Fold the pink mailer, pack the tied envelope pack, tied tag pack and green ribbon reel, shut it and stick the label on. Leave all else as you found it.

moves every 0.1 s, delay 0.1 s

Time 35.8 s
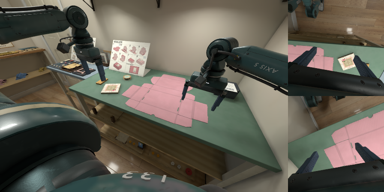C538 R558568326500600500417499556110e595525261 L442550352499600500417499556110e394506296 E535538

hold
E490501
E465504
E433509
E408512
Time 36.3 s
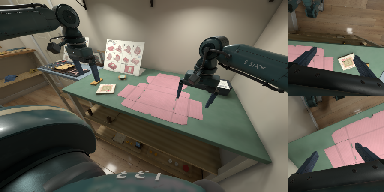C538 R550568330500600500413499549110e592525268 L432550347499600500413499549110e389506287 E530539

E400513
E413511
E443507
hold
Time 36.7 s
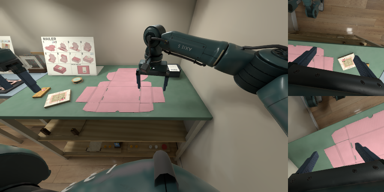C541 R502567342499600500400499509110e566523303 L388549308499600500400499509110e374505236 E505542

hold
hold
hold
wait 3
R500495500e500495500 L500495500e500495500
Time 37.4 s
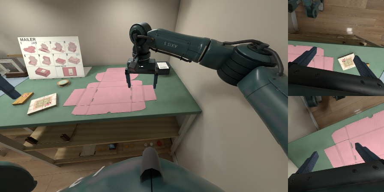C542 R498567342499600500400499505110e563523305 L385549304499600500400499505110e373505231 E503542

R500488500e500488500 L500488500e500488500
R500483500e500483500 L500483500e500483500
R500484500e500483500 L500484500e500483500
R500489500e500489500 L500489500e500489500
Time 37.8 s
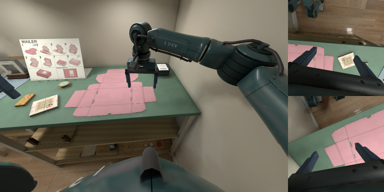C542 R498566342499600500400499505110e563523305 L385548304499600500400499505110e374504231 E503542

R500496500 L500496500
hold
hold
hold
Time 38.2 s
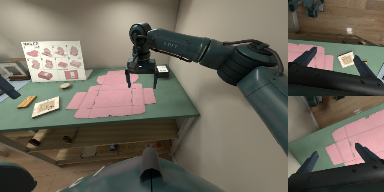C542 R498567342499600500400499505110e563523305 L385549304499600500400499505110e374505231 E503542

hold
B500502500
B501505499
B502508498
B502512497
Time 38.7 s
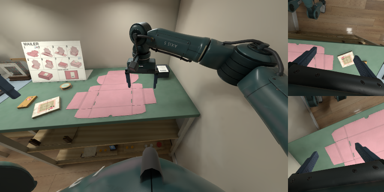C542 R498566342499600500400499505110e563523306 L385548304499600500400499505110e373505231 E503542

B502516497
B503519496
B504522496
B505525495
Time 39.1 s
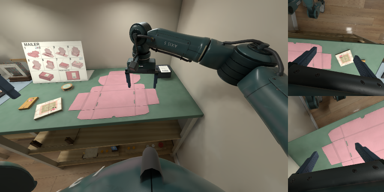C542 R498566342499600500400499505110e563523306 L385548304499600500400499505110e374505231 E503542

B505527494
B505529494
B506532494
B506534493
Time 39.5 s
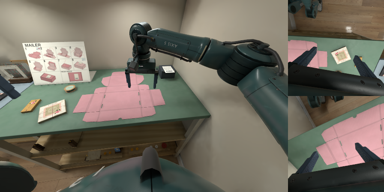C542 R498566342499600500400499505110e561523306 L385548304499600500400499505110e371504232 E503542

B506535492
B507537492
B507537493
B507538493
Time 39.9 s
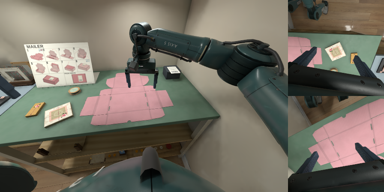C542 R498566342499600500400499505110e563523306 L385548304499600500400499505110e373505231 E503542

B507538492
B507538492
B506537492
B506536492
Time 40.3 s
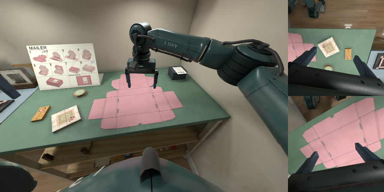C542 R498567342499600500400499505110e563523305 L385548304499600499400499505110e374504231 E503542

B506534493
B506533493
B506532494
B506530494
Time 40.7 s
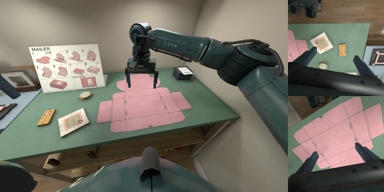C542 R498567342499600500400499505110e563523305 L385548304499600499400499505110e374504231 E503542

B505527494
B504524495
B503521496
B503518496
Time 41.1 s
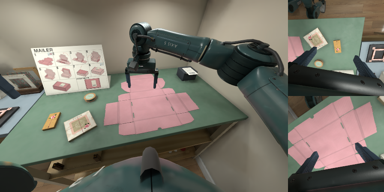C542 R498567342499600500400499505110e562523306 L385548304499600499400499505110e372505231 E503542

B503515497
B502511498
B501508498
B501504499
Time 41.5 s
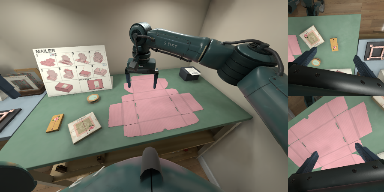C542 R498567342500600500400500505110e563523305 L385549304499600499400499505110e374504231 E503542

hold
hold
hold
hold
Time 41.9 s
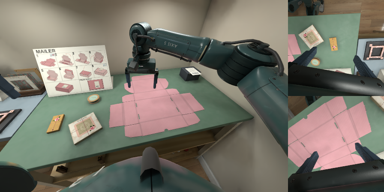C542 R498567342499600500400499505110e563523305 L385548304499600500400499505110e373505231 E503542

hold
R521509495500498501491 L500500500500500500491
R542518490500495501482 L500500500500500500482
R551522489499495502500
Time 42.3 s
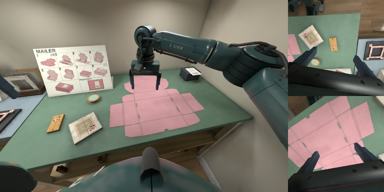C542 R504569340499600500400499503100e568524305 L385549304499600500400499505105e374504231 E503542

R550522488499495502487 L500500500500500500482
R548521488500494501500
R548521489500494501490 L500500500500500500490
R550522489499495501500
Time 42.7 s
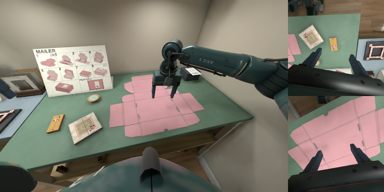C542 R529580335496600500400496493074e596532297 L385549304500600500400500505073e374505231 E503542

R549521488499495501490 L500500500500500500490
R549521488499495502500 L500500500
R549521489499495502490 L500500500500500500490
R549521489499495501500
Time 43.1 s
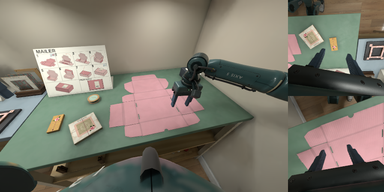C542 R551590330493600499401493485055e614538284 L385548304500600500400500505055e373505231 E503542

R546520489500495501495 L500500500500500500495
R538516491500496501500
R528512493500497500500
R514506497500498500500
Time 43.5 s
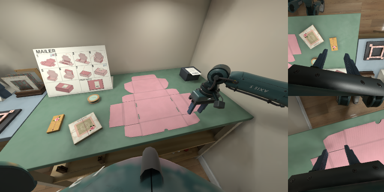C542 R567596326491600498403491479050e622541273 L385548304500600500400500505050e373505231 E503542

R504502499e502498497
Re499496502
hold
hold
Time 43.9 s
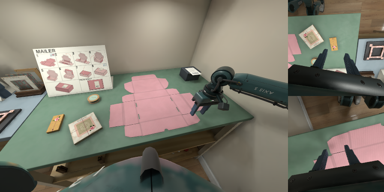C542 R569597326492600498403491478050e624539271 L385548304500600500400500505050e373504231 E503542

hold
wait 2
L500501501
L501503503502501500500
L501505506503502499500e499499500
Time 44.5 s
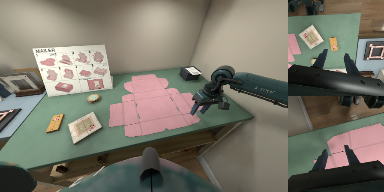C542 R569596326492600498403491478050e624539271 L385548304500600500400500505050e374504231 E503542

L502507509504502499500e499499501
L503508511505502498500e498503501
L503510513506504498500e497507501
L503511516507504498500e497506501
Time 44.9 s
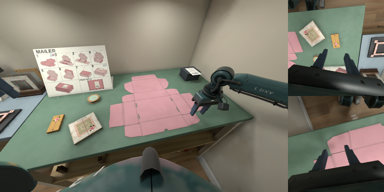C542 R569597326491600498403491478050e624540271 L386552308502600507400502509050e373506231 E503542

L505512518509504497500e498505501
L506514520510505497500e497508501
L507514522511506497500e496510502
L508514524512507497500e496510502
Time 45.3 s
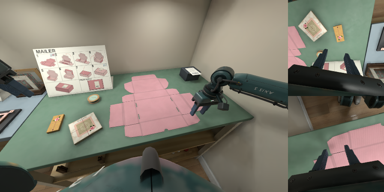C542 R569597326492600498403491478050e624540271 L388558316507598520402504517050e372509232 E503542

L510514525514507497500e497509502
L512514526515507497500e497510503
L514513527515508496500e496512503
L515512527516508496500e496513504
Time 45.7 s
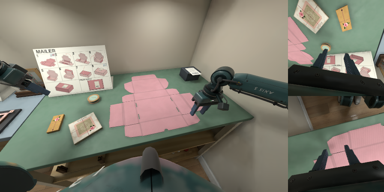C542 R569597326492600498403491478050e624540271 L393564328515591538404504529050e370513233 E503542

L517510528518508497500e496513503
L519508527519509497500e497512504
L522506526520509497500e497514504
L523503525522509497500
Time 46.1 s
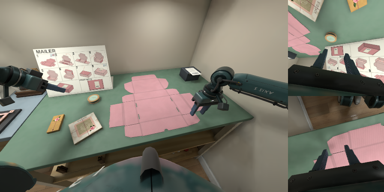C542 R569597326492600498403491478050e624540271 L401569340526577558409499542050e368519235 E503542

L525499524524509498500
L526494524527510501500
L529487523531513506500
L532479520534515512500
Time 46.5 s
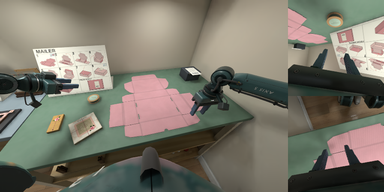C542 R569597326492600498403491478050e624540271 L413567351538550578417480553050e367526238 E503542

L534473515535515516500
L536470509535515517500
L540469502535516518500
L545468495536517518500e502519515
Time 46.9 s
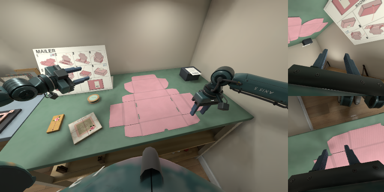C542 R569597326492600498403491478050e624540271 L429555357550516585441435547050e367536243 E503542

L549468488537518517500e503516517
L553470480537519517500e504513518
L555475472538519517500e505515518
L555479464538519516500e507513520
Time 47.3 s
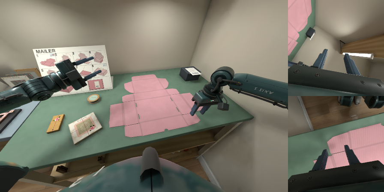C542 R569597326492600498403491478050e624540271 L454540348575485564475403506050e369546252 E503542

L554485457538521515500e507511520
L551491452539522514500e508510521
L548499448539522514500e509508522
L543507446538522514500
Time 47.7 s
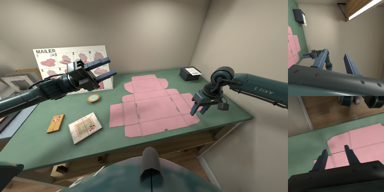C542 R569597326492600498403491478050e624540271 L475536330593476529489409460050e371549259 E503542

L538514444538523514500
L531521446537524514500
L524528449537524514500
L517533455535523513500
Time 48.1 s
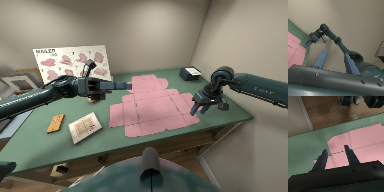C542 R569597326492600498403491478050e624540271 L491545303598497480481448417050e377552271 E503542

L511537460534523513500
L505540466534524513500e512495521
L500541474532523514500
L495541482530522514500
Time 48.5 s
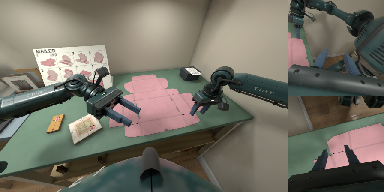C542 R569597326492600498403491478050e624540271 L494560289585528456459483410050e381551278 E503542

L492540489529521513500
L489536496528519513500
L488533502527518513500
L487529507525517513500
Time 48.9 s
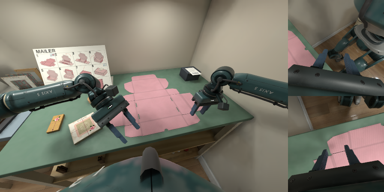C542 R569597326492600498403491478050e624540271 L490577286561564454434510426050e386549285 E503542

L486526511523517513500
L486521514521515512500
L487517517520513512500
L488513517519512511500
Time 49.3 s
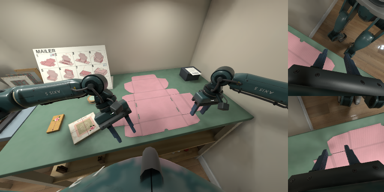C542 R569597326492600498403491478050e624540271 L484588292534589470414517452050e392546292 E503542

L489510517517511510500
L490507517515509509500
L492505516513507508500
L493503514511506507500
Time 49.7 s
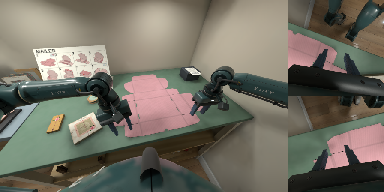C542 R569597326492600498403491478050e624540271 L479592299518598489406514469050e395543295 E503542

L494501512509506506500
L496500511508504505500
L497500509506503504500
L498500505504502503500
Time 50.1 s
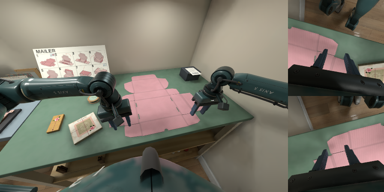C542 R569597326492600498403491478050e624540271 L477592304511599499403510476050e397541297 E503542

L499500503
L499500501501501500500
hold
hold
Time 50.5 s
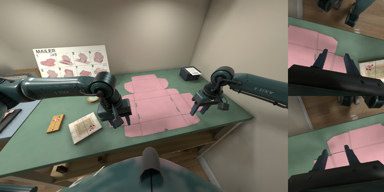C542 R569597326492600498403491478050e624540271 L477592305509600502403509479050e397541297 E503542

hold
R506513500 L509524499500499501500
R510525500 L516545499
R507525499499500500500 L513539499
R500517499 L505522500
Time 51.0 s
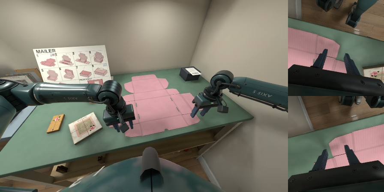C542 R571604326491600498403491478050e624542270 L481604305508600502403508478050e402548299 E503542

R498511500 L502512500
R499508500 L501508500
R499508500 L501509500
hold
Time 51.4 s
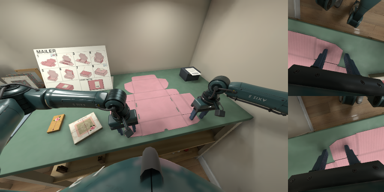C542 R571607326492600499403492478050e624543271 L482607306507600503403507478050e403549301 E503542

hold
R495506499500500499500 L505506501499500500500
R492503498500500498500 L509504502499500501500
R489502498 L511503502
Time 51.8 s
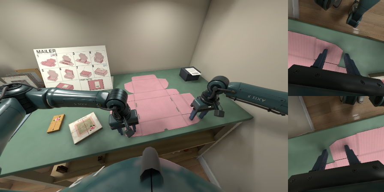C542 R571607326495600499402495479050e624543271 L482607306505600502403505478049e405549301 E503542

R491502498 L509502501
R494499498499500503500 L506500501500500498500
R494496498499499504500 L505496501500500496500
R494492499499499504500 L505492501
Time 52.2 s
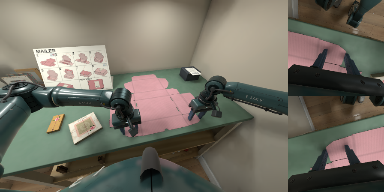C542 R569606325494600499402494479052e623543271 L484607306505600501403505478051e406549302 E503542

R493488499 L506488501501500497500
R492486498 L508485502
R490484498 L509483502
R488483497 L511482503
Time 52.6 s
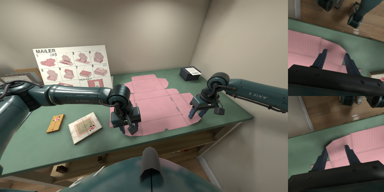C542 R568601325493600498403493479052e623541272 L485602306506600501403506477051e407546303 E503542

R486484497 L514483503
R484486497 L515484504
R486489497499500502496 L514488503500500497497
R499496500499500503500 L501494501501500496500
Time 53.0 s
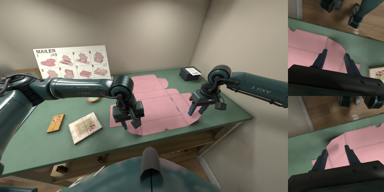C542 R565594324494600498403493478052e622539273 L488595307506600502403506477051e410543305 E503542

R513502503499499505500 L486501497501500495495
R522506505499500505500 L478506495501500495500e469502482
R523510504499500504497 L477510495501500496500
R516518503499500503500 L484518496501500497500
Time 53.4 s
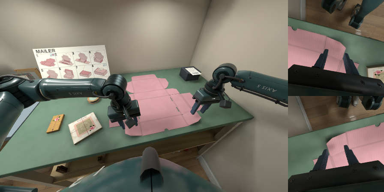C542 R569594325489599497403488478048e624540270 L484595305511599503403511478046e403543301 E503542

R508523502500500502500 L491523498501500497500
R503516501 L496516500
L499505500500500500497
R501500500500500500500 L500500500500500500497
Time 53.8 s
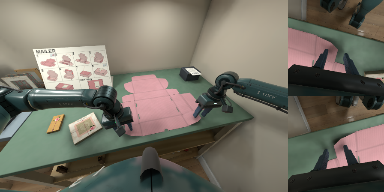C542 R574602326485599496404485478045e626543267 L479603304515599504404516478046e396548295 E503542

L500500500500500500497
hold
hold
R494506499 L505507501500500501500
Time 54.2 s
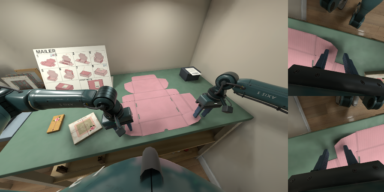C542 R574603326485599496404485478045e626543267 L479603304515599504404516478043e396548295 E503542

R489512498501500499500 L510513502499501502500
R487510498 L512510503
R487503497 L511503503
R486500495500503500500 L503500506500502500500
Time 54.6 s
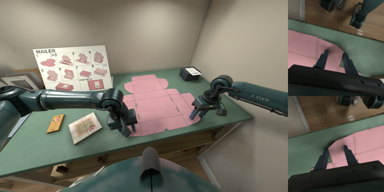C542 R569606325486599497403486478045e625544269 L483607305513599502403513478043e400550298 E503542

R484500492500506500500 L492500510500505499500
R476500488499508501500 L483500517501509499500
R471501486499510502500 L477500521501511499500
R469501486500511502500 L476500523500512498500
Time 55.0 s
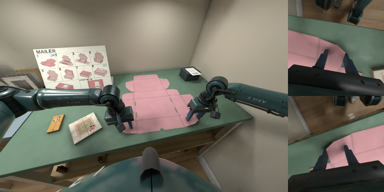C542 R562606321488599499401488491046e623545271 L475607312512599501401512490044e396548295 E503542

R468501486500512502500e494501509 L477500523500512498500
R472501489500510502500e494501509 L482500519500510498500
R479500492500506505494e498501503 L488500514500507496496
R492498495500503517500 L492497507500504484500
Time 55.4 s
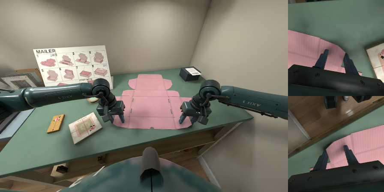C542 R553605317488599501401488504045e622545274 L466606319513599499401513503044e391547291 E503542

R502496496500501530493 L493494502499502470500
R508495497501500536500 L490494500498500464494
R510494500502500536495 L490494501498499464490
R500495502503501531500 L500496501499499469500
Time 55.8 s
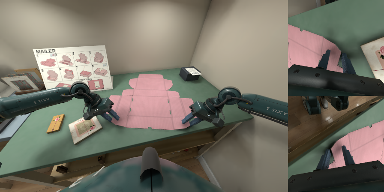C542 R554603315447585502415447505031e629546259 L462604320553585496415553505031e379549276 E503542

R490497502503501525490 L510497501499499476490
R487498501501500517500 L512497500499500484500e499505496
R489497501500500509492 L511496500500500491491e501502501
R487495501500500502500 L513496500500500497500e502502504
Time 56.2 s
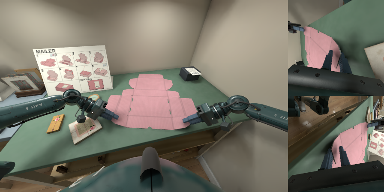C542 R550602316422562504438422504013e632550251 L466602321578563495437578503013e375552268 E503542

R487496501500500498487 L513497499500500502487e504500508
R492498500500500498500 L508498499
R497499499500500499500 L503500499
hold
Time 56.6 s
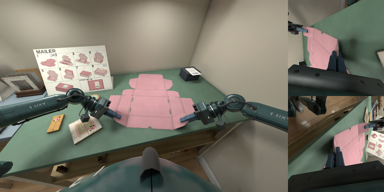C542 R547600316423564505436423504002e631550253 L470601321577563496437577504002e376552270 E503542

hold
hold
R500498502494505500500 L500499502494495502500
R501495505488510500500 L500495505488490503500
R502493509484515500500 L500494509484485502500
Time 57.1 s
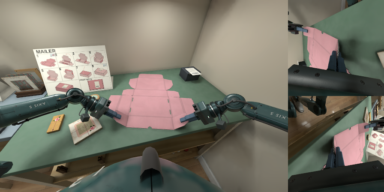C542 R547600316423564504436423507002e631550254 L470600321577564494436577500002e377552271 E503542

R503494510481519501500 L498495511481481502500
R504497510479521501500 L497497510479478502500
R505499510477523500500e500493503 L497500510477477503500
R505502508475525499500 L495503509475476504500
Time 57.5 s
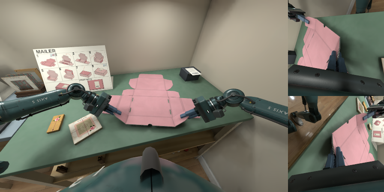C542 R547597320422563502443428540004e630549256 L470597324577563493439571466004e378551273 E503542

R505504506472526499500 L495505506472474505500
R506506503469527499500 L495507503470473505500
R506506500466530499500 L495507500466470505500
R504505496463532499500 L495506496463468506500
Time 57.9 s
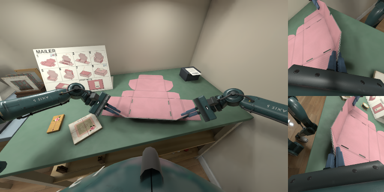C542 R550598322422562504472459587003e630548257 L468599327578562494462541417003e378550273 E503542

R502504493460533499500 L497504493461467506500e497490498
R500501492459534499500 L499502492459466506500e498488500
R498498493459534499500 L501499492459466506500
R496496496461532500500e500489503 L503496495461469505500
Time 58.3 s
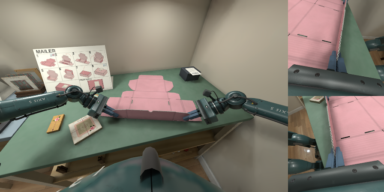C542 R551599320423563505520517596002e631545255 L467600324577563496509483402002e376546272 E503542

R495494501463531502500e499492505 L505494500463470503500
R495494506467529504500e499497504 L506494505467471500500
R496496509472526505500e497499507 L506495509471474499500
R497498511477522505500 L505498510477478499500
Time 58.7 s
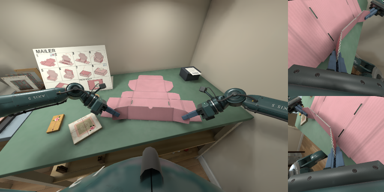C542 R549597320425566503552556565003e630542258 L468598324574566494544444430003e377543275 E503542

R498500509484516504500 L503500509484484499500
R500501503494503503500 L500501503494497497500
R502502497505489503500 L497502498505511496500
R505504491517474500500 L494504492517525498500
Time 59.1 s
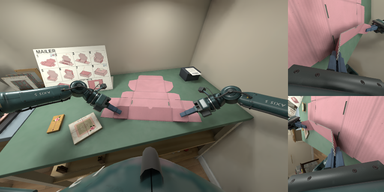C542 R548597323423564501559570540002e629543261 L470598327576564492554430453002e379544278 E503542

R507506488526462494500 L493506489527537502500
R507507491531459488500 L493507492532541508500
R506507495534460482500 L493507496535541514500
R505505499536462477500e497486509 L494506500538538520500e508486513
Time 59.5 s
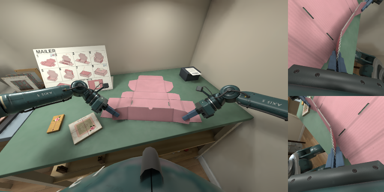C542 R551600319431572490528538588002e628544263 L467600324567572483518462409002e381545279 E503542

R503503503536464473500e495483512 L497504504539536522500e508482513
R500499510532463473500 L501500509535537522500e513483518
R497496515527460475500 L505497514530540522500
R491495518519456481500 L512495516521544518500
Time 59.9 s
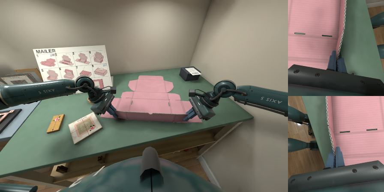C542 R552601321460592502485491598002e626539267 L465601326540592498473509404001e383539284 E503542

R486495518510454485500 L516494516511547514500
R482495518504454486500 L520495515505547513500
R480496516502455487500e464489539 L523496512502546513500e543490532
R479497511501459488500 L523497507501542512500e543490528
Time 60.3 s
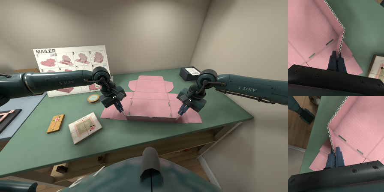C542 R547598328481598500422485560002e616536281 L471599332519598499415516449002e396536296 E503542

R480497508501463489500 L522498504501537510500e540492522
R485498505500473492500 L516499501500527507500e528495514
R491499502500486496500 L509499500500514504500
R503499499502510502500 L497500499501490498500
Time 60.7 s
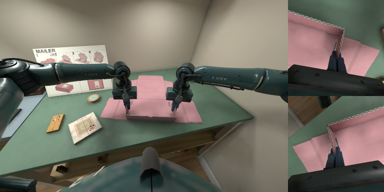C542 R539597332499600494400500507002e601532293 L479598335500600495400500505002e413533306 E503542

R513500496503531508500 L486500497501469492500
R518501492502542512500 L481501494500458489500
R518502490501543512514 L480502492499456488514
R514502490501536509500 L485503492499464490500
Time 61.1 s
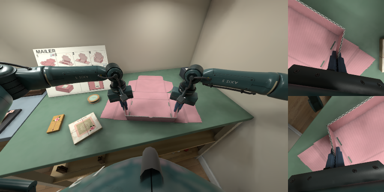C542 R545598330487599499410489542002e611534286 L474599334512599499405511469002e402535300 E503542

R509502492500525506500 L490502494499475494500
R504501496500513503500 L495501497499487497500
R502501499500504501500
hold
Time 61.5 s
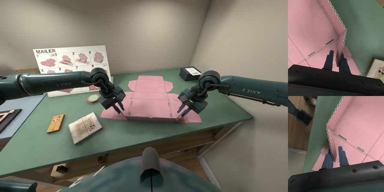C542 R549599327478597507435480573016e619536277 L469599331523597504426520435016e392537293 E503542

hold
hold
hold
R501497499500501500516 L499497500500499500516
R503493499 L497493499
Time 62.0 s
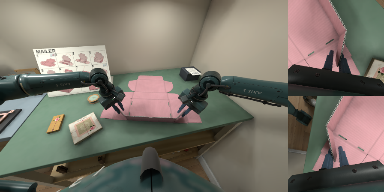C542 R549599327478597507435480573016e620536277 L469599331523597504427520435016e392537293 E503542

R504485498500501500500 L495484499
R506477499500502500507 L493476501500498500506
R511469507499511499500 L489469507499488500500e495484494
R516466516498522499508 L486466516498477500508
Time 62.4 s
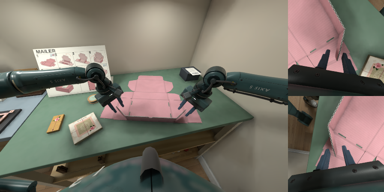C542 R551592326478597508437480575037e621534275 L467593331523597505428520433036e390534291 E503542

R517475524497532500500e497486502 L485475525497468501500
R517487530496540500505e494490507 L485486531497461501505
R515496531496542500500e491494511 L488495532496458501500
R511500531496543500500e488495514 L492500531495457500500
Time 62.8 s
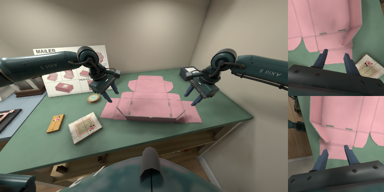C542 R558581336483598512477484596050e620529276 L461582341519598511466516407049e390528291 E503542

R506507529495543501500e485498517 L498507529495457499500
R501514528495543502500 L503514528495457498500
R498518527495542503500 L506518527494458498500
R497519527495542503500 L506519527494457498500
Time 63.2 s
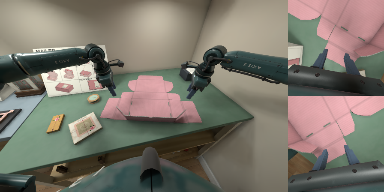C542 R561584349489599513541492591050e613528283 L459584354512598512530508405049e398528297 E503542

R497519527495542503500 L506518526494458497500
R496518527495543503500 L507518525494458497500
R496518527495543504500 L507519526494457498500
R497518526495541503500 L507519525494458498500
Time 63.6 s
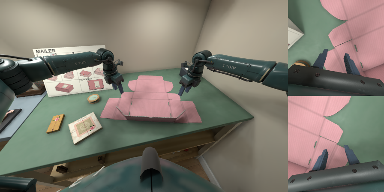C542 R559593362492599509592504540050e601533294 L462593367509599509586496450049e412533306 E503542

R497514520496533502500 L505514520496466498500
R497510514498524502500 L504510514497476498500
R499504508500513501500 L502505507499488499500
hold
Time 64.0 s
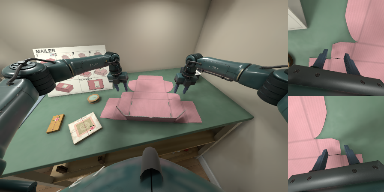C542 R558598370492599507600508498050e594535298 L464599375509599506599492492049e420536309 E503542

hold
hold
R498507498e500499500 L500509499
R496514496 L501517497
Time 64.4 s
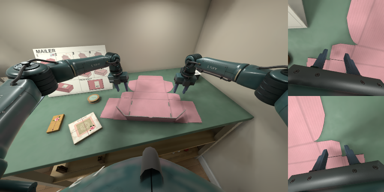C542 R558599371492599508599508494050e593536299 L464599375509599507599492494049e420536309 E503542

R495516497 L502519497
R497514499 L502516499
R498511500 L502511500
R499508500 L501508500
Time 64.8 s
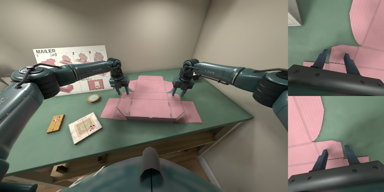C542 R556606370492599508599508494050e592538299 L465607375509599507599492494049e421540309 E503542

hold
R500502501
hold
hold
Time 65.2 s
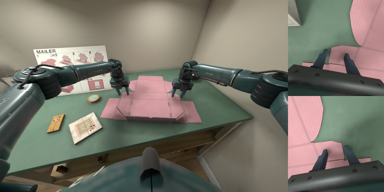C542 R556607370492599508600508495050e592539299 L465607375508599507600492494049e421540309 E503542

R496502501499500499500 L505505499500500501500
R492503501499500497500 L509503499500500502500
R490502501500499498500 L511502499500500501500
R491501501 L509502499
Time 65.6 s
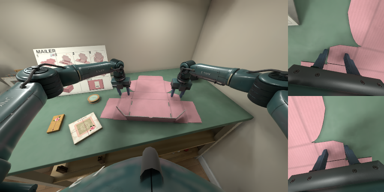C542 R554607370496600507600504495050e590538300 L467607375504600507600496495050e423539310 E503542

R493499501500500503500 L508499500500500497500
R493495501500500505500 L508495500499501495500
R493491500 L508491499
R492488500 L508488499
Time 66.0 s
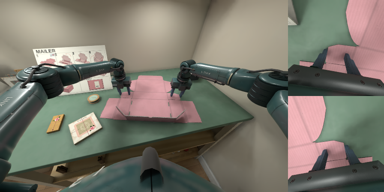C542 R554606370494600507600507494051e590538300 L467606375507600506600494495051e423539310 E503542

R490486500 L509486499
R488484500e500497501 L511483499e501489500
R486482501e496492501 L514482498e503489500
R484484501e495490502 L516484498e506491500
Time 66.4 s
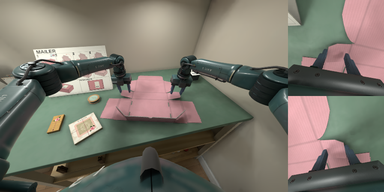C542 R552599370494600507600507494051e590535300 L469599375507600507600494495051e423535310 E503542

R483486501e493492503 L517486498
R485489501500499504497 L515489499500500496497
R498494500501500510500 L502494499500500490500
R513501499501500515496 L486501500499500485497
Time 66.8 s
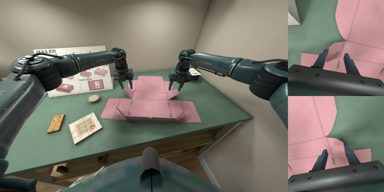C542 R549593370491599507599509495049e588532301 L473593375509599507599491494048e425532310 E503542

R523506499501500519500 L477505502498500482500
R524507499501500520500 L476506502499500480500
R518510499501500517500 L482510501499500483500
R510511499501500513500 L490512501499500487500
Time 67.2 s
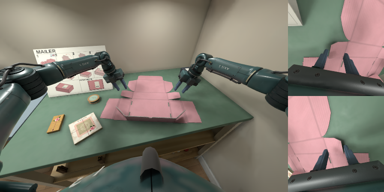C542 R558596370462592509592538495046e602540294 L463596375538592505592462495046e410540305 E503542

R504507499500500507500 L496507501500500493500
R502503500500501502497 L498502500
hold
R500500500
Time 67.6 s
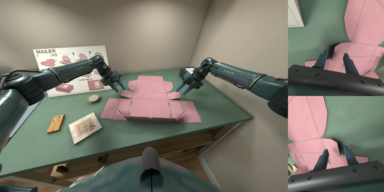C542 R560598370456590509590544495043e603542292 L462598375544590505590457495046e408542304 E503542

hold
hold
R495509501500499512492 L503510499498500487489
R491516501501499524487 L506519499497499474484
R488513501501500526500 L509515500498499473500
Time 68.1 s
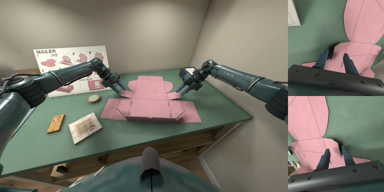C542 R558600370446583509583555496031e603545292 L463601375555583503583445496040e408545303 E503542

R485503501501500523490 L514503499499499477484
R486498500501500517500 L514497499500500484500
R488497500501500510491 L511497500500500490492
R488496501500500502500 L512496500500500497500
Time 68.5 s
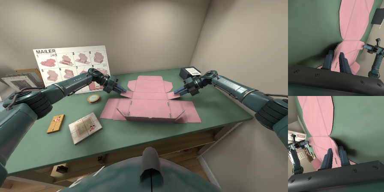C542 R552602370423563510563577497016e602555291 L468602374578563503563423497016e408556301 E503542

R487496502500500498488 L514496499500500502487
R491497502500500498500 L510497500500500503500
hold
R494500500500500500500
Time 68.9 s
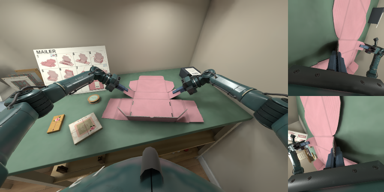C542 R549600371424564510564576497002e601555292 L472599375578563503563422496002e408555302 E503542

hold
hold
hold
R496496498506495501500 L501501497505505502500
R497492495511490500500 L500494494511510503500
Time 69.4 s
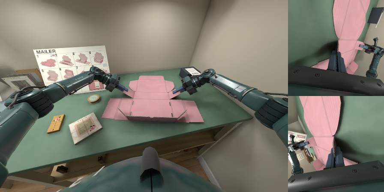C542 R549600371425565511565576497002e602554291 L472599375578562503562422495002e408555301 E503542

R497491492516485499500 L499492490516515502500
R498493489518481498500 L498493488519518501500
R499495489520479497500 L497498487520521501500
R500497490521477496500 L496501487522522502500
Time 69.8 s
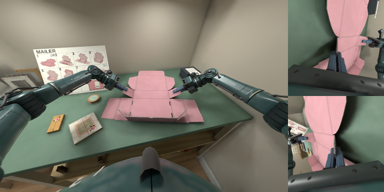C542 R549597368424564514565573522005e606554288 L472596371577563505562427471004e403555299 E503542

R502500491523476495500 L495504488524523502500
R503502491525474495500 L493507491526526503500
R504504493529472494500 L491510495529528503500
R505506496531470493500 L490512498532530504500
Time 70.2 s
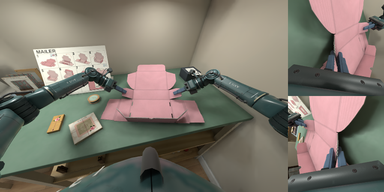C542 R549596364423563513553550569011e610557284 L470596367579562505544449426010e399558295 E503542

R504506500535466492500 L492513503537533505500
R499504502538463493500 L498509506540536505500
R496503504539463492500 L502505509541536505500
R494502505540463491500 L505500510542536504500
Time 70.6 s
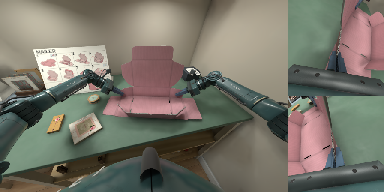C542 R552598365423562512514498599003e608560284 L466600369578562504503502400002e402561296 E503542

R492499504540465492500 L508496507541535503500
R490496502538468493500 L510493504538532502500
R490494498534471497500 L510492498533529499500
R490495494530473500500 L509493493529526498500
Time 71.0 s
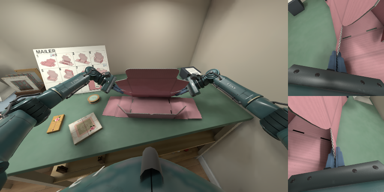C542 R550598366427567511464447577003e606560286 L467598372575566503456554428002e405561298 E503542

R491497492524477501500 L508496491524521498500
R493498492517483501500e504502496 L506499492517515498500
R495499497505494504500 L503501497504505498500
R498499502491505507500 L501504503490494497500
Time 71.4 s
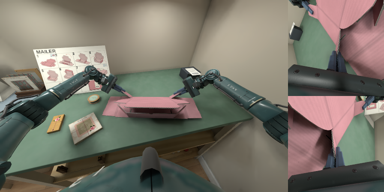C542 R549597363426566513446431547003e608561283 L469596369576564504442571460002e403562296 E503542

R500500506477516509500 L499506507476483495500
R501501509467526510500 L497509509465473495500e506498505
R502503509461532507500 L497509508459468499500
R501504507461532503500 L499507504459469502500
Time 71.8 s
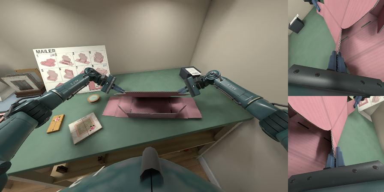C542 R550597365420559508471449581003e605561286 L467598371581558500463552423003e406562298 E503542

R499503505465527499500 L501504501464474504500
R497502504470520497500 L502502501470480506500
R497502503473517496500 L503500500473483506500
R496502502474518494500 L504500499474483507500
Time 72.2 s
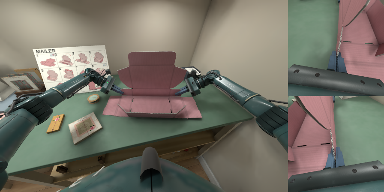C542 R551597366420560506501491600003e603559288 L466600371579561498490510401002e407560299 E503542

R494500498475524491500 L506497495476476509500
R493498495478530488500e520482490 L508494490479470513500e475482489
R491497492483533487500e523476487 L510493487484468514500e472476488
R489497491489532487500 L512494487491468513500
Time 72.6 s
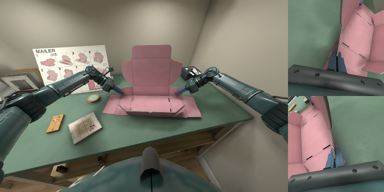C542 R551597366429569511537524590003e607555287 L466599369571570503528475407002e402556297 E503542

R488498491492531488500 L513494488495469513500
R488498492494529488500 L514494489497471512500
R487498493496528488500 L515496491500472511500
R487498493497527489500 L516497491501473511500
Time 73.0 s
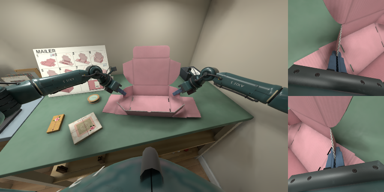C542 R547595363457583535582521553002e614542283 L471597363547584527576477440002e394543295 E503542

R485500493497530489500e482495517 L518499491501471513500e521498516
R483501494497534487500e471501526 L520501491501467515500e536505524
R484502494497530489500 L518504492502470512500e538504523
R488504494497520494500 L513509493502480508500e529501516
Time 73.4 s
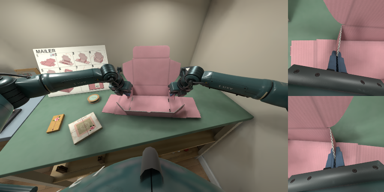C542 R542595360489588547599505513002e608540289 L477595359517589542597492476002e403542301 E503542

R492507494497510499500 L507514492500491504500e516503508
R495509493495504501500 L503518491497497501500e505507502
R496511493 L501522489
R496512493 L501526489
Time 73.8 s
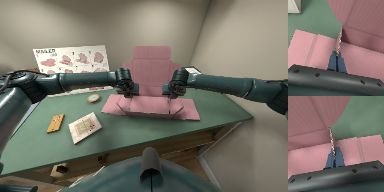C542 R540598358505588547600499492003e601541294 L481597358502588548600500496002e410542305 E503542

R496511495 L501525491
R496507498
hold
hold
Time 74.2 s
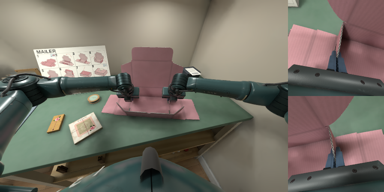C542 R540601356505588546600499492003e601543294 L481600356502588548600500497002e410544305 E503542

hold
R500501500496499502512
R503501499496499501526
R507497499
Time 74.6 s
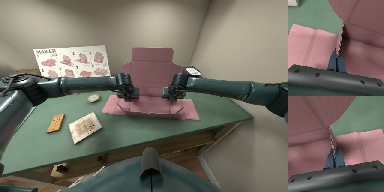C542 R540601356503589545600500493013e602542293 L481601355502588547600500496003e410544305 E503542

R508491496499500500525
R508484492
R508478489499499501524
R510470485499492501500
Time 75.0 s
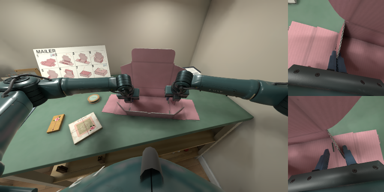C542 R543597353503590544600499493043e605540291 L481602355502589546600500496002e410544305 E503542

R512466484500483501521
R514477489501471501500
R516492495501461501516
R516499498501458501500
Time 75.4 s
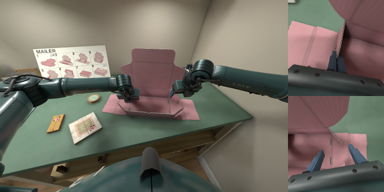C542 R548584347491589544598501519072e616536282 L481602355502589546600500496002e410545305 E503542

R515499498501458501515
R515499497501459502500
R516500497501460502515
R517502496501458502500
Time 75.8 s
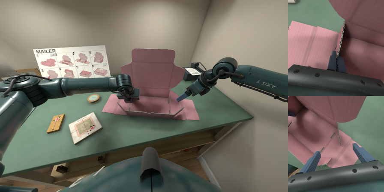C542 R555583346464588531568502573096e623538272 L481602355502589546600500496002e410545305 E503542

R517504495502457502505
R511519496502465504500
R502540498502480508490e496517504
R489542500501492507500
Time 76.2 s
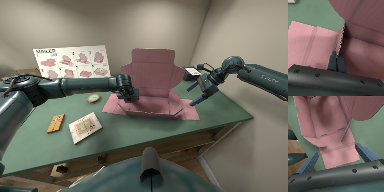C542 R561586344449586507515501599110e623542273 L481602355502589546600500496002e410545305 E503542

R475525502501498503473
R466511503
R465504503500500500479
R467501503
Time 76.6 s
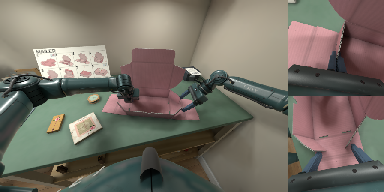C542 R552599344443582504508500600082e619548276 L481602355502589546600500496002e410545305 E503542

R468500503
R470500503
R470502503500500500515
R472504503
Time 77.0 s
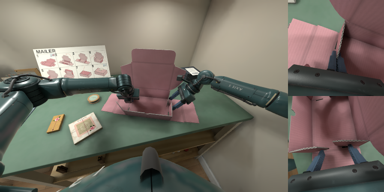C542 R538599345443582504508501600070e614549283 L481602355502589546600500496002e410545305 E503542

R475505502500500500528
R479505502
R482505502500500500520e490499509
R484505502
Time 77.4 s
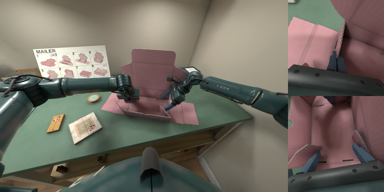C542 R526601346443582504508501600103e607550289 L481602355502589546600500496002e410545305 E503542

R487504502
R491503502
R495503501500500500480
R500501501
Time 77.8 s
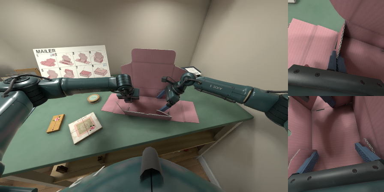C542 R521602346443582504508501600110e604550290 L481602355502589546600500496002e410544305 E503542

R506498500500500500490
R515486499500500497490
R523470498500500493490
R526459497500498487460
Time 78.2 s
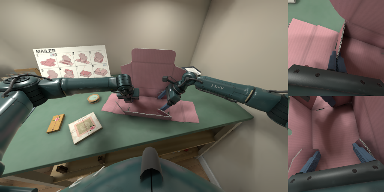C542 R525598346446584504508500600091e607545289 L481602355502589546600500496002e410544305 E503542

R525457495501495482465
R518468493506486481500
R510484492510475481484
R505496492513469481500
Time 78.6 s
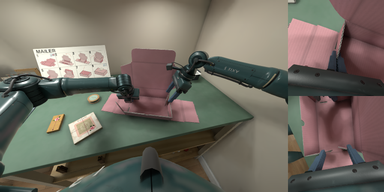C542 R534583344465594504497495600059e607535290 L481602355502589546600500495002e410545305 E503542

R503499493514467482500e495486503
R502501493513467484500e496488502
R501501493513467484500e497490501
R501501494514467483500e498490500
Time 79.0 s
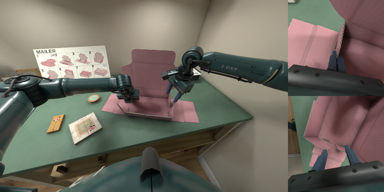C542 R536582340487598513448482583052e605530291 L481602355502589546600500496002e410545305 E503542

R500500495514467483503
R500499495514466483500
R500499494514467484500
R499499495512472486500
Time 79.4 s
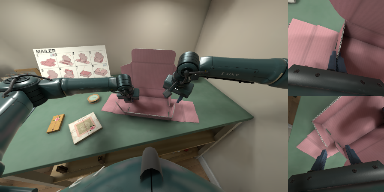C542 R536582337502595532410487542055e604526291 L481602355502589546600500496002e410545305 E503542

R499500497509478489500
R499500499505487494500
R500500499501495498500 L500505500
hold
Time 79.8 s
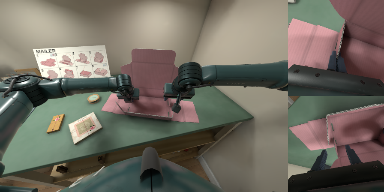C542 R536581336504588547400500508055e606524290 L481602355502589546600500496002e410545305 E503542

hold
R500501501500501500500
hold
R500505501501501500505
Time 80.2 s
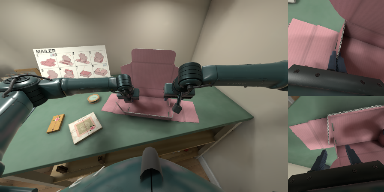C542 R536581335504588547400500508055e606524290 L481602355502589546600500496002e410545305 E503542

R500520500503504500500
R499535500505507499495
R500538505505505499500
R501534510503501500492
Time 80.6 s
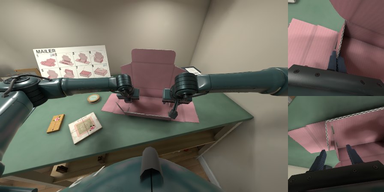C542 R536590335507586550401500514059e604528292 L481602355502589546600500496002e410545305 E503542

R501526509
R500517508501500500492
R498510511
R498506516500500500488
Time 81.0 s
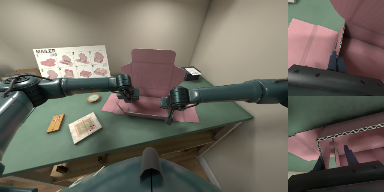C542 R536602340508585553401500515043e601535294 L481602355502589546600500496002e410545305 E503542

R498505517
R500507515500500500484
R503508512
R505509507500500500485
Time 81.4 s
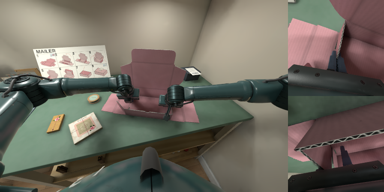C542 R535603347508585553401500515018e599537295 L481602355502589546600500495002e410545305 E503542

R505507503
R505505500500500500491
R503504499
hold
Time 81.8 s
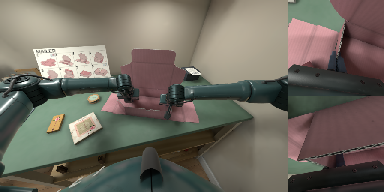C542 R537604348508585552401500516004e600537295 L481602355502589546600500496002e410545305 E503542

hold
L499503501497500500512
L497501501497500500526
L494496501
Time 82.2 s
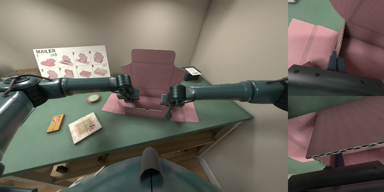C542 R538604348508585552401500515003e601537294 L481603355502590544600500495010e410545305 E503542

L492490498499499500527
L492484494
L491477491500501499526
L489469489500506499500
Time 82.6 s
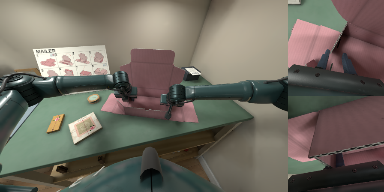C542 R537604348508585552401500515002e601537294 L478597353502590543600500496046e405541302 E503542

L486466489500514500519
L485478496500525499500
L484492505500535498512
L483499508501539498500
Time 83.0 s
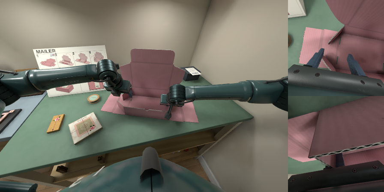C542 R537604348508585552401500515002e601537294 L471586349516590541594498467074e393538294 E503542

Re497502501 L483500508502541498511e479502481
L483500507502541498500
L483499507501540498511
L482500506501540498500
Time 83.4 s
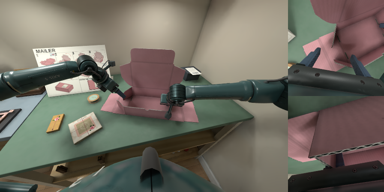C542 R537604348508585552401500515002e601536294 L465585352537588529564498423089e387538288 E503542

L482501505502541498511
L483506504502540497500
L484513504501537496500
L492529502501525494500
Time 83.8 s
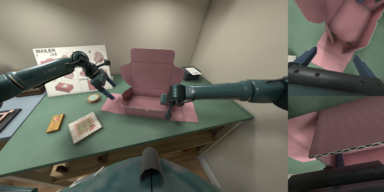C542 R537604348508585552401500515002e601536294 L457585355550586503509498400109e389542290 E503542

L504541499500511492491
L517533497500503495500
L529517496501500499475
L535506495e510500508
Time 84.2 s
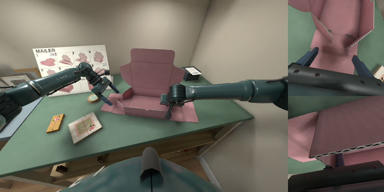C542 R537604348508585552401500515002e601536294 L458599354557582491485499401100e394550293 E503542

L534502496500500500479
L532500496
L530500495
L529501496
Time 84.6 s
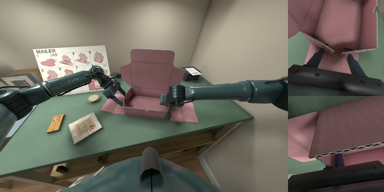C542 R537605348508585552401500515002e601537294 L473601352557582491485500401070e398551296 E503542

L529502496500500500515
L527504496
L525505496500500500527
L521506497
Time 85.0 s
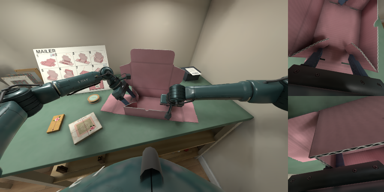C542 R537605348508585552401500515002e601537294 L485602351557582491485500401082e404552300 E503542

L516505498500500500519
L514504499
L511504499
L507503499
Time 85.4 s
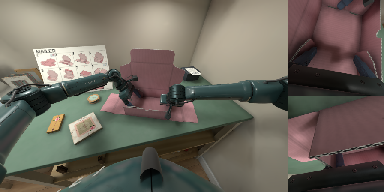C542 R537605348508585552401500515002e600537294 L493604349557582491485500401110e408553302 E503542

L503502500500500500490
L498499501500500500490
L490496502500499500490
R501504500 L475488504500499500490
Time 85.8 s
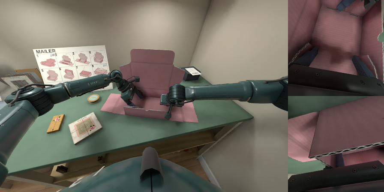C542 R537605348508585552401500515002e600537294 L494604349557582491485500401099e409554303 E503542

R501504501500499500500 L461481506500499500490
R502504502500498500500 L456477507501501500460
R502504503 L457478506503504502490
R502504503500498500500 L461483504510514505461e485485492
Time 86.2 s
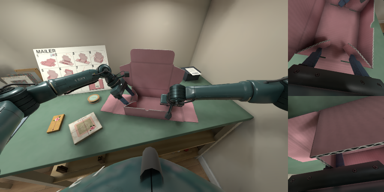C542 R538605348507585552401500513002e601536294 L477595352556582493485501401073e398549297 E503542

R502504503 L465488503517524509460e489484494
R503504503500499500500 L469491503520529511500
R503504503500499500500 L472493502521530512461
R503504503500498500500 L473496502520530512500
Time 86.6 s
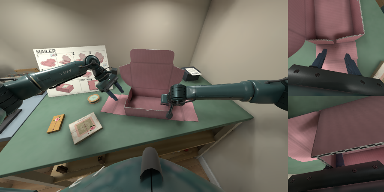C542 R538605349506585552401500511002e602537294 L462590353542591497450521416045e394543294 E503542

R502504503 L471500502517531512471
R502504503500499499500 L470508502513532513500
R502504503500499500500 L470514501510533514485
R503504503500498500500 L469518500508534515500
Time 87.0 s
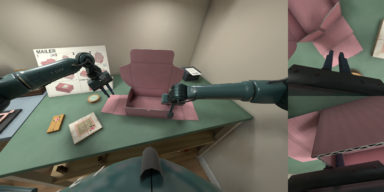C542 R538605350505585553400500509002e602536294 L451591353527596504417525451013e391542292 E503542

R503504503 L469519501507533515495
R503504503501499500500 L475515500506527512500
R502504503501499500500 L483511499504519509500
R502504503 L492506500502509505500
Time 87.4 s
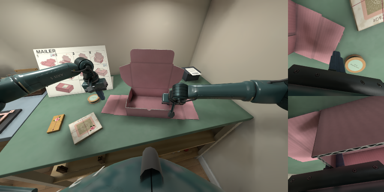C542 R539605351504585553400500507002e603536293 L437598353507599507400507501000e388542289 E503542

hold
hold
L500500500500500500500
hold
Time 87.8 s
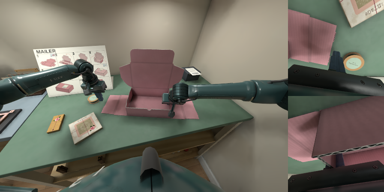C542 R539605351503585553400500507002e603536293 L436599353504600508400504506000e388542289 E503542

L500505503
L500514505500501500500
L501519505500502500500
L502518503e504503504
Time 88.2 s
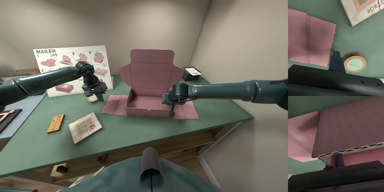C542 R539605351503585553400500507002e603536293 L436603354504600508400504507000e389543289 E503542

L502513501
L502509500
L501507500
hold
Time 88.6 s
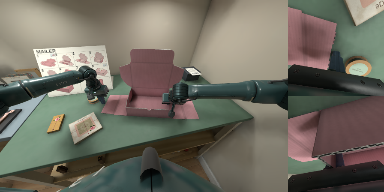C542 R539605352503585553400500507002e603536293 L436608354504600509400504507000e390544290 E503542

hold
L504504500
L507502500
L509502499
L508502499
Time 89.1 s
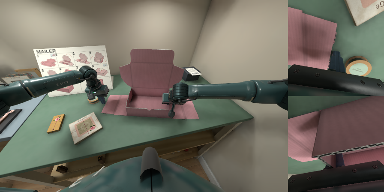C542 R539605352503585553400500507002e603536293 L438607354504600509400503507000e390545291 E503542

L506500500
L505497500
L504493500
L504490500
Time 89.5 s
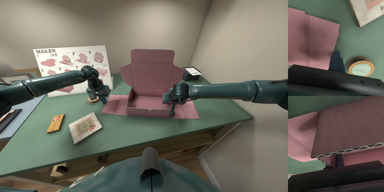C542 R540605352503585553400500507002e603536293 L439607354504600508400503507000e391544291 E503542

L505488500
L507486500
L509483500
L511482500
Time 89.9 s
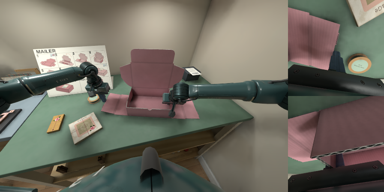C542 R540605352503585553400500507002e603536293 L439602354503600508400503507000e391543291 E503542

L514483499
L515485499
L518486499
L516489499500500498500
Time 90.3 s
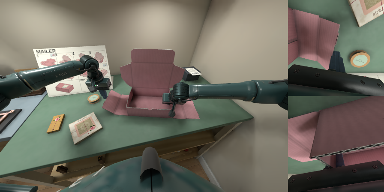C542 R540605352503585553400500507002e603536293 L443595354503600509400503507000e392540293 E503542

L499499500501500491500
L481509502502500484500
L475519502503499481500
L479525502503499481500
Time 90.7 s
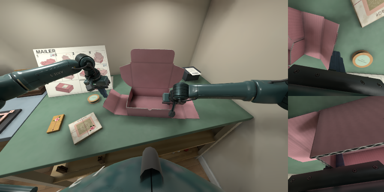C542 R540605352503585553400500507002e603536293 L442594354516598510401515507000e388541289 E503542

L487527501502499480500
L497523501501499480500
L507513500502498482500
L516503499502497484500
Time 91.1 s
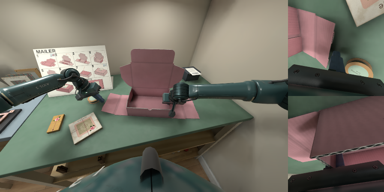C542 R540605352503585553400500507002e603536293 L437604354544589513410543507000e381549280 E503542

L520498499501498487500
L520495499500500490510
L515492499500500492509
L508488500500500494520
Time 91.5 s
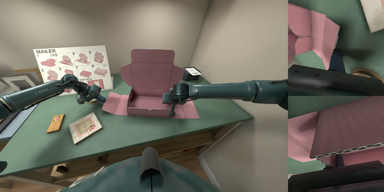C542 R540605352503585553400500507002e603536293 L444604354560578516420560506002e380552277 E503542

L507483500e499493501
L510478500500500499525
L512478500500500495500
L513481500500499491521
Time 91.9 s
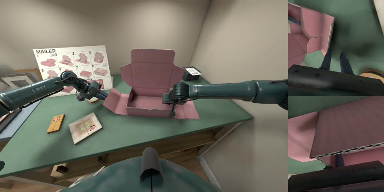C542 R540605352503585553400500507002e603536293 L448597353564575517424565506029e380550277 E503542

L517484499501497489500
R500505500499500498500 L523485499502497488517
L529489498501498489500
L533494498500500491509
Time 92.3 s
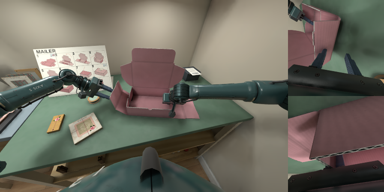C542 R540604352503584554400499507002e603536293 L456589353575564520434575505059e379551276 E503542

L535498498499500494500
L536501498500500499492
L535503498501500506500e512494518
L532504497501501513500e515486523
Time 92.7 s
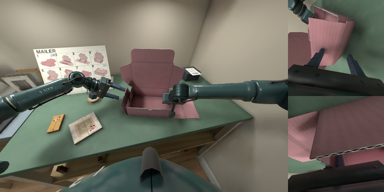C542 R540605352504584554400500507002e603536293 L473587352579558521440580504060e384552283 E503542

L526508498501500519500
L519511501503499523500
L513512502505498526500
L508513503507497527492
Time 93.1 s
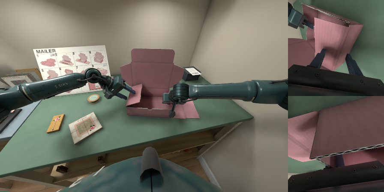C542 R540604352504584554400500507002e603536293 L483590351559577524420559506060e393544294 E503542

L503513505508497526500
L499513505508497525482
L498513505508498523500
L499514505508499520495
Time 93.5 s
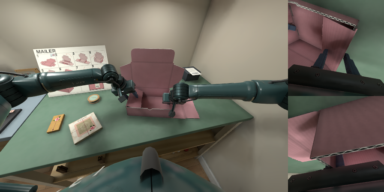C542 R540604352504584554400500507002e603536293 L484595353524590536403523507042e404538302 E503542

L498520504504500516500
L499524503500500512500
L498520501499500507500
L497512501499500502495
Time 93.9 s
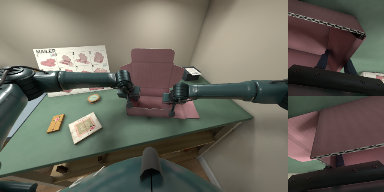C542 R540604352504584554400500507002e603536293 L483601354505591541400502508039e411538306 E503542

L496507501
L496503501499500500486
L494499501
L494497501500500501490
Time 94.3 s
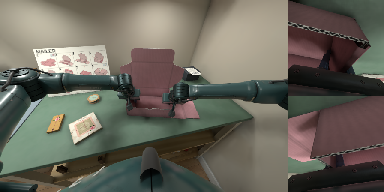C542 R540604352504584554400500507002e603536293 L482603354504591540400501507027e411539305 E503542

L495496501500500502490
L496495501500500501490
L497496501500500501491
L498497501500500501493
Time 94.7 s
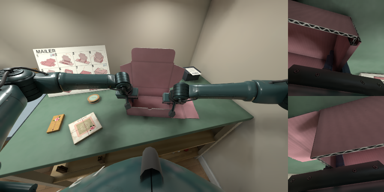C542 R539604352503584554400499506002e603536293 L480602354504591540400501507014e409539305 E503542

L500497501500500501495
L500498500500500500495
L501498500
hold
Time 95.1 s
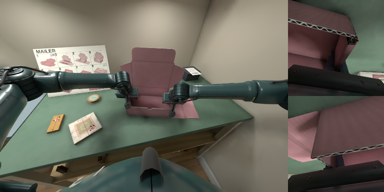C542 R539604352502584554400498506002e603536293 L479602354501592540400499507009e410538305 E503542

L501499500501501498509
L501499500502501498500
L501500500504501498500
L501502501507501498500
R501505499 L500504501509501498500
L500505500509500498500
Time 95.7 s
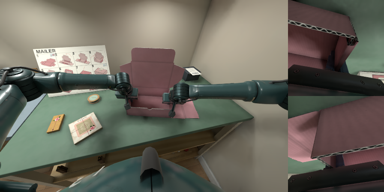C542 R539604352503584554400500506002e603536293 L479602354503590544400500507009e409539304 E503542

L500507500507500499500
L500509499503501500500
L499512498
L499513498
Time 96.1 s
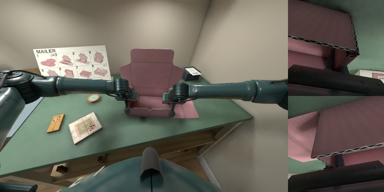C542 R539604352503585553400500506002e603536293 L479604355504585552400500507010e408540304 E503542

L499513498
L499513499
hold
hold
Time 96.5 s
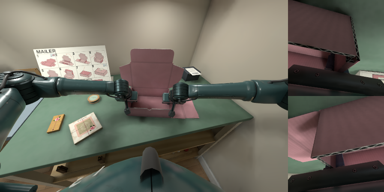C542 R539604352503585553400500506002e603536293 L479604355504586551400501507010e408541304 E503542

R500501501500500500500
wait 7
R500501501500500500512 L499508499500501501490
R500498499500500500522 L499504499
R500481487499500500500
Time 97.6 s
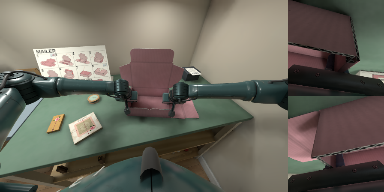C542 R539604352503585553400500506008e603536293 L479604354504586551400500507009e408541304 E503542

R500462476497500500506
R505454476489501501500 L499503499501500500500
R513456482482502502491
R530474491481501503500
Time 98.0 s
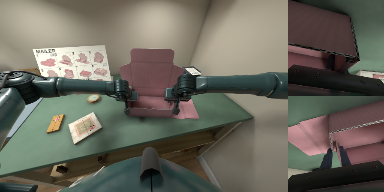C542 R541589343503590543400499507018e608526288 L479604354504586551400500507009e408540304 E503542

R547494498482500504494
R556506502484499504500
R555512503486499503494
R552521502490500501500
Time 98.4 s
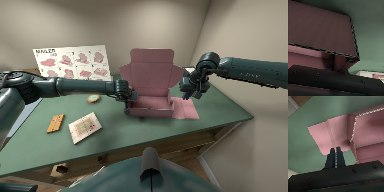C542 R558585342498598522400496507006e616527281 L479604354504586551400500507009e407540304 E503542

R548529501494500500500
R538528499496500499500
R526520500497500499500
R513510500e502500497
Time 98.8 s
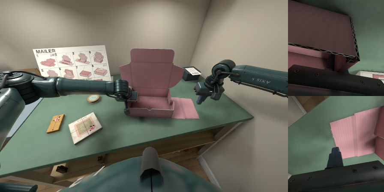C542 R579596342496599510400496507000e621533274 L479604354504586551400500507009e407540304 E503542

R505503500
hold
hold
R498508502
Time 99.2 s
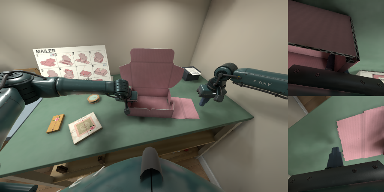C542 R582598342497600509400496507000e622533274 L479604354504586551400500507009e408540304 E503542

R496515503500499499500
R497517502
R497515500
R497512500
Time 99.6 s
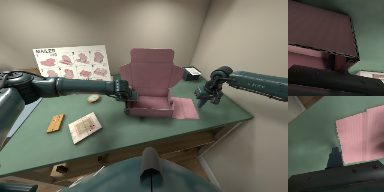C542 R581603343498600509400497507000e621535275 L479604354504586551400500507009e408540304 E503542

R498508500
R500504500
hold
hold
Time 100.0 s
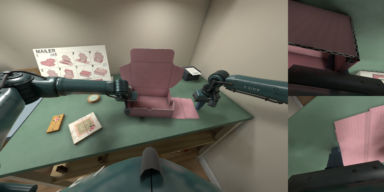C542 R580607343498600509400497507000e620536276 L479604354504586551400500507009e408540304 E503542

hold
hold
R500501500
R500502500
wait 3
R498502500500500501500
R495502500
R493502500
R491502501
R494500501
R494497501
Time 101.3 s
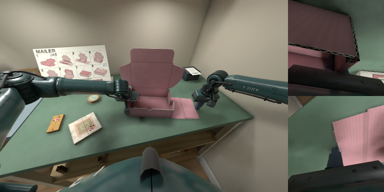C542 R579607343498600509400498507000e620536277 L479604354504586551400500507009e407540304 E503542

R495493500
R495490500
R494487501
R493485501
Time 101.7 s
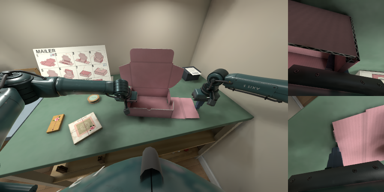C542 R579605343498600509400497507000e620535277 L479604354504586551400500507009e407540304 E503542

R490483501
R488482501
R486483502
R484485502
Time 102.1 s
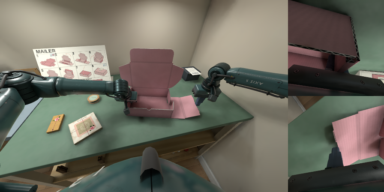C542 R576598343498600509400498507000e619533277 L478604354503586551400500507009e407540304 E503542

R481486502
R484488502501500502500
R501498500503501509500
R518509499505501516500
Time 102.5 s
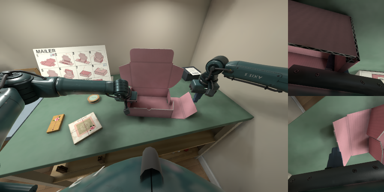C542 R571592344497600509400497507000e618531279 L479604354503586551400500507009e408540304 E503542

R525520498505500518500
R521525499505500519500
R512526499505501520500
R503523499505502519500
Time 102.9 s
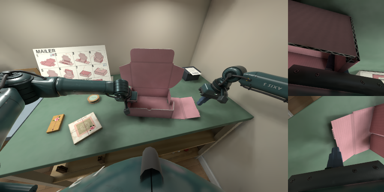C542 R580600343469593517406467506000e627540264 L479604354504586551400500508009e407540304 E503542

R492513501505502518500
R484503502504502516500e503506492
R480497502503502512500e501503497
R480495501502501510510e500504499
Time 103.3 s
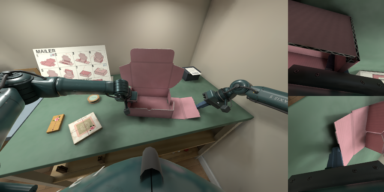C542 R576605344447581524417444506000e629544261 L479604354504586551400500508009e407540304 E503542

R485492501501500508509e500501500
R492488500500499505522
R492483500
R490478501500500502528
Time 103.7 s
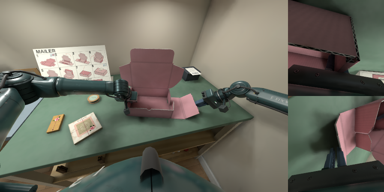C542 R571600344439575525423436505013e629543261 L479604354504586551400500508009e407540304 E503542

R488478501501501505500
R485481501502501509524
R481484502503502511500
R477486502503503511518
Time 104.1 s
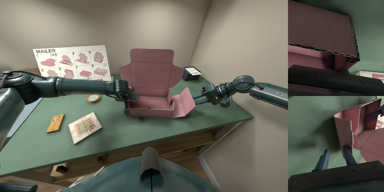C542 R566592344434570527429430505045e629542260 L479604354504586551400500508009e407540304 E503542

R472490502502502510500
R468493503501500509509
R465497503
R464500503500500501492
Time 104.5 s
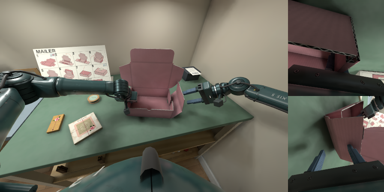C542 R554587345425558531440420504068e629545261 L479604354504586551400500507009e407540304 E503542

R465502502500500495500e489492522
R468504502499500488500e486482527
R473507502499500481500
R481510503500501476500
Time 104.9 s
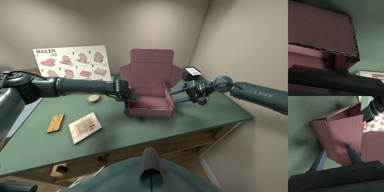C542 R538587346431566531432427505060e622538274 L479604354504586551400500507009e407540304 E503542

R487512504502502473500
R494513505503503472492
R498513505504503473500
R500513505505503474484
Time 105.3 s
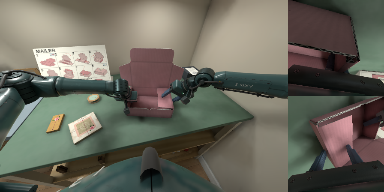C542 R533591347458584534411454506058e614529283 L479604354504586551400500507009e407540304 E503542

R501514505506502477500
R501515505505501480493
R501519503501501483497
R500522502498500488497
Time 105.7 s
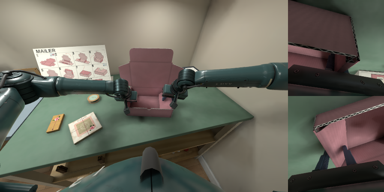C542 R535596349493590542401489507039e602523292 L478604354503586551400500506009e408540304 E503542

R501520501
R501516500499499499495e497504503
R502510500499500500500
R503505500499500500490
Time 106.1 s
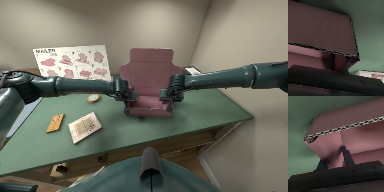C542 R535602349503591541400500507034e596524296 L478604354503586551400500507009e407540304 E503542

R505502500500500500490
R505499500500500500490
R506497500499501499490
R505497500499501499490
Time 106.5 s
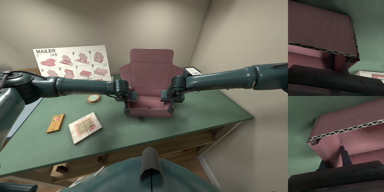C542 R537602349501591541400498507023e598524295 L479604354504586551400500507009e408540304 E503542

R503497500500500498490
R502498500500500498491
R501499501500500499493
R499499501500500500495
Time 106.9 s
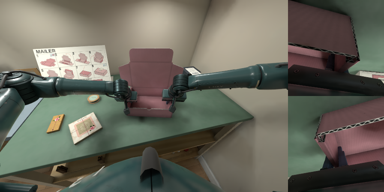C542 R538601349502591541400500507011e599524294 L479604354504586551400501507009e407540303 E503542

R499499501500500500495
hold
R499499500500500501497
R499500500502500501500
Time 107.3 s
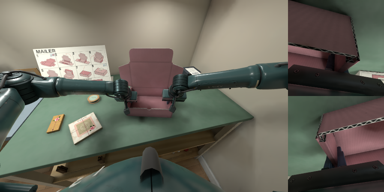C542 R539601349503591541400501507009e599524294 L479604354504586551400501507009e407540303 E503542

R500501500504500501500
R501503501506500500509
R501504502508500500500 L500505500499500500500
R501506500507500500500
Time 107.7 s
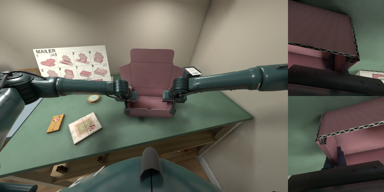C542 R539602349503589546400500507010e599524294 L479604354504586551400500508009e407540303 E503542

R501508499504500499500
R501511498502500500500
R501512498
R501512499
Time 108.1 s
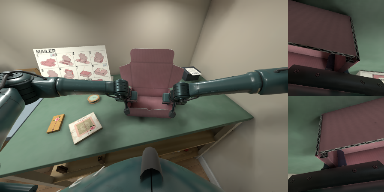C542 R539603349503585552400499507010e600526294 L479604354504586551400500508009e408541304 E503542

R501513499
hold
hold
hold
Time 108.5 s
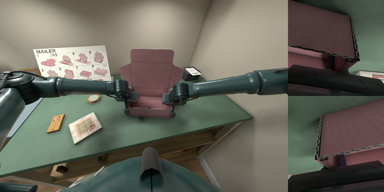C542 R539604349503586551400499507010e600526294 L479604354504586551400500507009e408541304 E503542

R502508499501500499514 L500500500501500500515
R502506500501500499524 L500498500501500500525
R502503500 L500496500
R501499499500500500522 L500493499499500501527
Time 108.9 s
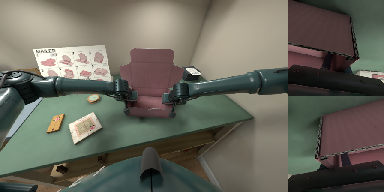C542 R539604349503586551400500507033e600526294 L479603354504586551400500508031e407540304 E503542

R501485495495500500500 L499480493492499501500
R500469490489500500519 L499466486484499501525
R499461488484500501500 L497459484479499501500
R498463489482500501515 L493462484478499501512
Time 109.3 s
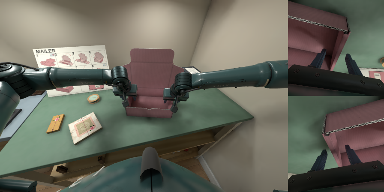C542 R539595346503592540400500507059e601522292 L479593350502593537400500506062e407535304 E503542

R489468491481497501500 L482472480480496501500
R477475493481493500500 L470482475483492500500
R466483495484490500500 L463489473487490500500
R462491496487488500500e464498517 L462494473490489500500
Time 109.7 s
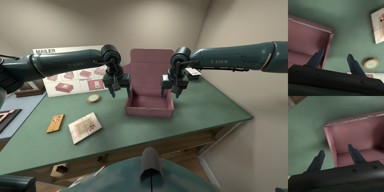C542 R530581342500599511400500497070e592516296 L467581339500600508400501496070e401529299 E503542

R468496497491490499500 L469497478492491500500
R477497498494493499500 L478498485494494500500
R488499499 L489499492
R497500500499499501500
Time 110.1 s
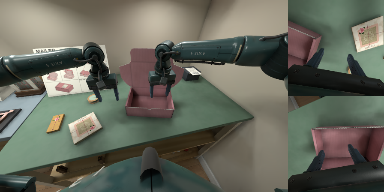C542 R519579341500600500401500486070e582515300 L457580332500600500401500486070e394529294 E503542

L500500500500499500500
R500500500500500500500
hold
B500500501
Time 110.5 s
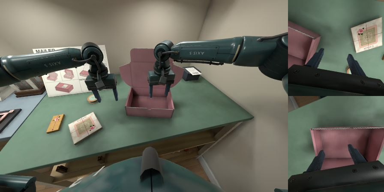C542 R519579341500600500401500486070e582516300 L457580332500600500401500485070e393529293 E503542

B500500507
B500500520
B500500534
B500500547
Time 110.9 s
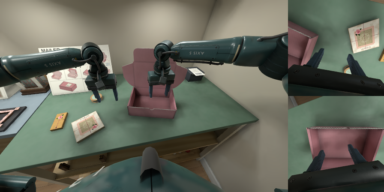C542 R519579341500600500401500486070e583516299 L457580332500600500401500485070e394529294 E503542

B500500557
B500500565
B500500570
B500500571
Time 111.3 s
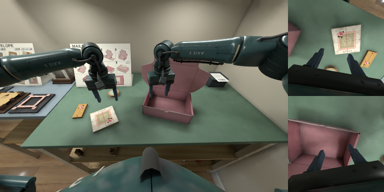C542 R519579341500600500401500486070e582516300 L457580332500600500401500485070e393529293 E503542

B500500570
B500500566
B500500560
B500500551
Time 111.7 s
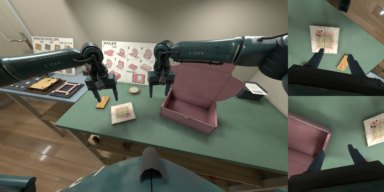C542 R519579341500600500401500486070e583516298 L457580332500600500401501485070e395529295 E503542

B500500539
B500500526
B500500511
hold
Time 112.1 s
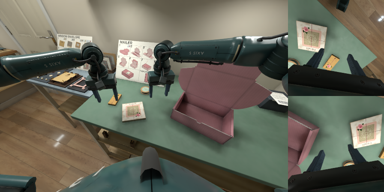C542 R519579341500600500401500486070e582516300 L457580332501600500401501485070e393529293 E503542

hold
hold
hold
R497514501 L498514500
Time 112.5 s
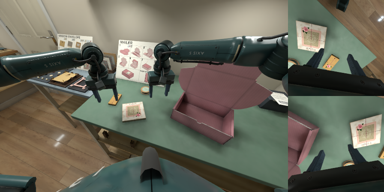C542 R519579341500600500401500486070e582516300 L457580332500600500401500485070e393529293 E503542

R494528501500499500500 L496528500
R492533501 L495534501500499500500
R492531501 L496532501
R494526501 L497526500
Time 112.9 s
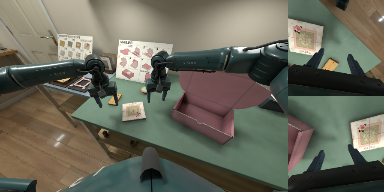C542 R516591341500600500401500485070e579520302 L455591332500600500401500485070e392533292 E503542

R496519501 L497518500
R498509501 L498509500
R499503500500499500500
R500500500 L500500500500499501500
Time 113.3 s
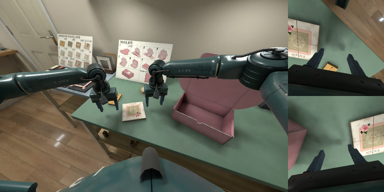C542 R515597341500600500401500485070e577525303 L454598332500600500401501485070e391537292 E503542

hold
L500500500500500500500
R500501500 L500501500
R499511499 L502507499
R498521498 L503514499
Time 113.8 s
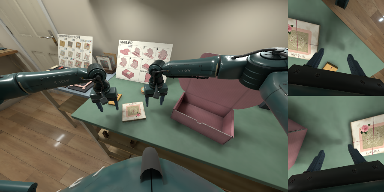C542 R515598341500600500401500484070e577525304 L454598332500600500401500484070e391537292 E503542

R498521499 L503517499
R498515499 L503516499
R496508499 L503513499
R493503499 L502509500
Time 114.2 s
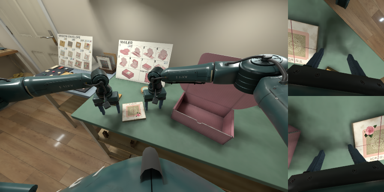C542 R514606341500600500401500484070e576529304 L456605331500600500401500484070e392540293 E503542

R491501499 L504505500
R492500499 L507502501
L509501501
L508500501
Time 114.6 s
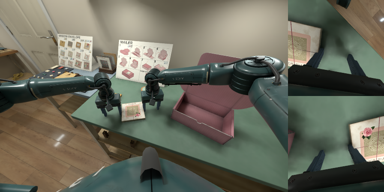C542 R511607340500600500401500484070e573530305 L458607332500600500401500484070e394541294 E503542

R498500499 L507500501500500499500
hold
hold
R496484499e500488499 L504484500e499490502
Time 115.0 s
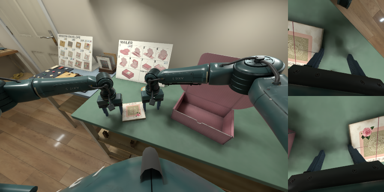C542 R511607341501600500401501484069e573530305 L459607332499600500401499484069e395541295 E503542

R498467499 L505467501
R502460497500501501500 L509460502500502499500
R507463496500503501500 L513462503500504499500
R512465495500505501500 L519464504500505499500
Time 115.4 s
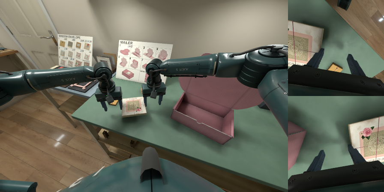C542 R514592340501600500401501487069e577521303 L461593332499600500401499486069e397534296 E503542

R518469493500506501500 L524468505500507498500
R525478490500508502500 L531478508500510498500
R529487489500510502500 L537487509501511499500
R526495491499509501500 L534494508501509499500
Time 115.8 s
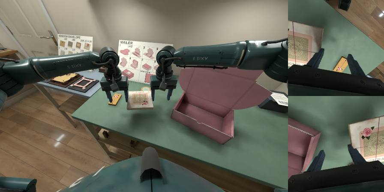C542 R524583337501600501400501497069e585517299 L471584335499600500400499497069e403531301 E503542

R518498493499507501500e517495490 L526497506500507498500
R507499496 L515499503
hold
L504499499501501498500
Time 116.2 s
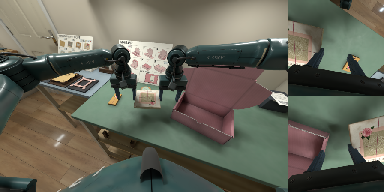C542 R531582335501600500400501506069e593515295 L478583337499600500400499505069e411530305 E503542

hold
hold
hold
L504499500 B500500498
B500500496
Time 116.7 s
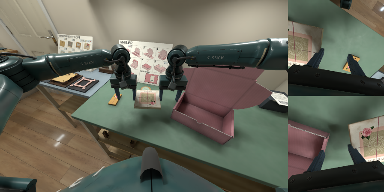C542 R531582335501600500400501506069e593515295 L478583337499600500400499505069e411530305 E503542

B500500494
B500500491
B500500489
B500500487
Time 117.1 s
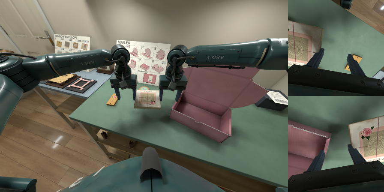C542 R531582335501600500400501506069e593515295 L478583337499600500400499505069e411530305 E503542

B500500486
B500500484
B500500484
B500500484
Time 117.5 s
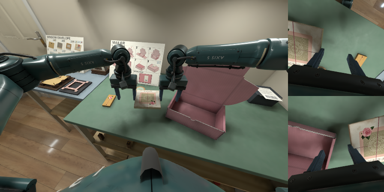C542 R531582335501600500400501506069e592515296 L478583337499600500400499505069e411530305 E503542

B500500484
B500500484
B500500486
B500500487
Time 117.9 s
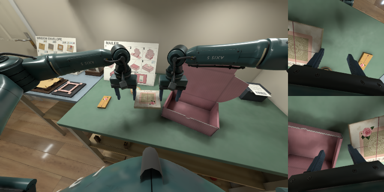C542 R531582335501600500400501506069e593515295 L478583337499600500400499505069e411530305 E503542

B500499489
B500499491
B500500494
B500501496
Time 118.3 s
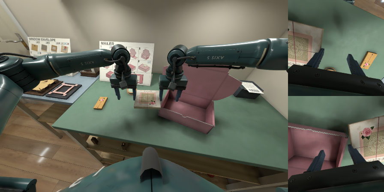C542 R531582335501600500400501506069e593515295 L478583337499600500400499505069e411530305 E503542

hold
B500500498
B500499496
B500500493
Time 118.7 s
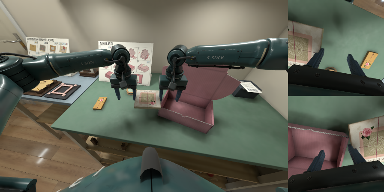C542 R531582335501600500400501506069e593515295 L478583337499600500400499505069e411530305 E503542

B500500491
B500500489
B500500487
B500500486
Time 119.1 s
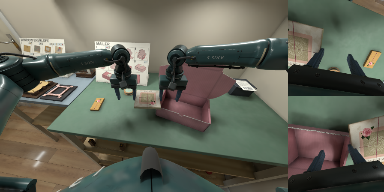C542 R531582335501600500400501506069e593515295 L478583337499600500400499505069e411530305 E503542

B500500485
B500500484
B500500483
B500500484
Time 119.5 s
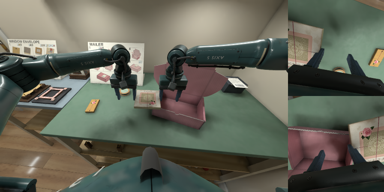C542 R531582335501600500400501506069e592515296 L478583337499600500400499505069e411530305 E503542

B500500485
B500500486
B500500487
B500499489
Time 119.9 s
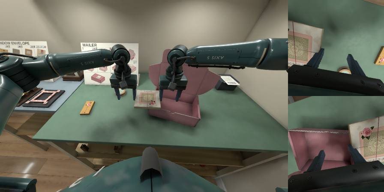C542 R531582335501600500400501506069e593515295 L478583337499600500400499505069e411530305 E503542

B500499491
B500500494
B500501497
B500500498
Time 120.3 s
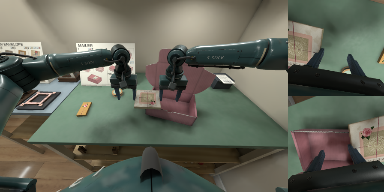C542 R531582335501600500400501506069e593515295 L478583337499600500400499505069e411530305 E503542

B500500498
B500500496
B500500493
B500500491
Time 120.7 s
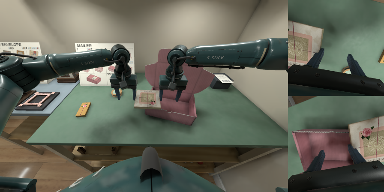C542 R531582335501600500400501506069e593515295 L478583337499600500400499505069e411530305 E503542

B500500489
B500500487
B500500485
B500500484
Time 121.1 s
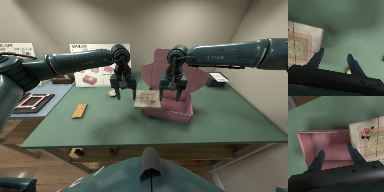C542 R531582335501600500400501506069e593515295 L478583337499600500400499505069e411530305 E503542

B500500483
B500500484
B500500484
B500499485
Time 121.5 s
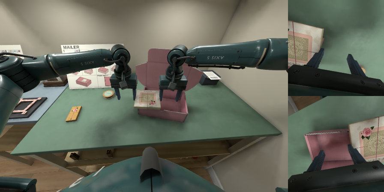C542 R531582335501600500400501506069e593515295 L478583337499600500400499505069e411530305 E503542

B500499486
B500500488
B500500489
B500500492
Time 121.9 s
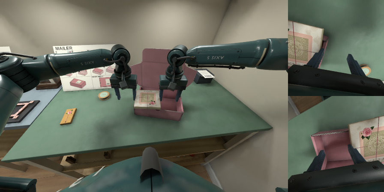C542 R531582335501600500400501506069e593515295 L478583337499600500400499505069e411530305 E503542

B500500494
hold
B500500498
B500500497
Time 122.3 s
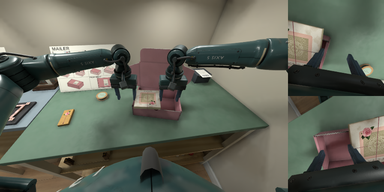C542 R531582335501600500400501506069e593515295 L478583337499600500400499505069e411530305 E503542

B500500494
B500500491
B500500488
B500500486
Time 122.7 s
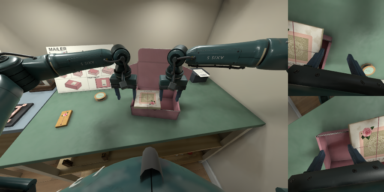C542 R531582335501600500400501506069e593515295 L478583337499600500400499505069e411530305 E503542

B500500485
B500500484
B500500484
B500500486
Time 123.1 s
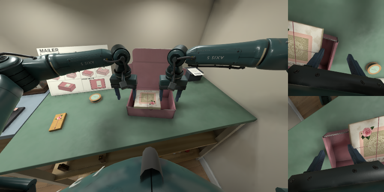C542 R531582335501600500400501506069e592515296 L478583337499600500400499505069e411530305 E503542

B500500488
B500500490
B500500493
B500500496
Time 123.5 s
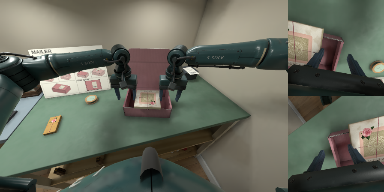C542 R531582335501600500400501506069e593515295 L478583337499600500400499505069e411530305 E503542

hold
hold
R496499513 L504499512
R496500527 L504500525500500499500
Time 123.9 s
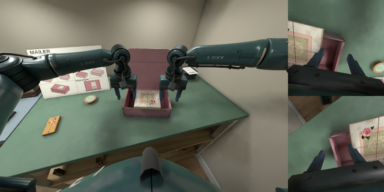C542 R531582337501600500400501506069e592515296 L478582340499600500400499505069e412530306 E503542

R496506531500498501500 L504506528499499499500
R496513526 L504513523
R496522516 L504521514
R495529506 L504528505
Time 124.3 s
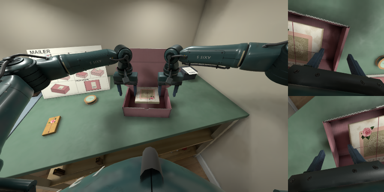C542 R531588348502600499400502504069e586520300 L478588350499600499400499504069e417534308 E503542

R495531501 L505531501
R495530500 L505530499
R495525499 L505525499
R495518499 L505518499
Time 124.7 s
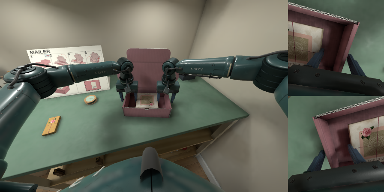C542 R531599348502600499400502505068e586526301 L478600350499600499400499504069e418538308 E503542

R495512500 L505512499501500498500
R495509500 L505509499
R495507499e498502501 L505507499
R495505499e498501501 L505504499
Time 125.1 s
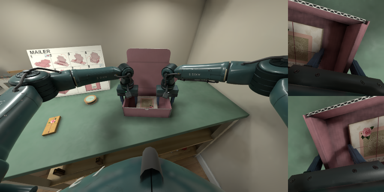C542 R531605348502600500400502505068e585529302 L478606350499600500400499503069e418542308 E503542

R495502500e499499500 L505501500
hold
hold
R501499499 L498499500
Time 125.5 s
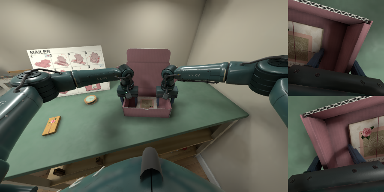C542 R531606348502600500400502504068e585529302 L478607350499600500400499503069e418542308 E503542

R507497499 L492494500
R508489500 L492472500
R504480500500500501500 L494450500
R501475500 L487444496500499500500
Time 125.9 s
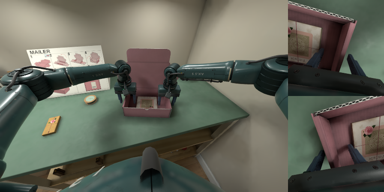C542 R533602348500600500400500504070e587528300 L476598350501600501400501504070e415540307 E503542

R501476500 L475451490499497500500
R501476500 L459470485499495500500
R501476499 L448489480499494500503e455494472
R503477498501500500500 L442499477500493500500e453498466
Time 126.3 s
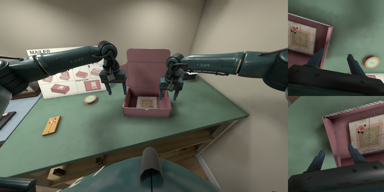C542 R534592348500600500400500504070e589523299 L462581345501600500400501498070e405531302 E503542

R505478497502500500495 L441502477500493500503
R509479495503500501500 L441503477499493500500
R512482493503500502494 L441503477499493501500
R515487490504500502500 L443502477499493501500
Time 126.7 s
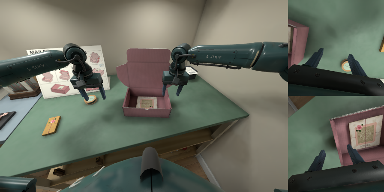C542 R538581346498600505400498504059e595517295 L434582333501600500401501486073e381533280 E503542

R518490489506500502495 L442502477499493500503
R519494489506501502500 L442503477499493500500
R519496489506501502494e524496480 L442503476500493501500
R519498488506500502500 L443502477500493501500
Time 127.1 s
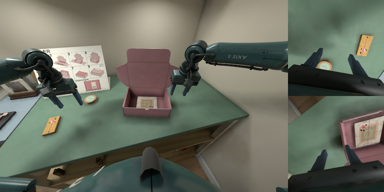C542 R545578341496599513400495505050e604516288 L411583324501600500403501477076e372535264 E503542

R519497488506500502495 L444504477499493500500
R519497488506500502500 L450516480499494500500
R518497489506500502497 L459529484500495501500
R515498491505500501500 L477534490500497501500
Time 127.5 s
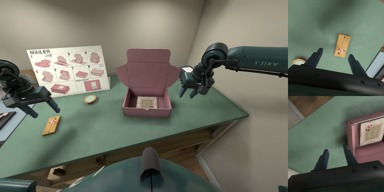C542 R553577336492597523400491504040e614516279 L388588315501600500405501468076e367537245 E503542

R511499494503500501500 L493530497
R506500497 L500517500
L501506500
hold
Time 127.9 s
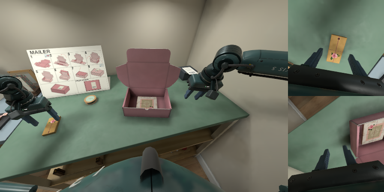C542 R557576334491596526401490503040e620518272 L385598313501600500406501466076e366537241 E503542

hold
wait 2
L500499501
hold
hold
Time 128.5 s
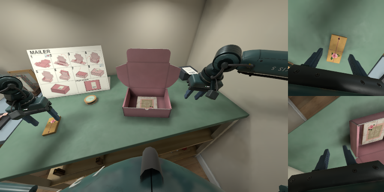C542 R557576334491596526401490503040e620518272 L385598313501600500406501466076e367537241 E503542

hold
L500512501
L499523503
L499523502
L499517500500500501486
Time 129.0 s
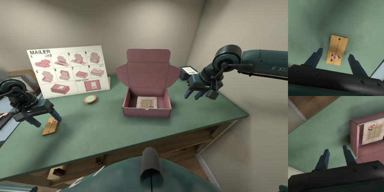C542 R557576334491596526401490503040e620518272 L385604314501600499406501466076e367538243 E503542

L500510500
L500505500
hold
L499502499500499500500
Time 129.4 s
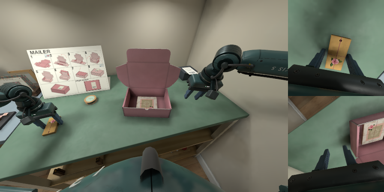C542 R557576334491596526401490503040e620518272 L385608314500600500406500466063e367538243 E503542

hold
L499502499500500500480
hold
hold
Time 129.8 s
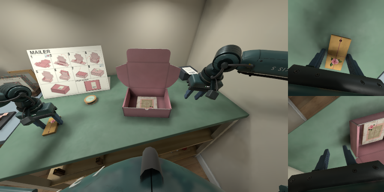C542 R557576334491596526401490503040e620518272 L384608314500600501406501466055e367538243 E503542

L501502500499500500500
hold
hold
L501502500500500500492
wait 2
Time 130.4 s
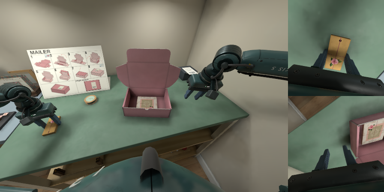C542 R557576334491596526401490503040e620518272 L384608314500600500406500466048e367538243 E503542

hold
L501502500499500500504
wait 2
L503477501
L509454503500501500500
L525455507500502500500
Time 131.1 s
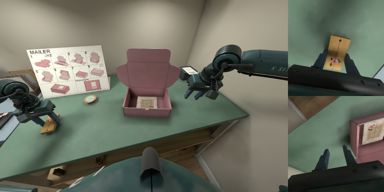C542 R557576334491596526401490503040e620518272 L385601314500600500406500466048e367538242 E503542

L543468511499504500500
L553476514499505500500
Re500500500 L555481514500505499500e509493537
L555483514500505499500e511490538
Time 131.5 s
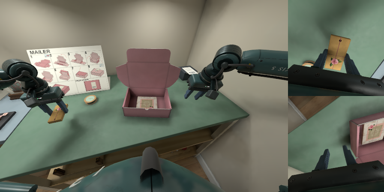C542 R557576334491596526401490503040e620518272 L404587319500600500404500472048e368537252 E503542

L555484515500505500500e516491543
L556487515500505500500e519492543
L557489515500505499500
L557494515500505499500
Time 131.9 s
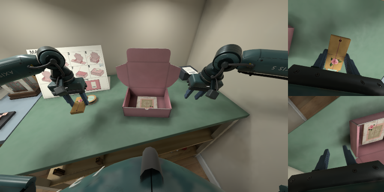C542 R557576334491596526401490503040e620518272 L432580327500600499402500480048e378531276 E503542

L557499515501505499500
L558501515501505500500
L558501515500505500500
L557501515500505499500e543495535
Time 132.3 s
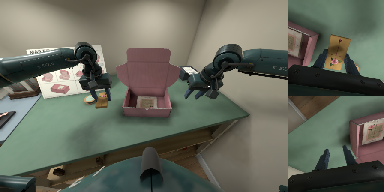C542 R557576334491596526401490503040e620518272 L454580333500600500401499487048e390530290 E503542

L556501515501505499500e544495530
L556501515501505499500e547498527
L558501515500505499500e551498524
L558501515500505500500e554499520
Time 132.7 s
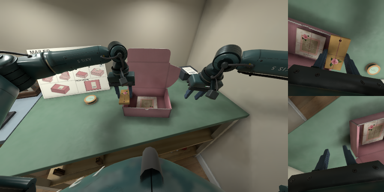C542 R557576334491596526401490503040e620518272 L480580339500600499400500494048e410529304 E503542

L557501515501505500500
L557503515501505499500
L554508514501505499500
L539526510
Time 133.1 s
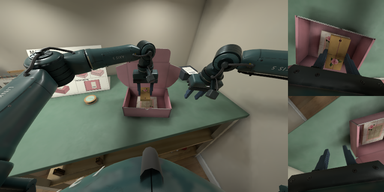C542 R557576334491596526401490503040e620518272 L508582346500600499400500503048e442530312 E503542

L521543506501502500500
L508543504
L501533502
L499522501
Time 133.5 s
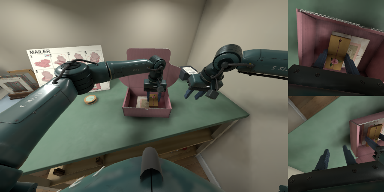C542 R557576334491596526401490503040e620518272 L514597348500600500400500504048e448537312 E503542

L499514500
L499508500
L499505500
hold
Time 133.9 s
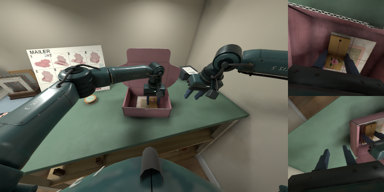C542 R557576334491596526401490503040e620518272 L514603348500600501400500504048e448541313 E503542

hold
L500500500500500500500
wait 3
L500501500500500500516
hold
L500502500499500500500
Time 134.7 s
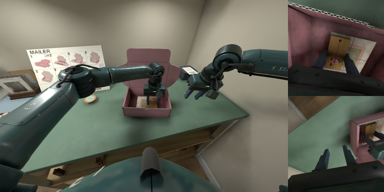C542 R557576334491596526401490503040e620518272 L514603348500600501400500504053e448541312 E503542

hold
hold
hold
L499499500
L499479500
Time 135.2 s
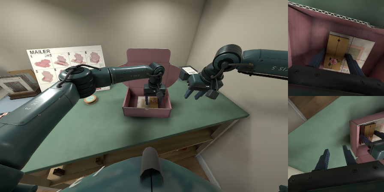C542 R557576334491596526401490503040e620518272 L514603348500600500400500504064e449541312 E503542

L498454501500500499503
L486447502500499499500
L470455503500497500504
L454474506500496500500
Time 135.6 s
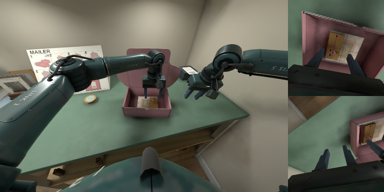C542 R557576334491596526401490503040e620518272 L509585349501600500400501503071e441531312 E503542

L445492507499495500505
L440501507499495500500
L439503507500495500505
L439502507500495501500
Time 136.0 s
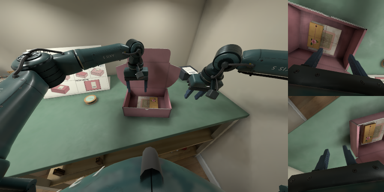C542 R557576334491596526401490503040e620518272 L484581352501600500400501496080e420530308 E503542

L440502507499495501504
L439503507499495500500
L438503507500494500505
L439502507500494501500
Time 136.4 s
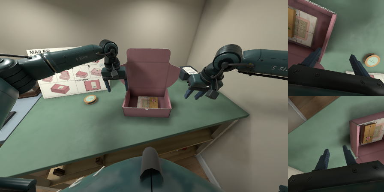C542 R557576334491596526401490503040e620518272 L457582354501600500401501488089e403532300 E503542

L439503507500495501505e473499481
L439503506500495500500
L439503506500495500503
L446515506500495501500
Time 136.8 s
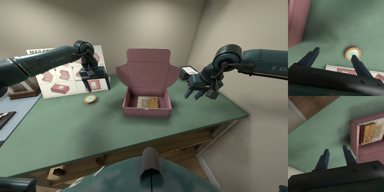C542 R557576334491596526401490503040e620518272 L430583357501600500402501480098e391533292 E503542

L455528505500496501500
L473533503
L490531501500499500500
L499520500
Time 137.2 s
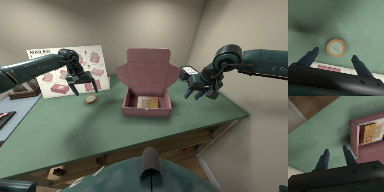C542 R557576334491596526401490503040e620518272 L414595359501600500403500475098e388538289 E503542

hold
hold
hold
L501510502
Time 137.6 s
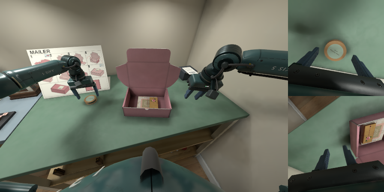C542 R557576334491596526401490503040e620518272 L414598359500600500403500475098e388539289 E503542

L502519503501500501500
L501520502
L501515500500500500486
L500509500
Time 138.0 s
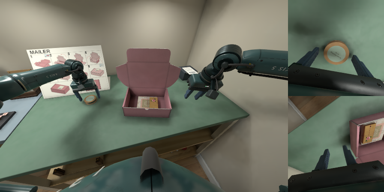C542 R557576334491596526401490503040e620518272 L414605360500600500403500475098e389541290 E503542

L500505500
hold
L500501500
L500501500500500500479
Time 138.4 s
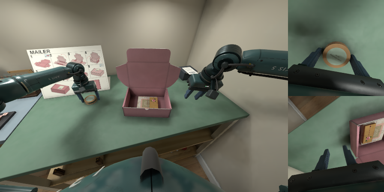C542 R557576334491596526401490503040e620518272 L414607360500600500403500475084e389542290 E503542

hold
hold
hold
hold
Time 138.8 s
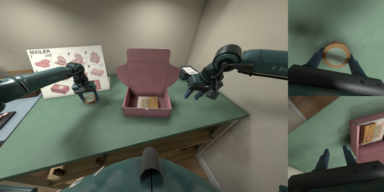C542 R557576334491596526401490503040e620518272 L414607360500600500403500475071e389542290 E503542

hold
L502476500500500500490
L508452499500501500500
Re500500500 L525449497500503500500e504478504
L541461494499504500500
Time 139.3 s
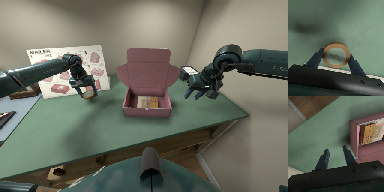C542 R557576334491596526401490503040e620518272 L417594359500600501403500476070e389538290 E503542

L550470493499505500500
L554475493500506500500
L556482492500506500500
L558489492499506500500
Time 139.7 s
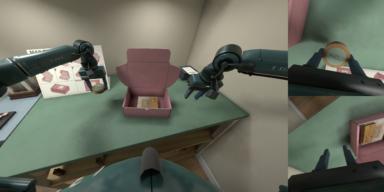C542 R557576334491596526401490503040e620518272 L443581356499600500401500485070e397531297 E503542

L559496492499506500500
L560500492500507499500
L559502492500507499500e535497518
L560503492500506500500e539497517
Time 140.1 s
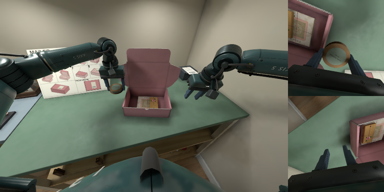C542 R557576334491596526401490503040e620518272 L466580353500600500400500494070e408531303 E503542

L559504492500506500500e541498515
L555509492500506499500e539502512
L540526495501504499500e528512508
L523544497
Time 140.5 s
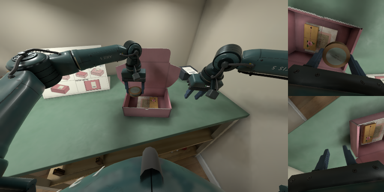C542 R557576334491596526401490503040e620518272 L491583349500600500400500503070e425530310 E503542

L509544499500501500500
L502533500
L500521500
L500514500
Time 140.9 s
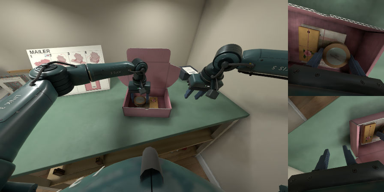C542 R557576334491596526401490503040e620518272 L494601349499600500400499504070e431539311 E503542

L500508500
L499505500
L499504500500500500500
hold
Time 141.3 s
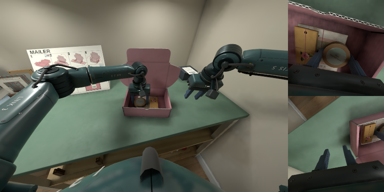C542 R557576334491596526401490503040e620518272 L495603349500600500400500504070e431540312 E503542

hold
hold
L500500500500500500500
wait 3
R498501500501501500500 L500502500500500500512
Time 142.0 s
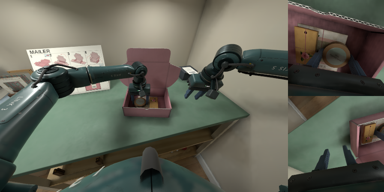C542 R557576334491596526401490503040e620518272 L495603349500600500400500504070e430540311 E503542

R496501501501501499500 L499503500
R494502501501500499500
R494502501501500499500 L499498500499500501500
R494501501501500499500 L499475500
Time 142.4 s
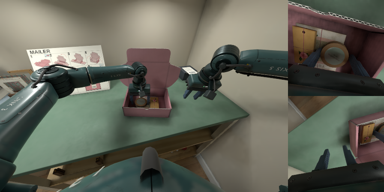C542 R556576334492596528401491504040e619517273 L495603349501600501400501504082e430540311 E503542

R495501501 L499449500499498500495
R495501500501500500500 L494440498497489495500
R494501501502500499500 L487446496494479490493
R493501501 L481461496491469485500
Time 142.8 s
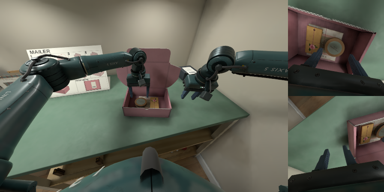C542 R553577334493595529400492504040e617517276 L492582348506600497400505492073e424531310 E503542

R494502501501500499500 L477474496490462482493
R495502501 L476479496489459481500
R494501501501500499500 L476479497488458480493
R494501501 L475478498488458480500e453504471
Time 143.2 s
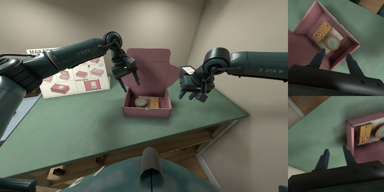C542 R550578335495595531400493504040e615516278 L483570346536593494426525437059e403533301 E503542

R494501500501500500500e497498503 L475479499488459481494
R495501501502500500500 L477478500485460482500
R494501501502500499500 L480479502480463482497
R495503501 L487483504473468482500
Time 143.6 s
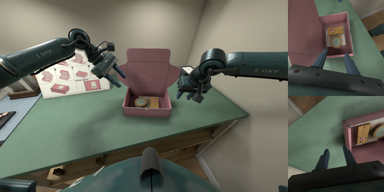C542 R548578335495594533400494504040e614516279 L473561346559580506478524405050e390534291 E503542

R495501501501500499500 L494484506466473482497
R495501501 L498484507463477482500
R494501501501500499500 L499485508463479482497
R494501501501500499500 L499484509463479482500
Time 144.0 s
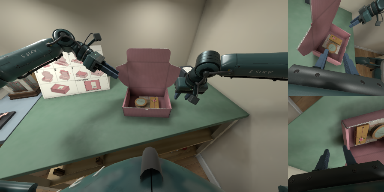C542 R546579335497594534400495504040e612515281 L470554348578563501521475405044e386536287 E503542

R494501501501500499500 L499484510462479482497
R494502501501500499500 L499483511462478482500
R495502501 L498484511462479482497
R495501500502501500500 L497484512461479483500
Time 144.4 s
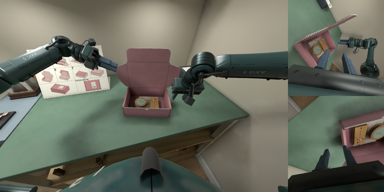C542 R543580336499593536400497504040e609515283 L469545353594535501531418453035e385540286 E503542

R494501501 L498486513460481485500e495497495
R494501501501500499500 L500490513458487488500
R495501501 L501494514456492491500
R495501501501500499500 L503496514454496494500
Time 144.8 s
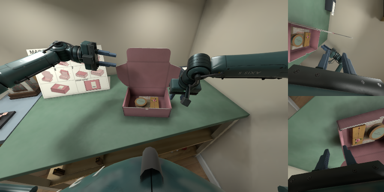C542 R540580336499593537400497505040e608515285 L468540358598519508518402510035e385539285 E503542

R494501501502500499500 L504496514454499495497
R494502500 L505496514453500494500
R494502500501500499500 L504497514453500494497
R494501501501500499500 L504496514454500494500
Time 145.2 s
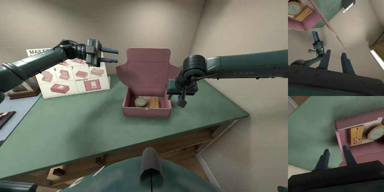C542 R538580336501592539400499505040e605514287 L470538365599511500507439579030e395537295 E503542

R495501501 L504496515455500494500
R496501501501500500500 L503497512463500496500
R497501501 L502499508473500497500
L501499504487500498500
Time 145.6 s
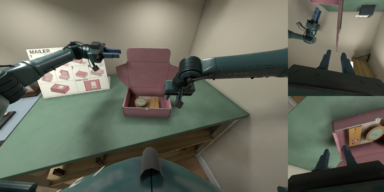C542 R536581337502591540400500505040e603514288 L471537371600503496505490599030e401537300 E503542

R499500500
hold
L500500500500499500500
hold
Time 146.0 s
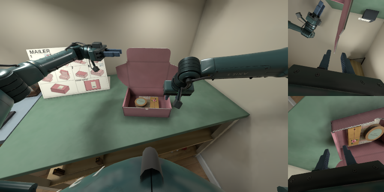C542 R535581337501591541400500505040e603514289 L472536372600500495505502600030e403537301 E503542

L500500500500500500500
hold
R500503500 L502499500500500500497
R499515502502500499500e495503505 L510498499
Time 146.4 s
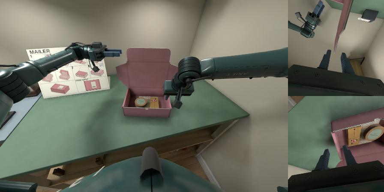C542 R535581337501591541400500505040e603514289 L472536372600500496504502600030e402537300 E503542

R497529504504500499490 L519498499500501500495
R498534503 L522499500
R500532501501499500476 L521500499500500500487
R500522500 L514500499
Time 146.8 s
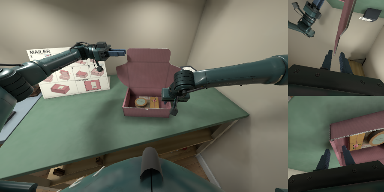C542 R535594338502590544400500505027e600520292 L480536371600500495505502600018e405537302 E503542

R500512500 L506500500
R500505500 L502500500
hold
hold
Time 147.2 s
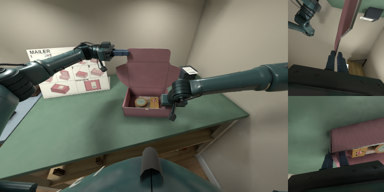C542 R535598338502590544400501504016e600522293 L482536371600500495505502600009e405537302 E503542

R500499500500500500490 L500500500500500500491
hold
R500500500
hold
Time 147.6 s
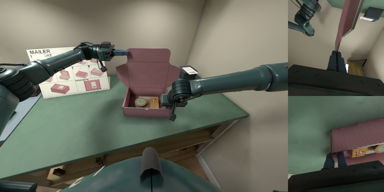C542 R535598338502590544400500504009e600522293 L482536371600500495505502600002e405537302 E503542

hold
R500500500500500500497
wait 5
L499500499
hold
hold
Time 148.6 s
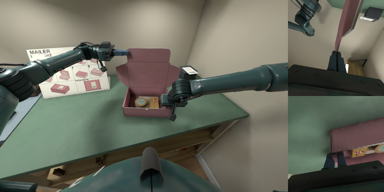C542 R535598338502590544400500504009e600522293 L482536371600500495505502600002e405537302 E503542

hold
L500500495509500499500e493499496
L499501488519500498500e487501492
L499503482527500498500
L499505477534499498500
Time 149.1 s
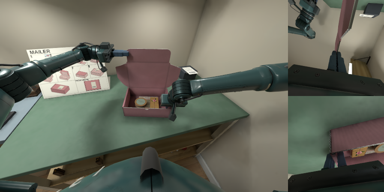C542 R535598338502590544400500504009e600522293 L482536368600500495505488599002e402537300 E503542

L498508475539499497500
L498511475542500497500
L499515476543500498500
L499517478542500498500
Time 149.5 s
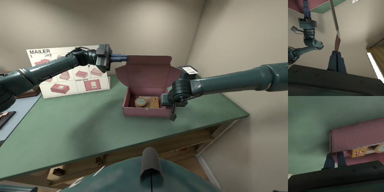C542 R535598338502590544400500504009e600522293 L482539356600500496503431572002e391543291 E503542

L498520480542500498500
L499522483543500498500
L499524486542500498500e494517489
L499525489541500498500e496515491
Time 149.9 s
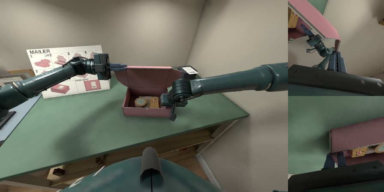C542 R535598338502590544400500504009e600522293 L481547348600500496500401515002e387551286 E503542

L499525492541500498500
L499526495541500499500
L499525499540499499500
L500525501540499499500
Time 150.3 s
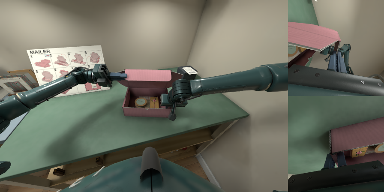C542 R534598338502590544400500504009e600522293 L481555344600499495497409460002e386557283 E503542

L500524504540499498500
L500523506540499498500
L500520508540499498500
L500519510538498498500
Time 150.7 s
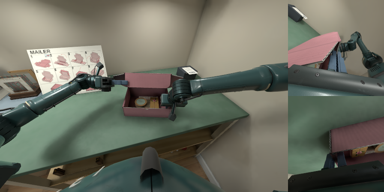C542 R535598338502590544400500504009e600522293 L481563345600500495495458409002e390567283 E503542

L500515509530498498500e507510501
L500512507520499499500e505506502
L499506504501499500500
L499501501482499501500
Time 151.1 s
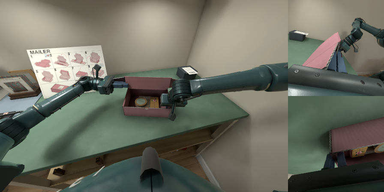C542 R535598338502590544400500505009e600522293 L482567346600499495495497400002e392569283 E503542

L499495499464500502500
L499490498452500503500
L499489499456500503500
L499490501464500502500
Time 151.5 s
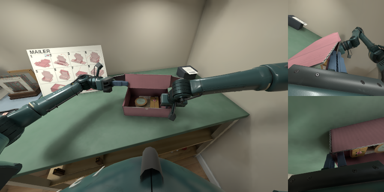C542 R535598338502590544400500505009e600522293 L481563345600499495495453412002e389565283 E503542

L499490502468500502500
L499489503467500502500
L500483506457500503500e498480506
L500478509449500503510e500475510
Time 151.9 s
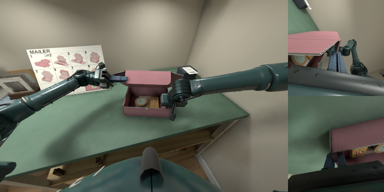C542 R535598338502590544400500505009e600522293 L481556345600499495497412453002e387557284 E503542

L500478512449500502505
L500481513457500502500
L500487509474501501500
hold
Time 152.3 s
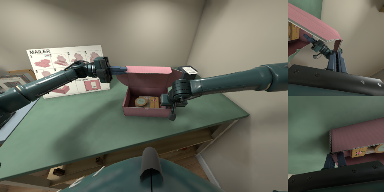C542 R535598338502590544400500505009e600522293 L481548349600500496500401514004e388550287 E503542

L500500501498500500500
hold
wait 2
R500500500500500500515 L499500500500500500514
hold
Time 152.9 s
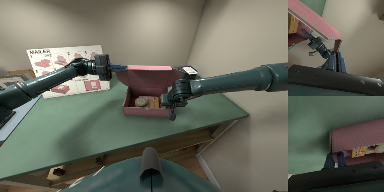C542 R535598338502590544400500505009e600522293 L482546350600500495501403523004e389550288 E503542

hold
hold
R500490495500500500508 L489500500504502502508
R500472487 L468501502509505505500
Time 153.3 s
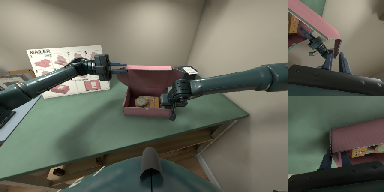C542 R535598338502590544400500505024e600522293 L481547350600500495501403523018e389549288 E503542

R505461487497506504503 L463500502517510509500
R514460494493514510500 L478500502527516515500
R523464503489521515500e524489476 L491501503533520519500
R527469510487525518500e523496477 L495502504535522520500
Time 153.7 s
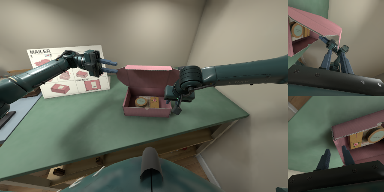C542 R538583334500592540401493515035e606516287 L469547351597517483516401496026e391545291 E503542

R527471513486527520500 L493502505535522519503
R526472515486528520500 L493501506534521519500
R521471517488530518497 L493500507534521520500e515472508
R514470520489531515500 L492501508534521519500e509473503
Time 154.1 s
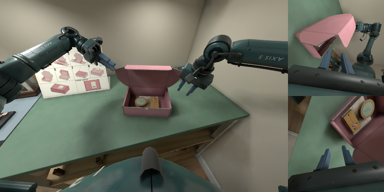C542 R549569339484596523421474555035e615516278 L466547354578556473532427439029e400534299 E503542

R507468524490532513500 L491500509534521519500
R500468527491533511500 L491499511534521519500
R496470529492534509500 L491499512535521519500
R493473530492535508500 L492500513534520519500
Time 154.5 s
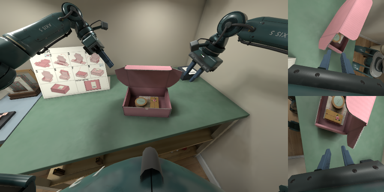C542 R553556349473595518464473589032e612513280 L462547358550586491520478405029e403524300 E503542

R492485525494528506497e479489514 L496506512527516515500
R492505515497513503500e488497509 L503517510515509508500
R494513507500504501497 L504518506506503503500
R498509503 L503510502
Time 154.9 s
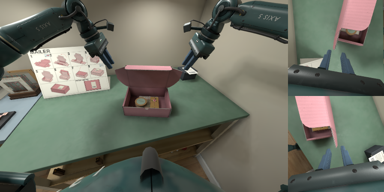C542 R549550360472594519503481598029e604510286 L460550363531594517497519402029e400522297 E503542

L501502500500500500500
hold
hold
hold
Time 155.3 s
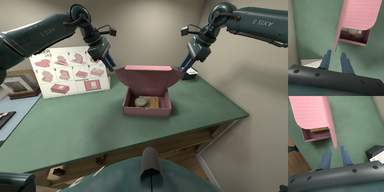C542 R549552360472594520504480598029e604510286 L461553363530594518496520402029e400523297 E503542

hold
R499510501500501501500 L505509504
R498519503499501501491 L510518507500501500491
R497521504499501500500 L510521506
R496517503500501500480 L507517504500501500482
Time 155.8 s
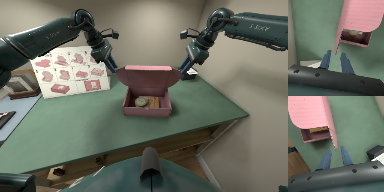C542 R548557361471594520505481598024e604513287 L464558365530594518495520402022e402526299 E503542

R497510502 L503510502
R499505501 L501505501
hold
hold
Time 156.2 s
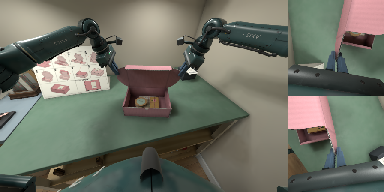C542 R547561362471594520506481598007e604514288 L465562366530594518495520402007e403527300 E503542

R500500500500500500493 L500499500500500500493
hold
R500500500
hold
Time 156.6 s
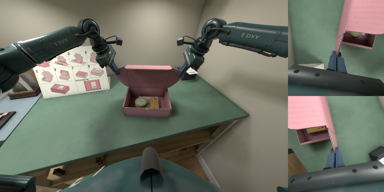C542 R547561362471594520506480598002e604514288 L465562366530594518495520402002e403527300 E503542

hold
R500500497500506501500 L500501496499493498500
R499501494500514502500 L500502493499486497500
R498501492499521503500 L501502491498479496500
R497501491498526504500 L503502490496474495500
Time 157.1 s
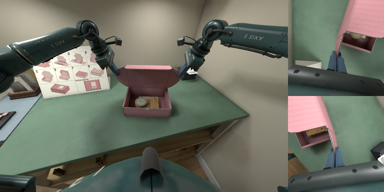C542 R547561360472593524520481596002e605514286 L465563364530593522510520402002e400527299 E503542

R495501490498530505500e503488492 L505502489496471495500
R493501490498531505500e500486493 L506502489496469495500
R491500491498532504500e496487497 L508501490496468495500
R490500492498532504500e492485499 L509501491496469496500
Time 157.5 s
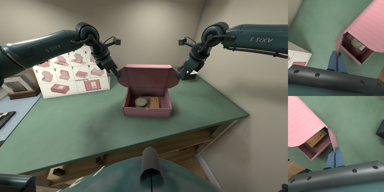C542 R544562355479592534566488574002e607508282 L468563359525591532559512420002e397526296 E503542

R489501493499531504500e489484501 L510501491497469496500
R488500493500531504500e486484502 L511501491498469496500
R487500494500532504500e482483504 L513501492498468496500e512490507
R486500496501531504500 L513501493498469496500e515489508
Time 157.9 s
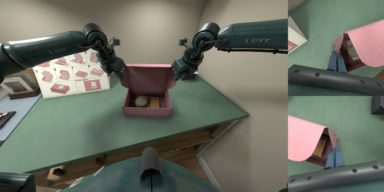C542 R539562352490591540594495534002e601501283 L472563356514591540590506456002e400523298 E503542

R487501497502528504500 L512501494500472496500
R488501497503525503500 L511502494501475496500
R491503494507519502500 L509504493505481496500
R494507491511513502500 L506507491509487497500
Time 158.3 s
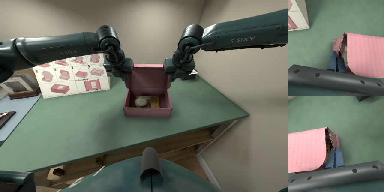C542 R534563350502589546600499498002e594496285 L477565353503588547600500492002e406520300 E503542

R497510488514507500500 L502510488513493498500
R499512487517502499500 L500513487516498498500
R500513487518501499500e496497500 L499514487517499499500
R500514488517501499500e493501505 L499515487517499499500
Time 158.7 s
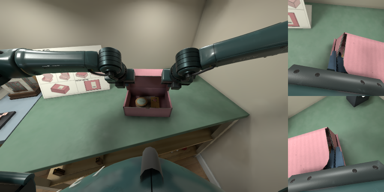C542 R533569345504574567600501492002e593494284 L478570348503574567600499498002e403523299 E503542

R500515489516500498500e492507510 L498516489516500499500
R500514491515499498500e492511512 L498515491515501500500
R500512494512498498500e492511512 L498512493512502501500
R500509496509499498500 L498510495508502501500
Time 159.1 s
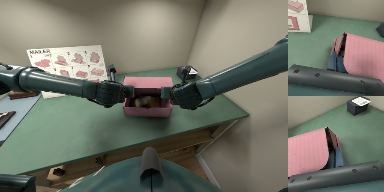C542 R533574341505558581600501494002e591497287 L477575344504558581600499496002e402528300 E503542

R500505497 L499506497504501500500
R500501499501500500500
hold
hold
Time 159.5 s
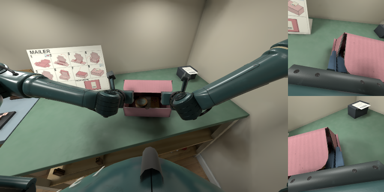C542 R533576340504553585600500495002e589500290 L477577343505553585600500494002e401531300 E503542

R500500500500500500510
hold
L500501500499500500500
hold
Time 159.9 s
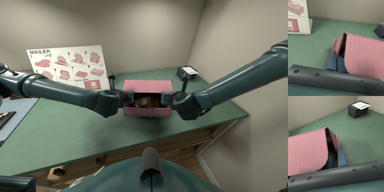C542 R533576340504553585600500495012e589500290 L477577343505553585600500494002e402531300 E503542

R500499499
R500496494
R499492488
R499491485
R503491486498500499503
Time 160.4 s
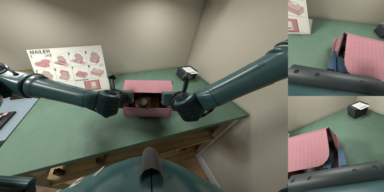C542 R533574337504553585600500495012e590499289 L477577343505553585600500494002e402531300 E503542

R523493492493497497500e537501476
R540494496488492494505e565512458
R533491499485482487500e553503454
R513485501486473481506e524485462
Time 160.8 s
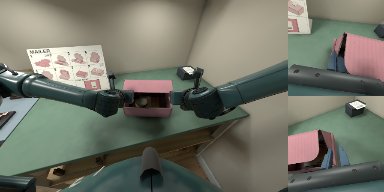C542 R544570333501563578600493505020e609499274 L477576343505553585600500494002e401531300 E503542

R502481502487471479500e502472470
R502481502487472480500e494473477
R502481502488472481506e496484485
R501482502488471481500e503502497
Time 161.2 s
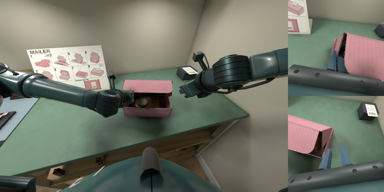C542 R546563334493576564585472544026e610491265 L477577343505553585600500494002e402531300 E503542

R501482502488471480511e506514508
R493483504484471481500e492508521
R479483509479469482513
R463485512475470485500
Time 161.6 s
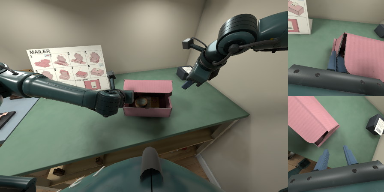C542 R545555335493590544548465580043e609493268 L477577343504553585600500494002e401531300 E503542

R453489513474475489509
R448498512479483493500
R446508509486491497500
R459516506493496499500
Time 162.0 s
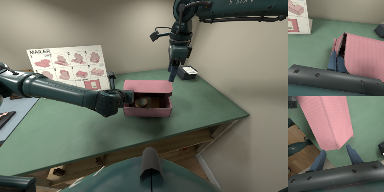C542 R526550340499600507509493599061e583493288 L477577343505553585600500494002e402531300 E503542

R478521503497499500500
R492517502e493504504
hold
hold
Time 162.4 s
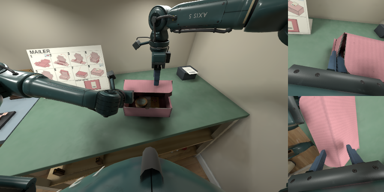C542 R514558341500600499506501600061e571497295 L477577343505553585600500494002e402531300 E503542

hold
hold
hold
R500505500501498500500 L500501500499500499510
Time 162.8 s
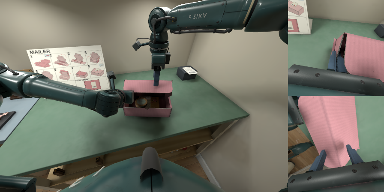C542 R514558341500600499506501600061e571497294 L477577343505553585600500494002e402531300 E503542

R500509499 L500501499499500499511
R501506499500499500500 L500497494
R501503500 L499491488500500500500
R500502499 L499489485
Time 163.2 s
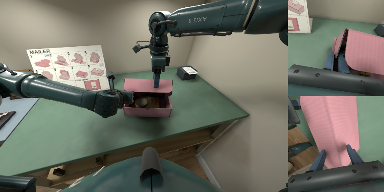C542 R514560341500600500504500600061e572497295 L477576341505554584600499494013e401531300 E503542

R500504498 L496491486
R500508495 L481495493496500501500e481493485
R500513491 L466499500493502502503e463492469
R499517489 L469499504492512506500
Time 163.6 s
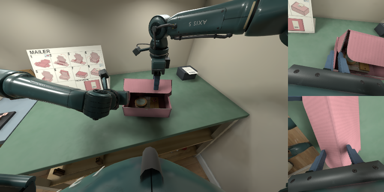C542 R514564339500600500504500600061e573498295 L469573336505558581600501493016e392528292 E503542

R499519490501500500497 L481496505493522511494
R500518492505499500500 L491494505495527512500
R500516494509499500493 L497494504496528512495
R501512498513500499500 L499494503496528512500
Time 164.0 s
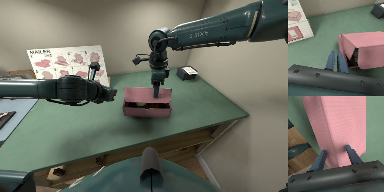C542 R514571335500600508503492600054e576498294 L464571338523567571589515457007e380526278 E503542

R501508502515500499490 L499495502496528512500
R500506504517500500500 L499495502496529513500e495491490
R500506503517500500490 L499495502497529512500e500490495
R500504502515500499500 L504496503496529511500
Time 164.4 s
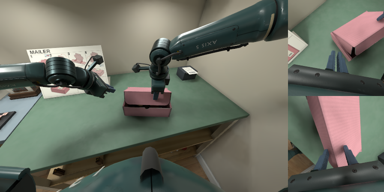C542 R514573336501595530503470595041e576493291 L463569339535575556563525427007e378523274 E503542

R500504502512500499496e491488493 L510498505495528510493
R500504502508500500500 L523500508495527507500
R500504500505500500497 L535502509494524504500
R500505499505500500500 L542504510494521502500
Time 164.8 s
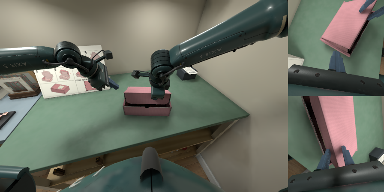C542 R514575337501589546503454589032e573488288 L473568342545584531521524405000e386519283 E503542

R500508497506500500500 L542506509494518500500
R500510497507500499500 L537513505495514499500
R500511497508500499500e494503505 L530521500496512500500
R500510497507500500500e497507507 L517523495498507500500
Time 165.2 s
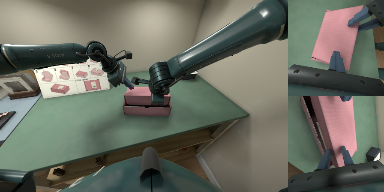C542 R514578336502584554503446584032e571487288 L487572345550586515500517401000e397520294 E503542

R500509498506500500500e498508507 L505519493
R500505499 L499511494
hold
hold
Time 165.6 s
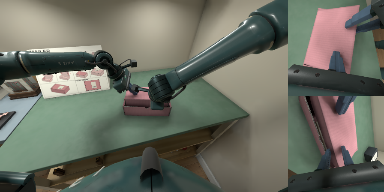C542 R514581335502580560503440580031e570490290 L490579343550586512497516401000e399523297 E503542

hold
hold
R499500501501500500513 L500503499
R499499499501500500515 L500504499
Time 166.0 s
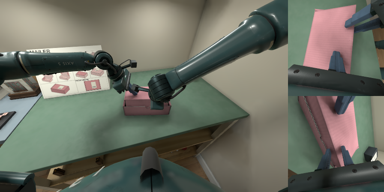C542 R514581335502580560503440580031e570490290 L490579343550586512497516401000e399523297 E503542

R500493494 L500506498
R500484488 L500508498
R499478484 L500509497
R501477483500500500497 L500510497
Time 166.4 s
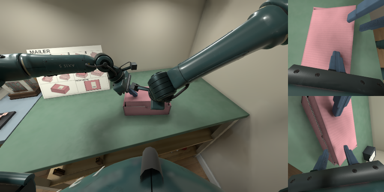C542 R513576331502579561503439579046e570488288 L490581342550586512497516401000e399524297 E503542

R511485492501500500500 L500510497
R520494502502500500496 L500510498
R524500507503500500500e519499492 L500509499
R525500508503500500500e520501492 L500508499
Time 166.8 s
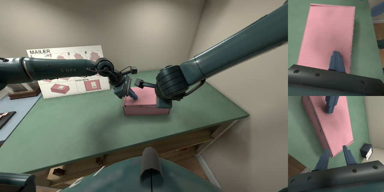C542 R519571329502578563503437578040e577484283 L490585341550586512497516401000e399526297 E503542

R525499507503500500500e527508496 L499507499
R526500507503500500495e532514498 L500507499
R525500508503500500500e533518498 L500506500
R524499507503500499497e533520496
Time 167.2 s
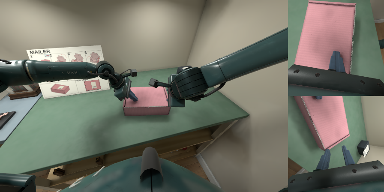C542 R531571332502575566503434575035e588487281 L490588341550586512497516401000e399527297 E503542

R525499507504500499500e532521494 L497494503
R525500508504500500500e531522492 L493484507499500500500
R525500508503500500500e530522490 L488482514498500500500
R525499507503500500495e529523488 L484488518497500500500
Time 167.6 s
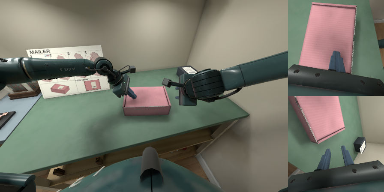C542 R543570336502571571502429571032e606499277 L487583344550586511497514401000e398526297 E503542

R525499507504500500500e528524486 L482492521497500500500
R524500507503501500500e525524486 L482494521497500500500
R519500505502501500500e519521489 L485495517
R514499504502500499500e513513491 L489497512499500500500
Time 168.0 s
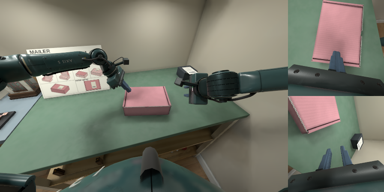C542 R552570339502568573503427568027e616507272 L480580352550586507497510401000e398527297 E503542

R508499502 L494498506
R502500501501500500500
hold
hold
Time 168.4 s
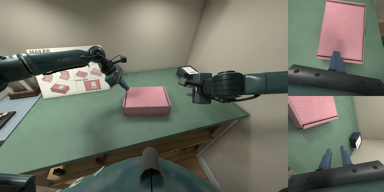C542 R555570339502566575502425566027e619510269 L478579354550586507497510401000e398527297 E503542

B500500501
B500500510
B500500527
B500500544
B500500556
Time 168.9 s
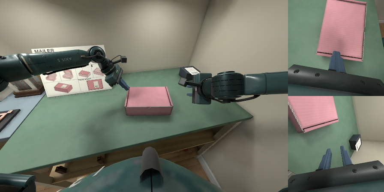C542 R555570339502566575502425566027e619510270 L478579354550586507497510401000e398527297 E503542

B500500560
B500500555
B500500546
B500500530
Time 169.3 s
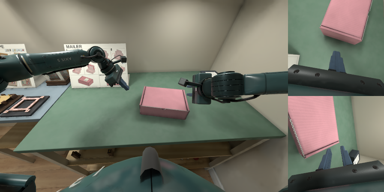C542 R555570339502566575502425566027e619510270 L478579354550586507497510401000e398527297 E503542

B500500511
hold
hold
hold
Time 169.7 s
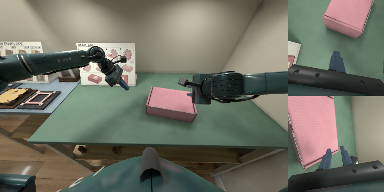C542 R555570339502566575502425566027e619510269 L478579354550586507497510401000e398527297 E503542

hold
R523503506e518519483
R546505511501500500500e531535466
R556507513502500500500e529535460
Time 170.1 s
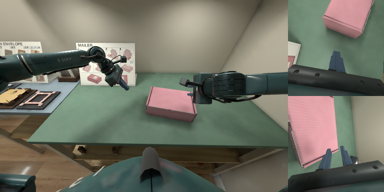C542 R559570340503566575502425566027e622514267 L478579354550586507497510401000e399527297 E503542

R554506513
R552506513501500500500
R554506513502500500500
R555506512
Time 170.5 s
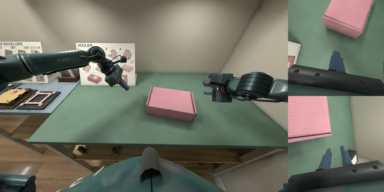C542 R583573346502565576502424565027e632526250 L478579354550586507497510401000e398527297 E503542

R553506512501501500500
R553506513
R553506513502500499500
R553506513
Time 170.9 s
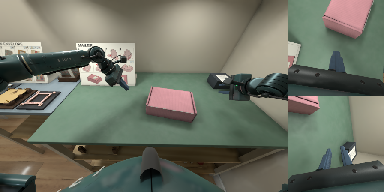C542 R607576352503563577503423563027e635532241 L478579354550586507497510401000e398527297 E503542

R553506513501500500500
R553506514502500500500
R550509516503500499500
R539515525507500499500
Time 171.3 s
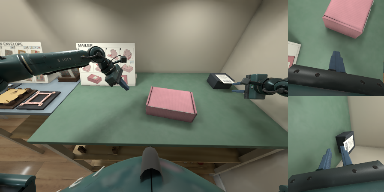C542 R633579359502561580503420560027e635533242 L478579354550586507497510401000e398527297 E503542

R525520535510500500500
R512520533510500499500
R504515525508500499500
R500509514
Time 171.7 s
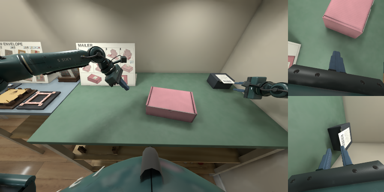C542 R643586371503551586502414551027e632535253 L478580354550586507497510401000e398527297 E503542

R499504505501500500500
R499500501
hold
hold
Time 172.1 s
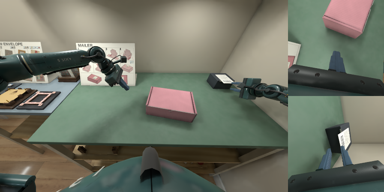C542 R643588375503547588502412547027e631538256 L478579354550586507497510401000e398527297 E503542

hold
R500499511501499500500
R501498522501499499500
R501500523
R501499519500500500491
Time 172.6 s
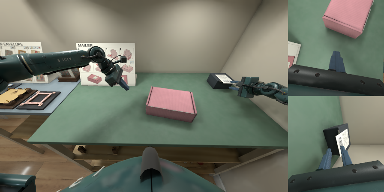C542 R643588379503547588501412547027e629540260 L478579354550586507497510401000e398527297 E503542

R501499511
R501499506500500500483
R500496504
R500493505501501500490
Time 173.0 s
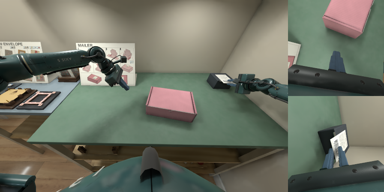C542 R644588385502547588501412547010e627543265 L478579354550586507497510401000e398527297 E503542

R500495505
R500501503
R499503502
hold
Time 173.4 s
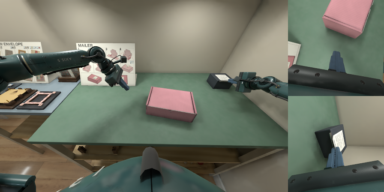C542 R644584386503546589502411546000e627541266 L478579354550586507497510401000e398527297 E503542

hold
R499497504496499500500
R500490507492499500500
R500483509492500500500
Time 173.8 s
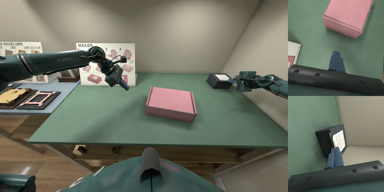C542 R644582387502551586502414551000e625539268 L478579354550586507497510401000e398527297 E503542

R500482508493500500500
R501480508494501500500
R500480508495501500500
R500479507496500500500
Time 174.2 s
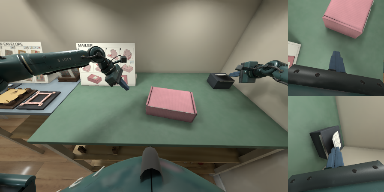C542 R644574390503559580502419559000e621534274 L478579354550586507497510401000e398527297 E503542

R500477502497500500500
R498472482496500500500
R493469463495500500500
R477475460495500500500
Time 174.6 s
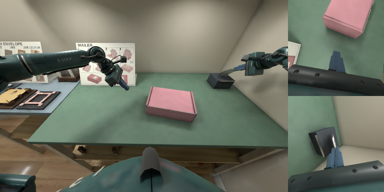C542 R643564386503564577502423564000e622530273 L478580354550586507497510401000e398527297 E503542

R458487470496500500500e513484469
R446495480e507488480
R440499485499500501500e503492489
R440502487499500501500e500493496
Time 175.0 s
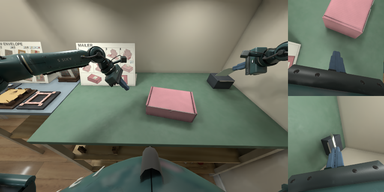C542 R621558373503567574502426567000e629522258 L478579354550586507497510401000e398527297 E503542

R440502487
R440501488499500500500
R440501488
R440501488e490488515
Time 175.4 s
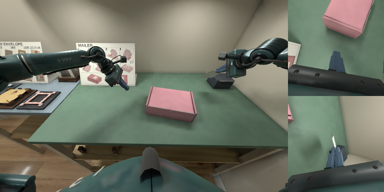C542 R594559367504568573502427568000e627519260 L478579354550586507497510401000e398527297 E503542

R441501487499500501500e486484518
R441501488
R442501488
R440501488499500500500
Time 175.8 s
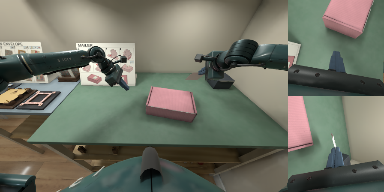C542 R568559362503568573503427568000e620512270 L478579354550586507497510401000e398527297 E503542

R440501488e471484529
R441501487499500501500e466484529
R442501487e463486528
R442501488499500500500e459488528
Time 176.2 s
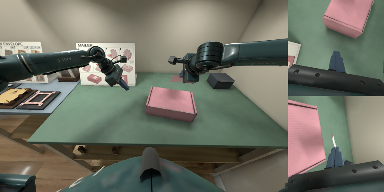C542 R545559357503569572503428569000e609507279 L478579354550586507497510401000e398527297 E503542

R443501488499500500500e456490526
R453501490e462493520
R467501493
R483500497
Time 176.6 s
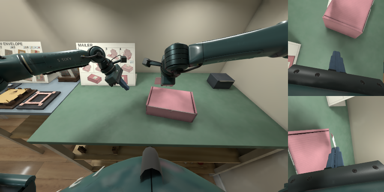C542 R523560352504570571503429570000e592503290 L478579354550586507497510401000e398527297 E503542

R495500499
hold
hold
B500500499
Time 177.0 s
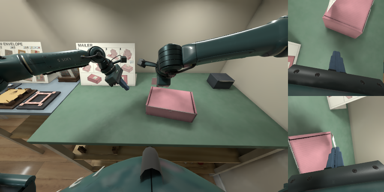C542 R520560351504570571503429570000e588502292 L478579354550586507497510401000e398527297 E503542

B500500489
B500500472
B500500457
B500500450
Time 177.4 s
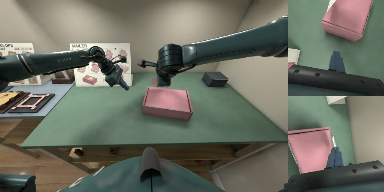C542 R520560351504570571503429570000e587502293 L478579354550586507497510401000e397527295 E503542

B500500454
B500500469
hold
hold
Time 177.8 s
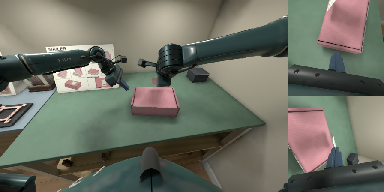C542 R520560351503570571503429570000e588502292 L478579354550586507497510401000e398527297 E503542

hold
hold
hold
R500506500 L510501502
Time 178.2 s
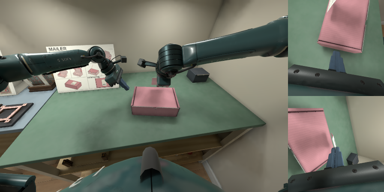C542 R520560351503570571503429570000e588502292 L478579354550586507497510401000e398527297 E503542

R501512500 L519502503
R501517500499501500500 L523502504
R501519499 L523502505
R500515496503500500500 L523502504500501500500
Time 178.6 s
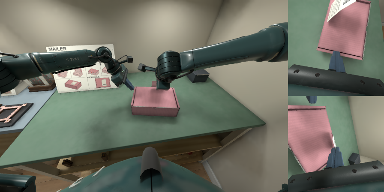C542 R520566351504571571504429571000e588504293 L486580355550586507497510401000e403527300 E503542

R500509492506500500500 L523502504
R499508490508500500500 L523502504
R499510489508500500500 L522502504
R499512488508500499500 L523502504
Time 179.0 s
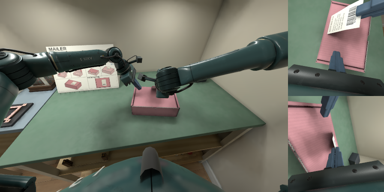C542 R520571348504564577504423564000e587507295 L496581357550586506496509401000e411528305 E503542

R499513488509500499500 L524502504
R499514490509500500500 L523502504
R500516490509500500500e489511508 L523502503501501500500
R499516492507500500500e488511508 L522502503
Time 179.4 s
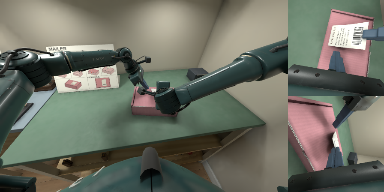C542 R520576343505553585503415553000e584511298 L506582359550586506495510401000e420528308 E503542

R499516493505500500500e490511507 L522502503
R500514495504500499500e492510506 L523503502
R500512497503500499500 L523504500
R500508498502500500500 L518503500
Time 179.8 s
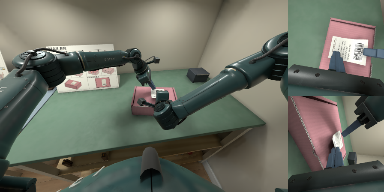C542 R520583340505546589502411546000e579516301 L516583360550586506495510401000e429529311 E503542

R500506499502500500500 L512503500
R500503499 L506507500e506500501
L502512499
L500512500
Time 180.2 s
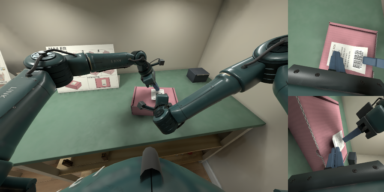C542 R520585340505544590502410543000e578519302 L521586360550586506495510401000e434530312 E503542

L500511500
L499510500
hold
L499510500499500501500
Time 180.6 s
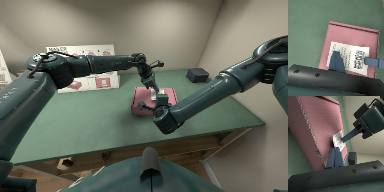C542 R520586340505544590502410544000e578519302 L521587360551586507495511401000e434531312 E503542

hold
R500500500500500500512
hold
hold
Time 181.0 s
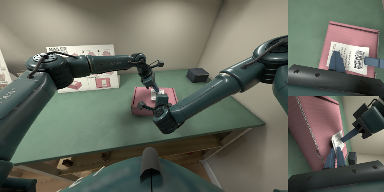C542 R520585340505544590502410544011e578519302 L521587360551586507495511401000e434531312 E503542

hold
R499500499
R499499495
R500498490
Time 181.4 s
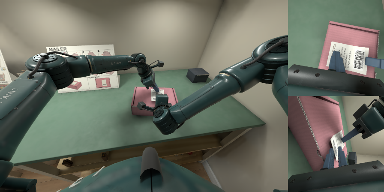C542 R520585340505544590502410544012e578519302 L521587360551586507495511401000e434531312 E503542

R500498485
R501497483500500500508 L499508500
R511491487499500500500 L499503499
R522484494497500501512 L499497495
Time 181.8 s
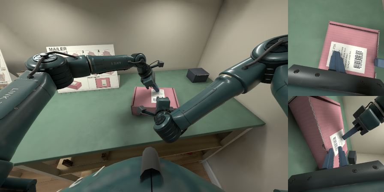C542 R521584332505544590502410544019e577519302 L521587360551586507495511401000e434531312 E503542

R526484500493499501500 L499497482
R526488505490499501507 L498500471
R524491507488499502500 L498508478
R522493507488499502505e534486472 L500512492
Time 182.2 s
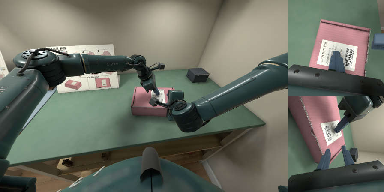C542 R533577333502556583503417556034e598510291 L520587351550586507495511401000e429528311 E503542

R521494508488499502500 L500511497
R521494509488499502506 L500509497
R521494508488499502500 L500503496
R521494507488498501506 L500496492
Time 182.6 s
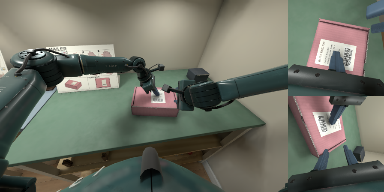C542 R541574336500569573505427569045e607507282 L520587351551586507495511401000e428528311 E503542

R521493507488498501500 L499496481
R521492507488499502506 L499501472
R521493507488499502500 L499509479
R520494507488499502503 L500513492e500500500
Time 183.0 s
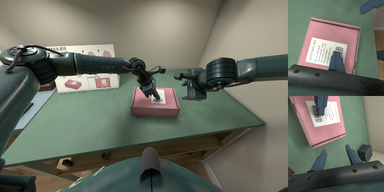C542 R551571340495582557505443582057e616506271 L520588342551586507495511401000e425526310 E503542

R516495505490499501500e504498493 L500511497
R512496504493499501500e501498496
hold
R502500501499500500500
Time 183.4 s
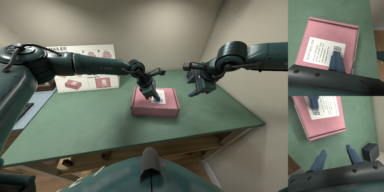C542 R557569341493588548505452588060e617505269 L520588342551585508495512401000e425525309 E503542

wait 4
R500501501
hold
hold
L496490498499501502510
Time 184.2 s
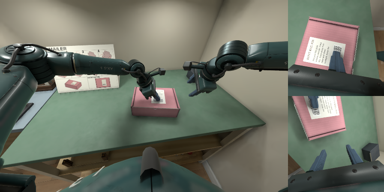C542 R557569341493588548504453588060e617505269 L520588342551585508495512401000e425525310 E503542

R500501501 L489471499499500502514
L475463503501500501500
L459474503503500502520
L451483505504500503500
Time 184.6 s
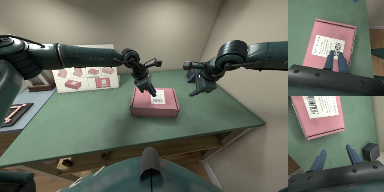C542 R556569341493588547504453588060e617505269 L512577342549587508495512401018e420520307 E503542

L450487505503500503518
L449488504503500502500e464495478
L448488505504499502517
L449489505504499503500
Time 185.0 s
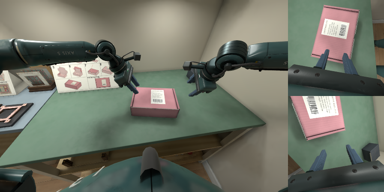C542 R556569341493588547504453588060e617505269 L489571343546588514495518402045e403517298 E503542

L451489504503500503510
L460491503502500502500
L472494502502500502500
L485497502
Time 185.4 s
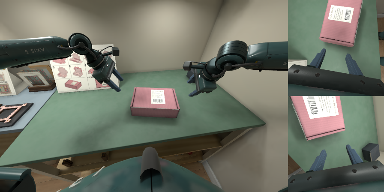C542 R556569341493588547504453588060e617505269 L469566345543588518495523403060e389519286 E503542

hold
hold
hold
hold
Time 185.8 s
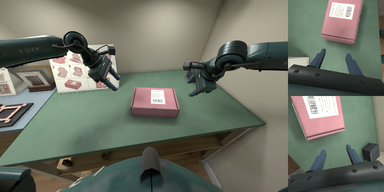C542 R556569341493588547505453588060e617505269 L468566345542589519495523403060e388519286 E503542

hold
hold
hold
hold
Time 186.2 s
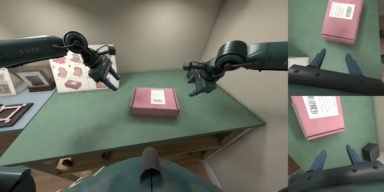C542 R556569341493588547504453588060e617505269 L468566345542589519495523403060e388519286 E503542

hold
hold
hold
hold
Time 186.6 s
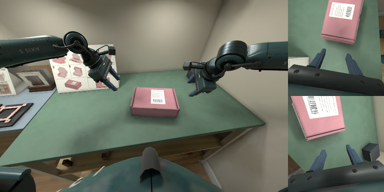C542 R556569341493588547504453588060e617505269 L468566345542589519495523403060e388519286 E503542

done
